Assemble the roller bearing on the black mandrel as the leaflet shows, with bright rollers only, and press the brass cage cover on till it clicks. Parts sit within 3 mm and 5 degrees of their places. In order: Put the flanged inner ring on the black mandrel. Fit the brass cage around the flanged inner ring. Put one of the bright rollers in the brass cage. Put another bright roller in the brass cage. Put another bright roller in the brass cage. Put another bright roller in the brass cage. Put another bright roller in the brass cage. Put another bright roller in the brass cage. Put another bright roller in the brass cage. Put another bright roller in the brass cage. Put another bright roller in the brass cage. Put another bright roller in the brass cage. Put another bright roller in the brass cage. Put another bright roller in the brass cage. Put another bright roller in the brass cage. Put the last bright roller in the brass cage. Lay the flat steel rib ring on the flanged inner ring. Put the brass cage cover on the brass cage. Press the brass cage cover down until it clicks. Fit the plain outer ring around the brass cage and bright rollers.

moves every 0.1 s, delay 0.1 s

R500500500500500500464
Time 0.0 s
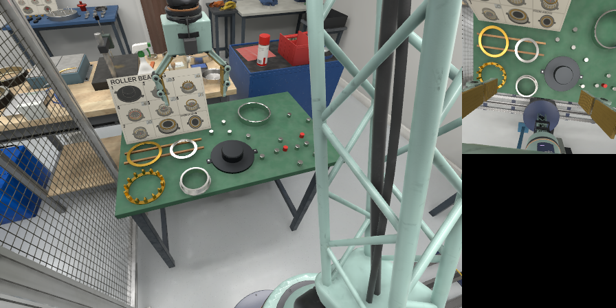C547 R470601405500600500596500528176e515453317

R500503499
R499508496
R497517492
R496527487
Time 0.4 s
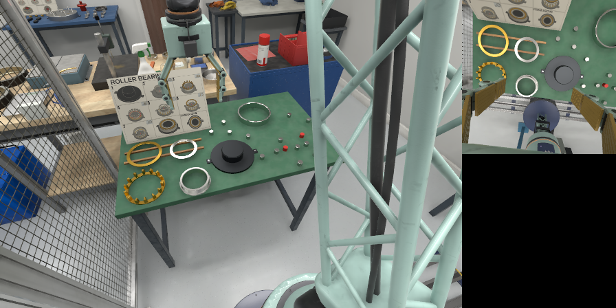C547 R470604404500600500596500528142e515453317

R495538483
R494545479
R493549477
R494550476
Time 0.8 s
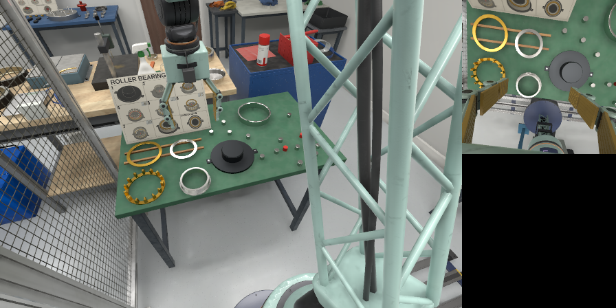C547 R467620397500600500596500528140e511456320

R494550477
R494550476
R494551478
R495551480
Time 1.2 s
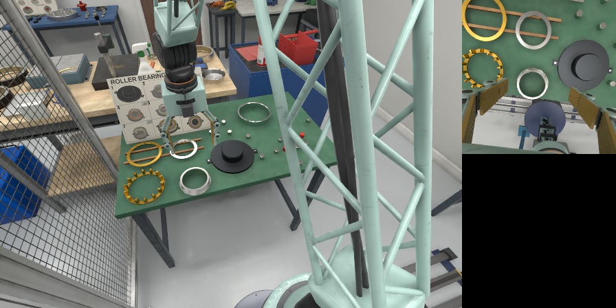C547 R465641387501600500596499528140e503461327

R495549483
R496546485
R498540489
R498532493
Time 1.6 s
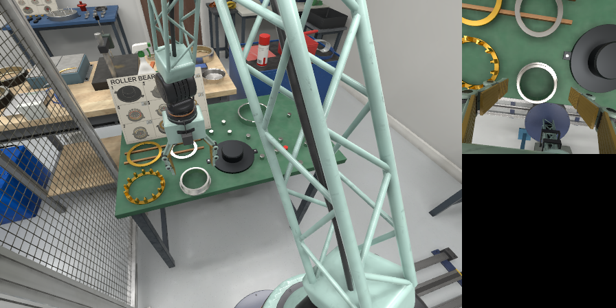C547 R463662380501600500596499528140e493470336

R499522496
R499514498
R500508500
hold
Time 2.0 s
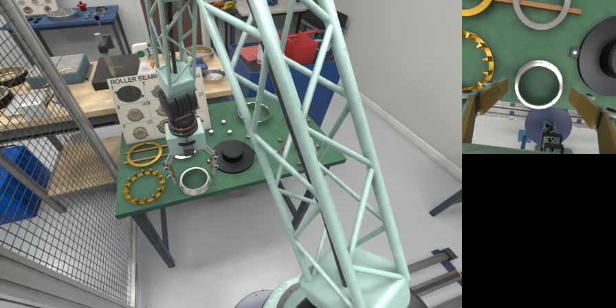C547 R463670379500600500596500528140e488476342

R500500500
hold
hold
R500502500
R500505500
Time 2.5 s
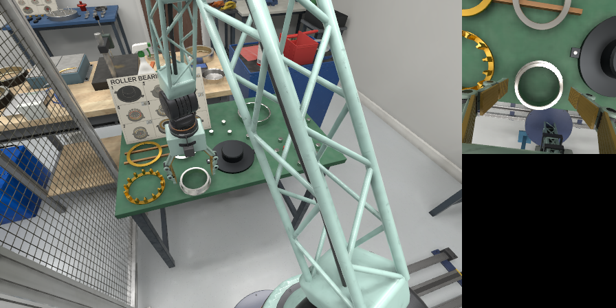C547 R463671379500600500596500528140e487477343

R500510500
R500513499
R500513499
R500509500
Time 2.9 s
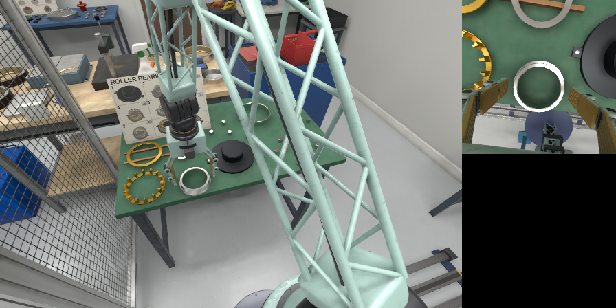C547 R463674379500600500596500528140e486479345

R500505500
hold
hold
R500500500500500500468
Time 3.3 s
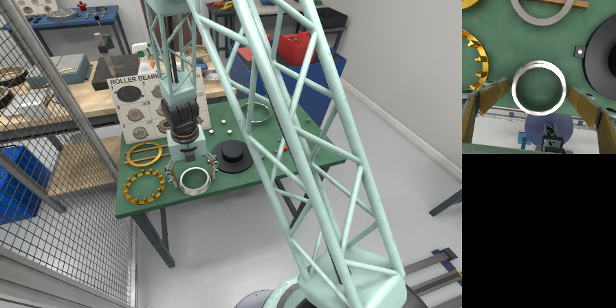C547 R462677379500600500596500528140e484481347

R500500500
hold
hold
hold
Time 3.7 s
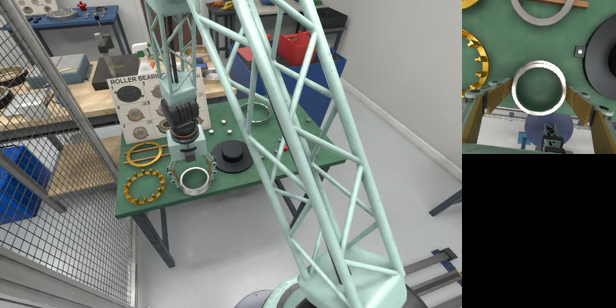C547 R462677379500600500596500528119e484481347

hold
R500500500
hold
hold
R500495500
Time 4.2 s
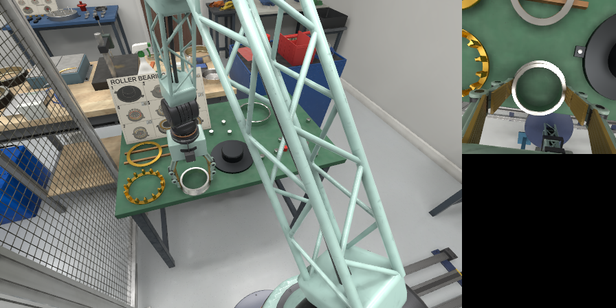C547 R463677379500600500596500528117e484481347

R500488500
R501476500
R502467502
R507464508
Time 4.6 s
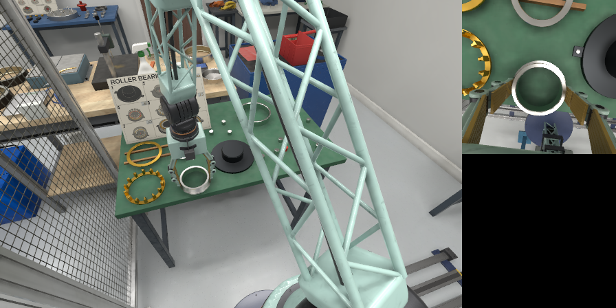C547 R463673379500600500596500528117e487478344

R514469514
R523479522
R530488529
R536495534
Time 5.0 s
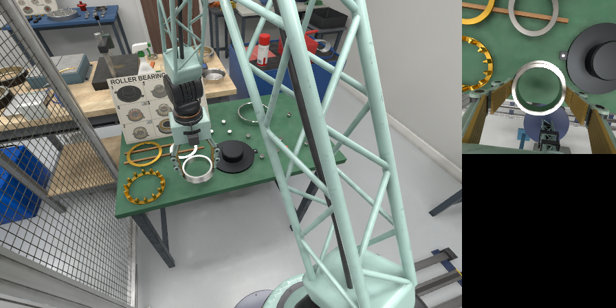C547 R468661384500600500596500528117e496471340

R539497536
R541498538
R540499537
R537499535
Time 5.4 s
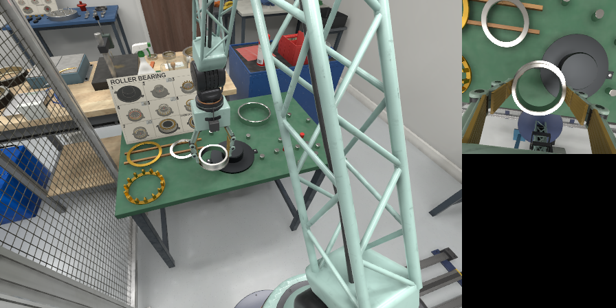C547 R484660398499600499596502528117e507472347

R533499531
R528500525
R521503520
R513504512
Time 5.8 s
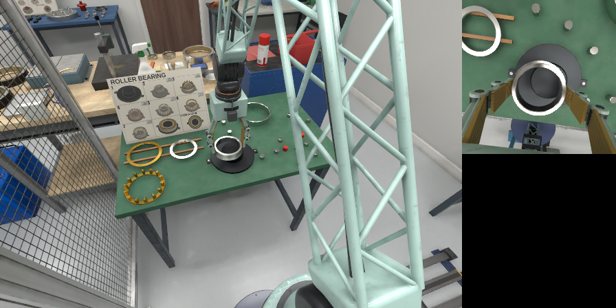C547 R497661411499600499596502528117e516475354

R506504506
R501501502
hold
hold
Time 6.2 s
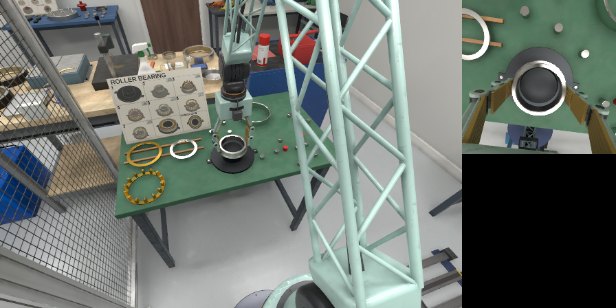C547 R501663415500600500596500528117e518477357

hold
R500503500
R500508499
R500512499
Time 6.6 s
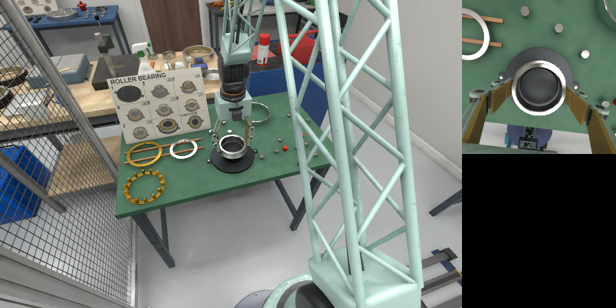C547 R501664415500600500596500528117e517477358

R500514499
R500515500
R500514500
R500509500
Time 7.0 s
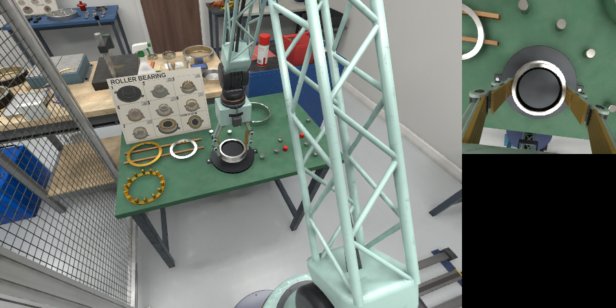C547 R501671415500600500596500528117e516481362

R500505500
R500501499
hold
hold
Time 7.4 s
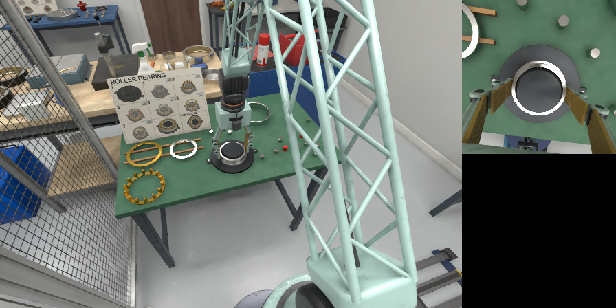C547 R501674415500600500596500528117e516484364

hold
R500500500500500500516
hold
hold
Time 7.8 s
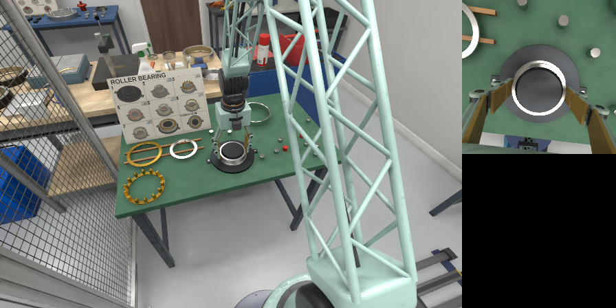C547 R501674415500600500596500528119e516484365

hold
hold
hold
R500497500500500500540
R500492500
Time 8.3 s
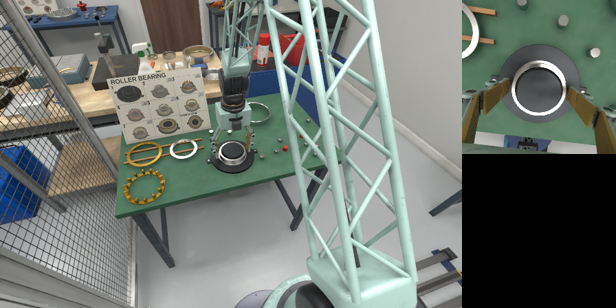C547 R501674415500600500596500528133e516484364

R498484499
R493478497
R481478491499501500500
R466485484499502500500
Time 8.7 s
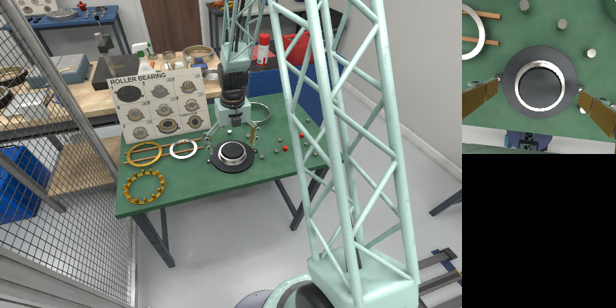C547 R500668414500600500596500528173e516480360

R455493478500502499500
R450498476500502500500
R449499476499503500500
R449500476499503501500
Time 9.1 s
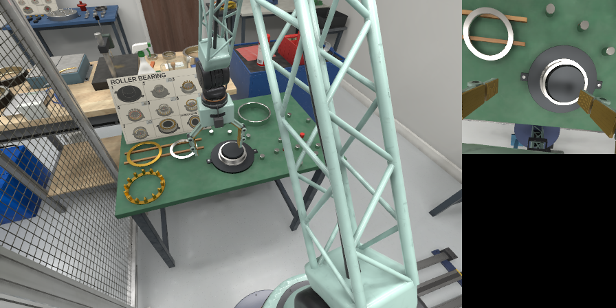C547 R483664406501600501597499525173e505476353

R447500475499502501500
R448500475499502502500
R448500476499503502500
R448501475499503502500
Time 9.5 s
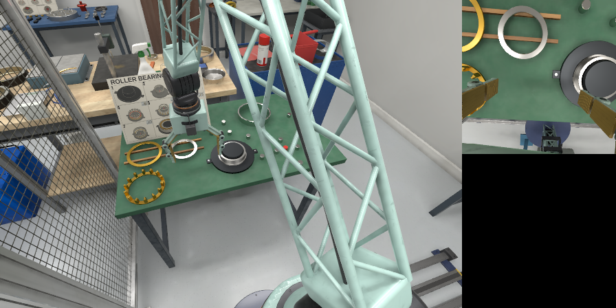C547 R462664396502600501598498521173e491477346

R447500475499502502500
R448500475499502502500
R448500475499503502500
R448502475499503502500
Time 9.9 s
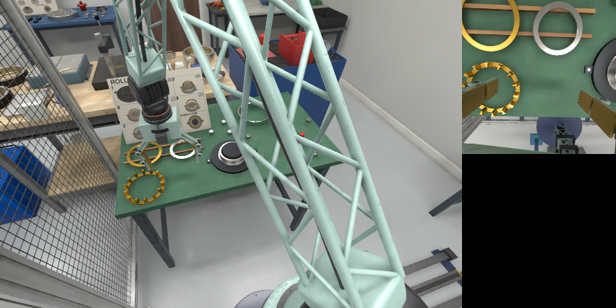C547 R440664386502600501599498517173e478478338

R450505477499502502500
R454509479499502502500
R463515483499502502500
R475521488499502502500
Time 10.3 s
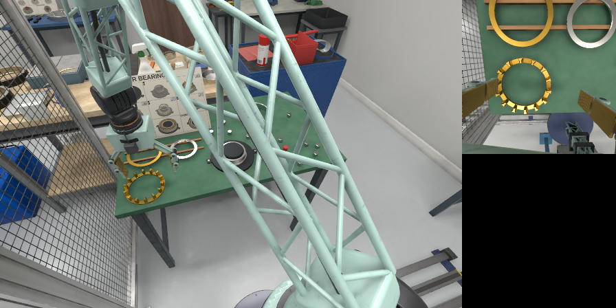C547 R420665376502600501599498513173e465482332

R486520494499502502500
R494515497
R498509500
R501504500
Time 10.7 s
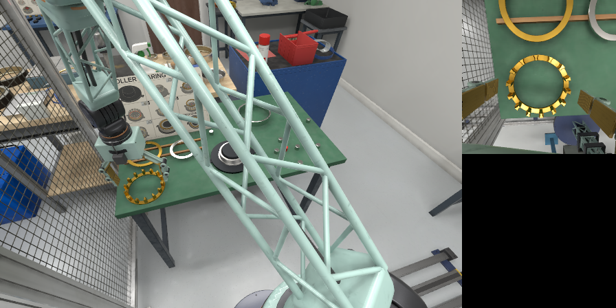C547 R412673372502600500599499510173e458488332

hold
hold
hold
R500503500
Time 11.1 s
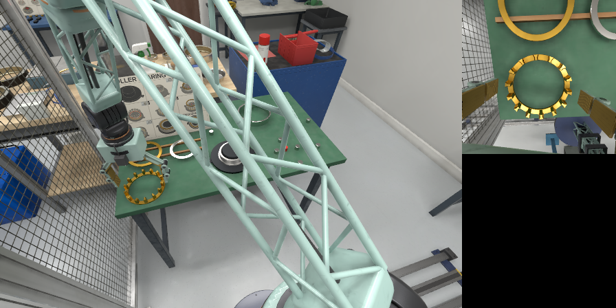C547 R413674372500600500599500510173e458488333

R500506500
R499511500
R500513500
R500511500
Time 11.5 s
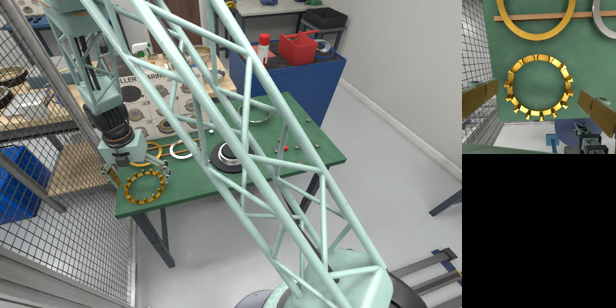C547 R412676372500600499599500510173e457490334

R500507500
R500503500501500501500
hold
hold
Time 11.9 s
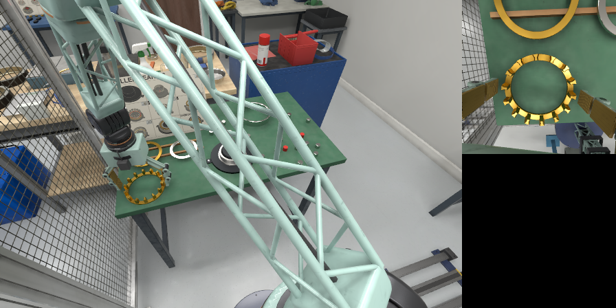C547 R413680372500600500599500510173e456492335

R500499500500500500472
R500500500
hold
hold
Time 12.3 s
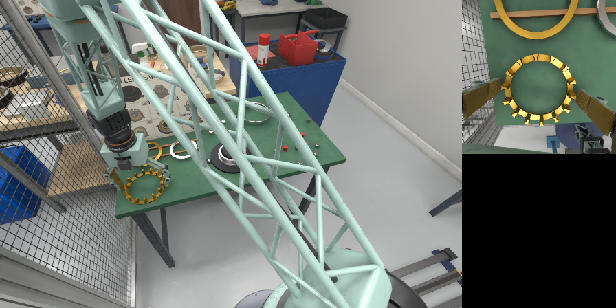C547 R412680372500600500599500510161e456491335

hold
hold
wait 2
R500495500
R500487500
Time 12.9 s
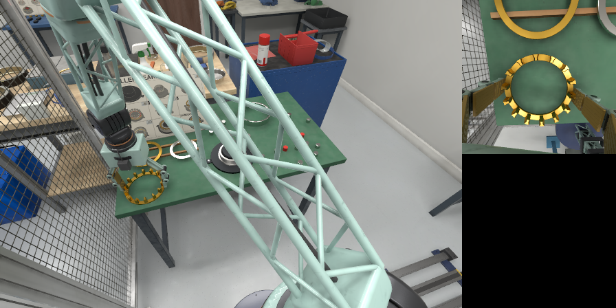C547 R413680372500600500599500510152e456491335

R501474501
R505464503
R517462508
R529469514
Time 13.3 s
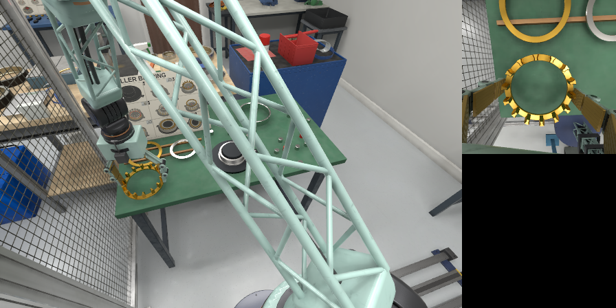C547 R414669373499600501599501510152e460486332

R542482520499501500500
R549493524
R552498526500501499500
R553499525500501498500
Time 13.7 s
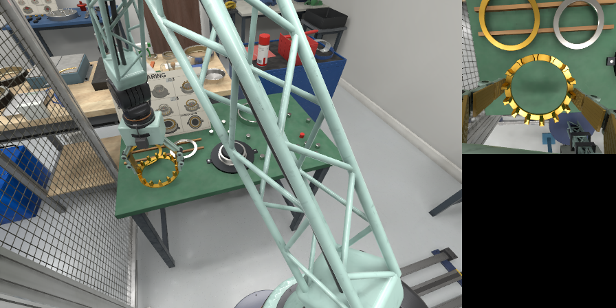C547 R432663382498600499599502510152e473478334

R552498525
R552499525501501498500
R552498524
R552499524501501498500
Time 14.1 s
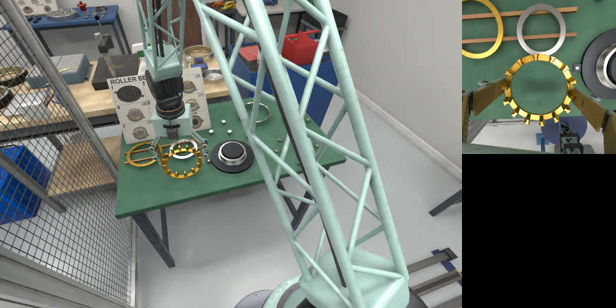C547 R453663392498600499600502509152e486477342

R552499525
R552498526500501498500
R552498526
R551498525501501498500
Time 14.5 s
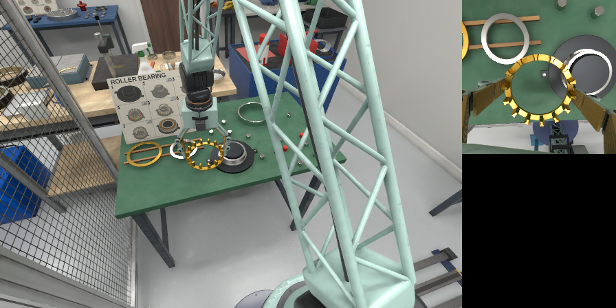C547 R475663402498600499600502508152e500476349

R549499524
R545499521501501498500
R537501518
R528504514
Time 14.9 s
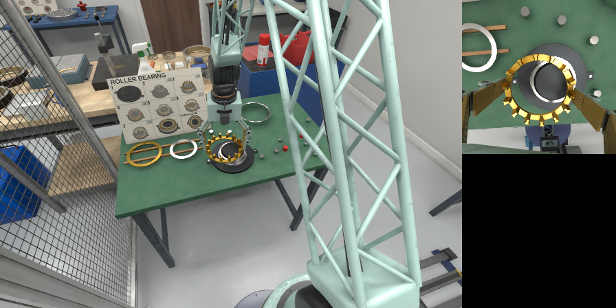C547 R494663411499600499600501507152e513476355

R517505509
R509505504
R502503501501501499500
hold
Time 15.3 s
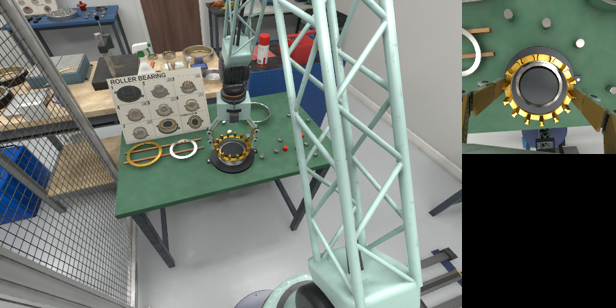C547 R501666415500600499600500506152e518478359

hold
R500498500
hold
R500503500500499500500
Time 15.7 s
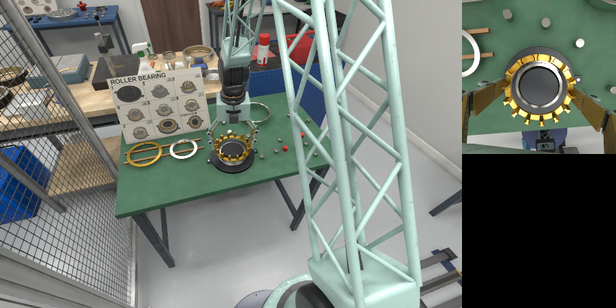C547 R501666415500600500600500506152e517478359

R500508500
R499513500
R500514500
R500515500
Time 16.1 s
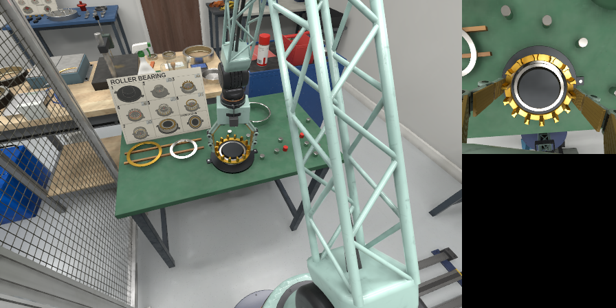C547 R501670415500600500600500506152e516481362

R500514500
R500510499
R500506499
hold
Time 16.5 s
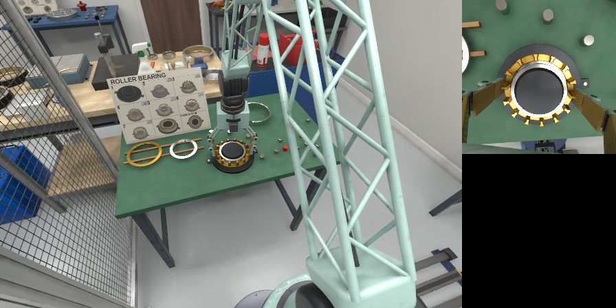C547 R501676415500600500600500506152e515485366

hold
R500499500500500500504
hold
hold
hold
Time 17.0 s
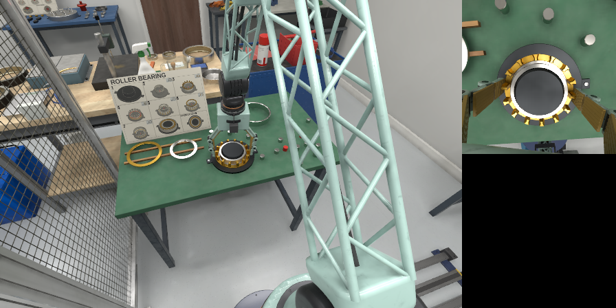C547 R501677415500600500600500506152e515485366

hold
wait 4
R500500500500500500516
hold
hold
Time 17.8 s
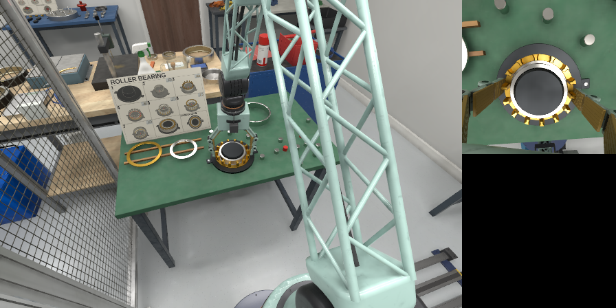C547 R501677415500600500600500507152e515485366

hold
hold
hold
R500499500
R500497500
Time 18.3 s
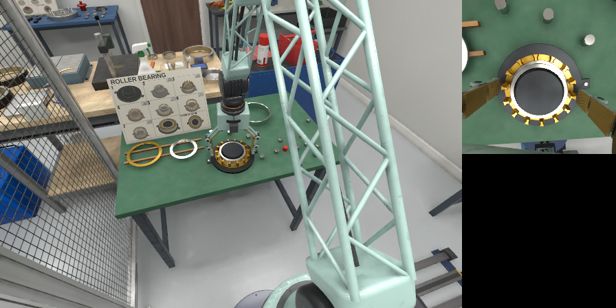C547 R501677415500600500600500506168e515485366

R500492500
R500486500
R500481500500500500460
R500478500500500500460
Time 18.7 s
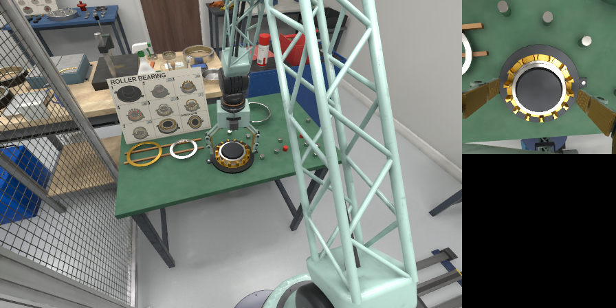C547 R501673415500600500600500506168e516483364

R501478502500502500460
R503481506499507500460
R507485511499512500460
R512490519499516500460
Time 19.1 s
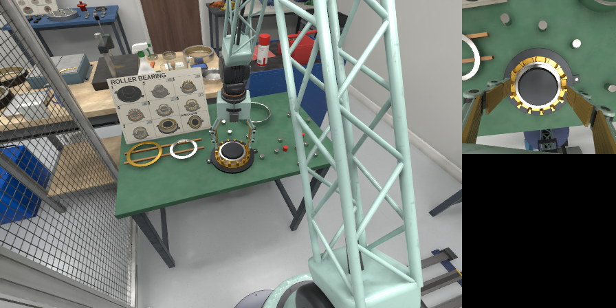C547 R502664416500600500600500500121e518478359

R516494525500518500460
R519498530500519500460
R520500533500519500460
R522500534500519499467
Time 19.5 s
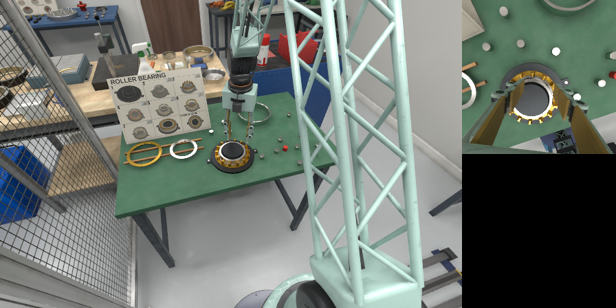C547 R509662427499600499597500474063e523479361

R521502533501519499500
R519504530501519499500
R516507526502519499500
R513510521502519499500
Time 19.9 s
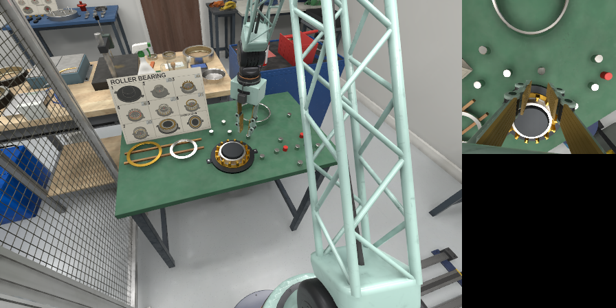C547 R517663440500600498586500448037e528485368

R510512515502518499500
R506512510501516500500
R503511505501512500500
R501509502501507500500
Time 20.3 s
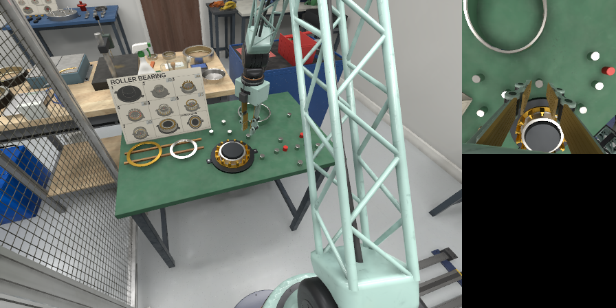C547 R520667446499600499570500429037e531490374

R500505501
hold
hold
hold
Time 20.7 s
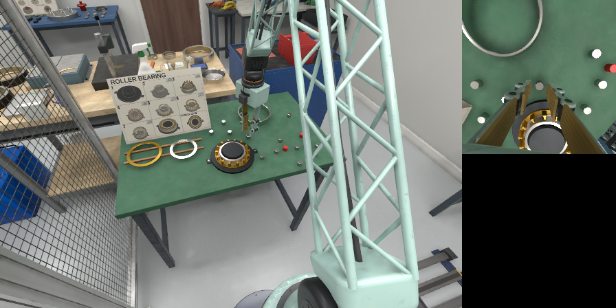C547 R521669446499600499567500426038e531491375

R501505499
R501511499
R500513499
R500510500
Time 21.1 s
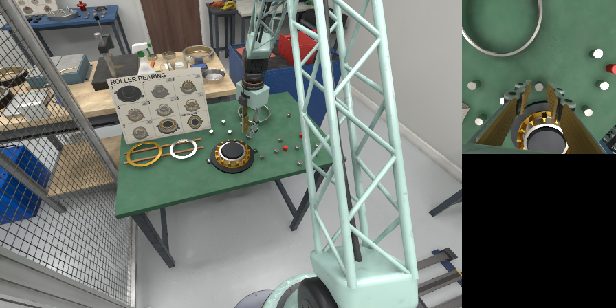C547 R521672446499600500567500426038e531492376

R500505500
R500502500
hold
R500500500501500499480
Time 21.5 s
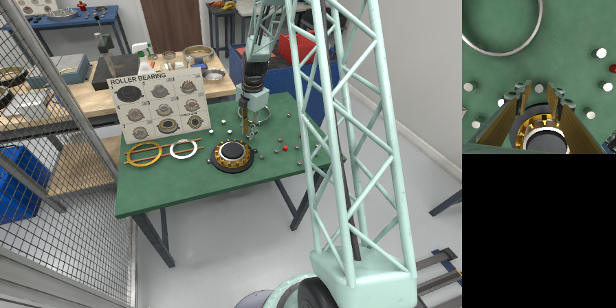C547 R521674446499600500567500426037e530494378

hold
R500500500500500500500
hold
R500500500
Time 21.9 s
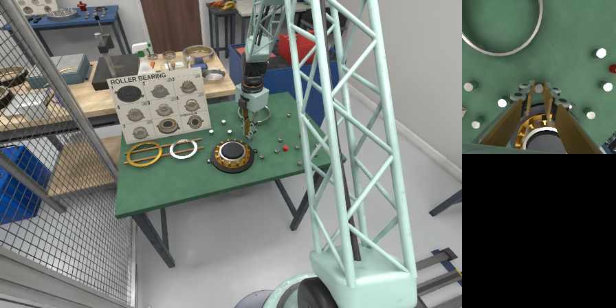C547 R521674446500600500567500426021e530494377

hold
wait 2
R500494500
R500487500
R500477499
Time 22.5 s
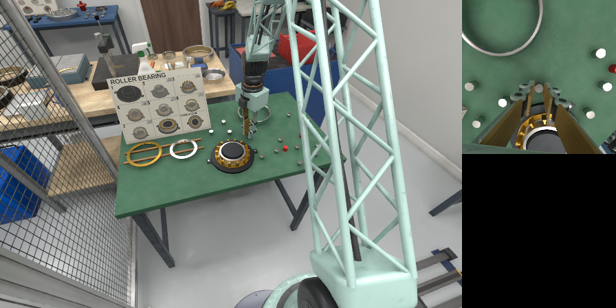C547 R521673446500600500567500426021e530493377

R499471498
R497469492
R495474486
R492483477
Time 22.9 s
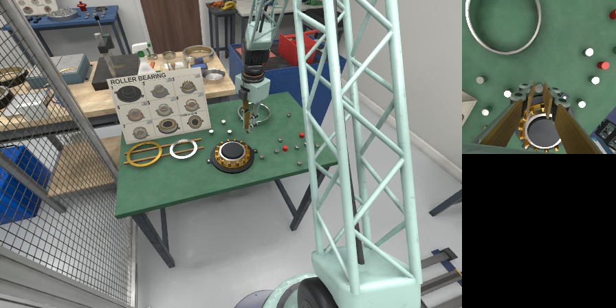C547 R520661444500600501567501426021e531486370

R490491470
R488498467
R489504468
R492509477
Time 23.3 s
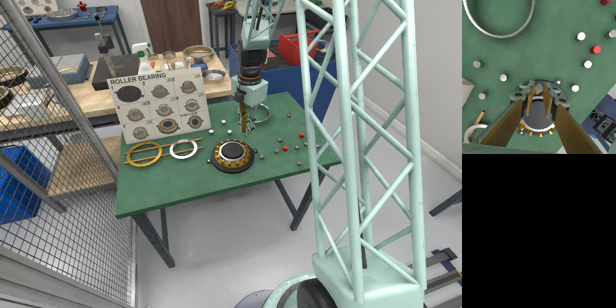C547 R516658432500600502567501426021e528479362

R496514487
R498518495
R499518499
R500514500
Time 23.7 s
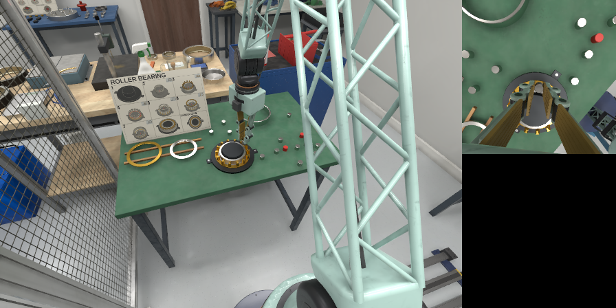C547 R514664426500600500567500426021e526480363

R500511500
hold
R500501500
hold
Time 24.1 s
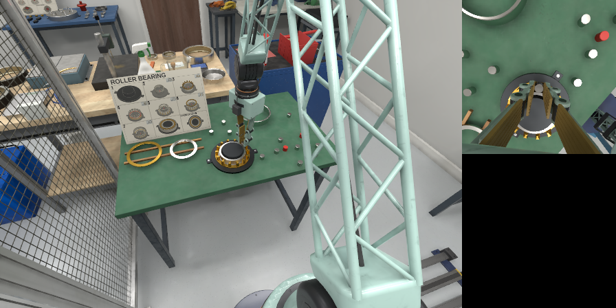C547 R514668427500600500567500426021e526483366

hold
R500500500500500500510
R500500500500500500507
hold
hold
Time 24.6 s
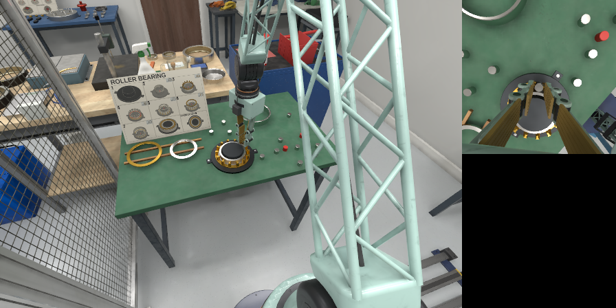C547 R514668426500600500567500426031e526483366

R500500500500500500507
R500495500
R502489499
R509486494
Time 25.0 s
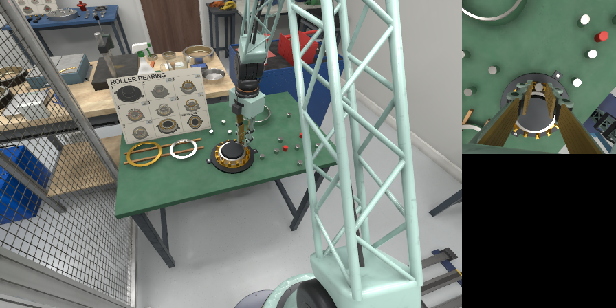C547 R514667426500600500567500426037e526482365

R517487488
R526491481
R532495476
R533501477
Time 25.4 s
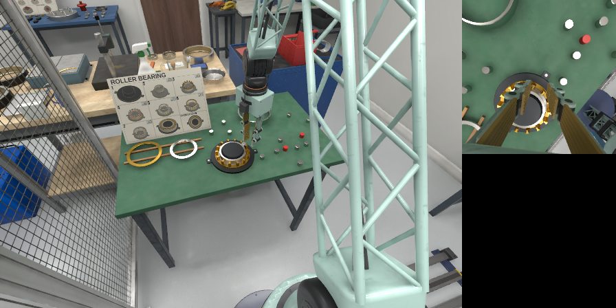C547 R522662421500600501567501426038e530477360

R529506480
R522512485
R516517489
R508516493
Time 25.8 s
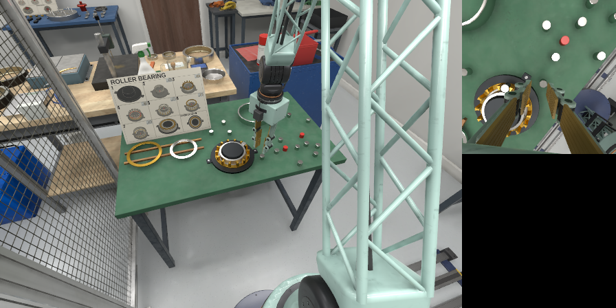C547 R533665413499600501567501426038e538475359

R503512497
hold
hold
R500500500
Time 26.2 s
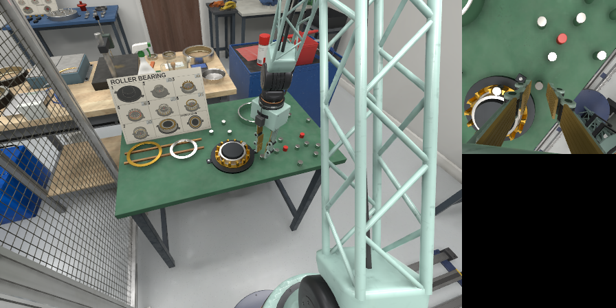C547 R535669412500600500567500426038e539478362

hold
hold
hold
R500505500
R500511500
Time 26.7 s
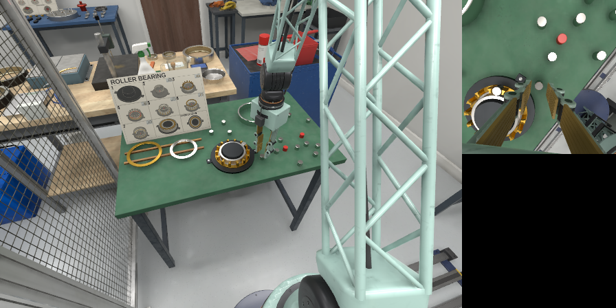C547 R535669412500600500567500426038e539478362

R500513500
R500510501
hold
R500502500
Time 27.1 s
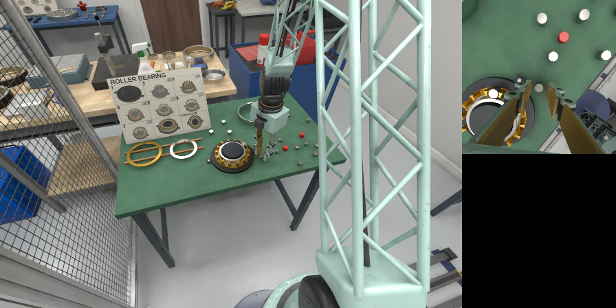C547 R535674412500600500567500426038e538481365

hold
R500500500500500500480
R500500500
hold
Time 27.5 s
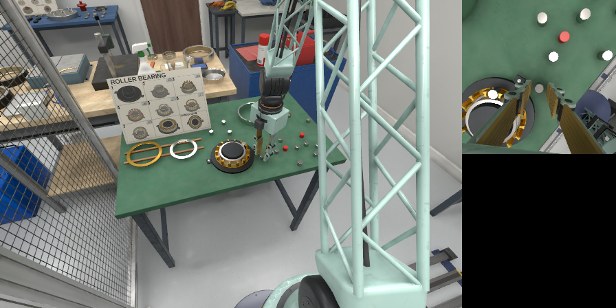C547 R535674412500600500567500426038e538481366

hold
hold
hold
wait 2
R500495500
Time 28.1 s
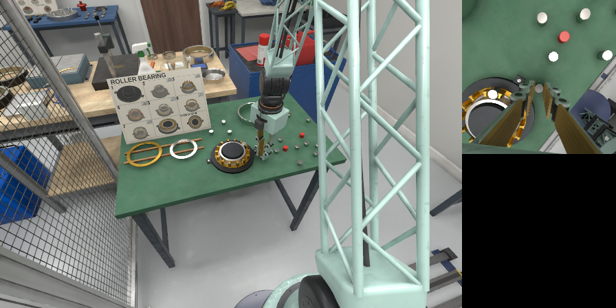C547 R535674412500600500567500426021e538481366

R500488500
R499476500
R497468500
R489468497
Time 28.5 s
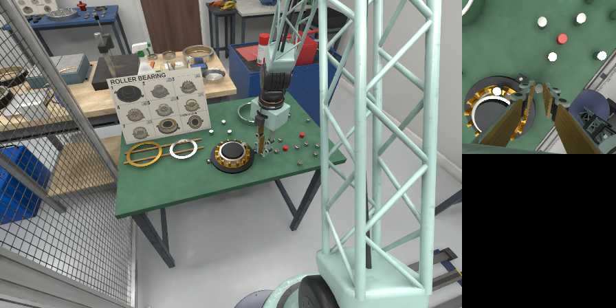C547 R534667412500600500567500426021e538478362

R478474496
R465484494
R455491492
R448497491
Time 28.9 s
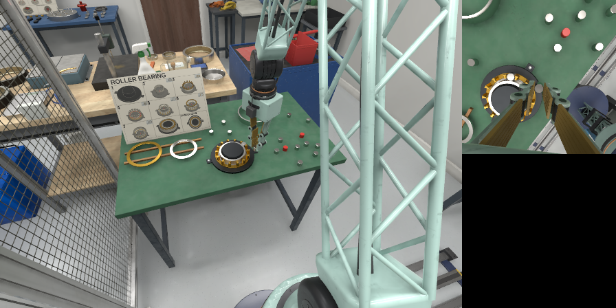C547 R524658410501600500567500426021e534471353

R445499489
R446500489
R449501490
R456503492
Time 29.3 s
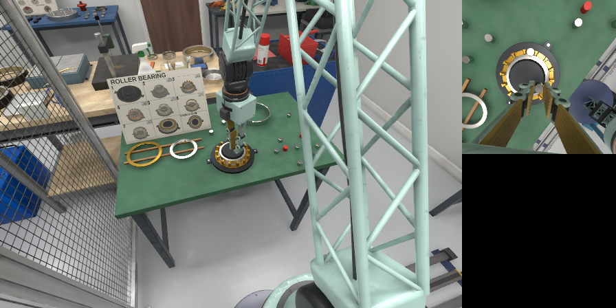C547 R502657406502600500567499426021e519470349

R464506493
R477511495
R488515497
R496517499
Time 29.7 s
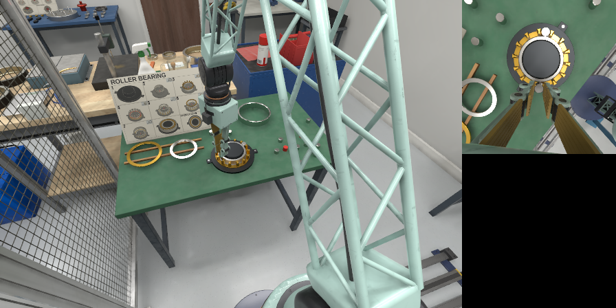C547 R489661403501600500567499426021e510473349

R499517500
R501515500
R500511500
R500505500
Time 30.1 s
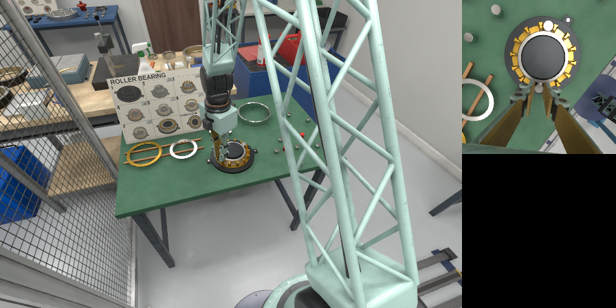C547 R488667403500600500567500426021e508477354

hold
hold
R500500499500500500510
R500500500500500500507
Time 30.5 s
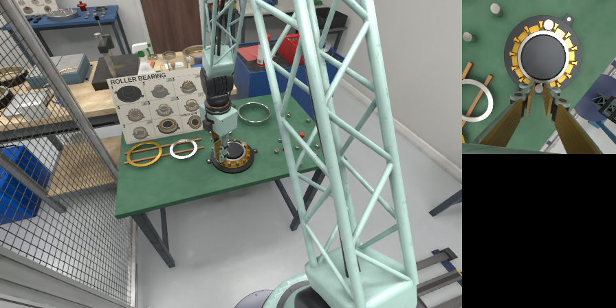C547 R488668403500600500567500426021e508478355

hold
hold
R500500500
R500496500
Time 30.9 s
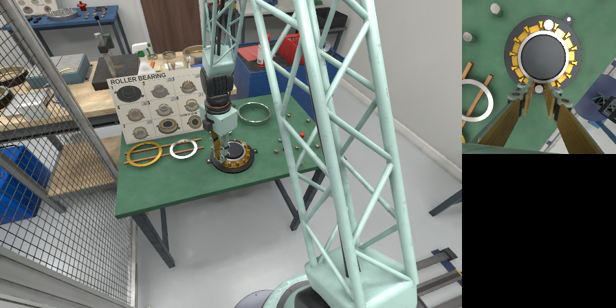C547 R488668403500600500567500426028e508477355

R501491502500500500510
R502485511500497500500
R504485522500495500500
R507489536500492500500
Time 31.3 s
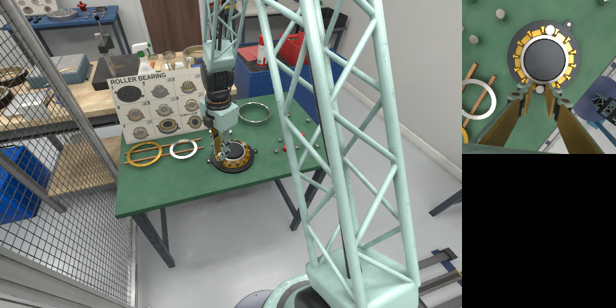C547 R489664406500600500569500428033e509476353

R509495546500490500500
R510499552500489500500
R510500553500489500500
R511501553501489499500
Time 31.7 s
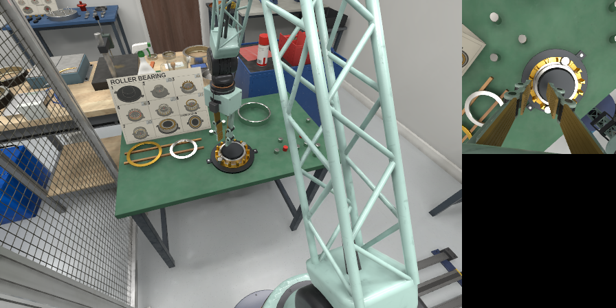C547 R492661425499600499579500438038e513480359

R511502553502489499500
R509506548502489500500
R508509542502489500500
R506514532503489500500
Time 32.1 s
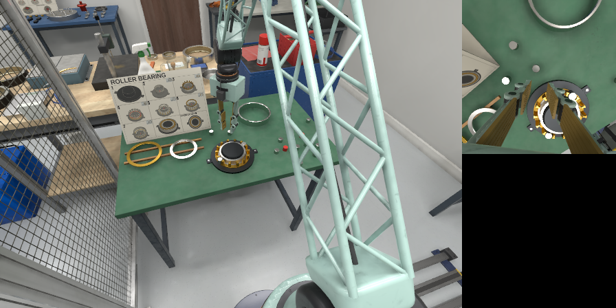C547 R496663445500600498588499452038e516489370

R504516521503491500500
R502515510503494500500
R500511504
R500505500502499500500
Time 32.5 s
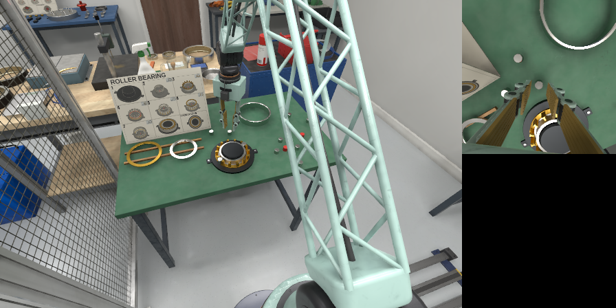C548 R498669453500600499593500462038e517496377

hold
hold
hold
R500505500
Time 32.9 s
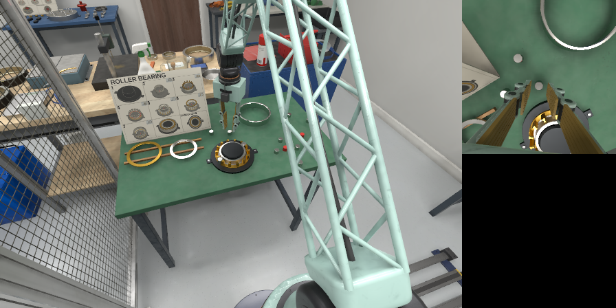C547 R498669453500600500593500463038e517496377

R500510499
R500513500
R500510500
R500505500
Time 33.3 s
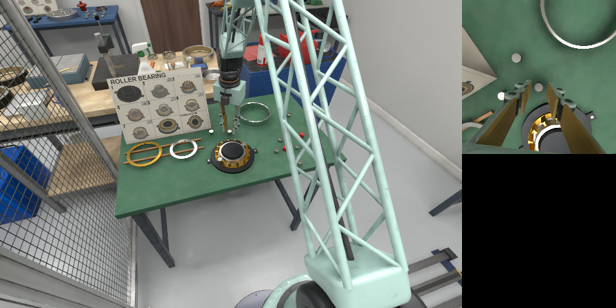C547 R498673453500600500593500463038e516498379

R500502500
hold
R500500500500500500480
hold
hold
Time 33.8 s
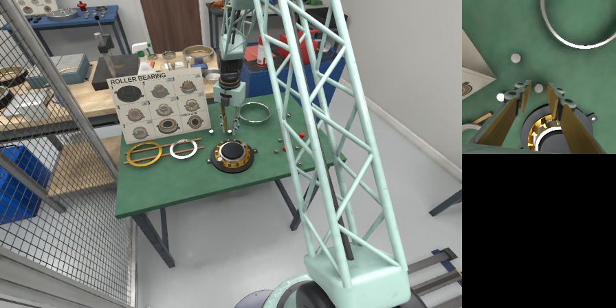C547 R498674453500600500593500463038e516499379

hold
hold
hold
R499500500500500500496
hold
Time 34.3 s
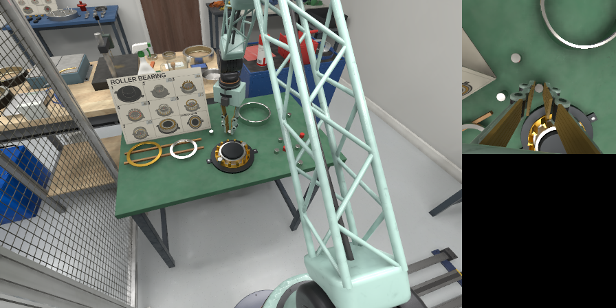C547 R498674453500600500593500463021e516499379

R500500500
hold
hold
R500494500
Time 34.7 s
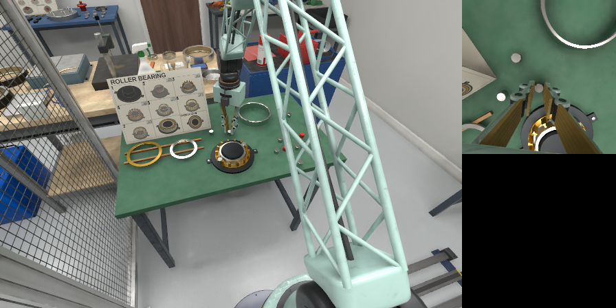C547 R498674453500600500593500463020e516499379

R500487500
R500475499
R501469497
R504469491
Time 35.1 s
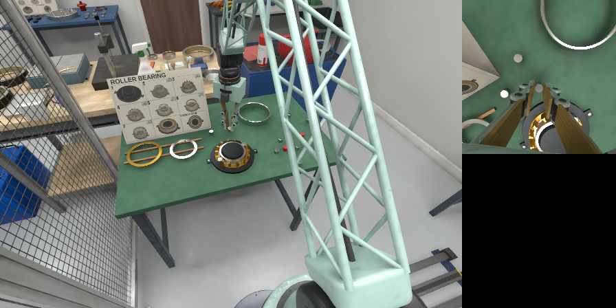C547 R498667453500600501593500463020e517496376

R508475484
R512484474
R515491466
R517498463
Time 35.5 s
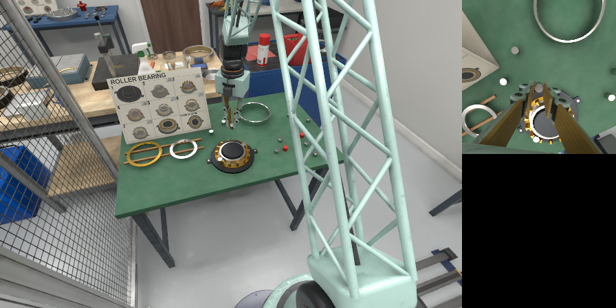C547 R501658445500600501593501463020e519486368

R516503465
R512509475
R507514485
R502518494
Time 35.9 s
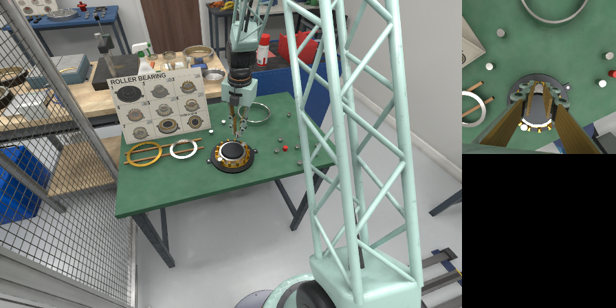C547 R507660432499600501593501463020e523480363

R500519498
R500516500
R500511500
R500505500
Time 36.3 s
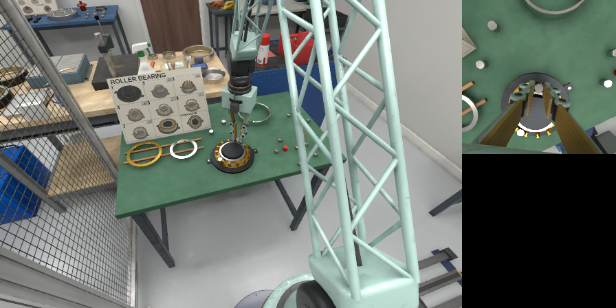C547 R508667431500600500593500463020e522484367

hold
hold
R500500500500500500510
R500500500500500500507
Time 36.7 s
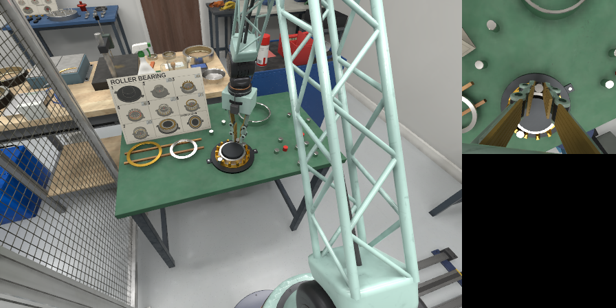C547 R508668431500600500593500463020e522485368

hold
hold
R500500500500500500472
R500496499
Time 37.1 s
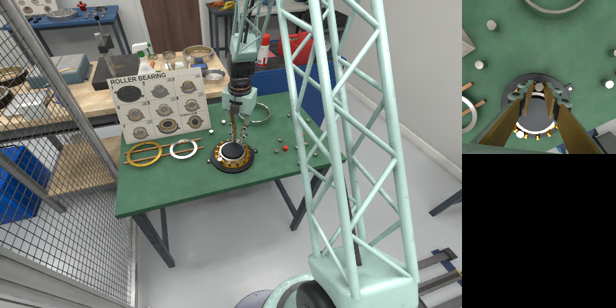C547 R508668431500600500593500463025e522485367

R498491498500501500500
R493486491500503500500
R487485483500505500500
R480489472500508500500
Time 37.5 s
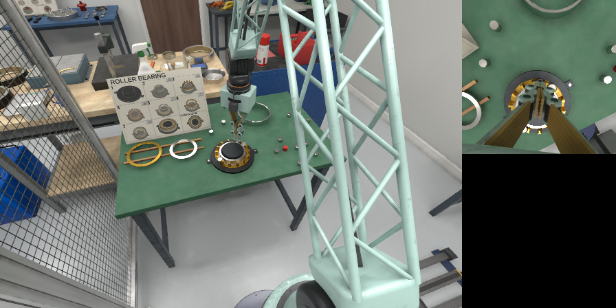C547 R506664429500600500592500460000e521483365

R473494465500510500500
R469499460499511500500
R469500459499511500500
R470502461499511500500
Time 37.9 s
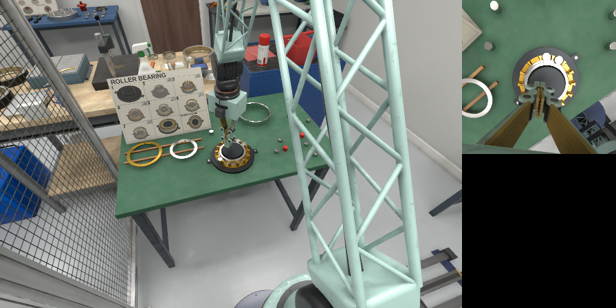C547 R495662414500600501585500447000e515477356

R472504464498511501500
R477509470498511501500
R482514477498511501500
R487517483499511501500
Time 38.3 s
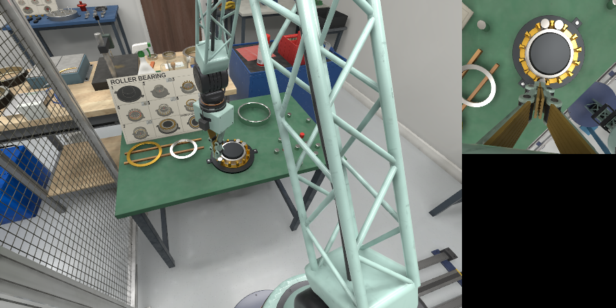C547 R484664400501600501576500434000e506474350

R492519490499509501500
R496516495499506501500
R499511498
hold
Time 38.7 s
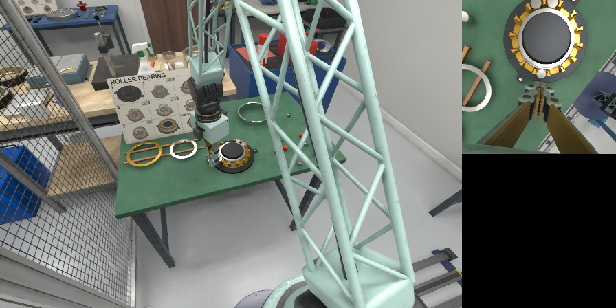C547 R481671396501600500567500426000e501478353

hold
hold
R502500502
R504500504
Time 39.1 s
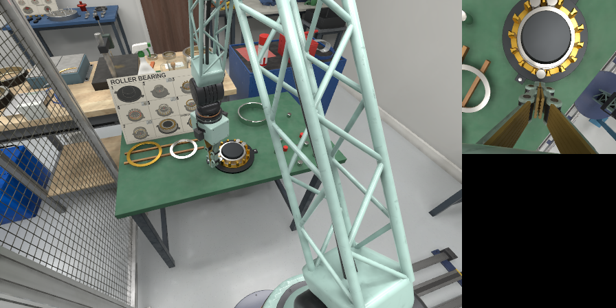C547 R481672396500600500568500426000e501479354

R505500505
R505500504
R503500503
hold
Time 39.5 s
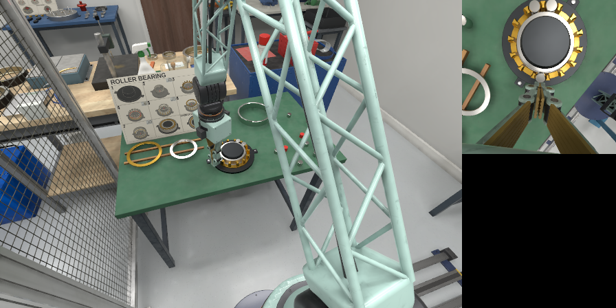C547 R483672398500600500568500426000e502479355

R498498499
R496495497
R497488497
R499483498
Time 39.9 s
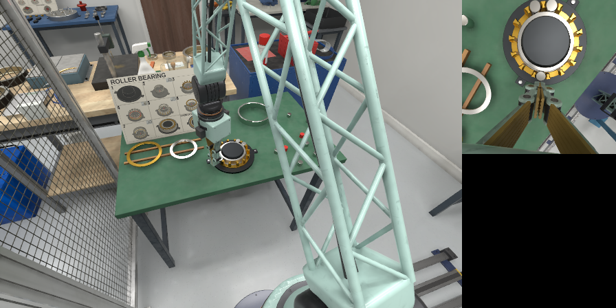C547 R482670398500600500568500426000e502479354

R500484499
R500488500
hold
hold
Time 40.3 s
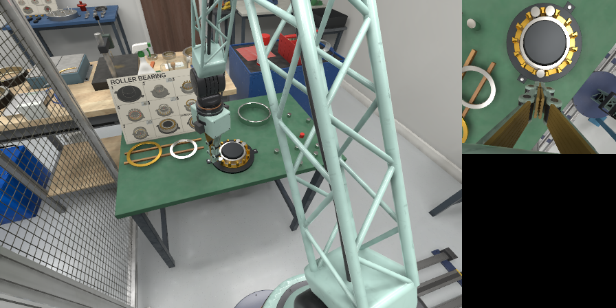C547 R482664397500600500568500426000e504474349

hold
hold
R499496503500498500538
R499493508500496500500
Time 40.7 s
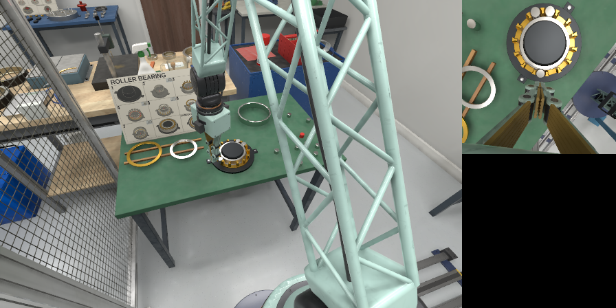C547 R482664397500600500568500426000e504474349

R498492520500494500500
R496495532500492500500
R494498544499491500500
R493500550500490500500
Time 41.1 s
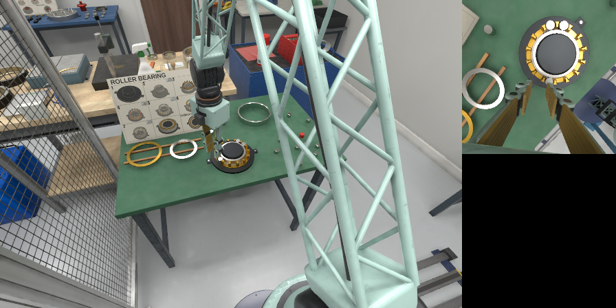C547 R481662407500600500575500433038e505475350

R492500555501490500500
R493501554501490500500
R493501555502491500500
R493502554502491501500
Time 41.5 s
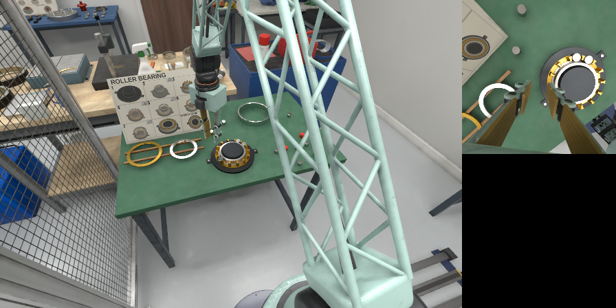C547 R478661429501600498583498445038e505484361

R493505549502490501500
R494509544502490501500
R496514533503491500500
R497516522503493500500
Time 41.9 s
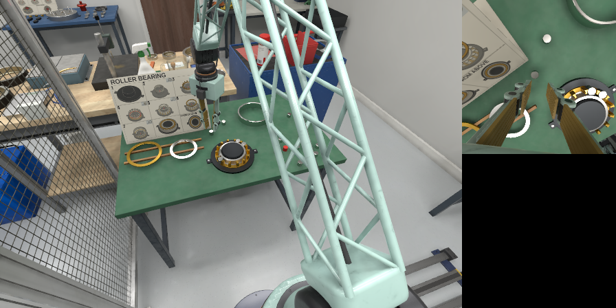C547 R475664449500600497590499457038e504494371

R498514511503495501500
R499511505
hold
R500502500
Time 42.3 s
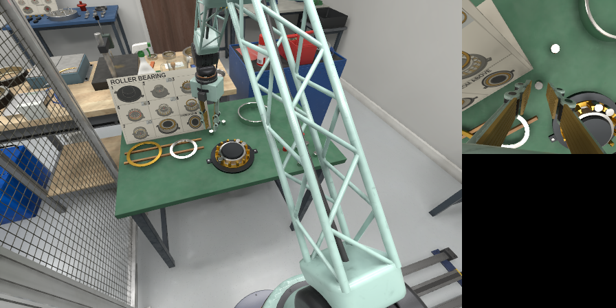C547 R475669453500600499593500463038e503500376

hold
hold
R500506499
R500511499
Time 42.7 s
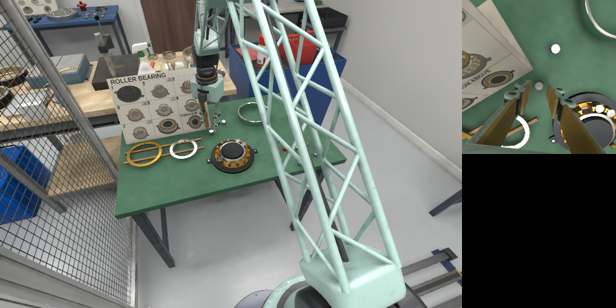C547 R475669453500600500593500462038e503500376

R500513500
R500510500
hold
hold
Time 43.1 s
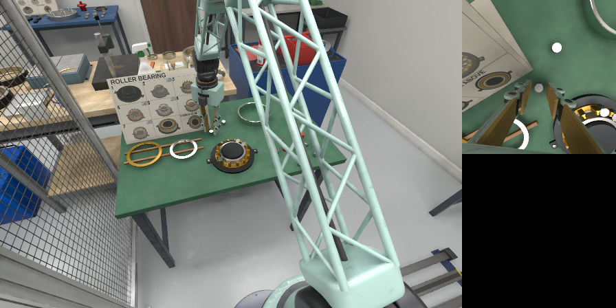C547 R475674453500600500593500462038e502502378

hold
R500500500500500500480
hold
hold
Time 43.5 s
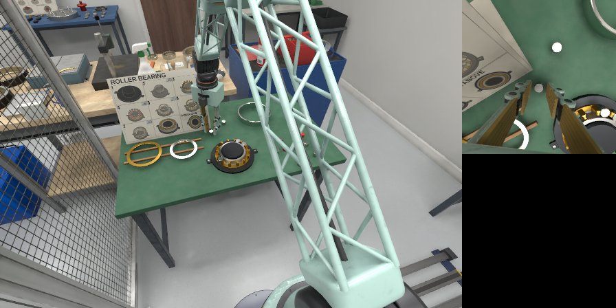C547 R475674453500600500593500462031e502502378

hold
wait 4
R500495500
R500488500
R500477499
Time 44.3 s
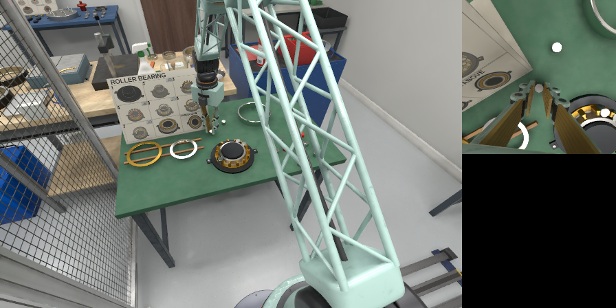C547 R475674453500600500593500462020e502502378

R501469497
R504468489
R508472479
R512482466
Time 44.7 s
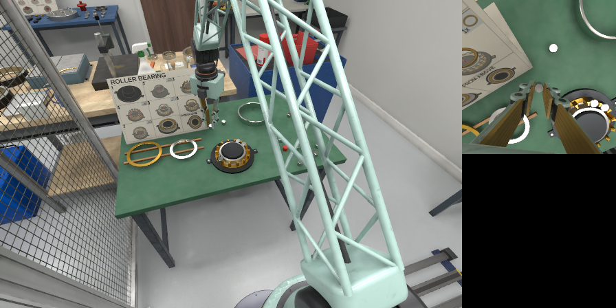C547 R475662451500600500593501462020e504495372

R516491456
R518497450
R519499449
R519500448
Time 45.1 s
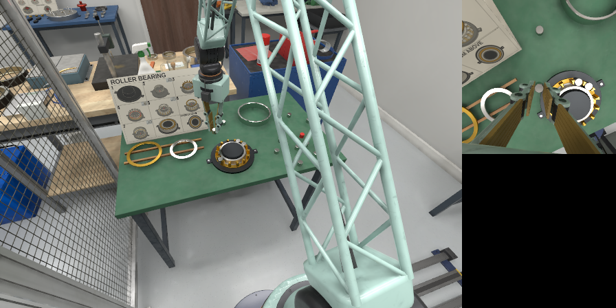C547 R481658434499600502593501462020e508483361

R519500448
R518499449
R517500452
R515503459
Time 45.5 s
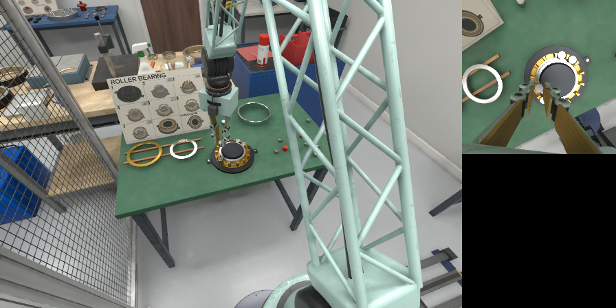C547 R489657413499600502593502462020e512474351

R512506468
R507511479
R504515489
R501517497
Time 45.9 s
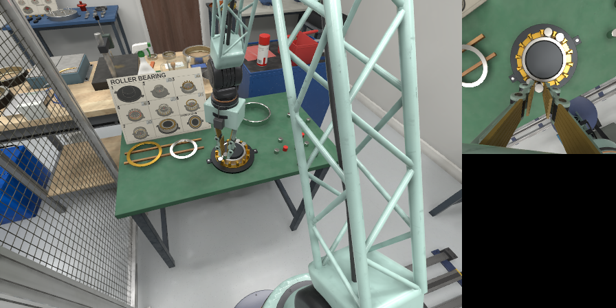C547 R494660399499600502593501462020e513470347

R500517499
R500514500
R500511500
hold
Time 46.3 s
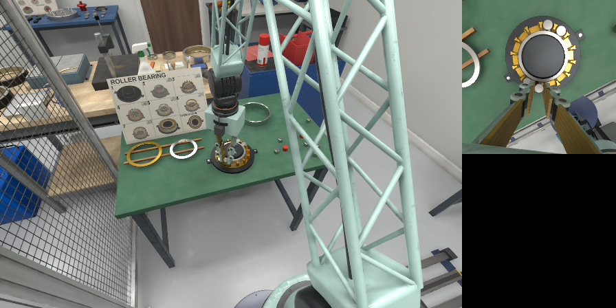C547 R494667398500600500593500462020e511475352

hold
hold
hold
R500500501
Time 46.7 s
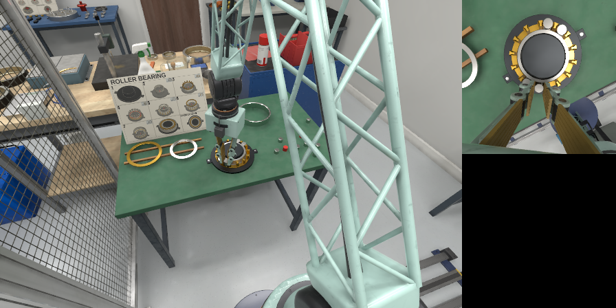C547 R494668398500600500593500462020e511475353

R500500501500500500507
hold
hold
hold
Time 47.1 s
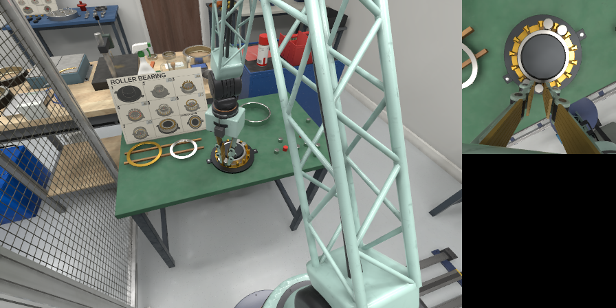C547 R494668398500600500593500462023e511476354

R500500500
R500496500
R500491503500499500510
R500486513500498500500
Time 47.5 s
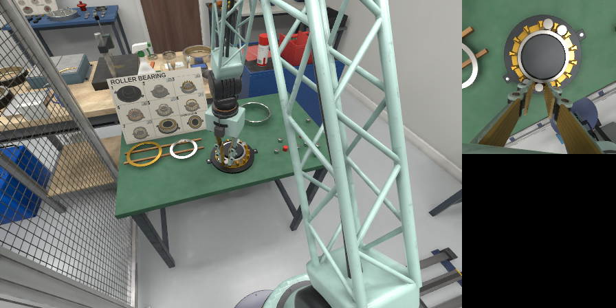C547 R494667398500600500593500462028e511475353

R499485525500496500500
R497489539500494500500
R496495548500493500500
R497500554500492500500
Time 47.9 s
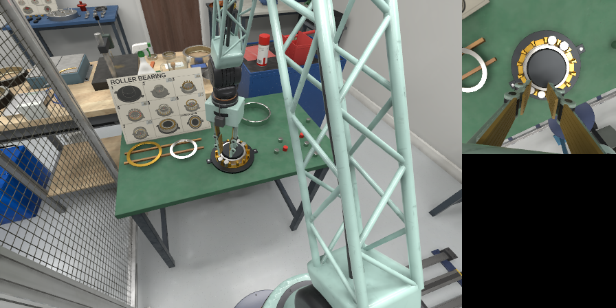C547 R494662408500600500595500468038e513474353

R497501555501492500500
R497500555501492500500
R496500555502491500500
R497501555502491500500
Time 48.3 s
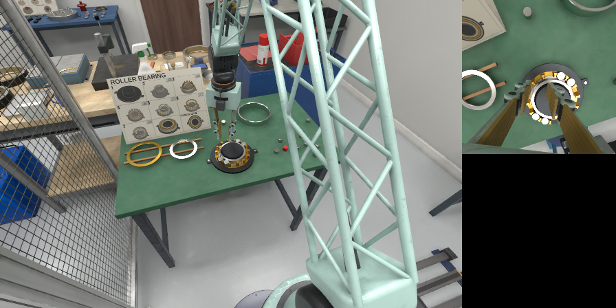C547 R492661430500600498598500479038e514483363

R497501554502492500500
R496502555502492500500
R496503553503492500500
R497505549503492501500
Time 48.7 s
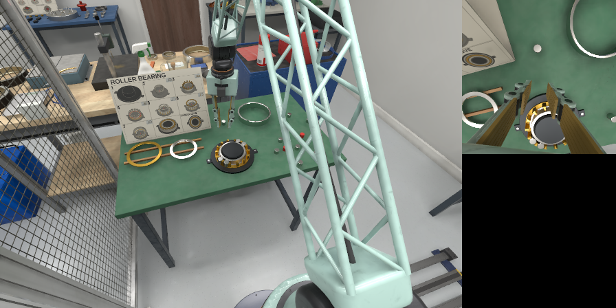C547 R491661452500600497600499491038e513494374

R498509543503492501500
R498514532503492500500
R498517522503493500500
R499515511
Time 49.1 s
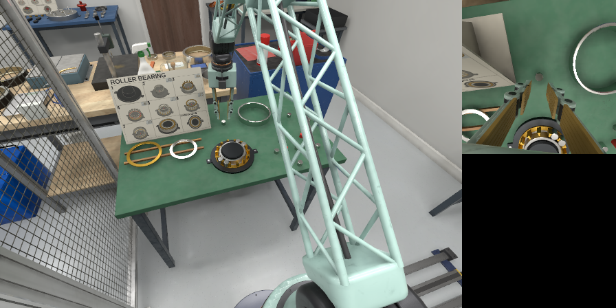C547 R490664470500600498600500503038e513505383

R500511505
hold
hold
hold
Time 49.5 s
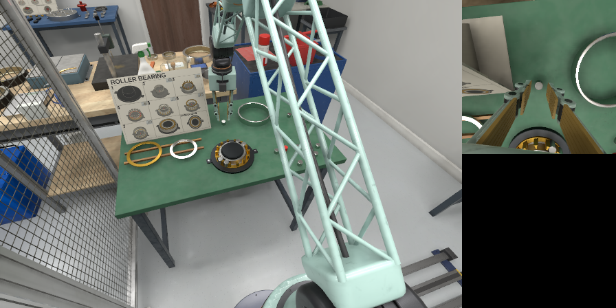C547 R490669473500600499600500506038e513509386

hold
R500501500
R500501500
hold
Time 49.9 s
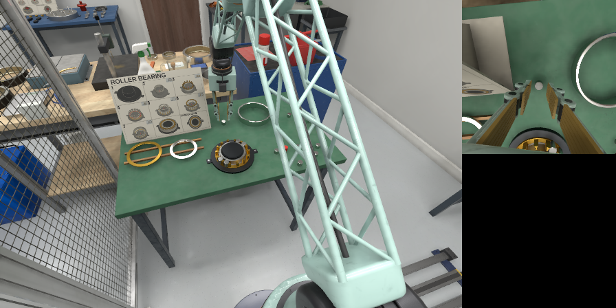C547 R490669473500600500600500506038e513508386

R500501500
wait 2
R500505499
R500510499
R500513500
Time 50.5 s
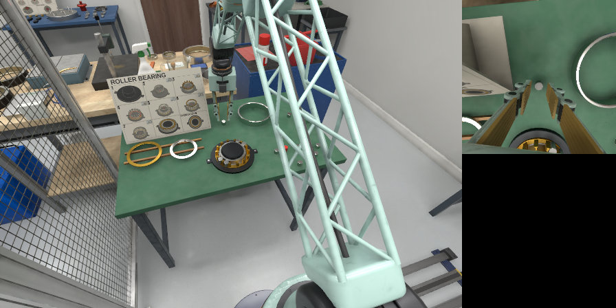C547 R490670473500600500600500506038e512509386

R500510500
R500505500500499500500
hold
hold
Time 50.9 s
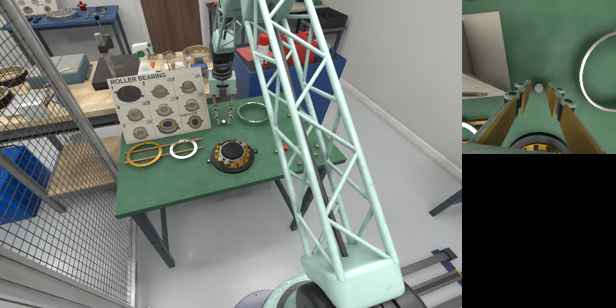C547 R490674473500600500600500506038e512511387

R500500500500500500480
hold
hold
hold
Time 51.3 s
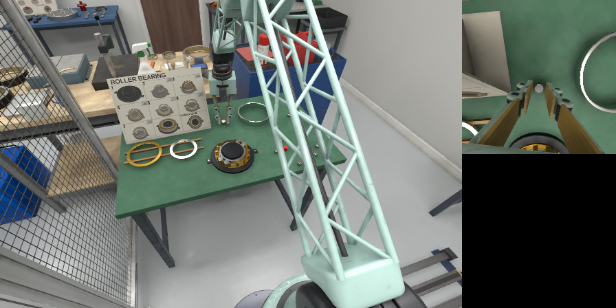C547 R490674473500600500600500507023e512511388

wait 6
R500499500
hold
hold
hold
R500494500
R500488499
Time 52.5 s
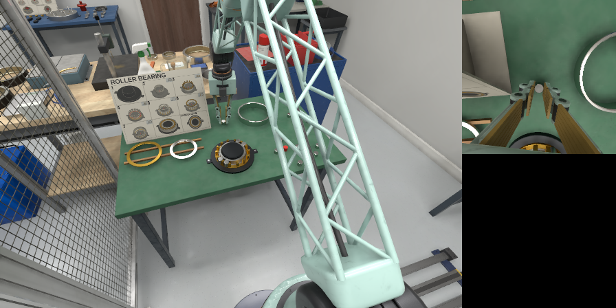C547 R490674473500600500600500507021e512511387

R501478499
R501471498
R502469491
R504473483
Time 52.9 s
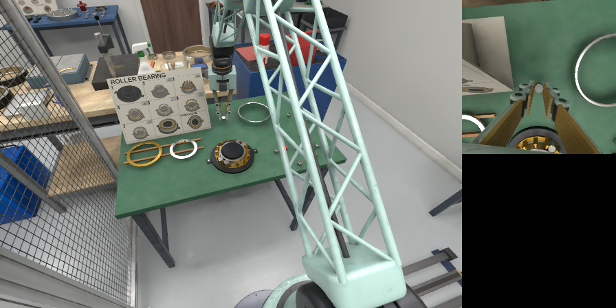C547 R490666472500600501600500507021e513506384

R507482472
R510489463
R511495455
R512498450
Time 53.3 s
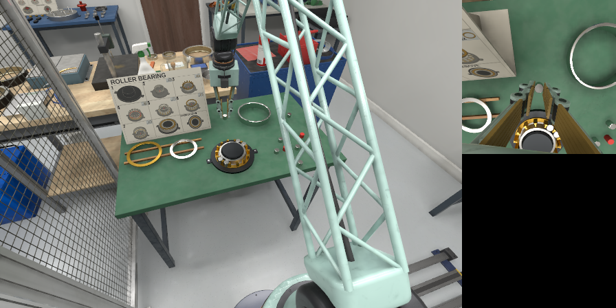C547 R492658462500600502600500507021e515495375

R512499450
R512500453
R510503460
R508506468
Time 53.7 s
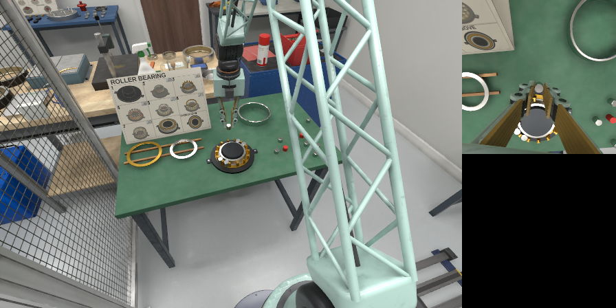C547 R497658442500600502600500507021e518484365

R505511481
R503515490
R501518497
R500517499
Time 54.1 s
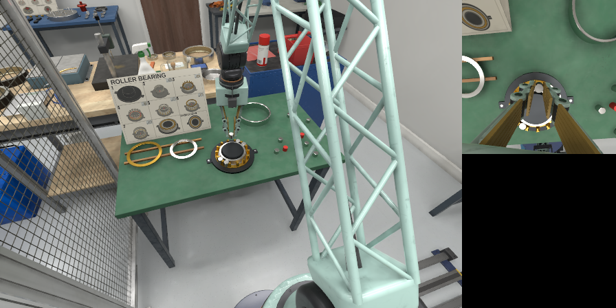C547 R500662432500600501600500507021e518482364

R500513500
R500510500
R500505500
hold
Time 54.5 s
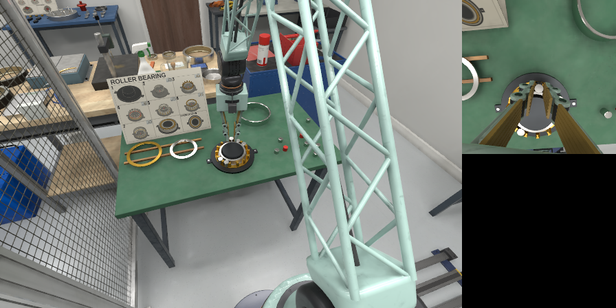C547 R500668432500600500600500507021e517486367

hold
R500500500500500500510
R500500500500500500507
hold
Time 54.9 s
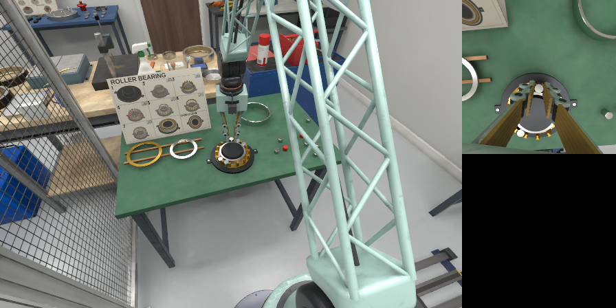C547 R500668432500600500600500507024e517486368

hold
R500499500500500500510
R501494500
R504489500
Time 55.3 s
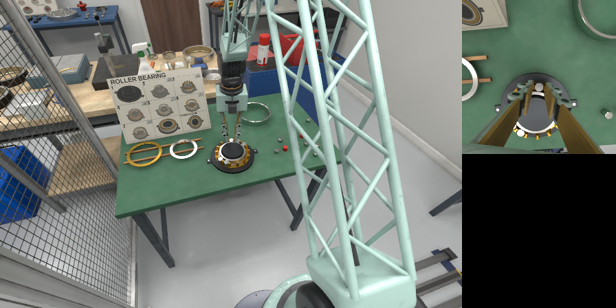C547 R500668432500600500600500507032e517486367

R516485502
R531486504
R545490506
R554496507
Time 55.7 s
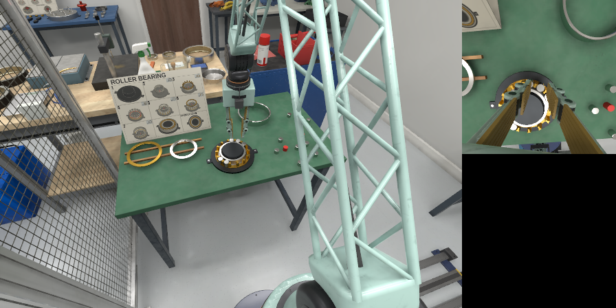C547 R509662433500600500600500507038e522483365

R558500507
R560500507
R559500507
R558501508
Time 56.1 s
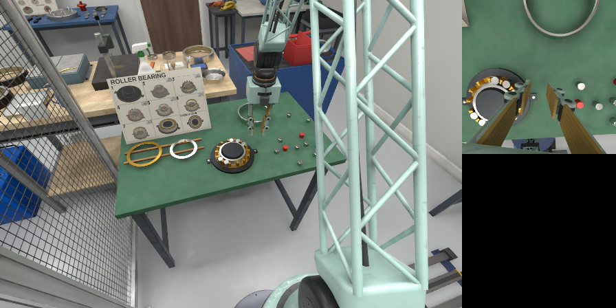C547 R533661436499600500600501507038e537482366

R555504507
R551507507
R539512505
R527516504
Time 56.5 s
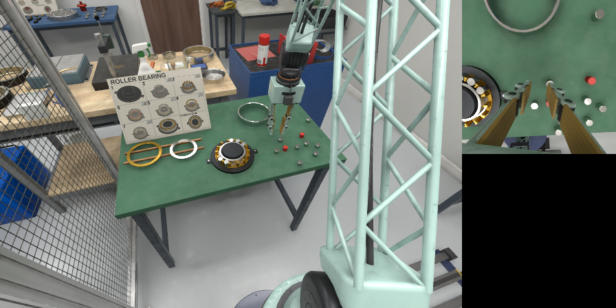C547 R555663439498600500600502507038e551483369

R514516502
R505512501
R500506500
hold
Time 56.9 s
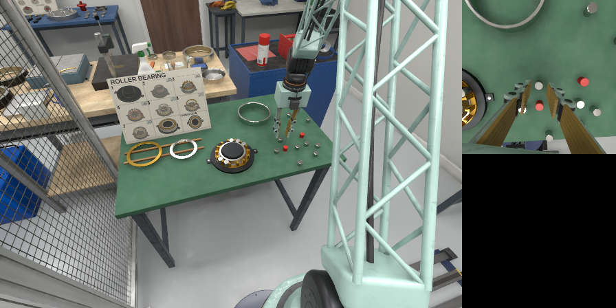C547 R560669440499600500600501507038e556487372

hold
hold
R500505500
R500511500
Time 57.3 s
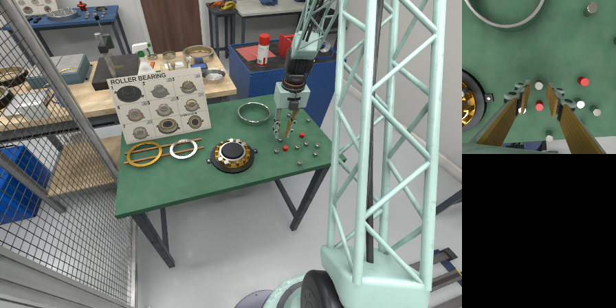C547 R560669440500600500600500507038e555488373

R500513500
R500510499
R500505499
R500502500
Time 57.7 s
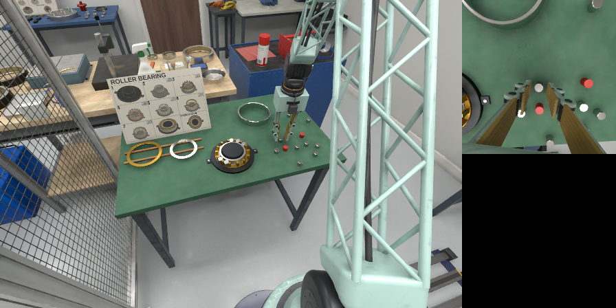C547 R560674439500600500600500507038e555490375

hold
R500500501500500500480
hold
R500500500
hold
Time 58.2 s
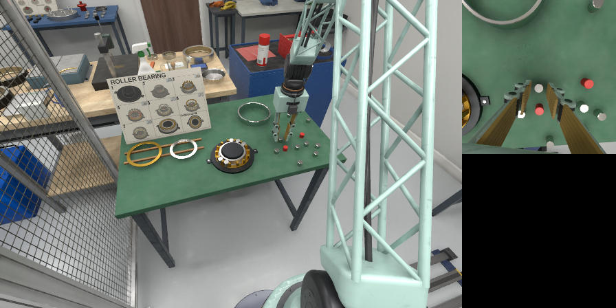C547 R560674440500600500600500507034e555491375

hold
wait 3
R500494500
R500488500
R499476499
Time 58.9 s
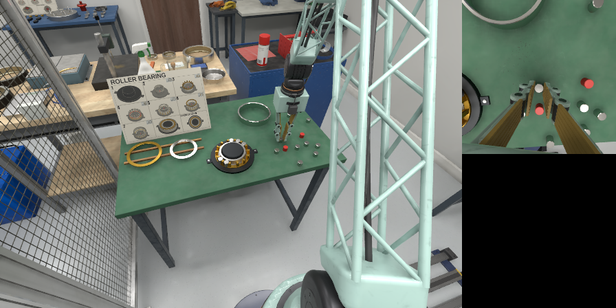C547 R560674439500600500600500507021e555490375

R497469498
R489467491
R479472485
R467483477
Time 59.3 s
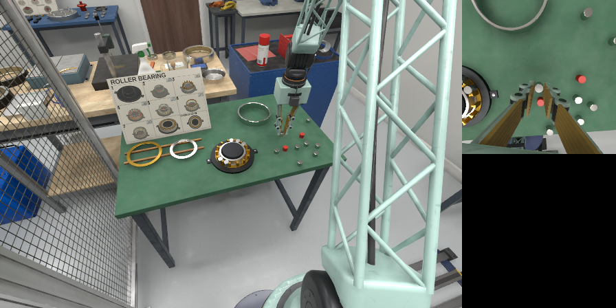C547 R558662438500600501600500507021e553483368

R460492470
R456498467
R455500467
R455500467
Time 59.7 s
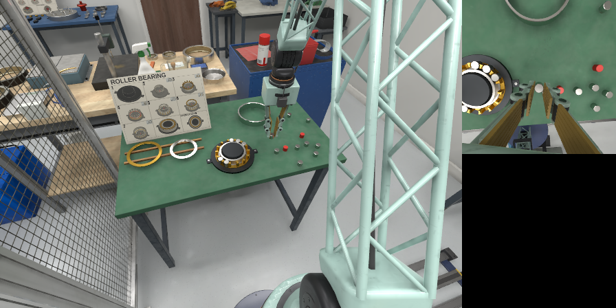C547 R543657427501600501600498507021e544475359

R455500467
R456499467
R456500467
R457501468
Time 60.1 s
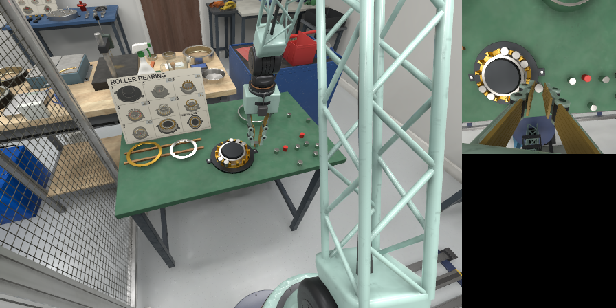C547 R524657414502600501600498507021e532471353

R459501470
R465502474
R472506479
R482511486
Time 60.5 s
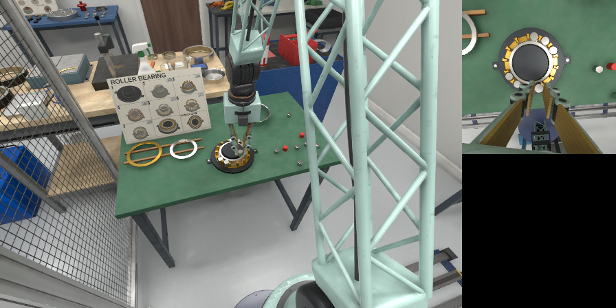C547 R508658401502600501600498507021e521469347

R491515493
R497518498
R499517500
R500514500
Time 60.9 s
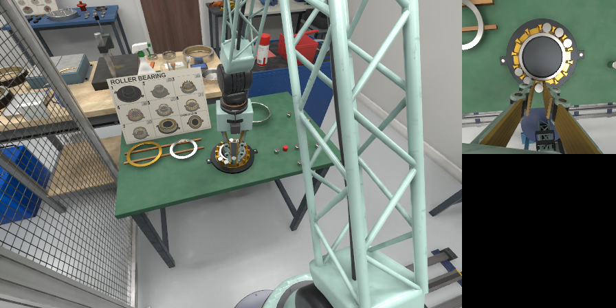C547 R502663397501600500600499507021e517471350

R500510500
R500505500
hold
hold
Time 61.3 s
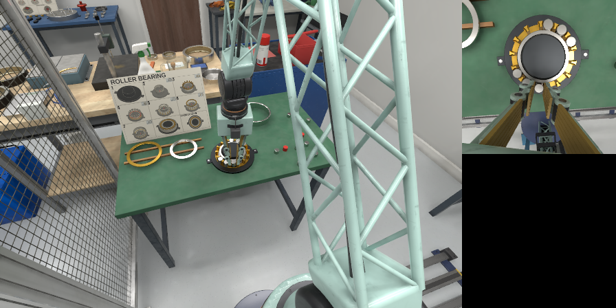C547 R502668397500600500600500507021e516474354

hold
R500501500
R500501500500500500510
R500501500500500500507
hold
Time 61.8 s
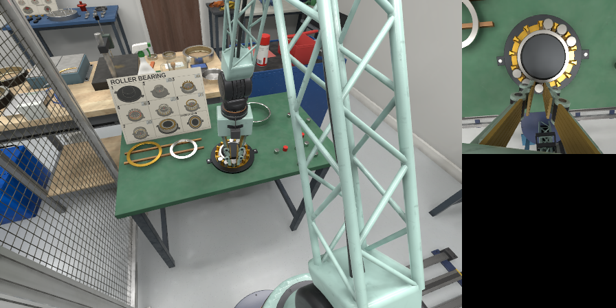C547 R502668397500600500600500507021e516474354

hold
R500500500
R500496500
R502490501500500500510
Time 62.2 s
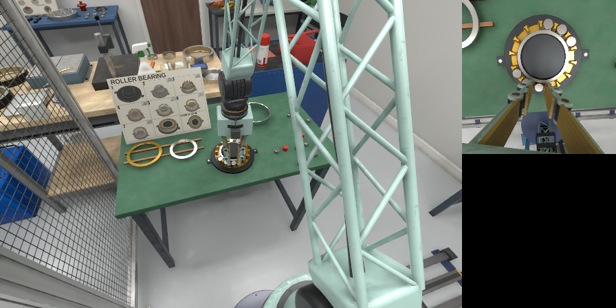C547 R502668397500600500600500507028e516474354

R512485506500498500500
R523484511500495500500
R536489518500492500500
R545495522500490500500
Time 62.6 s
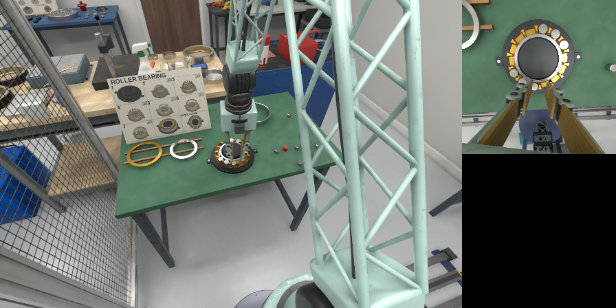C547 R507663399500600500599500510038e520471351

R551499525500489500500
R552500524500489499500
R552500524500489499500
R551502524501489498500
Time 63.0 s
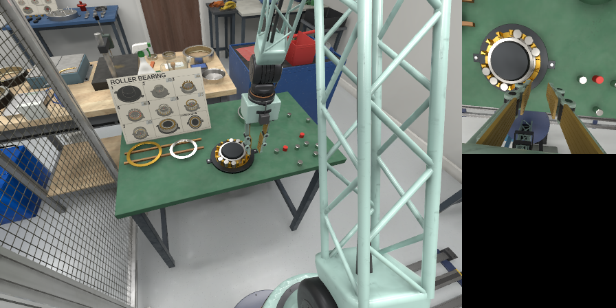C547 R527661409498600499597502525038e534472355

R548504523501489498500
R542508520501489498500
R532514515501489498500
R522517510501491498500
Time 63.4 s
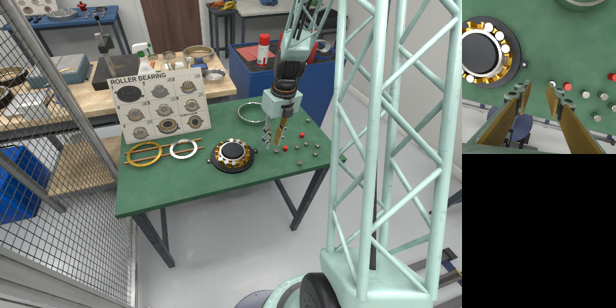C547 R546663418498600499591502541038e547476360

R511515505501494498500
R505512502501497498500
hold
R500501500
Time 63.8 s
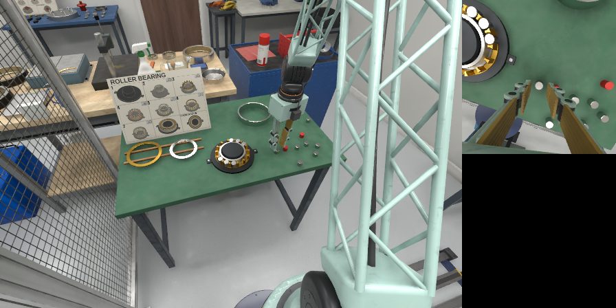C547 R553669421499600499587502549038e551481365

hold
hold
R499506500
R499511499
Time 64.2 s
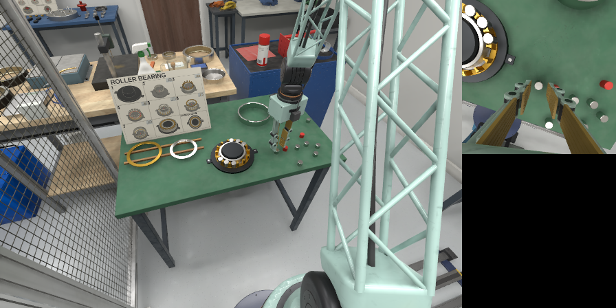C547 R553669421500600500587500549038e551481365

R500513499
R500510499
R500506500
hold
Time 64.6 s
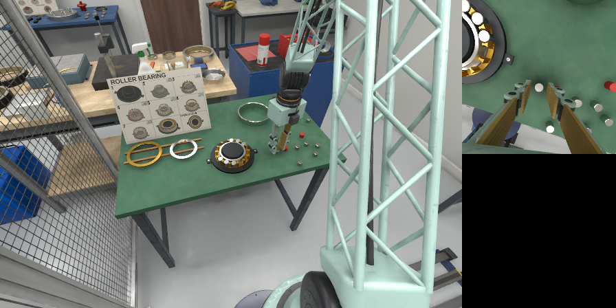C547 R552674421500600500587500549038e551483368

hold
R500499500500500500480
hold
hold
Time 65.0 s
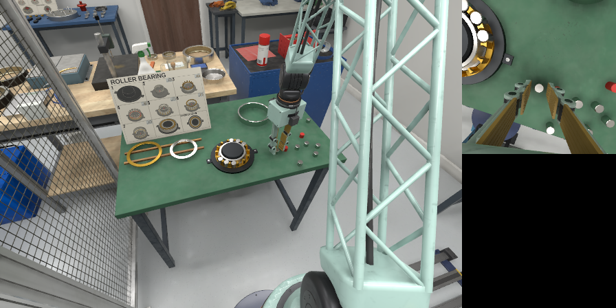C547 R552674421500600500587500549038e551484369

hold
hold
hold
hold
R500500500500500500496
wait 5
R500495500
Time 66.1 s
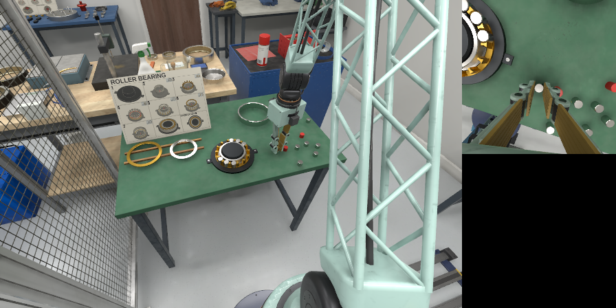C547 R552674421500600500587500549021e551484369

R500488500
R499476500
R496468501
R487468502
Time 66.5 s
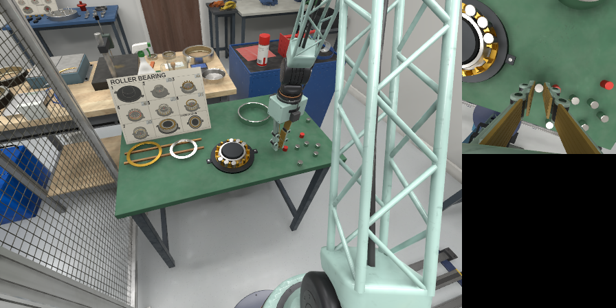C547 R552667421500600500587500549021e550480365

R475473504
R462484506
R452492508
R446499509
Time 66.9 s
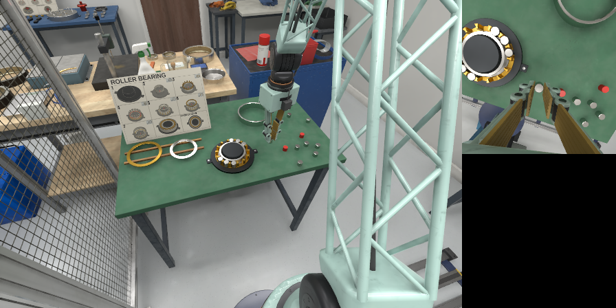C547 R540657423501600500587499549021e544474358

R444500508
R443500509
R444501509
R445501509
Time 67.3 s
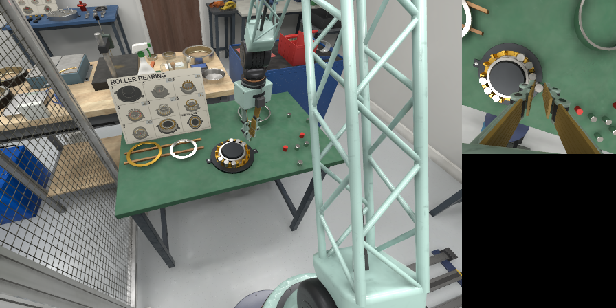C547 R517657426502600499587499549021e530476359

R448501508
R455502507
R464506505
R477510504
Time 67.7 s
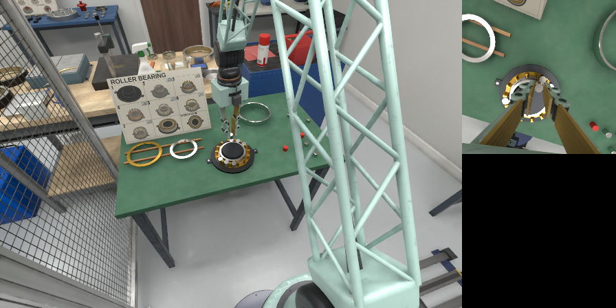C547 R497658429502600499587499549021e517480360

R488515502
R496518501
R499518500
R500514500
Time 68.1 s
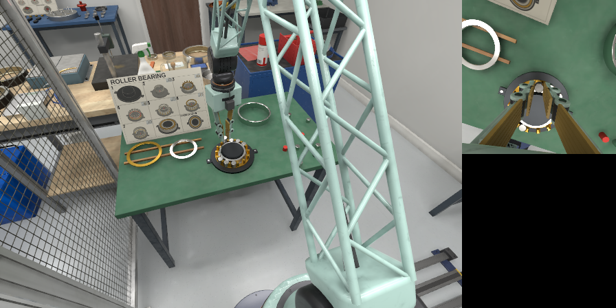C547 R492664430500600499587500549021e513484364

R501510500
R500506500
R500502500
hold
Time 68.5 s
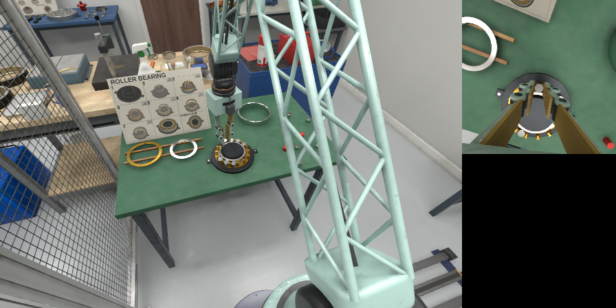C547 R492668430500600500587500549021e512486366

hold
R500500500500500500510
R500500500500500500507
hold
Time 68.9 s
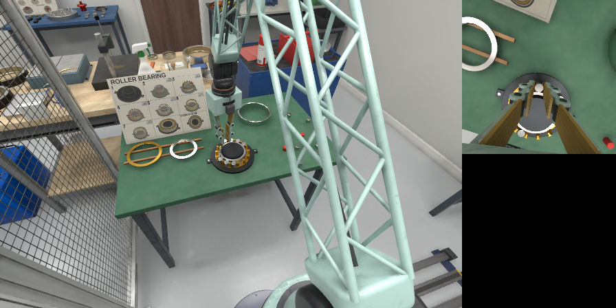C547 R492668430500600500587500549028e512486366

hold
R500500500500500500510
R501496500
R503491499
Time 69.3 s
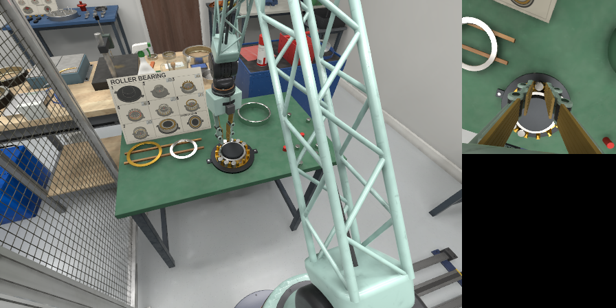C547 R492668430500600500587500549028e512486366

R513485496
R525485492
R538489488
R546495485
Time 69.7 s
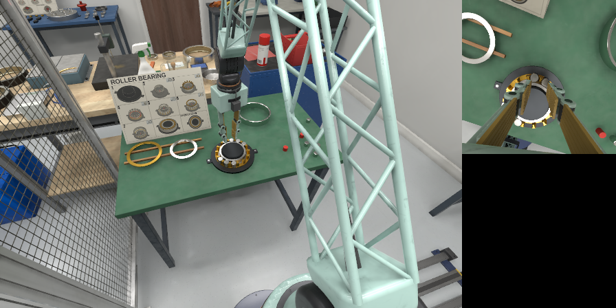C547 R499662428500600500587500549038e516482363

R552499483
R553499482
R552500482
R552500483
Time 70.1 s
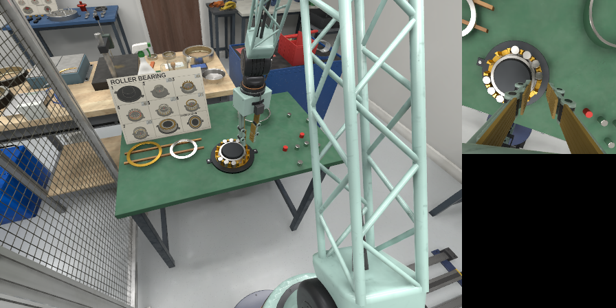C547 R521662421499600501587501549038e529477360

R552500484
R552500483
R552501483
R552500483
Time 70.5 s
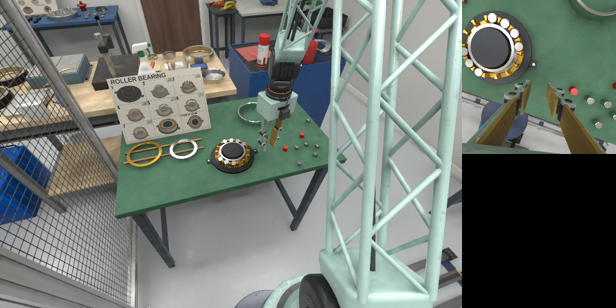C547 R542662414498600501587501549038e543474357

R552500483
R551501484
R548504484
R542508487
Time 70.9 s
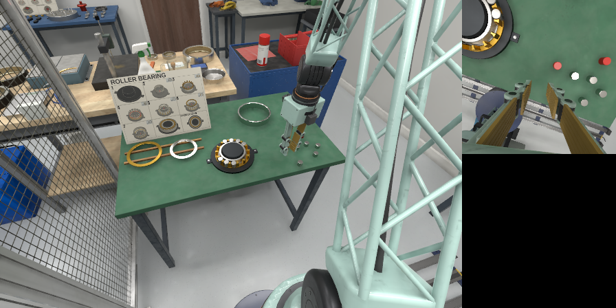C547 R563662407498600501587501549038e557472354

R531513490
R520517493
R510515496
R504510499
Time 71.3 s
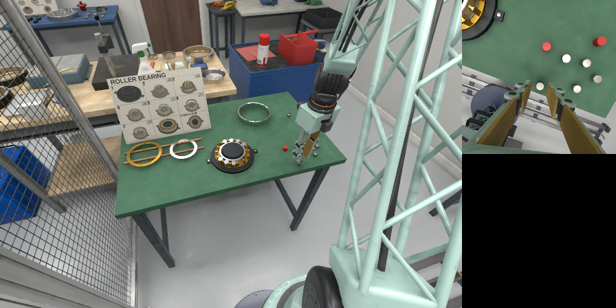C547 R575667403498600500587501549038e567474356

R501505500
hold
hold
hold
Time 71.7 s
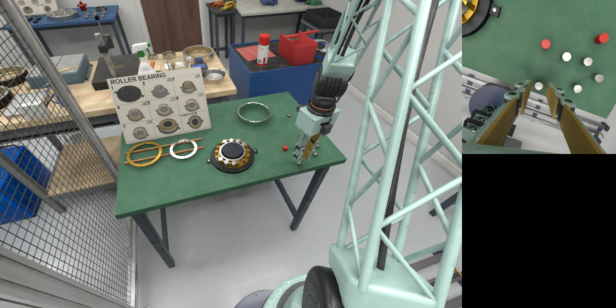C547 R576669403500600500587500549038e567476358

R500505500
R500510500
R500513500
R500510500
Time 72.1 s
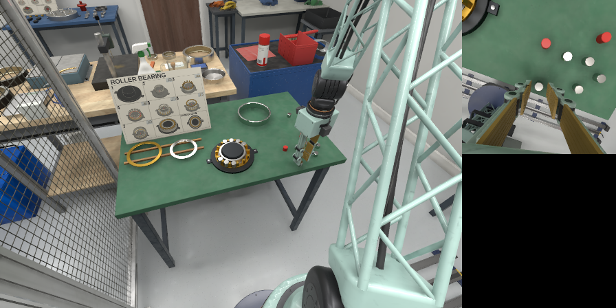C547 R576672402500600500587500549038e567477359

R499506499
hold
R500500500
R501499501500500500480
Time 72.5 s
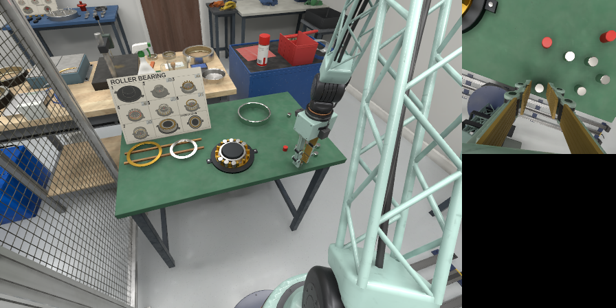C547 R575674402500600500587500549038e567479362

hold
R500500500
hold
hold
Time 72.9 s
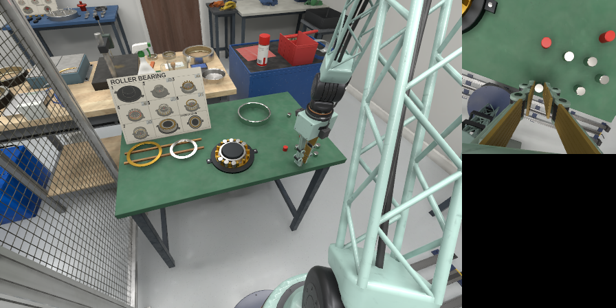C547 R576674403500600500587500549021e568479362

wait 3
R500495500
R499487500
R498475499
R495467500
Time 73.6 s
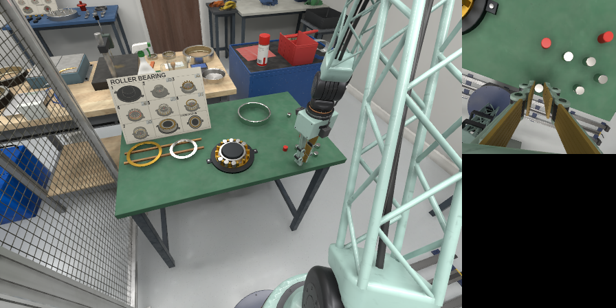C547 R575672402500600500587500549021e567477360

R484466499500500500500
R470473499
R455485498
R446494498
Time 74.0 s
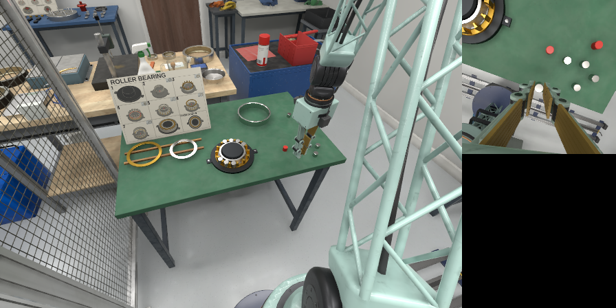C547 R569659402500600501587499549021e561469350

R442500497
R442500497
R442500497
R441500497
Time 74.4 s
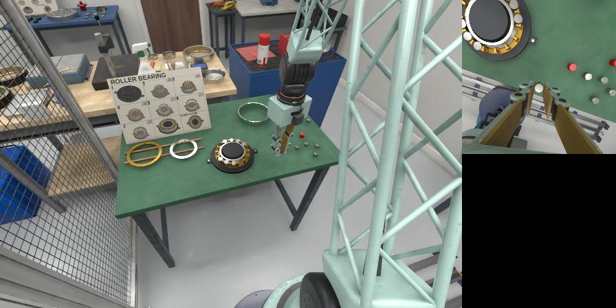C547 R546657401502600500587498549021e545467348

R442500497
R444501497
R451503497
R460506497
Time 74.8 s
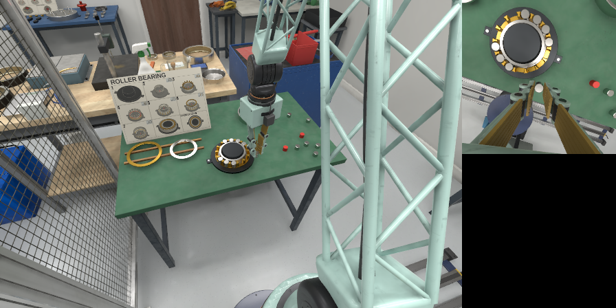C547 R523657400502600500587498549021e530467348

R473510498
R485515499
R494518500
R499518501
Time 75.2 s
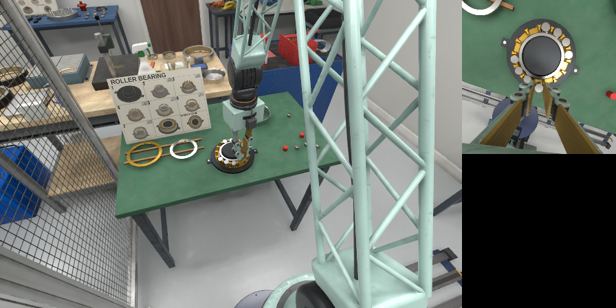C547 R510661399501600500587499549021e522470350

R501515500
R501512500
R500506500
hold
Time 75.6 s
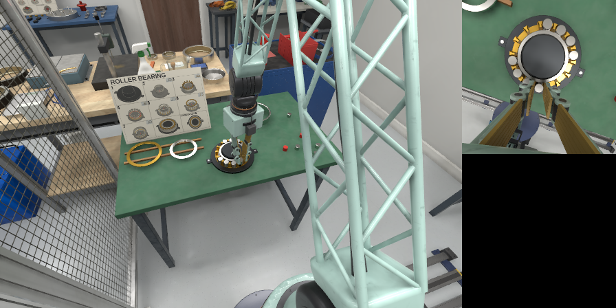C547 R510668399500600500587500549021e521474355

hold
R500501500500500500510
R500500500500500500507
hold
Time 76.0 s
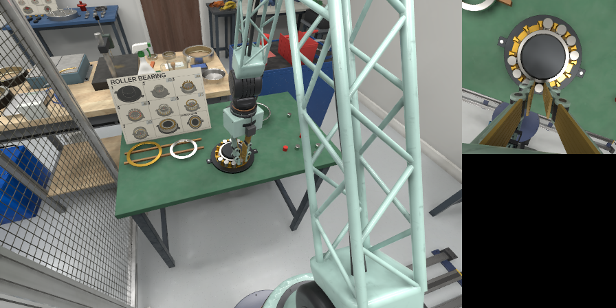C547 R510668399500600500587500549021e521475355

hold
hold
hold
R500498500500500500510
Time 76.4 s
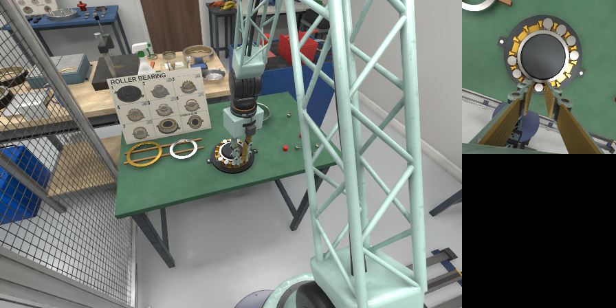C547 R510668399500600500587500549028e521474355

R501492500
R509487503500499500500
R523484509500496500500
R537487516500494500500
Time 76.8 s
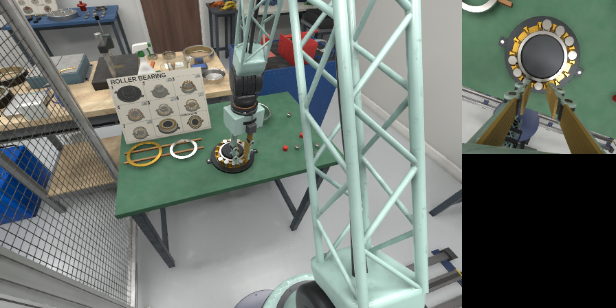C547 R511665400500600500587500550038e523473353

R548493520500492500500
R553499522500491500500
R556501523500491499500
R555500523500491498500
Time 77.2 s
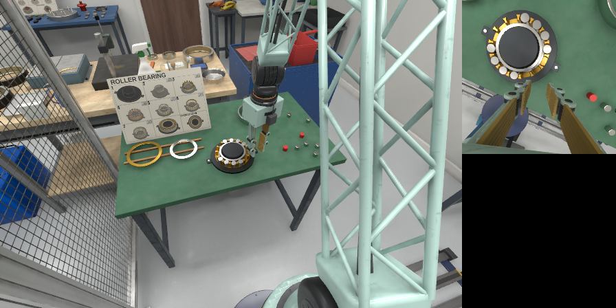C547 R529662407499600500581501559038e536472354

R556500523500490498500
R556500523501490498500
R556500523501491498500
R553502522501491498500
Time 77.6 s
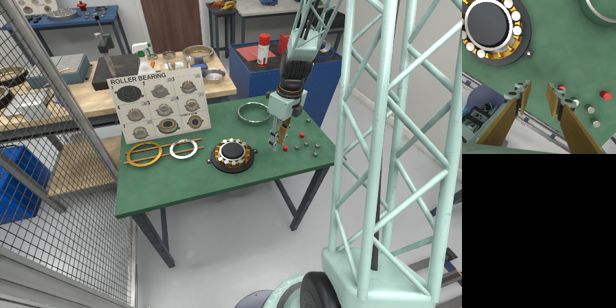C547 R552661417498600499572502570038e551475358

R550506521501491498500
R542510517501491498500
R532515513501491498500
R520517508501493497500
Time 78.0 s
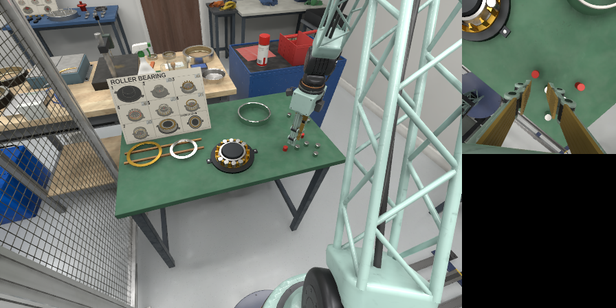C547 R572663425498600499562502578038e564480363

R509515504
R502509502
R500504501
hold
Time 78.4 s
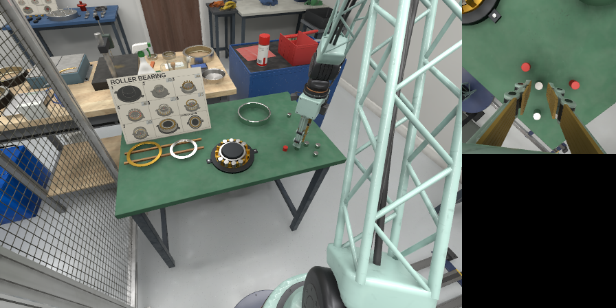C547 R578669427499600499557501582038e567484367

hold
hold
R500505499
R500510499
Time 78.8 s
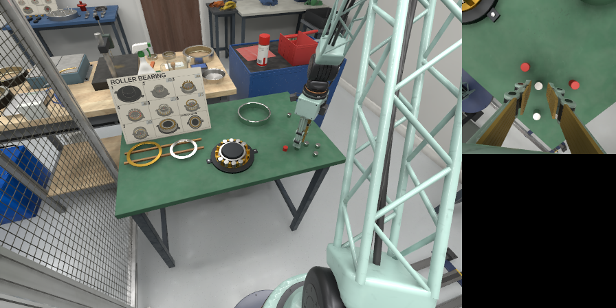C547 R578669427500600500557500582038e567484367

R500513499
R500510500
R500506500
hold
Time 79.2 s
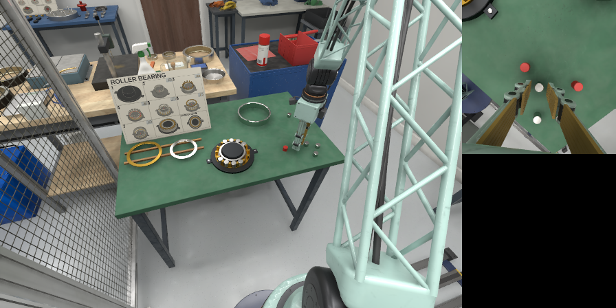C547 R578674427500600500557500582038e567486370

hold
R500499500501500500480
hold
hold
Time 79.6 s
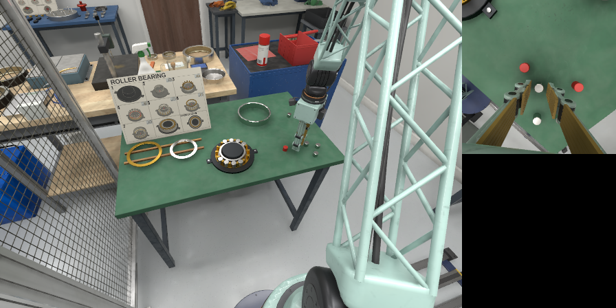C547 R578674427500600500557500582038e567487370

hold
hold
hold
hold
R500500500500500500496
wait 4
R500495500
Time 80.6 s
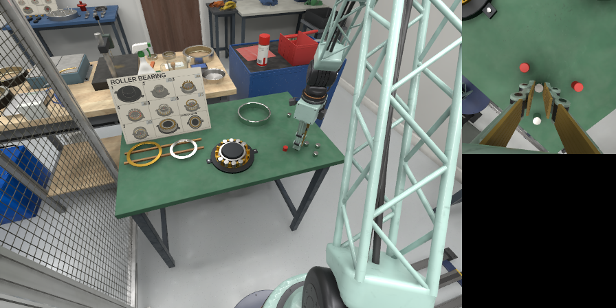C547 R578674427500600500557499582021e567486370

R500487500
R498474500
R494466500
R481466499
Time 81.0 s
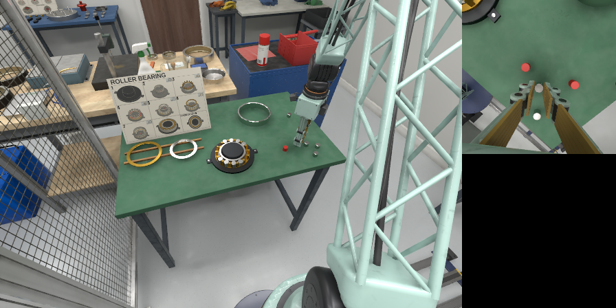C547 R577667427500600501557499582021e566483366

R466473499
R451485499
R444494499
R442500499
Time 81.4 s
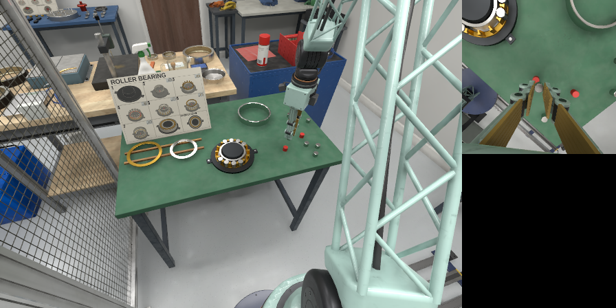C547 R562657427502600501557498582021e557476359

R442501498
R442501498
R441500498
R441500498
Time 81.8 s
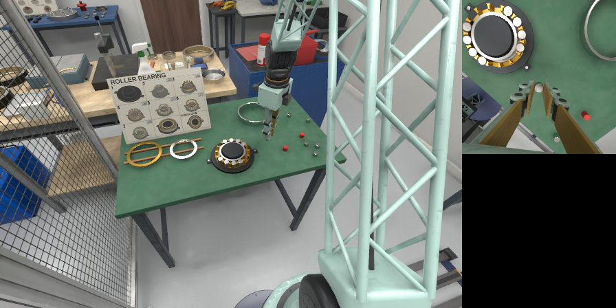C547 R538657426502600501557498582021e542475359

R441501498
R442501498
R442500499
R443500499
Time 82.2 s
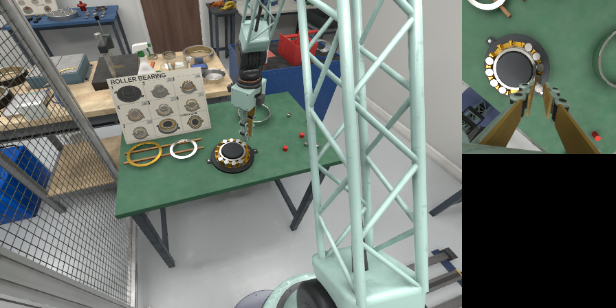C547 R514657425502600500557498582021e527476358

R444501499
R451503499
R460505500
R474511500
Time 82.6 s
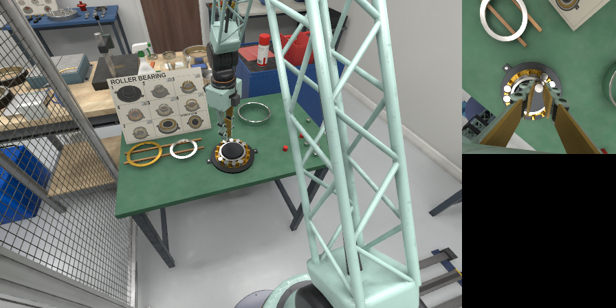C547 R492658425502600501557498582021e514478358

R486516500
R494518500
R499518500
R500515500500500501500
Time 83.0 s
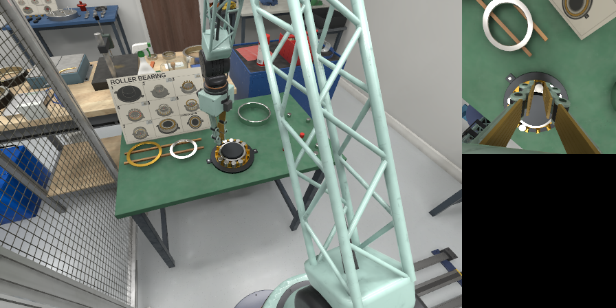C547 R486664425501600500557500582021e509482361

R501511500
R500505500
R500502500
hold
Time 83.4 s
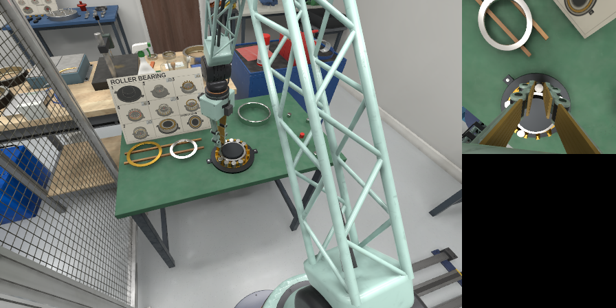C547 R487668425500600500557500582021e508485363

hold
R500500500500500500510
R500500500500500500507
hold
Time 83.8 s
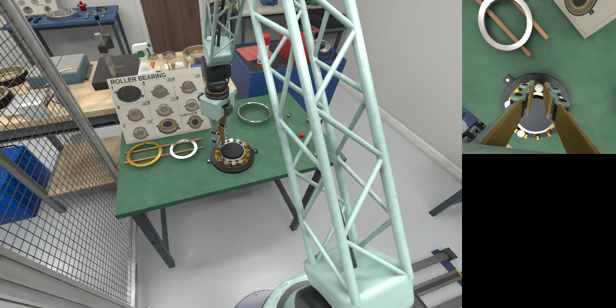C547 R487668425500600500557500582021e508485364

hold
R500500500500500500510
R501495500
R503490500
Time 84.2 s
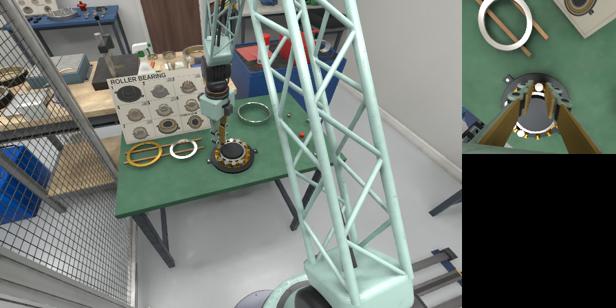C547 R487668425500600500557500582030e508485363

R515485501
R528485502
R543489503
R552495504
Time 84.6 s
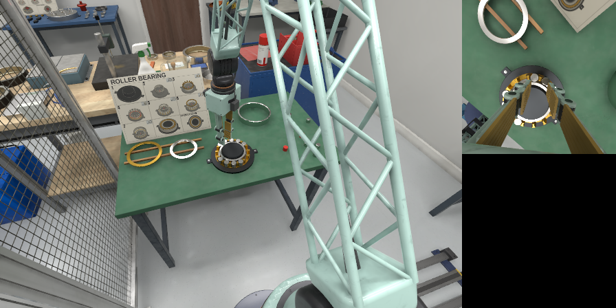C547 R495662425500600500557500582038e513481361

R556499505
R557500504
R557500504
R556500505
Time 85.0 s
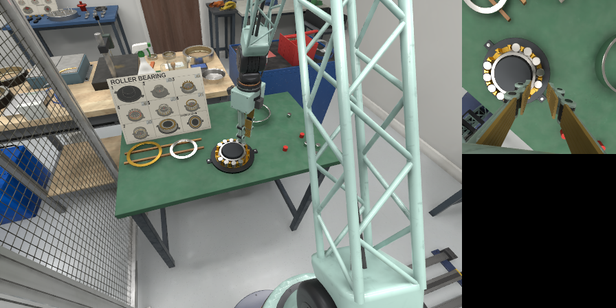C547 R518662427499600500557501582038e527479362

R556500505
R556500504
R557500504
R556500505
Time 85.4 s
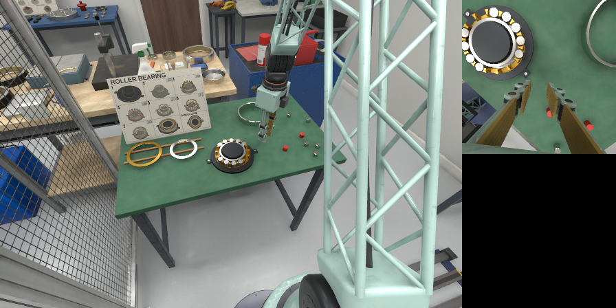C547 R541661429498600500557501582038e542479363

R557501505
R557501505
R557500504
R556501504
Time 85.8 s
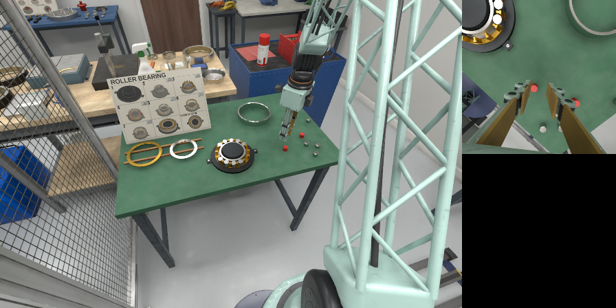C547 R564662431498600500557501582038e557480364

R552504504
R546508504
R535513503
R525516503
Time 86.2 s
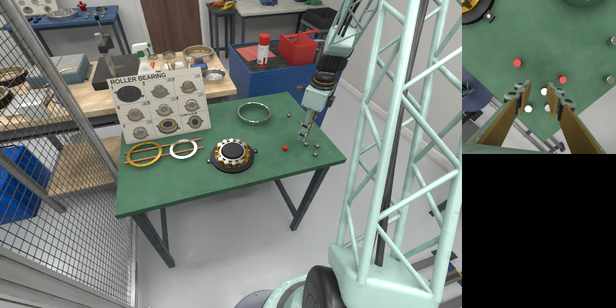C547 R585664432498600500557501582038e570482365

R512515501
R505511500
R501506500
hold
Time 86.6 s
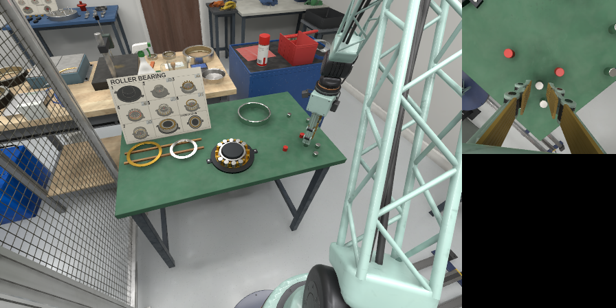C547 R590669433499600500557501582038e575487368

hold
R499499500
hold
hold
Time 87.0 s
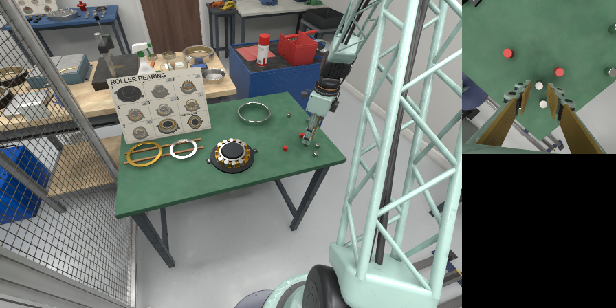C547 R590669433500600500557500582038e574487369

R500506500
R500511500
R500513500
R500510500
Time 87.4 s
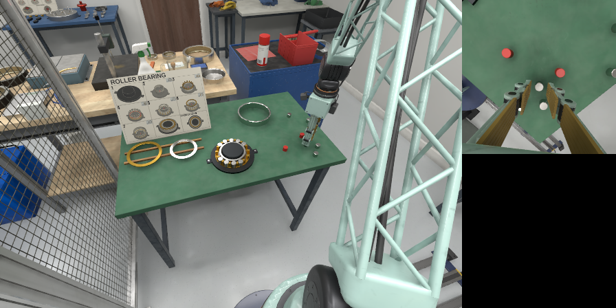C547 R590672433500600500557500582038e574488370

hold
R500502500
hold
R500500500500500500480
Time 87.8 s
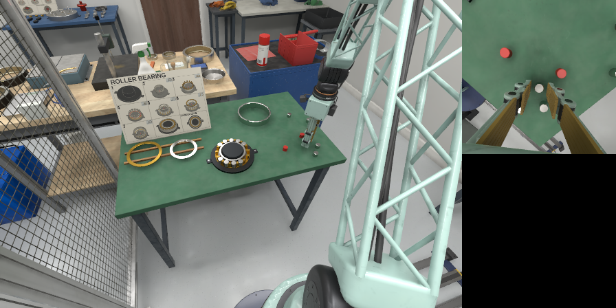C547 R590674433500600500557500582038e575490372

hold
hold
hold
hold
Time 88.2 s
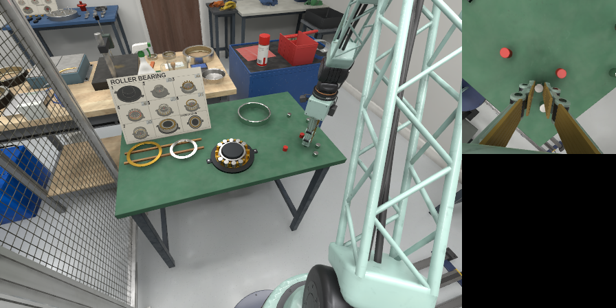C547 R590674433500600500557500582021e575490371

hold
R500500500500500500496
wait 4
R500494500
R500487500
R498474499
R495466498
R483466494
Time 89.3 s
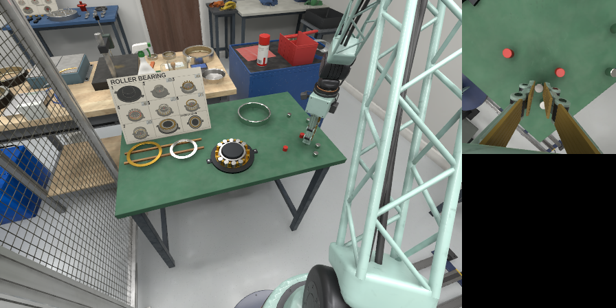C547 R589669432500600500557500582021e574486368

R469474489
R456486484
R449494481
R445499480
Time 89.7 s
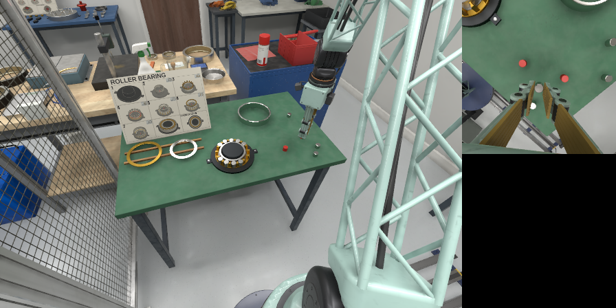C547 R578658428501600501558499582021e565477360

R444500479
R445500479
R446500479
R445500479
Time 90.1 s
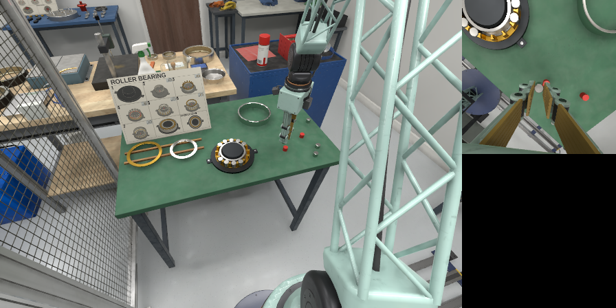C547 R556657420502600501557498582021e551473356

R445500479
R446501480
R448501481
R453502483
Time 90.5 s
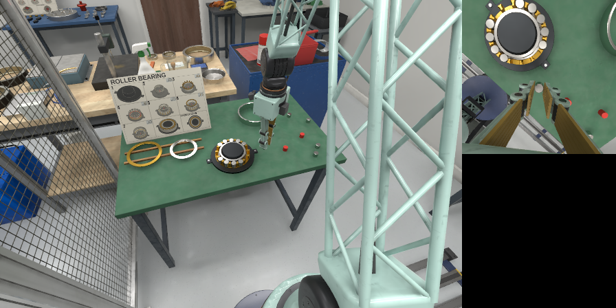C547 R533658411502600501557498582021e537470353

R461505486
R475510490
R486514494
R494518498
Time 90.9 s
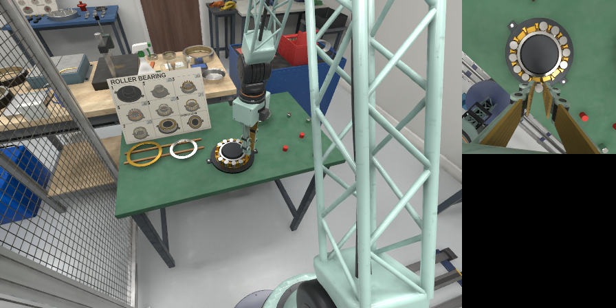C547 R517659405502600501557498582021e527470351

R498518500
R500516501
R501511500
hold
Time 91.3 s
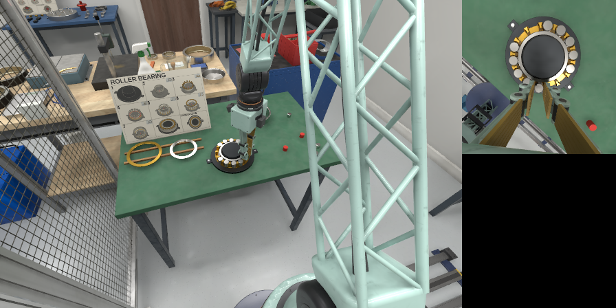C547 R516667405500600500557500582021e526475357

R500502500
hold
hold
R500500500500500500510
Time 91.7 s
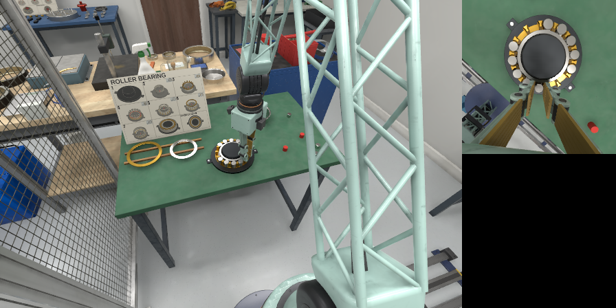C547 R516668405500600500557500582021e525476358

R500500500500500500507
hold
hold
R500500500500500500507
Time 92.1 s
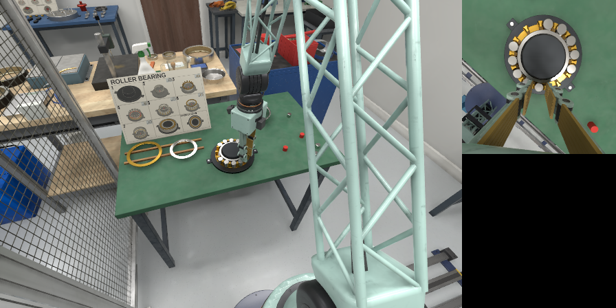C547 R516668405500600500557500582031e525476358

R500496500
R502491500
R513486502500498500500
R526485504500496500500
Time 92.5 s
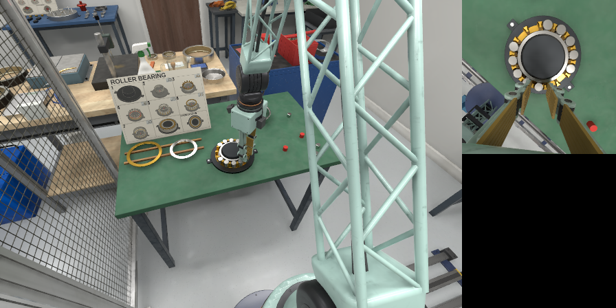C547 R516666405500600500557500582038e526474356

R541489506500494501500
R551494507500493500500
R556499508500492500500
R557500509500492499500
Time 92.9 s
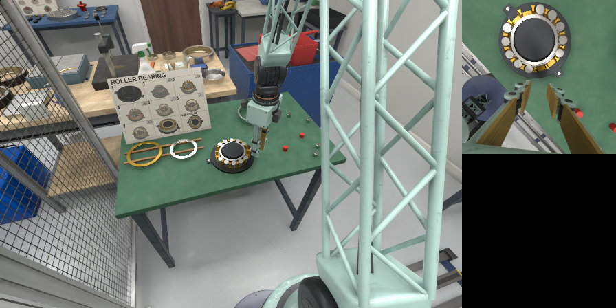C547 R531662407499600500551500586038e537471354

R557500508500492498500
R557501508500492498500
R557501508500492498500
R558500509500492498500
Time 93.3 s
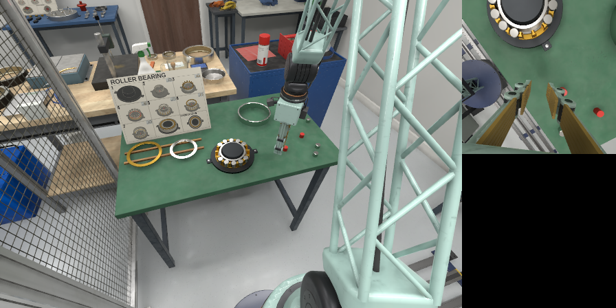C547 R554661410498600500540501592038e553472356

R557500509500491498500
R556501508500491498500
R554504508501492497500
R549507507501492497500
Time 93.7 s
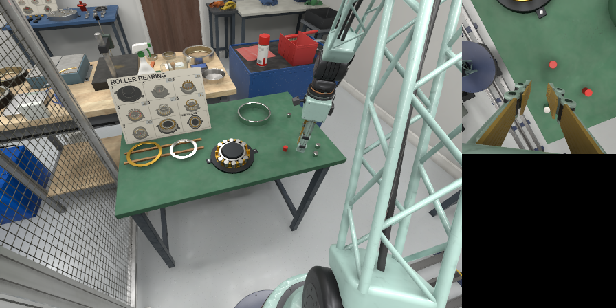C547 R578661414498600500528501596038e568475357

R539512506500493498500
R528516504500493498500
R515516502
R506512501501498497500
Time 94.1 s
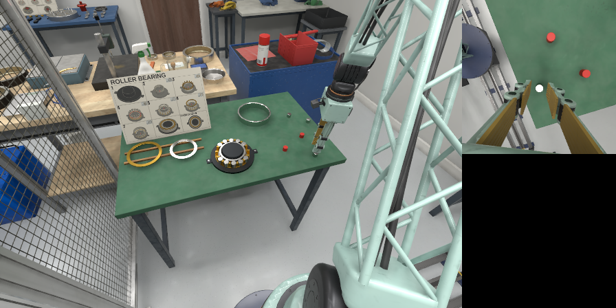C547 R595666416498600499518501598038e579480360

R501507500
hold
hold
R500499500500500500500
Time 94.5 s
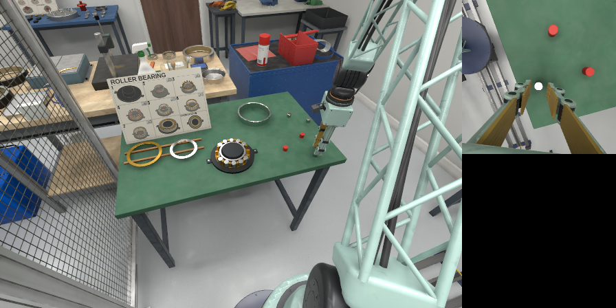C547 R596669416500600500516500599038e579482362

hold
R500500500
hold
R500505500
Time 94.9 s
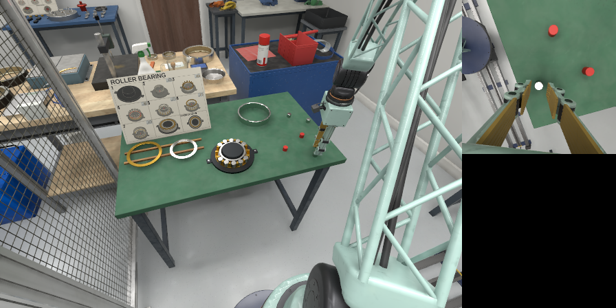C547 R596669416500600500516500599038e579481362

R501510499
R501513499
R500511499
R500506500
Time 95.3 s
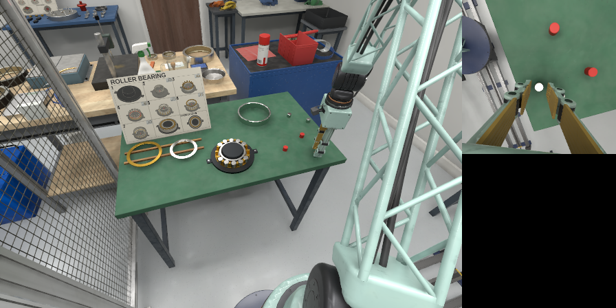C547 R597673416500600500516500599038e580484364

hold
hold
R500500500500500500480
hold
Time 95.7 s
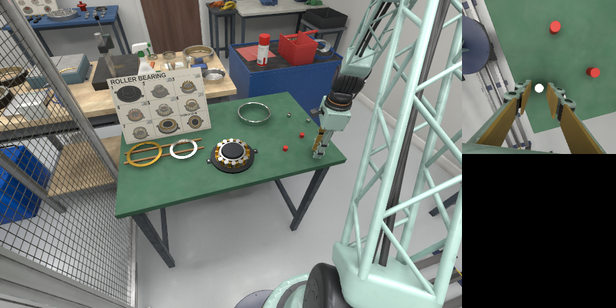C547 R597674416500600500516500599038e581485365

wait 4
R500500500500500500497
hold
hold
R500494500
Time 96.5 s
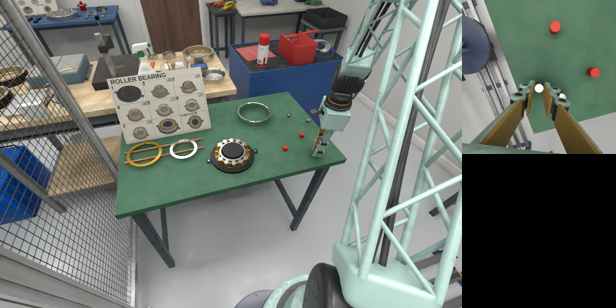C547 R597674416500600500516500599020e581485365

R500487500
R498475500
R494467500
R481466500
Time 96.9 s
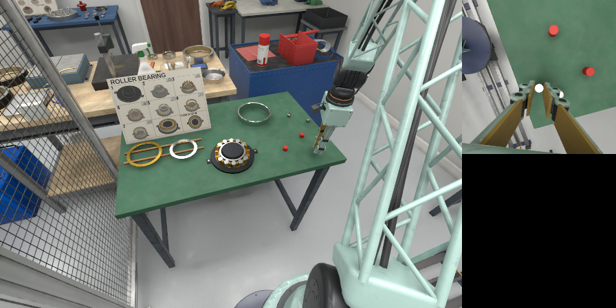C548 R596667416500600500516500599020e579481361

R466473501
R452485502
R445494501
R443500500
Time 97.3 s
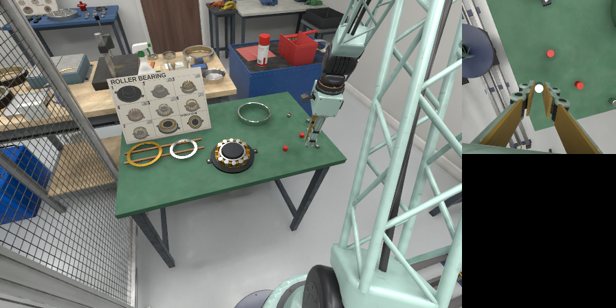C547 R581658417501600500516500599020e569474355

R443500500
R443499501
R442500501
R443501501
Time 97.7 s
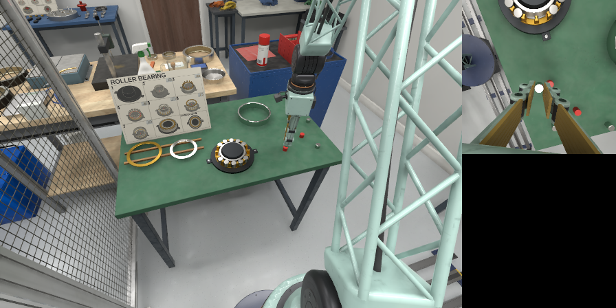C547 R557658417502600500516500599020e554472355

R443501501
R443500501
R442500501
R442500501
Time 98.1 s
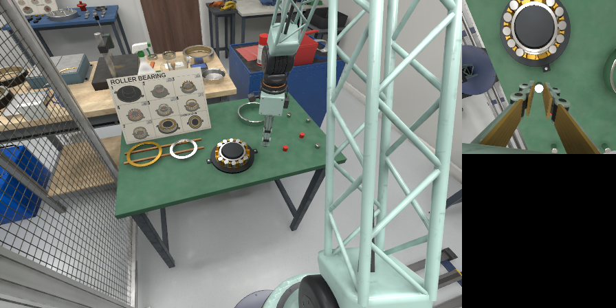C547 R534658417502600500516500599020e540472356

R442501501
R443500500500500502500
R443500500
R444500501
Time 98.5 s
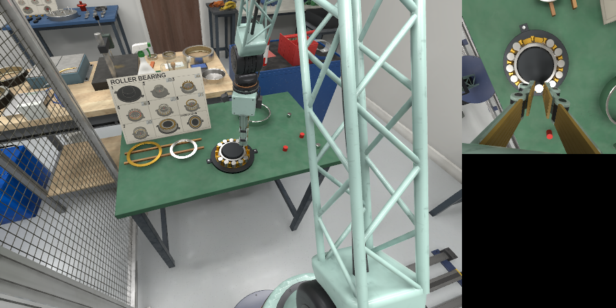C547 R510658417502600500516500599020e525474355

R446501502
R453503501
R462506501
R475511500
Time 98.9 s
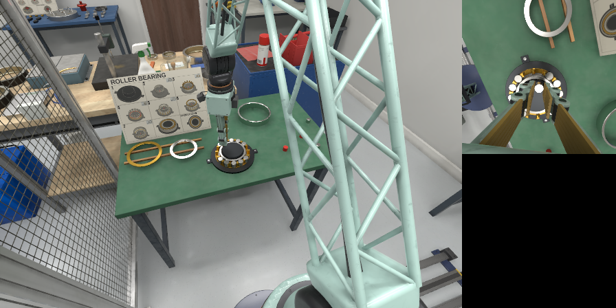C547 R490658418502600500516500599020e512476355

R485514501
R494517501
R498518500
R500515499
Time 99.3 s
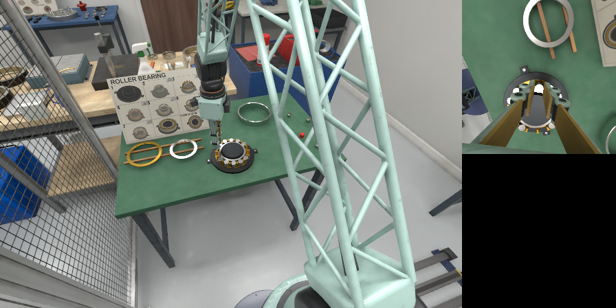C547 R484664418501600500516500599020e507480358

R501511500
R501505500
hold
hold
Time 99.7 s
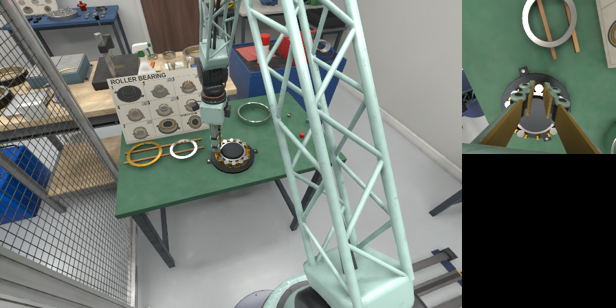C547 R484668418500600500516500599020e506483360

R500500500500500500507
hold
hold
hold
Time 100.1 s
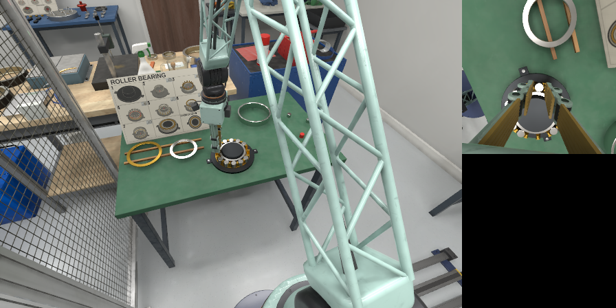C547 R484668418499600500516500599028e506483360

R501500500500500499510
R501495500
R504490501
R516485502
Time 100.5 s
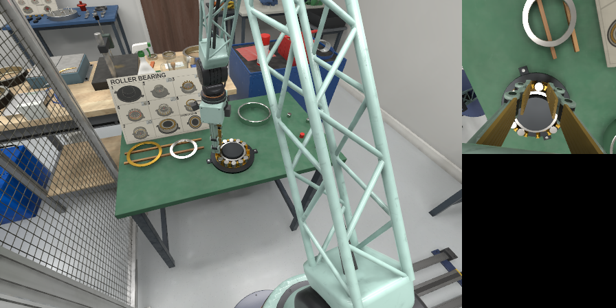C547 R484667417500600500516500599037e506482360

R530485503
R545490504
R553495505
R558500506
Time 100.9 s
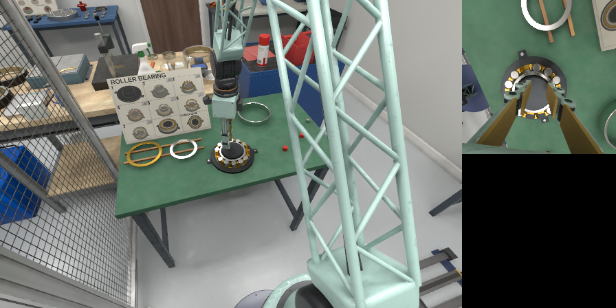C547 R498662419500600500516500599037e514478358

R558500506
R558500506
R558500506
R558500505
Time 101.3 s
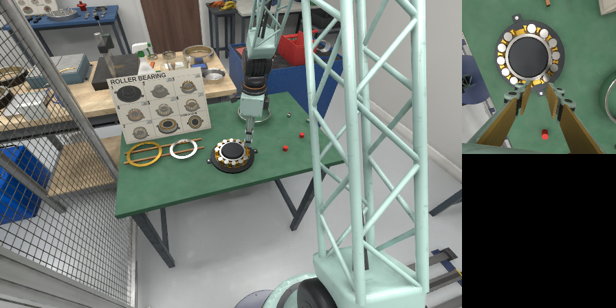C547 R522662422499600500516500599037e530477360

R558500505
R558500506
R558500506
R558501506
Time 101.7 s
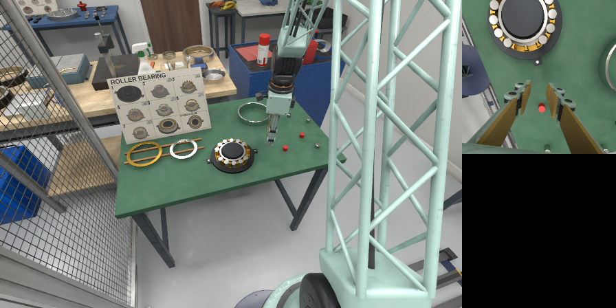C547 R546661424499600500516500599037e545477361

R558500506
R559500506
R558500506
R558501506
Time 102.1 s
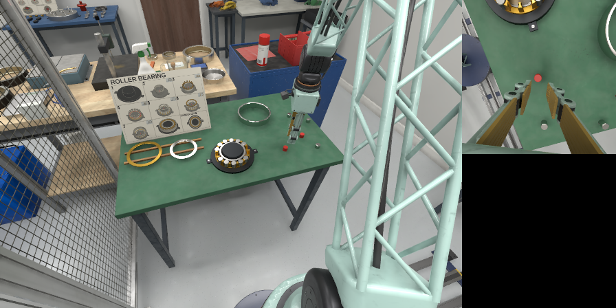C547 R570661426499600500516500599037e560478362

R558501506
R554504506
R549507506
R537514504
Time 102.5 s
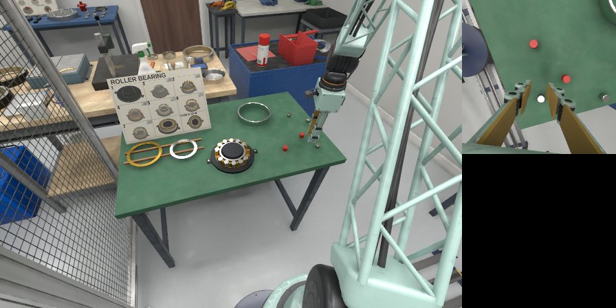C547 R593662429498600500516500599037e574481363

R526517503
R514516502
R506511501
R501505500
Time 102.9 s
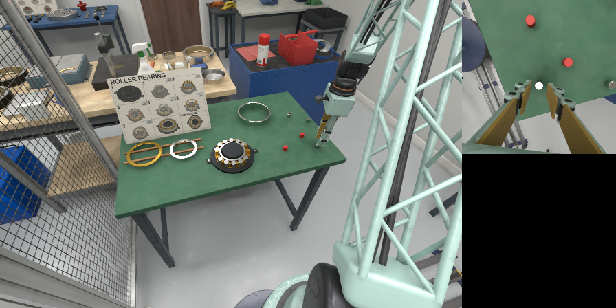C547 R603669430499600499516501599037e582486366

R499502500
hold
R499500500500500500500
hold
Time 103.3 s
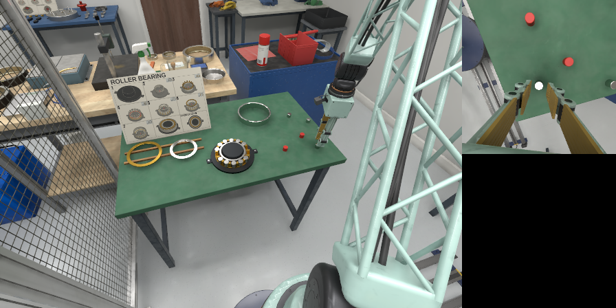C547 R603669430500600500516500599037e582487367

hold
R500505500
R500510500
R500513500
R500511500
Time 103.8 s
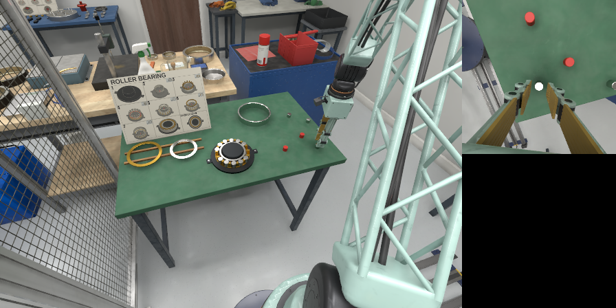C547 R603671430500600500516500599037e583488368

R500506500
hold
hold
R500500500500500500480
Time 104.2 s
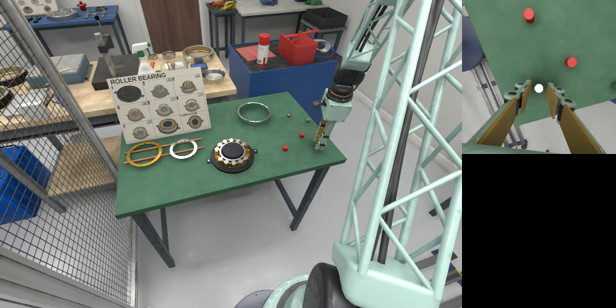C547 R603674430500600500516500599037e583490369

hold
hold
hold
hold
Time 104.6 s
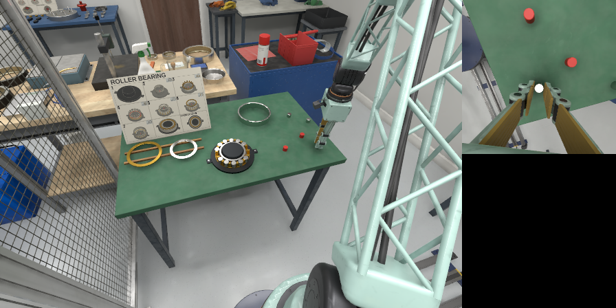C547 R603674430500600500516500599021e583490369

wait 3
R500494500
R500487500
R499476500
R495468499
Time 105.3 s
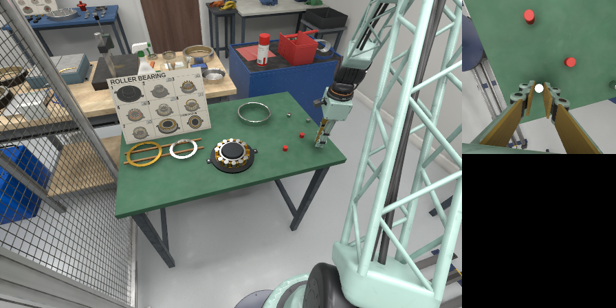C547 R603672430500600500516500599021e583488368

R483467496
R470472494
R457485491
R449493489
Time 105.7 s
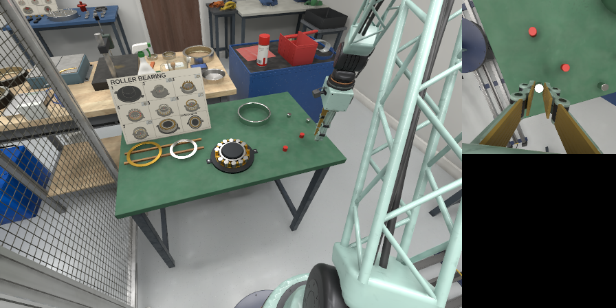C547 R596660428500600501516499599021e577480360

R445499489
R445500489
R445499489
R445500488
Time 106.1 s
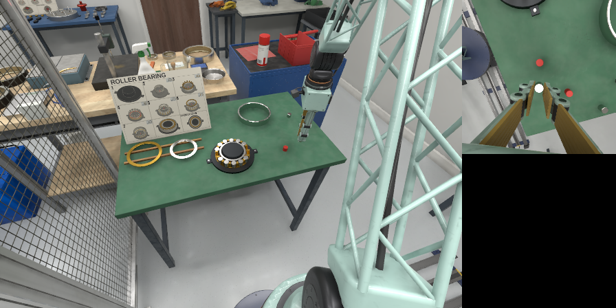C547 R574658424502600500516499599021e563475358

R445500489
R445501489
R445500489
R445500489
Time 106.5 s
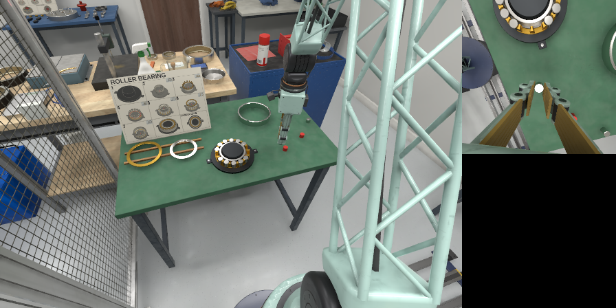C547 R552658419502600500516500599021e549473356

R447499489
R450500490
R457503491
R465506493
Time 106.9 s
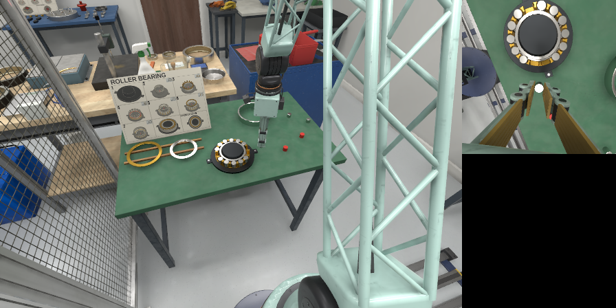C547 R530657414502600500516499599021e535472354

R478511496
R488514498
R496518500
R499517500
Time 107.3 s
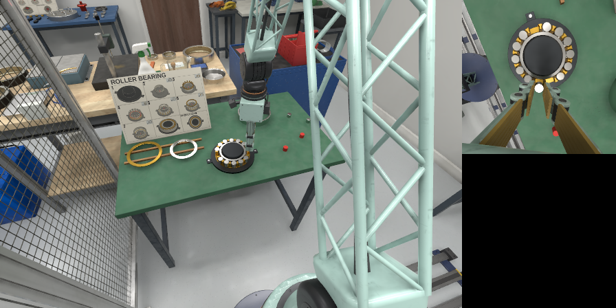C547 R519662412501600500516500599021e529474356

R500514500
R500510500
R500505500
hold
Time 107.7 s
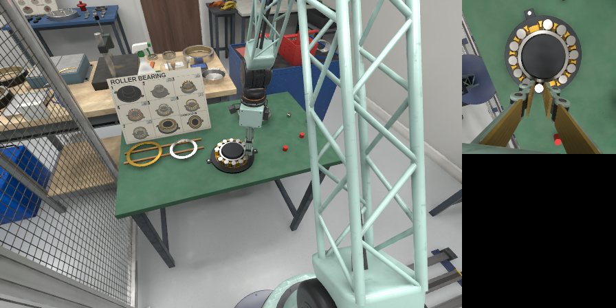C547 R519667412500600500516501599021e528477360

hold
R500500500500500500510
R500500500500500500507
hold
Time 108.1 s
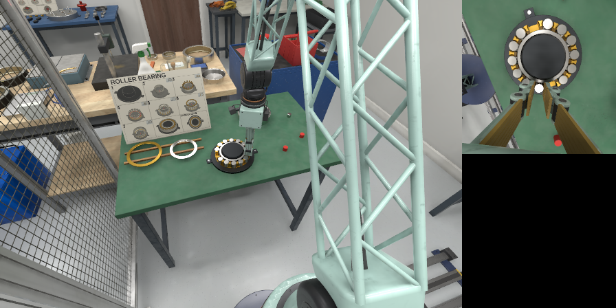C547 R519668412500600500516500599021e528478361

hold
R500500500500500500510
R500496500
R502490502
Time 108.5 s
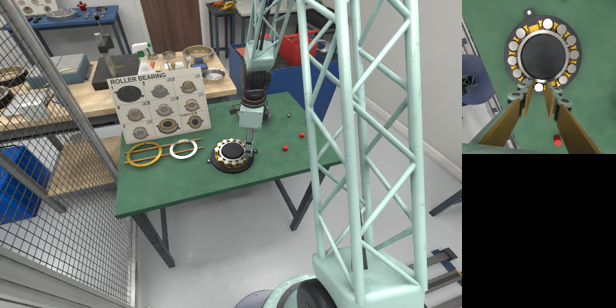C547 R519668412500600500516500599028e528478361

R508485511500498500500
R516484521500497500500
R525490532500495500500
R530495539500494500500
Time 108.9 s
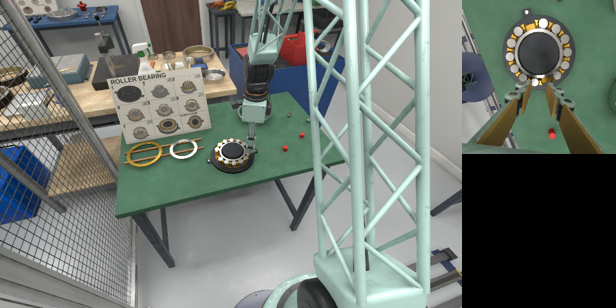C547 R522663416500600500514500599038e531476359

R533500543500494500500
R534500543500494499500
R534501543501493499500
R534501544502493499500
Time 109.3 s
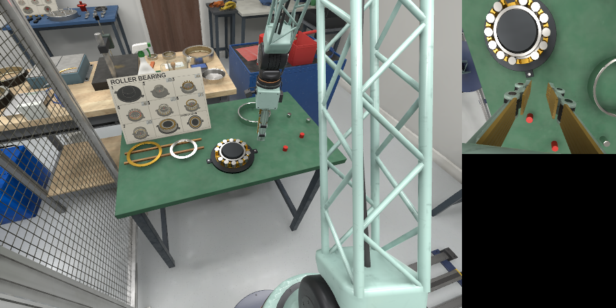C547 R535661433499600499505502600038e540481366

R534501543502494499500
R534500544502494499500
R534501544502493499500
R534501543502493499500
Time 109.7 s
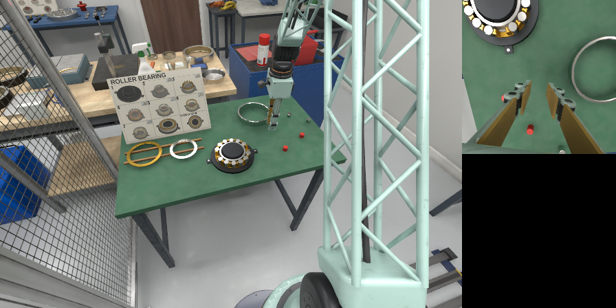C547 R549661451499600498495502600038e549489374

R533501543502493499500
R533501543502494499500
R534501544502494499500
R533502543502493499500
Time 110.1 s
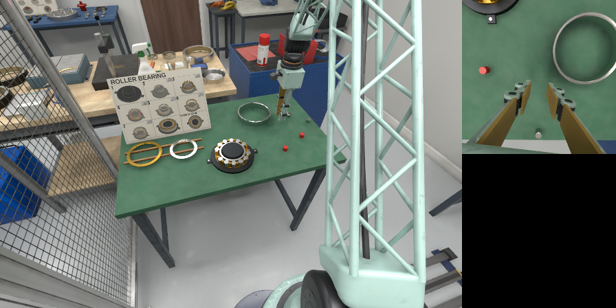C547 R563661469499600498485502599038e557499382

R530505539503493499500
R526509534503494499500
R520514526502495499500
R513517518502495499500
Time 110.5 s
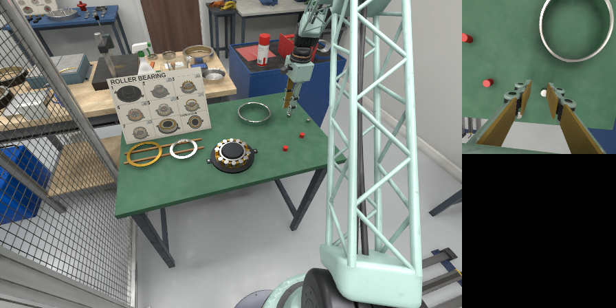C547 R576663485499600498476501597038e564511390

R506516509
R503510504
R500506501
hold
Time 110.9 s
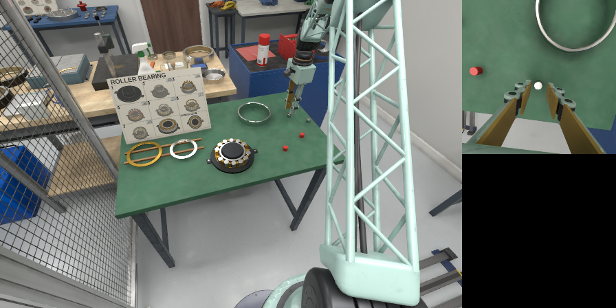C547 R579669490499600499472501596038e566518394

hold
hold
R501505499
R501510498
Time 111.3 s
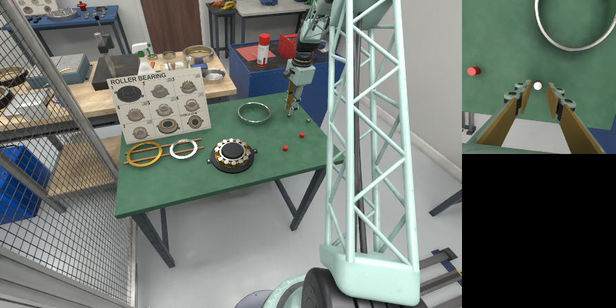C547 R579669490500600500472500596038e566517394

R501513498
R501511499
R501506500
R500502500
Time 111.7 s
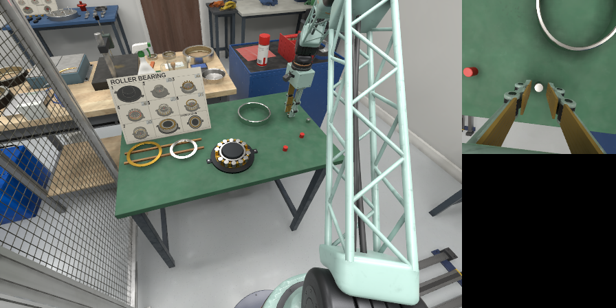C547 R580674489500600500472500596038e566519395

hold
R500499500500499500480
R500500500
R500500500500500500500
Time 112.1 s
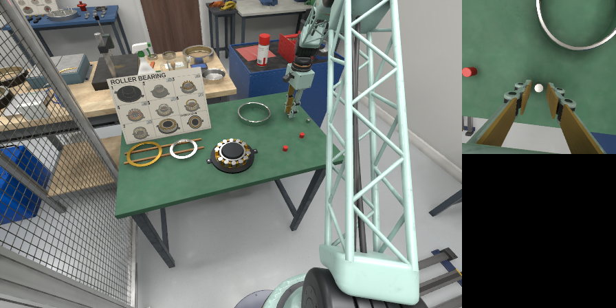C547 R580674489500600500471500596038e566519395

hold
hold
hold
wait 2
R500494500
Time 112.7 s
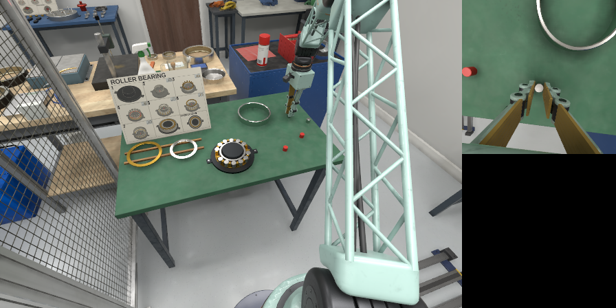C547 R580674489500600500471500596021e566519396

R500487500
R499475499
R496467496
R485466488
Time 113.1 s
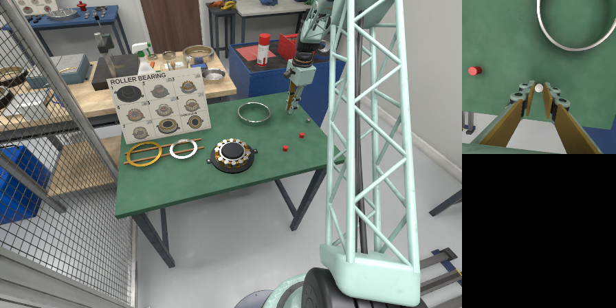C547 R579667489500600500471500596021e566516393

R474472479
R464485470
R459494465
R456499464
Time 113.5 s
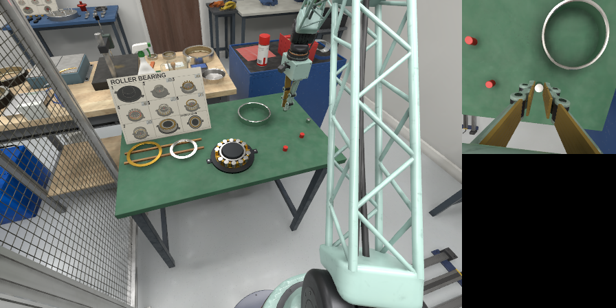C547 R568658480500600502471499596021e560503386

R456499464
R456499464
R457500463
R456500463
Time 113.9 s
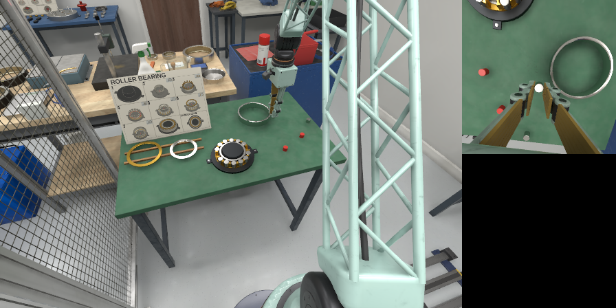C547 R550658464501600502471499596021e549493378

R456500463
R457499464
R457500464
R456500464
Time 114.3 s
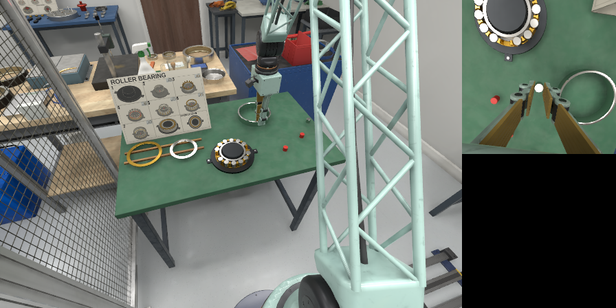C547 R532658449501600502471499596021e539486371

R456500464
R456499464
R457500464
R457500464
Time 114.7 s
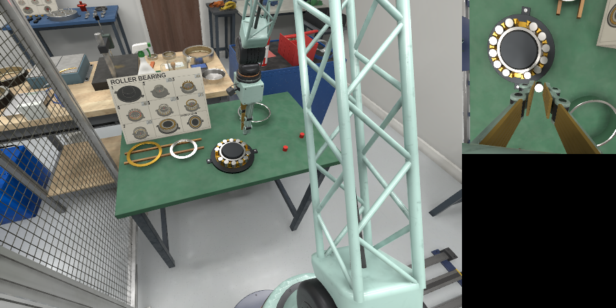C547 R514658434501600501472499596021e528480363

R456500464
R457500464
R459501467
R465502471
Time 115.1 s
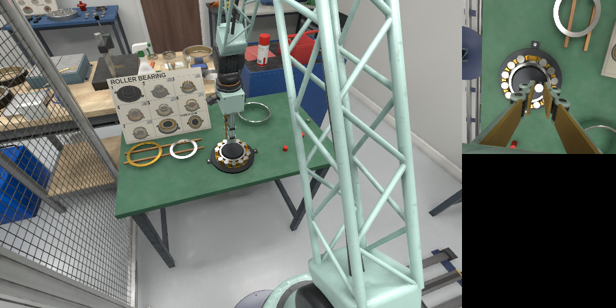C547 R496658419501600501471499596021e517476356

R471505476
R481510484
R489515492
R495518498
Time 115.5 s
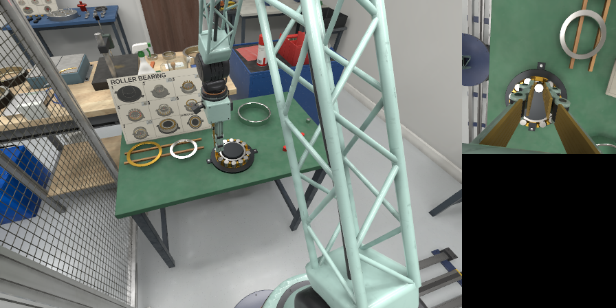C547 R486660410501600501471499596021e509475352

R499518500
R500514501
R500511500
R500506500
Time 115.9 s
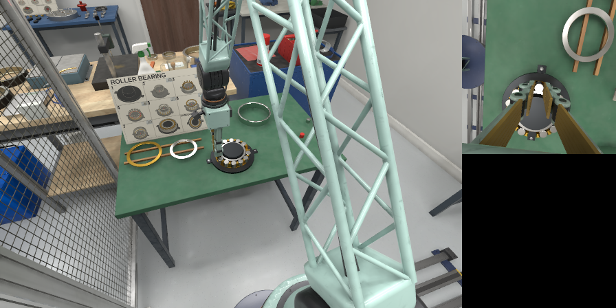C547 R485667410500600500471500596021e506479356

hold
hold
R500500500500500500510
R500500500500500500507
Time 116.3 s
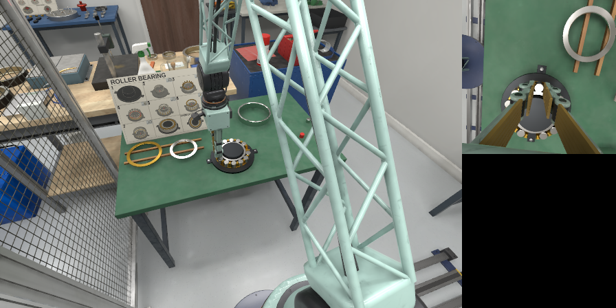C547 R485668410500600500471500596021e506480357

hold
hold
hold
R500501500
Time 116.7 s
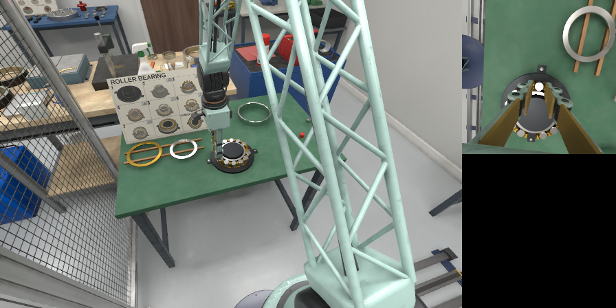C547 R485668410500600500471500596028e506480357

R501498500500500500510
R501493500
R507488504
R517484511
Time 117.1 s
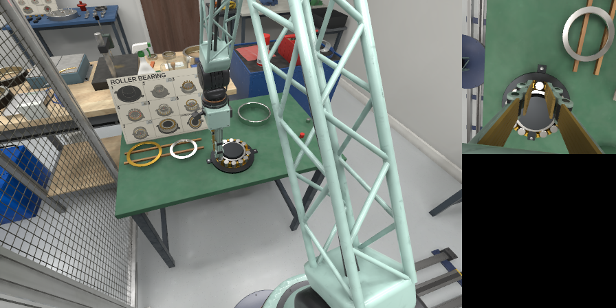C547 R485666410500600500471500596036e507479356

R530487518
R541492524
R547498527
R549500528500500499500
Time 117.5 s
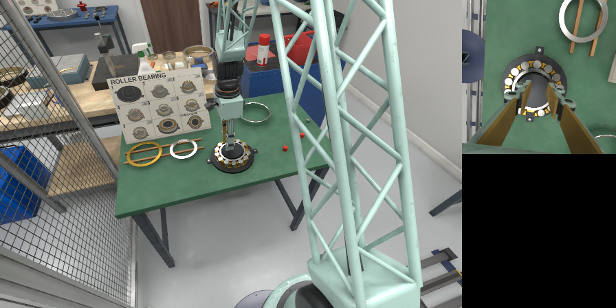C547 R498661418499600500471500596038e515477357

R548500528
R548501528
R549501528
R549500528
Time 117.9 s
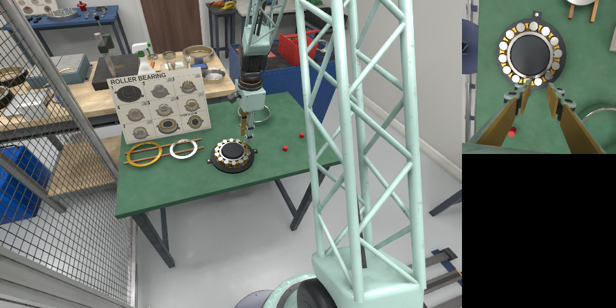C547 R519662429499600499471501596038e528480363

R549500529
R548501528
R548501528
R549500528
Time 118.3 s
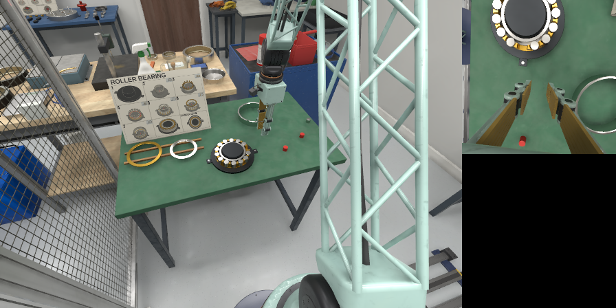C547 R539662441499600499471501596038e541483368

R549500529
R548501529
R548500528
R549501528
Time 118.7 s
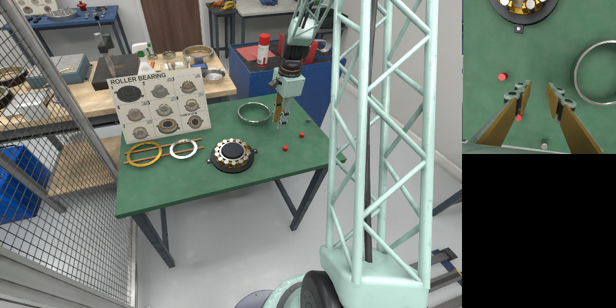C547 R559661453499600499471501596038e553489374

R549501528
R548500528
R548500528
R549501528
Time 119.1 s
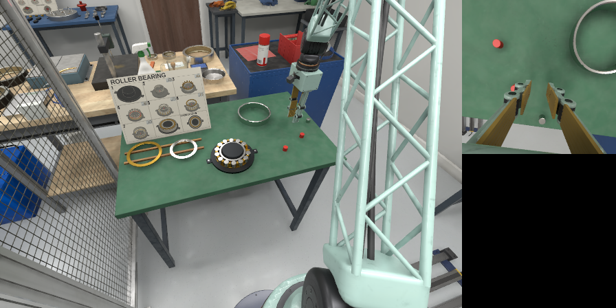C547 R579661464499600499471501596038e565496379

R546504527
R542507525
R534511520
R525516515
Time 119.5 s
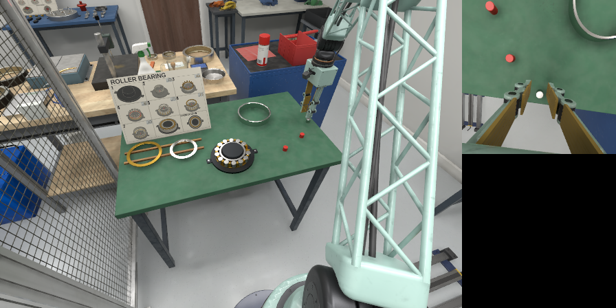C547 R598663475499600499471501596038e576505384

R514516509
R506514504
R501508501
hold
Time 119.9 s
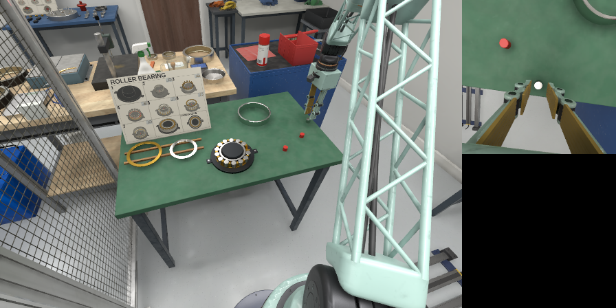C547 R603669478499600499471501596038e580512388

hold
hold
hold
R500505499
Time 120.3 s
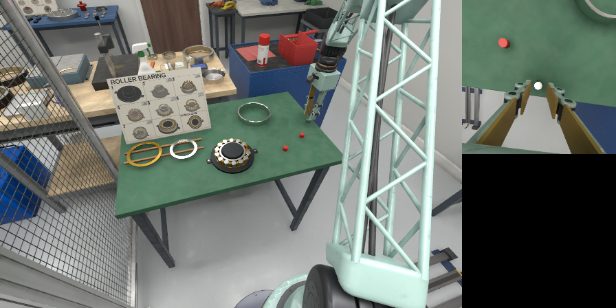C547 R603669478500600500471500596038e580512388

R501510499
R501513499
R500511500
R500505500
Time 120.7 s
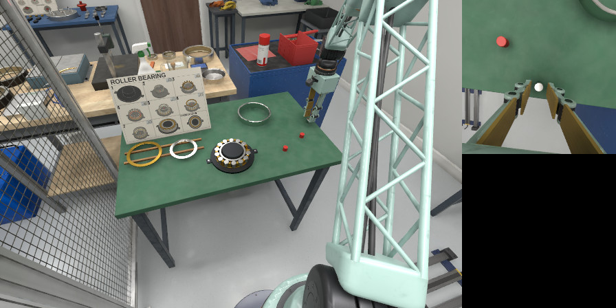C547 R603673478500600500471500596038e580514389

R500502500
hold
R500500500500500500480
hold
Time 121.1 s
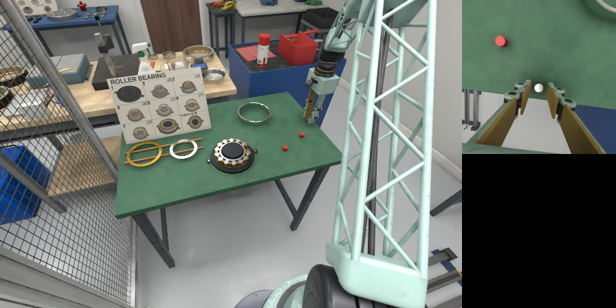C547 R603674478500600500471500596038e581514390

hold
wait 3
R500500500500500500496
hold
hold
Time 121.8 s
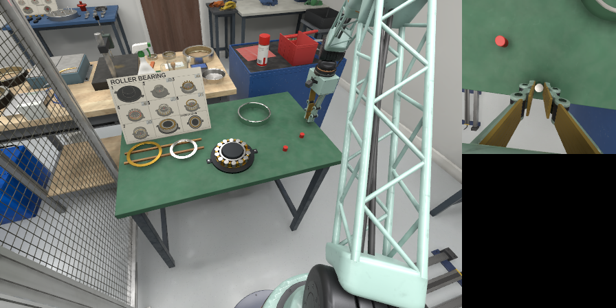C547 R603674478500600500471500596020e581514390

R500494500
R500487500
R498474499
R495466497
R483466488
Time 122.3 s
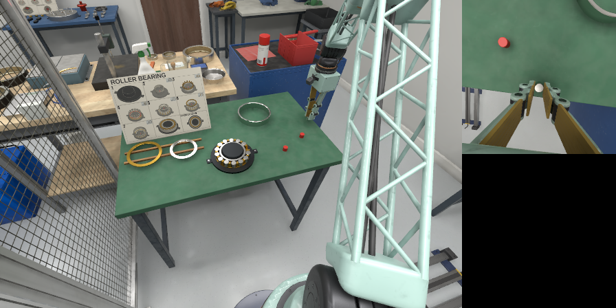C547 R603669478500600500471500596020e580511387

R471472480
R461485473
R455493469
R452500467
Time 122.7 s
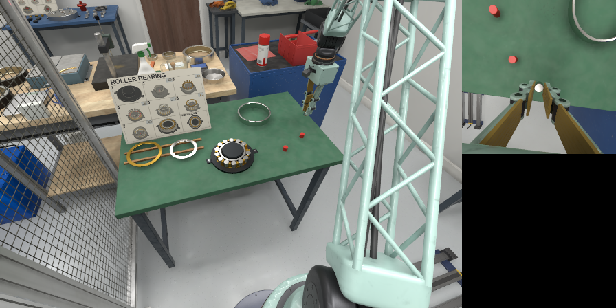C547 R593658471501600502471499596020e573499380

R452500468
R453500468
R452500468
R452499467
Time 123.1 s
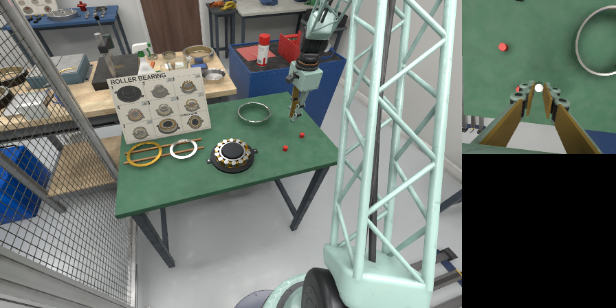C547 R573658457501600501471499596020e561489373

R452500467
R453500468
R452500468
R452499468
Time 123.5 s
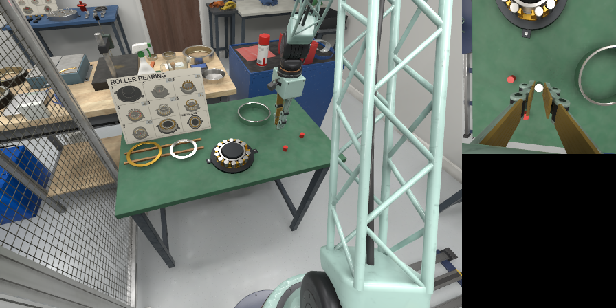C547 R553658444501600501471499596020e550482367

R452500468
R453500468
R455500469
R461502473
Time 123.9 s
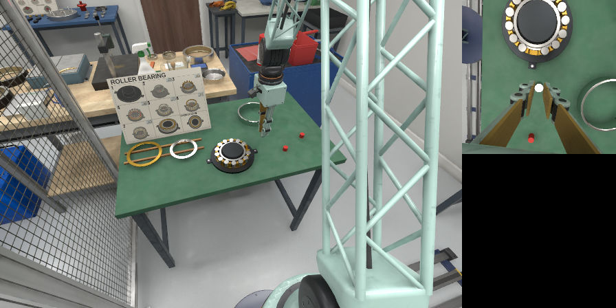C547 R533657430501600501471499596020e538477361

R468505478
R478511486
R487515493
R495518498
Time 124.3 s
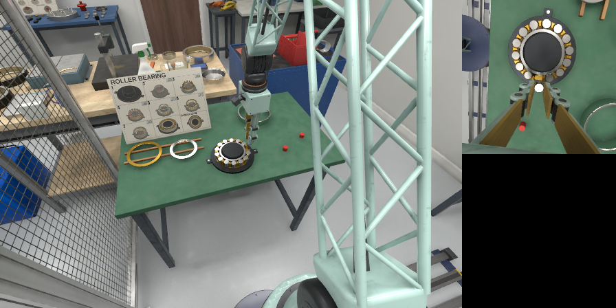C547 R520659421501600501471500596020e529475358

R499517499
R501515500
R501511500
R500505500
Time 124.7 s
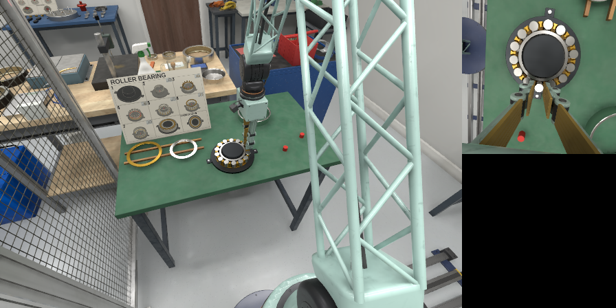C547 R519667420500600500471500596020e528479363

hold
hold
hold
R499500500
R499500500500500500510
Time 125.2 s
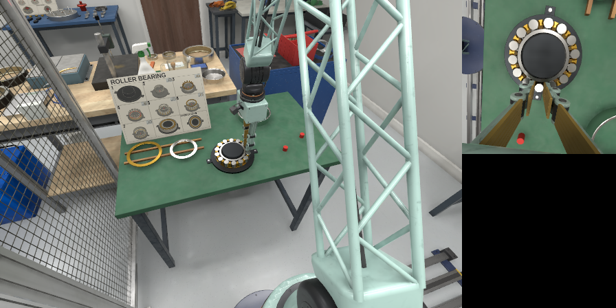C547 R519668420500600500471500596020e528480364

R499500500500500500507
hold
hold
R500500500500500500540
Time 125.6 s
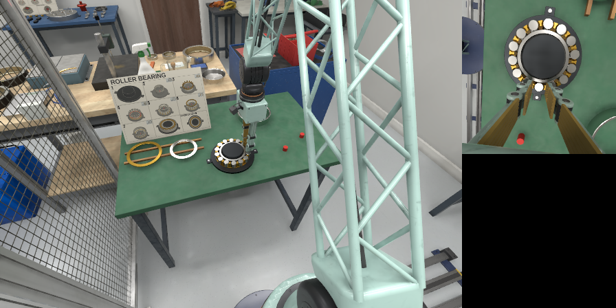C547 R518668420500600500471500596029e528480364

R500495500500500500540
R497490500500500500540
R486485501500500500540
R472485502500500500540
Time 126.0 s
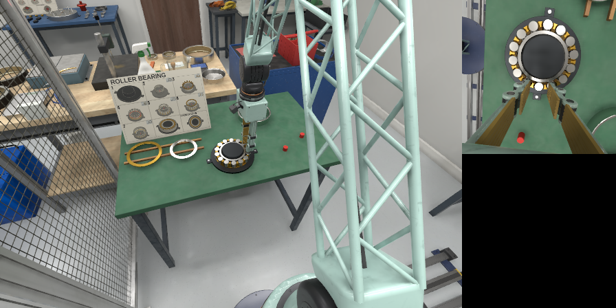C547 R518666420500600500471500596049e528479362

R457490503500500500540
R448496503500500500540
R444500503500500500540
R443500503500500500540
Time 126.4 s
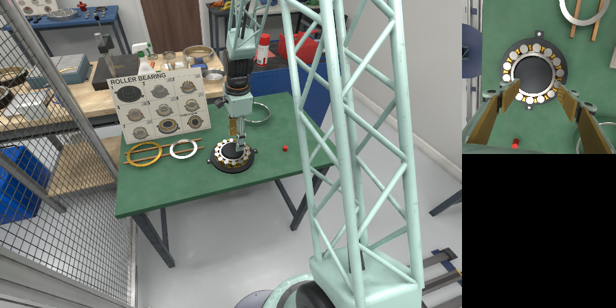C547 R502661421500600500472500596098e519478359

R444500504500500501533
R443500504
R444500504
R443501504
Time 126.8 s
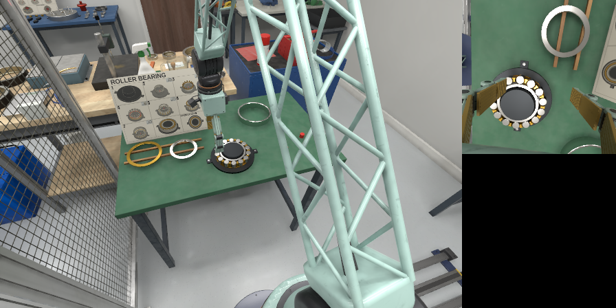C547 R479661423502600500472501596145e504482358

R444502504
R445504503
R452511502
R461518503
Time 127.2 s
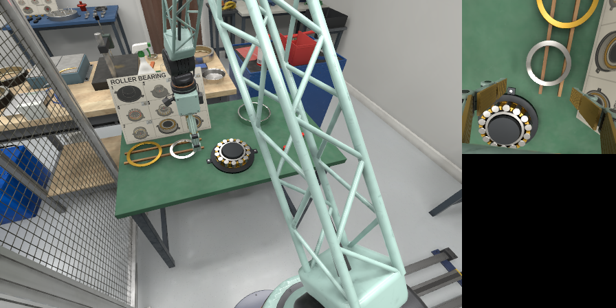C547 R456662424502600500472501596145e491487358

R476524502
R487525501
R497520500
R500512501
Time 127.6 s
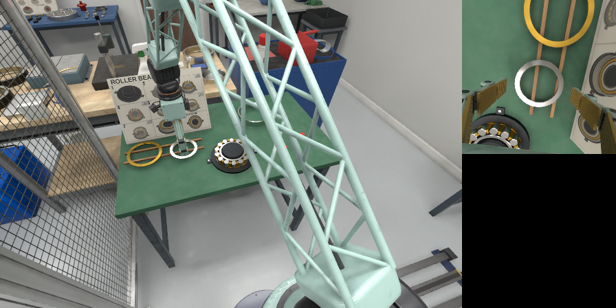C547 R444671425502600499472501596145e482495361

R501505500
hold
hold
hold
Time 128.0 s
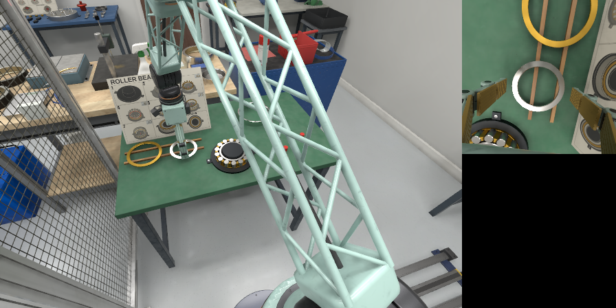C547 R444674425500600500472500596145e481496363

R501505500
R501508500
R501510500
R501507500
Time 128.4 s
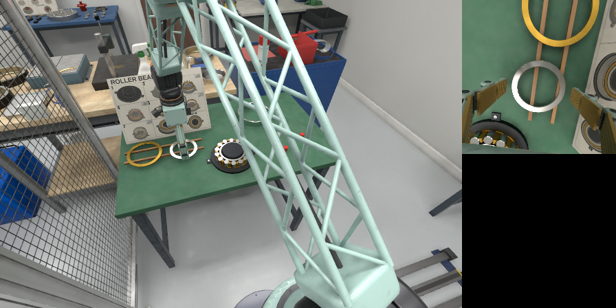C547 R444676425500600500472500596145e481497363

R500504500
hold
hold
R500500500500500500474
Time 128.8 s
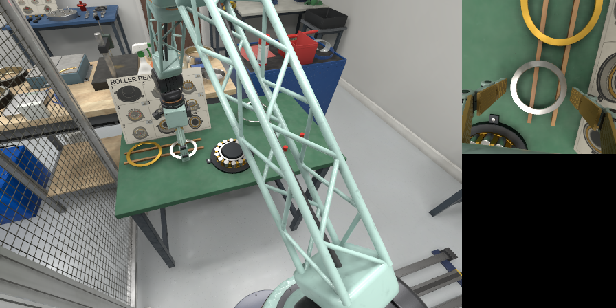C547 R444678425500600500472500596145e481499364

hold
hold
hold
hold
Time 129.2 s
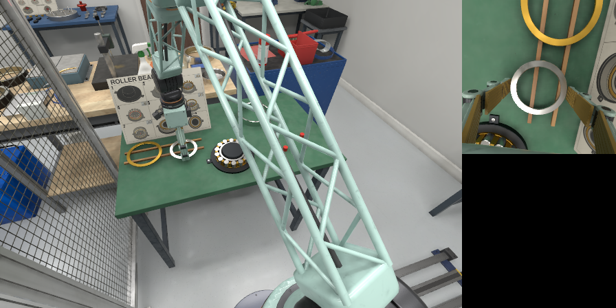C547 R444678425500600500472500596127e481499364

hold
hold
R500500500500500500492
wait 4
R500494500
R500488500
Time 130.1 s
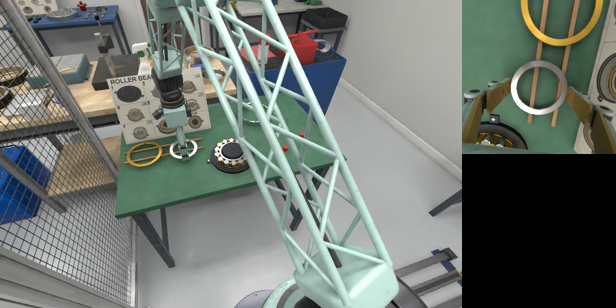C547 R444678425500600500472500596127e481499364

R502477500
R506471499
R516471497
R526478496
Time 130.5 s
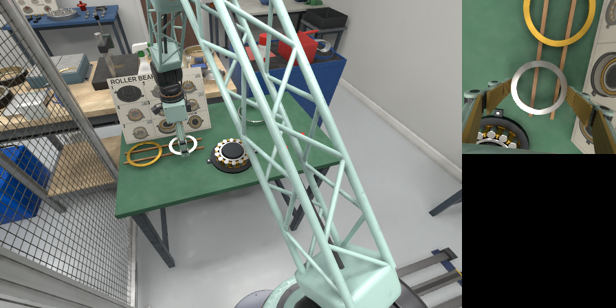C547 R445670425500600500472500596127e484493361

R539488494
R549494492
R554498491
R555499490
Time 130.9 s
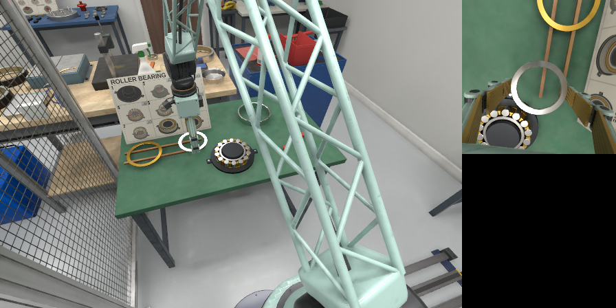C547 R460664422499600501471499596127e494485358

R555500490
R554499491
R551499491
R546501492
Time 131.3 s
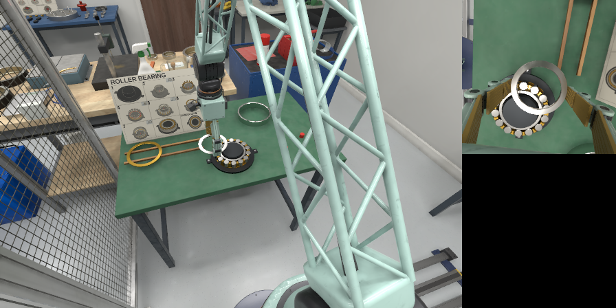C547 R483663418498600501472499596127e507480358

R537503494
R528504496
R517506497
R509506498
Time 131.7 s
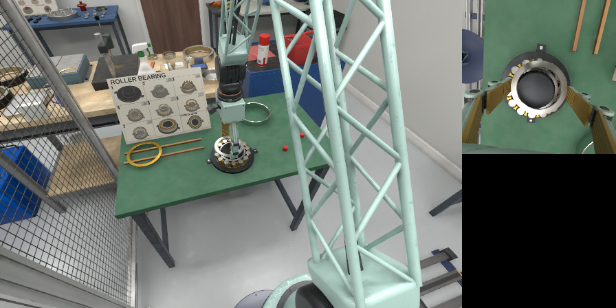C547 R499665416499600500472499596127e517478358

hold
hold
hold
hold
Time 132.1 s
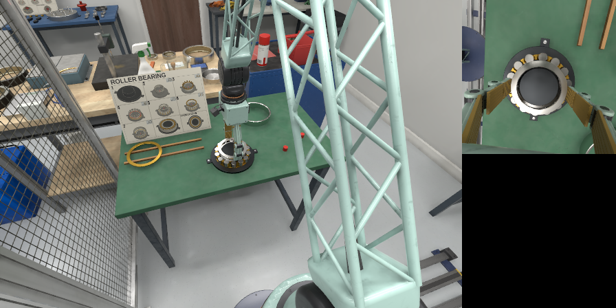C547 R501666415500600500472500596127e517479360

R501504500
R501508501
R501510501
R501506500
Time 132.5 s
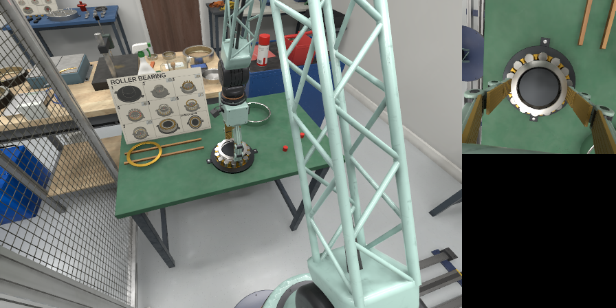C547 R501668415500600500472500596127e517480361

R500503499
R500501500
hold
hold
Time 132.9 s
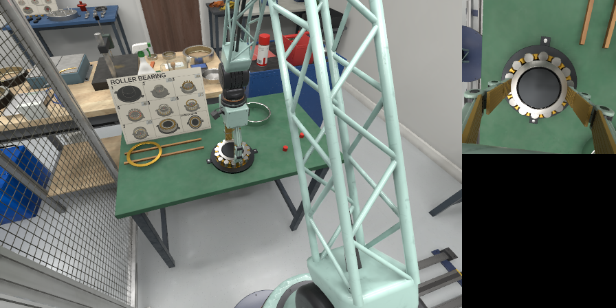C547 R502670415500600500472500596127e517481362

hold
R500500500500500500511
R500501501
hold
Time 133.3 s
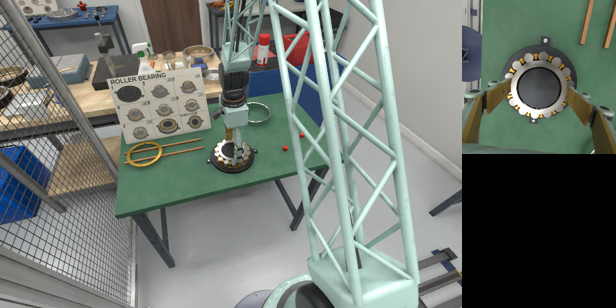C547 R501670415500600500472500596127e516481362

hold
R500500499500500500536
R499496499
R498491500
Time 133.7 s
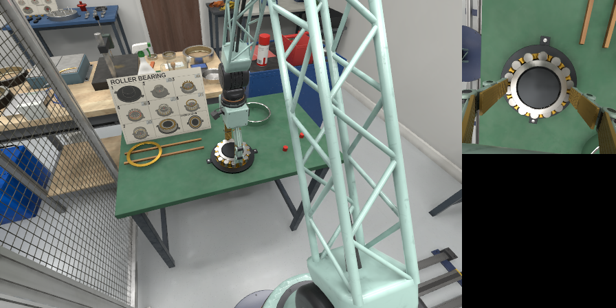C547 R501670415500600500472500596147e516481362

R488487500500501500500
R474487501500504500500
R459490501500506500500
R450495501500507500500
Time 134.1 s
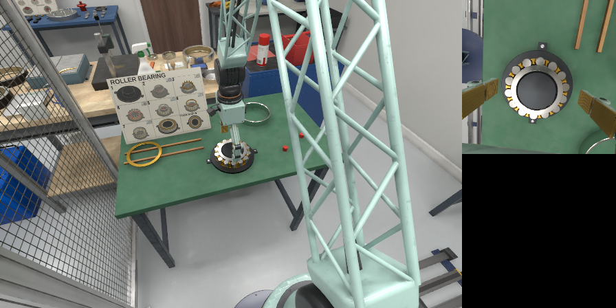C547 R496666415500600500474500597174e514479359

R444499501500507500500
R442500502500507501500
R443500501500507501500
R443501501500507501500
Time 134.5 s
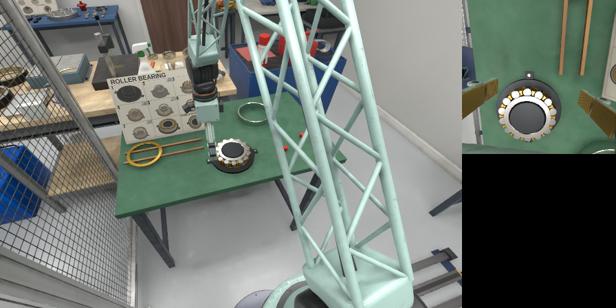C547 R474664416501600500484500599174e501481356

R442501501500507502500
R443500501500507502500
R443500501501507502500
R442501502501507502500
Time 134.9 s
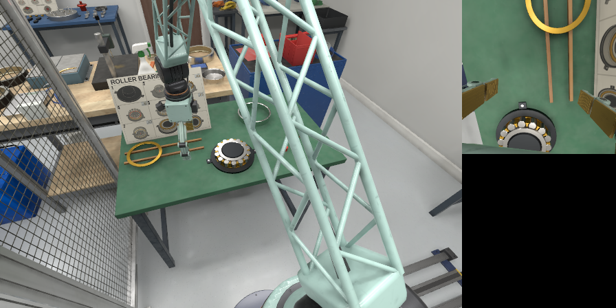C547 R451664416502600499495501600174e487486355

R442500501500508502500
R443501501500508502500
R443501501501507502500
R443502501501507502500
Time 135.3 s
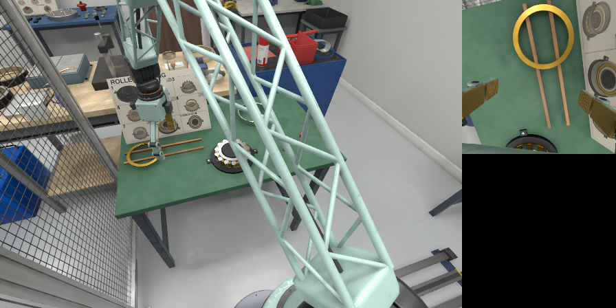C547 R427664417502600499507501600174e473493353

R447508502501507502500
R453516502500507502500
R467523501501506502500
R482527501501506502500
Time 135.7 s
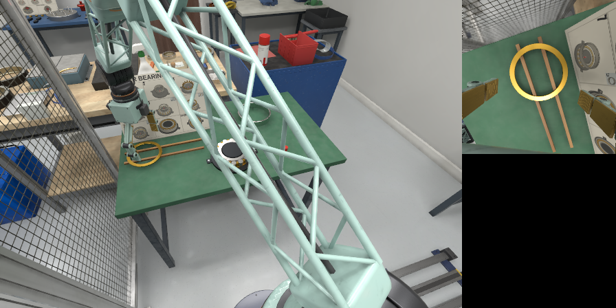C547 R405667417502600499517500598174e461502353

R494523500
R499516501501502503500
R500508500
hold
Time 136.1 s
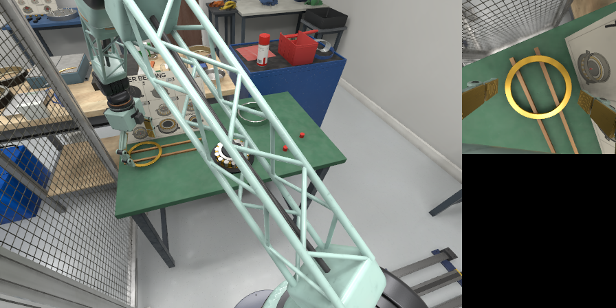C547 R400676417501600500523500597174e456509355

hold
R501500500
hold
hold
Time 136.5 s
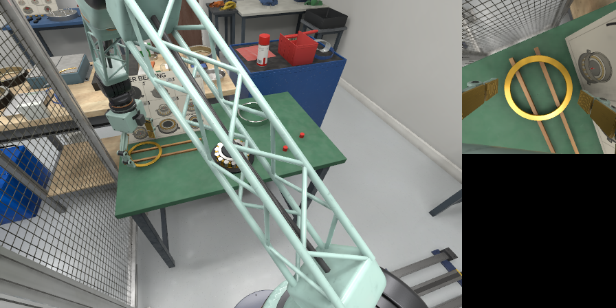C547 R400677417500600500523500597174e456509355

R501502500
R501505500
R501507499
R501506499
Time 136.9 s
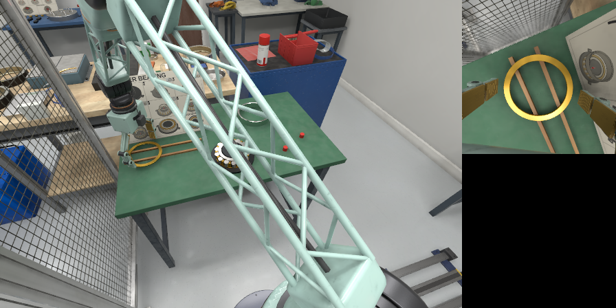C547 R400678417500600500523500597174e456509356

hold
hold
hold
R500500500500500500475
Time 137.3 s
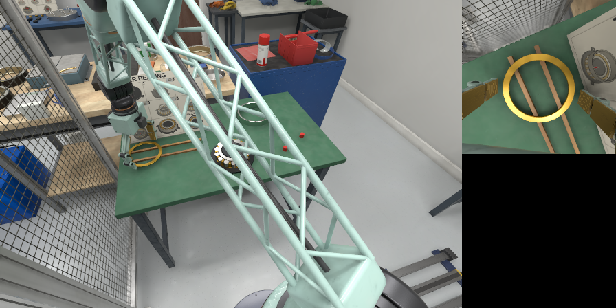C547 R400680417500600500523500597174e456510356

hold
hold
hold
hold
hold
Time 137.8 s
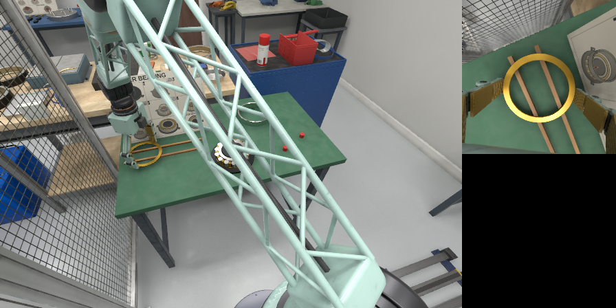C547 R400680417500600500523500597156e456510356

hold
R500500501500500500492
hold
hold
hold
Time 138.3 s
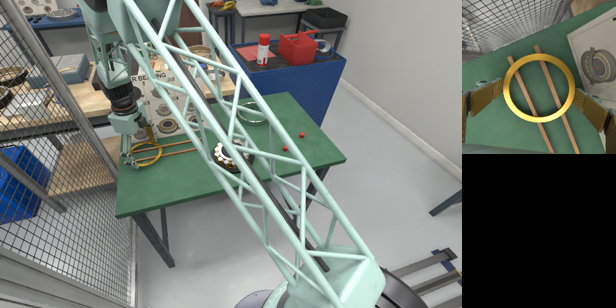C547 R400680417500600500523500597156e456510356

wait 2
R500495500
R500487500
R503475500
R509467499
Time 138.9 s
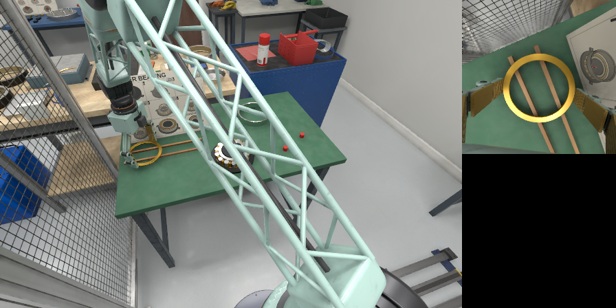C547 R400678417500600500523500597156e457509356

R525470499
R541478499
R552490500
R556496499
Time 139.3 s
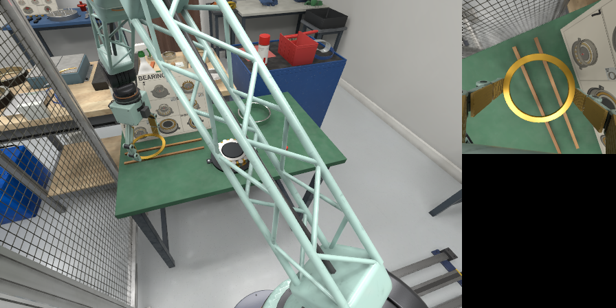C547 R410667417499600501523499597156e465498352

R558499498
R558499498
R558499499
R558499500
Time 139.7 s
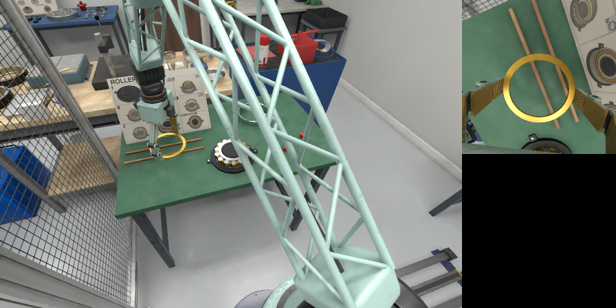C547 R433666416498600501523500597156e478490354

R558499499
R558499499
R558499498
R558500499
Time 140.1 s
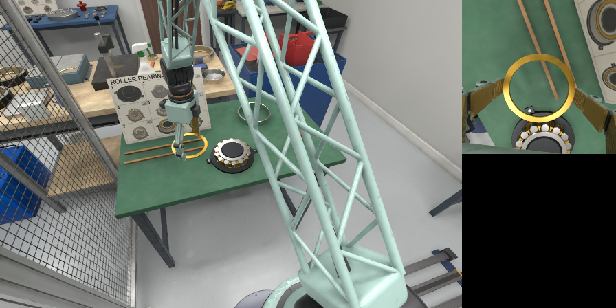C547 R457666416498600501523500597156e492484356

R558500499
R557499499
R554499499
R549500499
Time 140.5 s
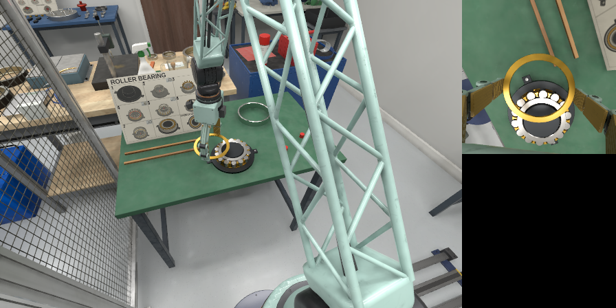C547 R481666415498600500523500597156e506480358

R541503500
R532505500
R519506500
R510505500
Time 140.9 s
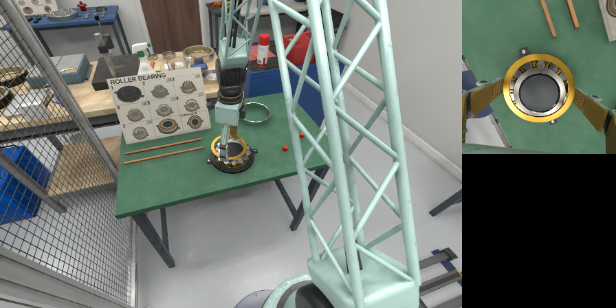C547 R499667415498600500523500597156e516479360

R503503500
R501501500
hold
hold
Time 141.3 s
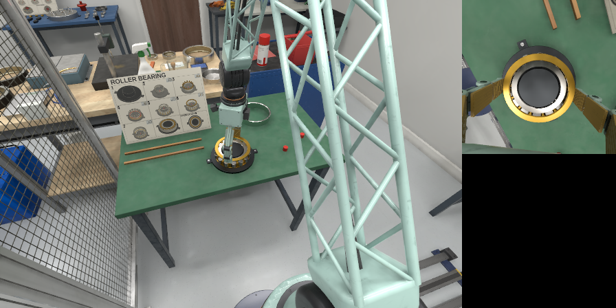C547 R501668415500600500523500597156e517480361

R500503500
R500507500
R500508500
R499506499
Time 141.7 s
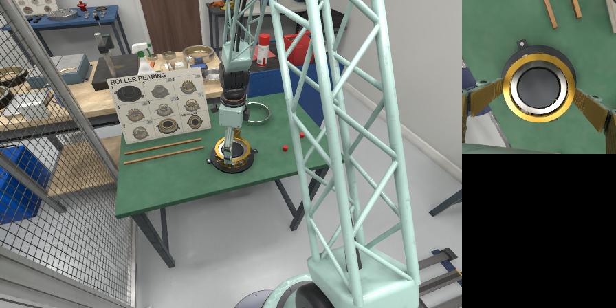C547 R501670415500600500523500597156e517481362

hold
R500501501
hold
hold
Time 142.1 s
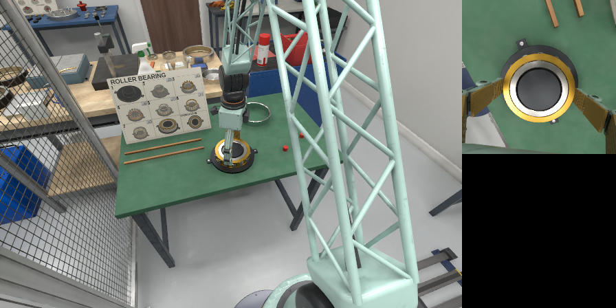C547 R501672415500600500523500597156e516482363

R500500500500500500510
R500500500500500500508
hold
hold
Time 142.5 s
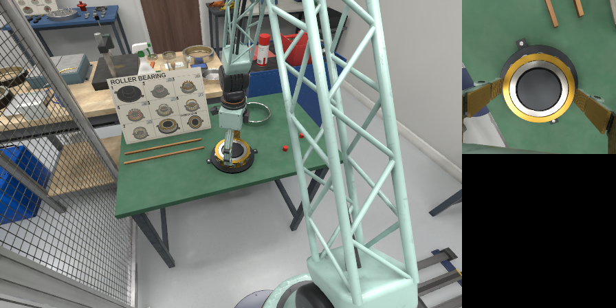C547 R501672415500600500523500597166e516482363

R500500500500500500468
R500496500
R500492500
R499490500
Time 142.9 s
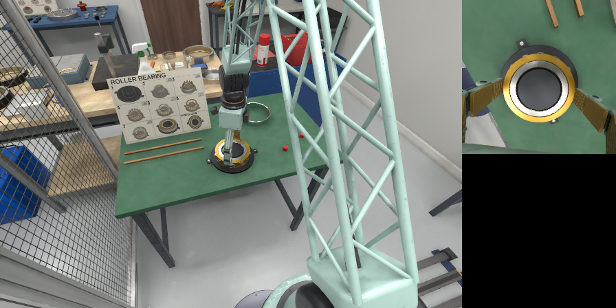C547 R501671415500600500523500597156e516482363

R499492500
hold
R500497500
R500501500
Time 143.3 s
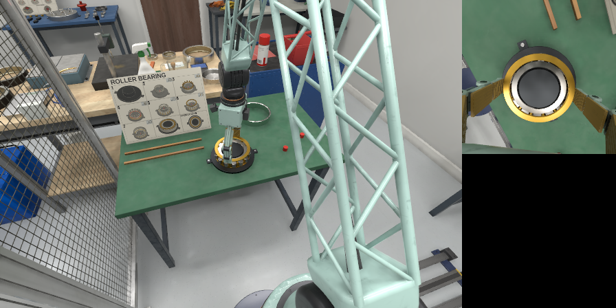C547 R501668415500600500523500597156e517480361

R500504500
R500507500
R500507500
R500507500
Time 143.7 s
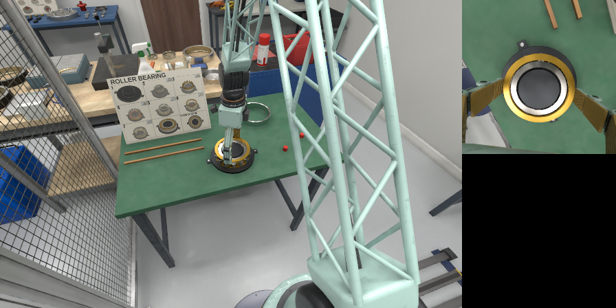C547 R501670415500600500523500597156e516481362

R500508500
R500507500
R500509500
hold
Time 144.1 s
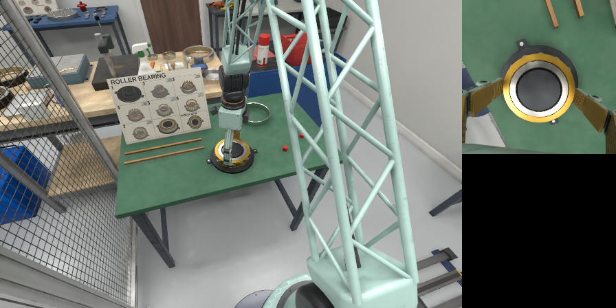C547 R501672415500600500523500597156e516482364

R500506500
R500501500
R500496500
R501492500
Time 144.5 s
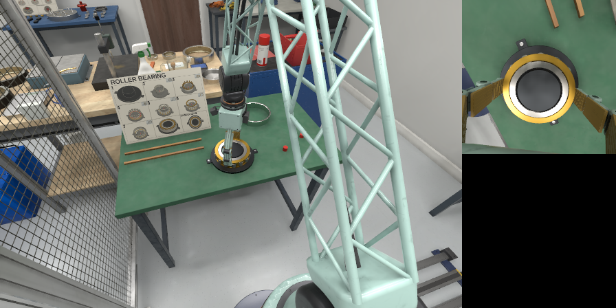C547 R501672415500600500523500597156e516483364

R500490500500500500510
R500493500500500500509
hold
hold
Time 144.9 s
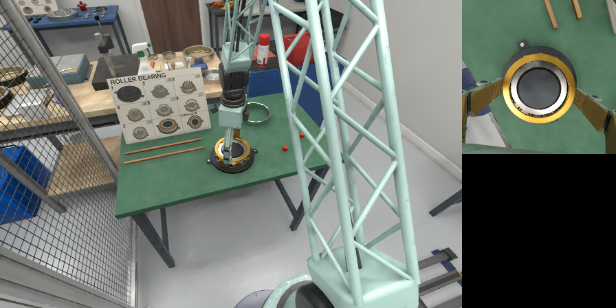C547 R501670415500600500523500597156e517481362

hold
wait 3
R500498500500500500469
R500496500
R500496500
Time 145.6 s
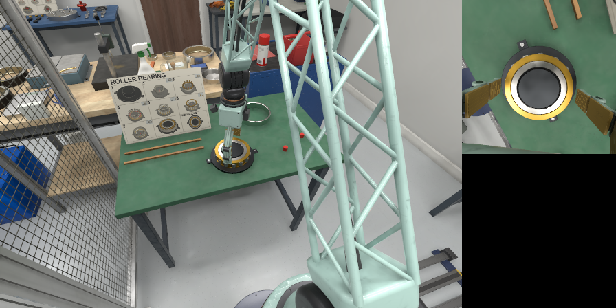C547 R501669415500600500523500597164e517480361

R500499500
R500503500
R500506500
R500509500
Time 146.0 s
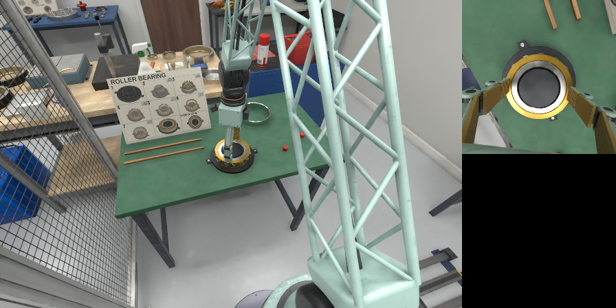C547 R501669415500600500523500597134e517480361

R500512500
R500515500
R500518500
R500520500
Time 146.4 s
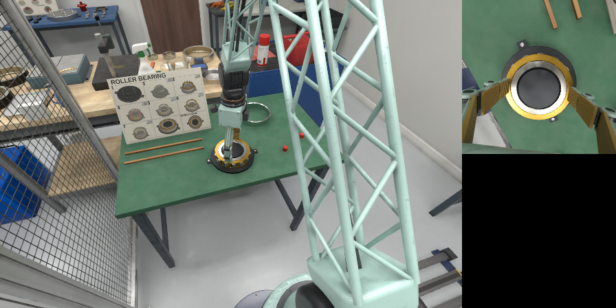C547 R501670416500600500523500597137e516481362

R500522499
R500522499
hold
R500519499
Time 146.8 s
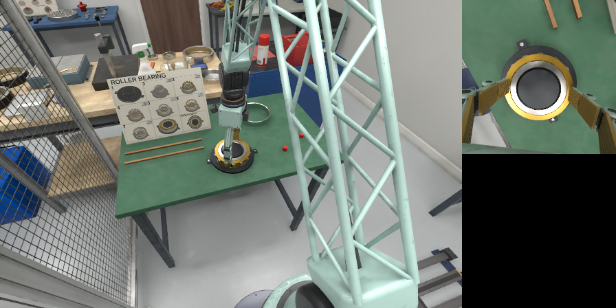C547 R501670416500600500523500597140e516482363

R500515499
R500510499
R500505499
R500502499
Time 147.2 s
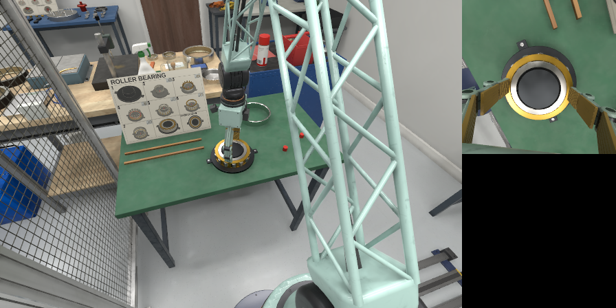C547 R501669416500600500523500597136e516481362

R500501499500500500530
R500501500
hold
hold
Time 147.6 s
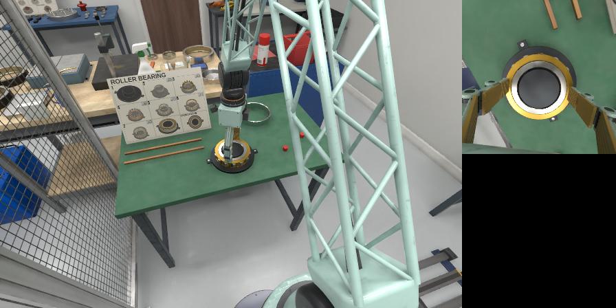C547 R501669415500600500523500597141e517480361

hold
hold
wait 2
R500503500
R500506500
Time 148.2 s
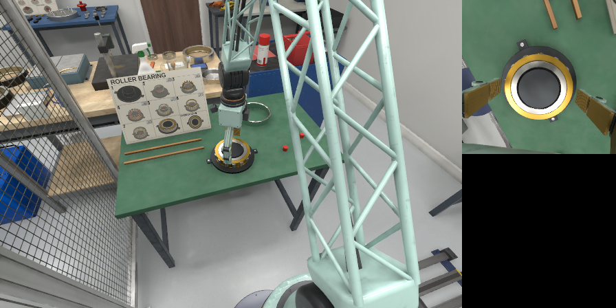C547 R501669415500600500523500597165e517481362

R500507500
R500506500
hold
hold
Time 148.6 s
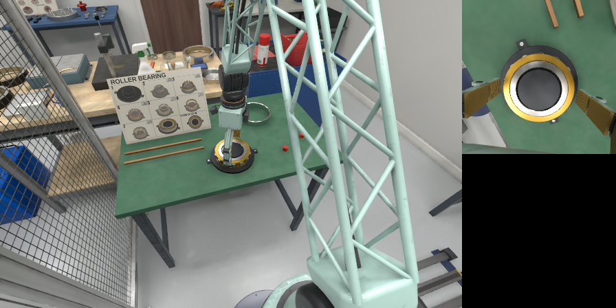C547 R501672415500600500523500597165e516482363

R500500500
R499500500500500500485
hold
R500500500
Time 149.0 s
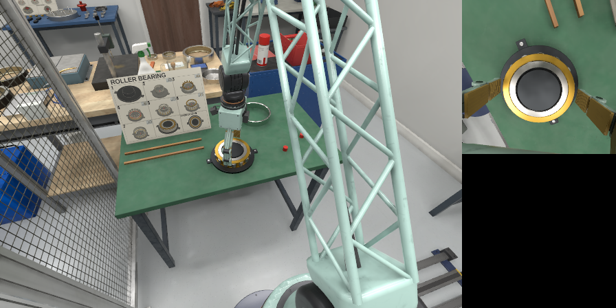C547 R501672415500600500523500597165e516482363

hold
hold
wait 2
R500498500
R500497500
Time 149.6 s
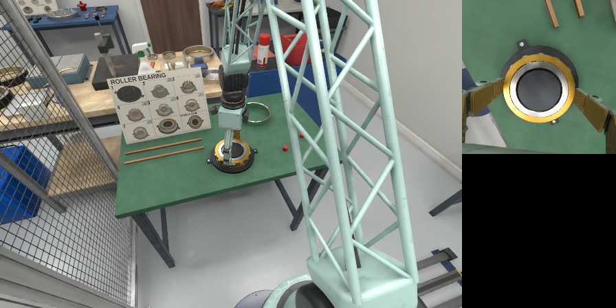C547 R501672415500600499523501597156e516482363

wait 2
R501499500
R501500500501500500510
R500500500501500500509
hold
R500500500
hold
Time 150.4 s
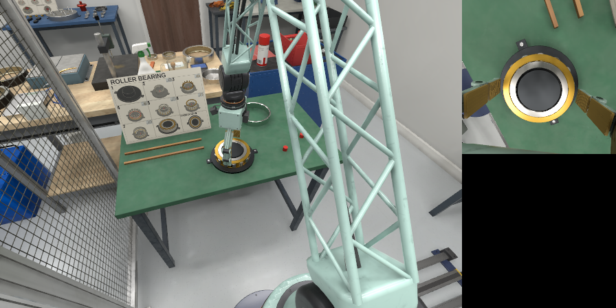C547 R501672415499600500524500597165e516482363

R500495500
R500489500500500500460
R502481503500500500460
R504478509500500500460
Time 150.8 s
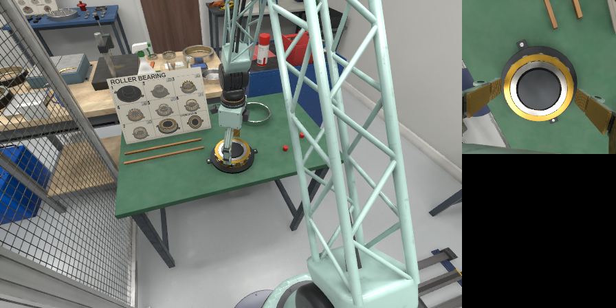C547 R501670415500600500523500597156e517481362

R510480522500500500460
R515487535500500499460
R520496545499500499460
R522500549499500500460
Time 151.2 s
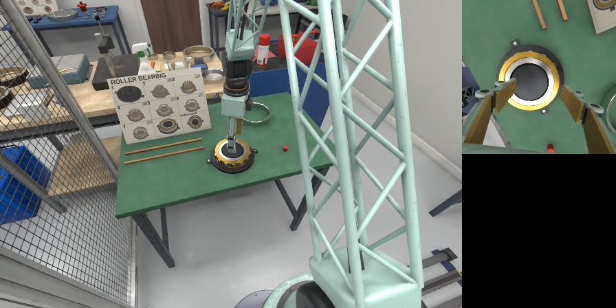C547 R505662423500600501523500597099e520478360

R523500551500500500460
R523501551501500500460
R523501552502500499468
R523502551
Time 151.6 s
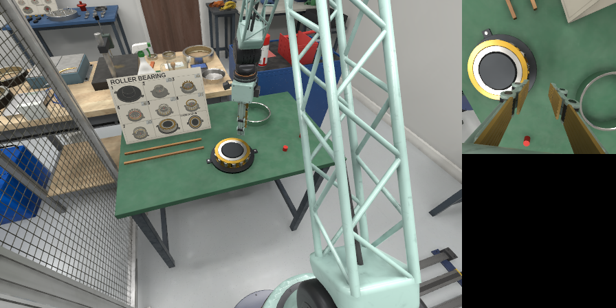C547 R514661444499600498523502597041e527487370

R521503547
R519504542
R515508533
R511511525
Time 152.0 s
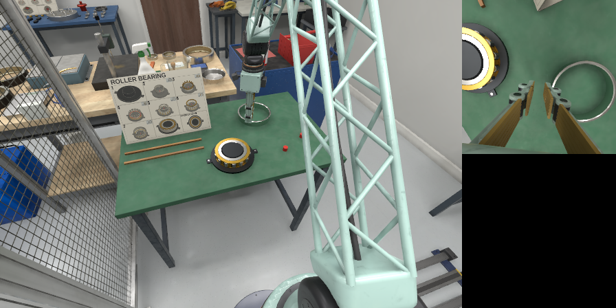C547 R522662463500600498523502597024e532496380

R507511515
R503509507
R500505502
R500502500502500500500
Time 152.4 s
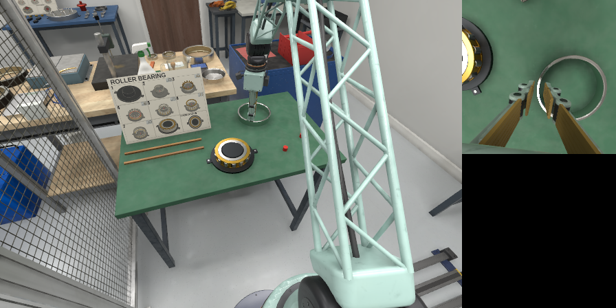C547 R526666470500600498523502597024e534502385

hold
hold
R500506499
R501512498
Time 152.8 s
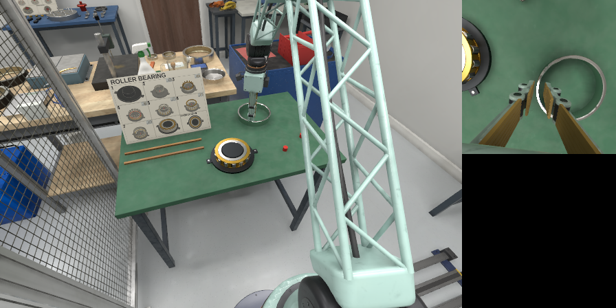C547 R526667470500600500523500597024e534502384

R501520498
R501523499
R500520500
R500513500
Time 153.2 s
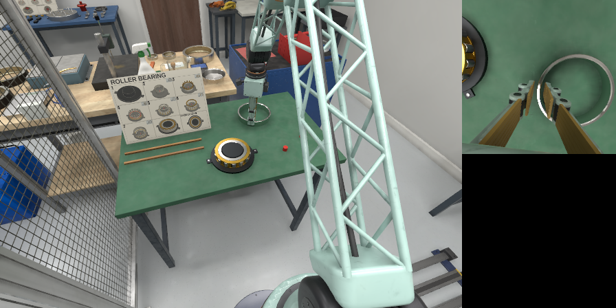C547 R526674470500600500523500597024e534505387

R500505500
hold
hold
R500500500500500500476
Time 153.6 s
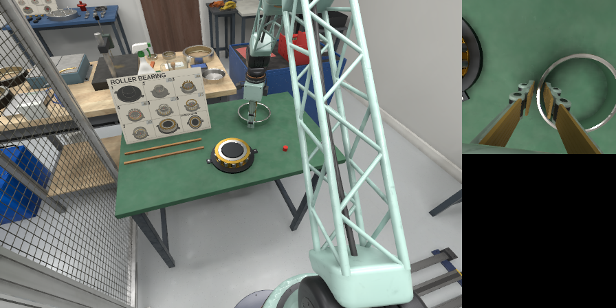C547 R526677470500600500523500597024e534507389

R500500500
hold
hold
hold
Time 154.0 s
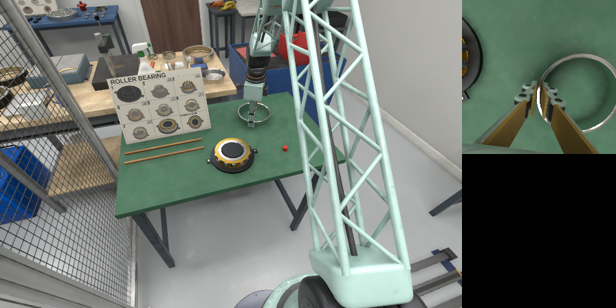C547 R526677470500600500523500597009e534507389

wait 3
R500495500
R500490500
R500480500
R500470500
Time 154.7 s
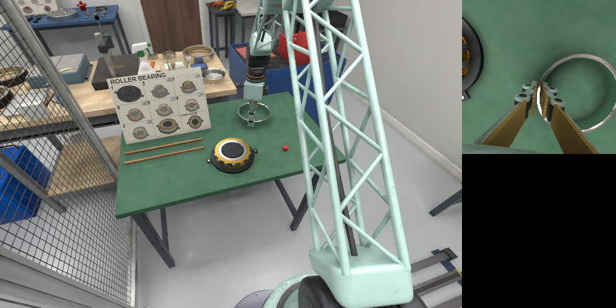C547 R526676470500600499523501597008e534507388

R500458502502500500500
R500447499
R497450491501500500500
R492459480500500500500
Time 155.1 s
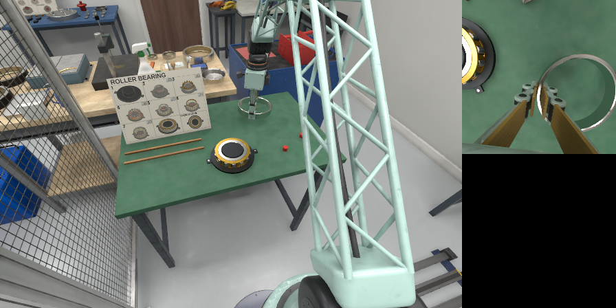C548 R526662469499600496523504597009e535500383

R485475466499500500500
R481486454499500500500
R479492449499500500500
R479495447498500500500
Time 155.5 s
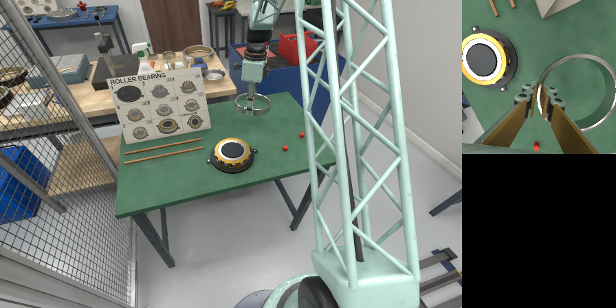C547 R521651457498600493523507597009e533489374

R479496447497500500500
R479497447497500500500
R478496447497499501500
R478496447497500501500
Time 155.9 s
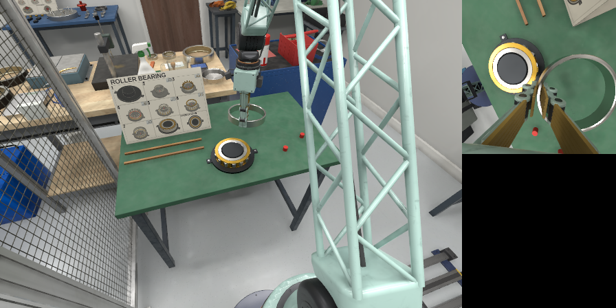C547 R512651435497599488523512596009e528481364

R479496449497500500500
R480497450498500500500
R482497456498500500500
R485497461498500501500
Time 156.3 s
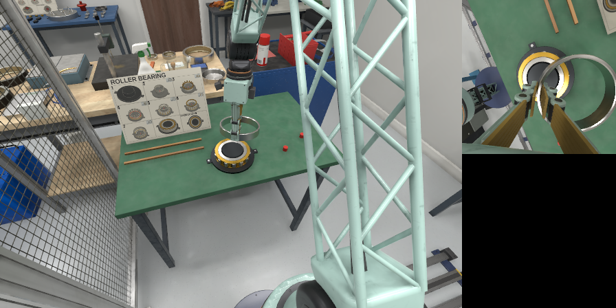C547 R503651413496598483523517596009e523475356

R487499470
R490500477
R494500485
R497501492
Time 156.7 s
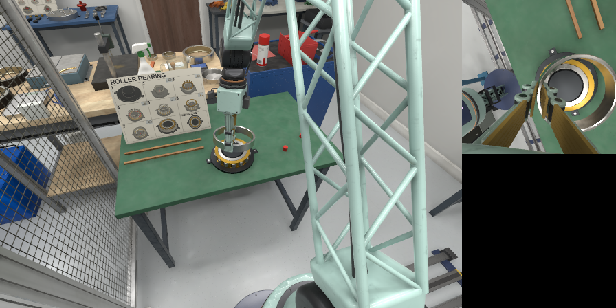C547 R498652399495598480523521595009e520472352

hold
hold
hold
R500496501504500499500
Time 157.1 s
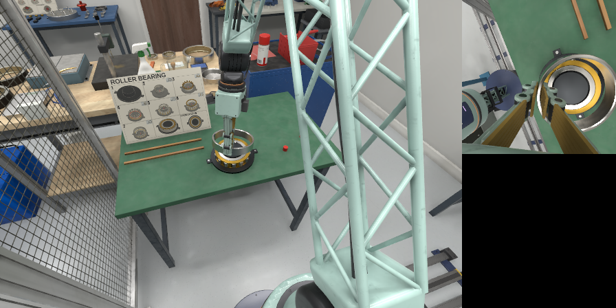C547 R497653397495597478523522595009e519472352

R500497500505500499500
hold
hold
R500499501
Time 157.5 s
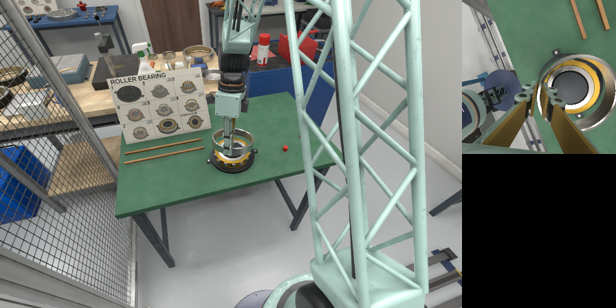C547 R497653397495598481523520595009e519472351

R500503500
R500508500
R500511500
R500512500
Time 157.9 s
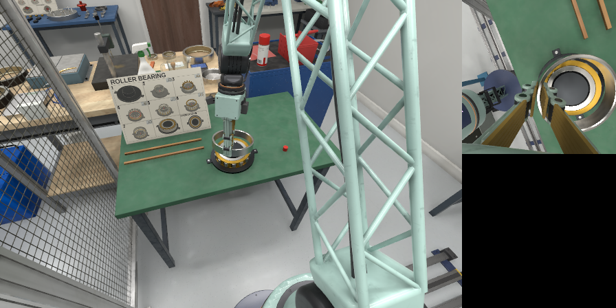C547 R496655397495598480523521595009e519473353

R500511498
R500511498
R500511498
R500508498504500499500
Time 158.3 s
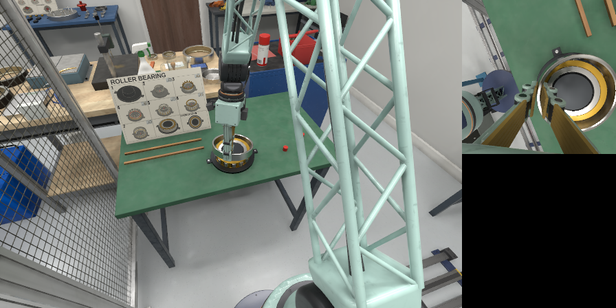C547 R496662397495598480523521595009e517477357

R499509497501500500509
R500505497
R500503499
hold
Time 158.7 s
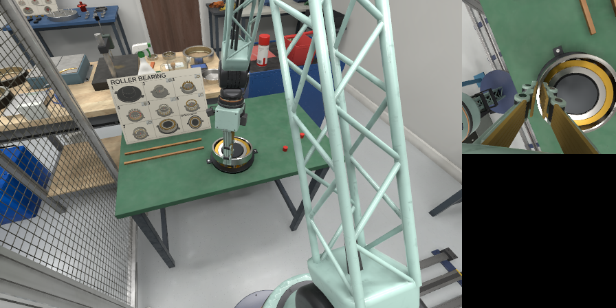C548 R496666396495598481523520595009e516479359

hold
hold
hold
R500499500500500500500
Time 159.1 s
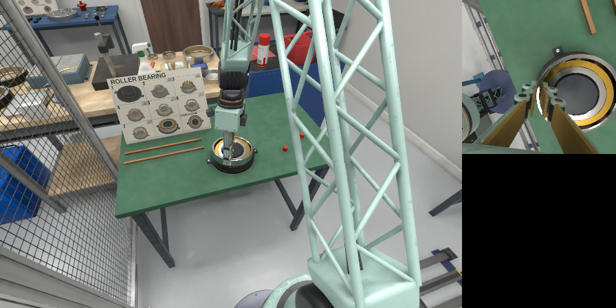C547 R496666396495598481523519595010e516479359

hold
hold
hold
hold
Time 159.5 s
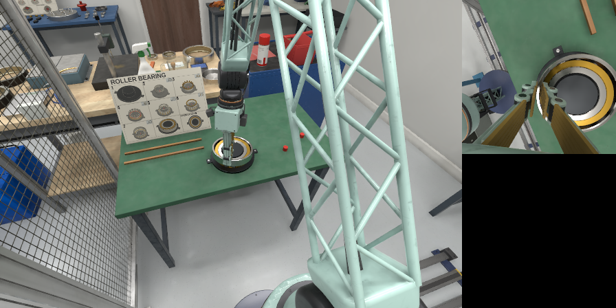C547 R496666396495598482523519596010e516478359

hold
R501497500
hold
hold
hold
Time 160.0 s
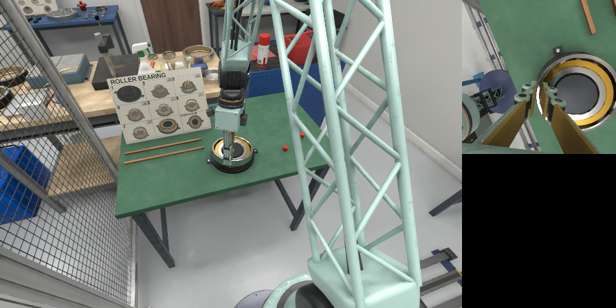C547 R496666396495598482523519596010e516478358

R500499500501500499500
R499499499503500499500
R499499499504500499500
R500499499504500499500
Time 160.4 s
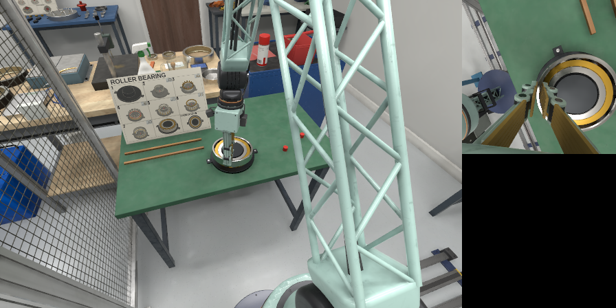C547 R496666395496599484523517596009e516478357

R500499500504500499500
R499498499502500499510
R499498500501500499506
R500498500500500500500
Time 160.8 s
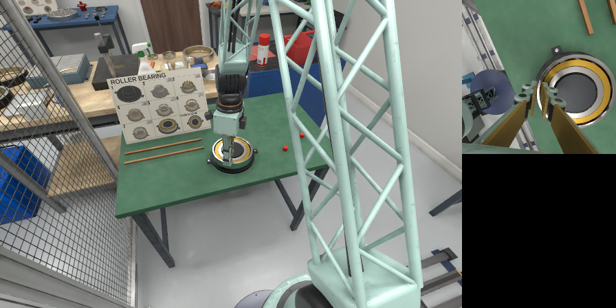C547 R496666395497599490523511597009e514476355

hold
hold
hold
hold
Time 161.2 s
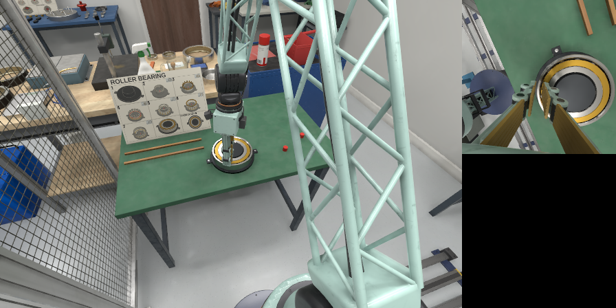C547 R496666395497599490523511597015e515475354

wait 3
R500501500
R500502500
hold
hold
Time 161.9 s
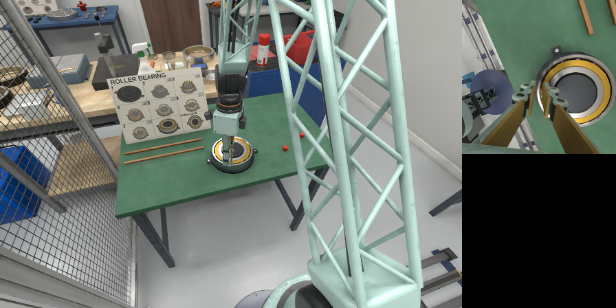C547 R496666395497599490523511597015e514476355

hold
R500494500
R500487500500500500540
R501478502500500500540
R501473506501500499540
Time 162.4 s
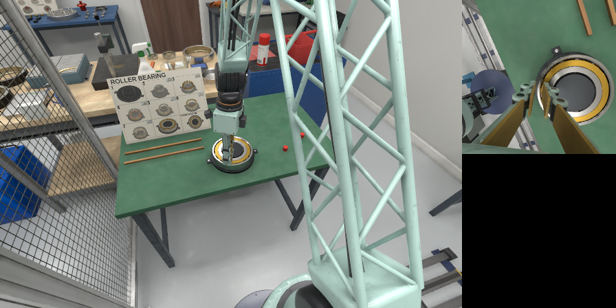C547 R496664395497599490523511597015e515474353

R503471513502500499540
R505473518503500499540
R507476527503500499540
R508478532503500499540
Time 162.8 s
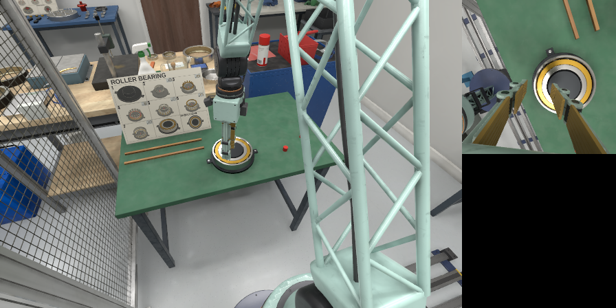C547 R497652400498600493523507597064e518468346

R508482532504500499531
R507486527504500499500
R505490519504500498500
R503494512503500498500
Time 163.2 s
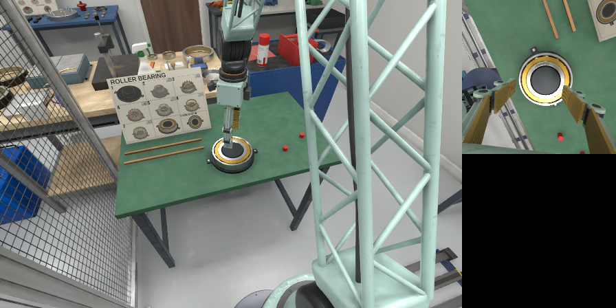C547 R500644412499600497523503597110e521467345

R501498505
R500499502
R500500501501500500500
R500500500
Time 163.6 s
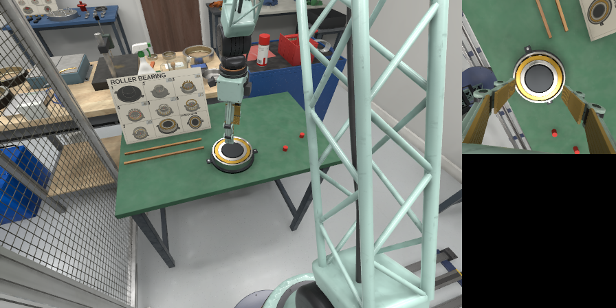C547 R501643415500600499523500597110e521466344

hold
hold
hold
hold
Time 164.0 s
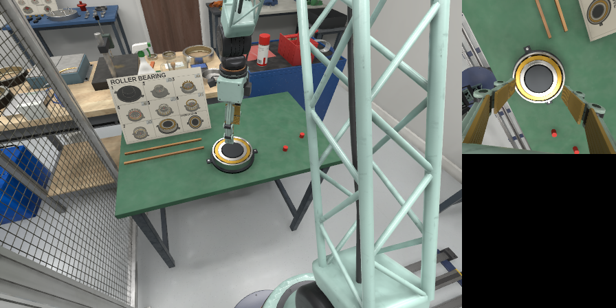C547 R501643415500600500523500597110e522466344

hold
hold
hold
hold
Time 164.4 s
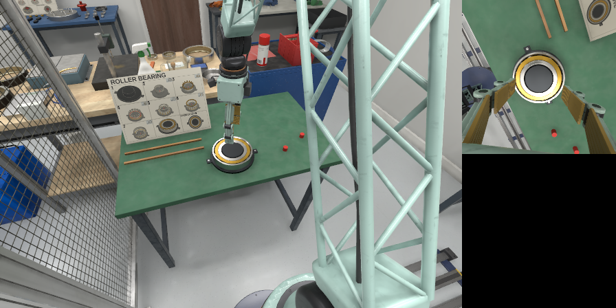C547 R501643415500600500523500597110e521466344

hold
hold
hold
hold
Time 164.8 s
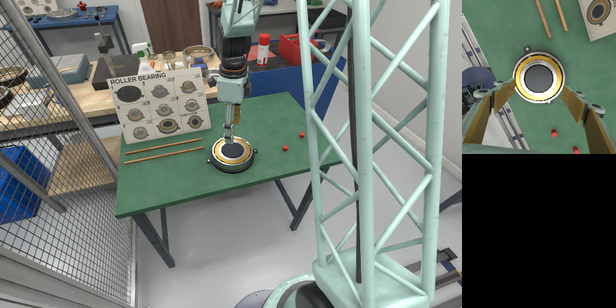C547 R501643415500600500523500597110e521466344

done
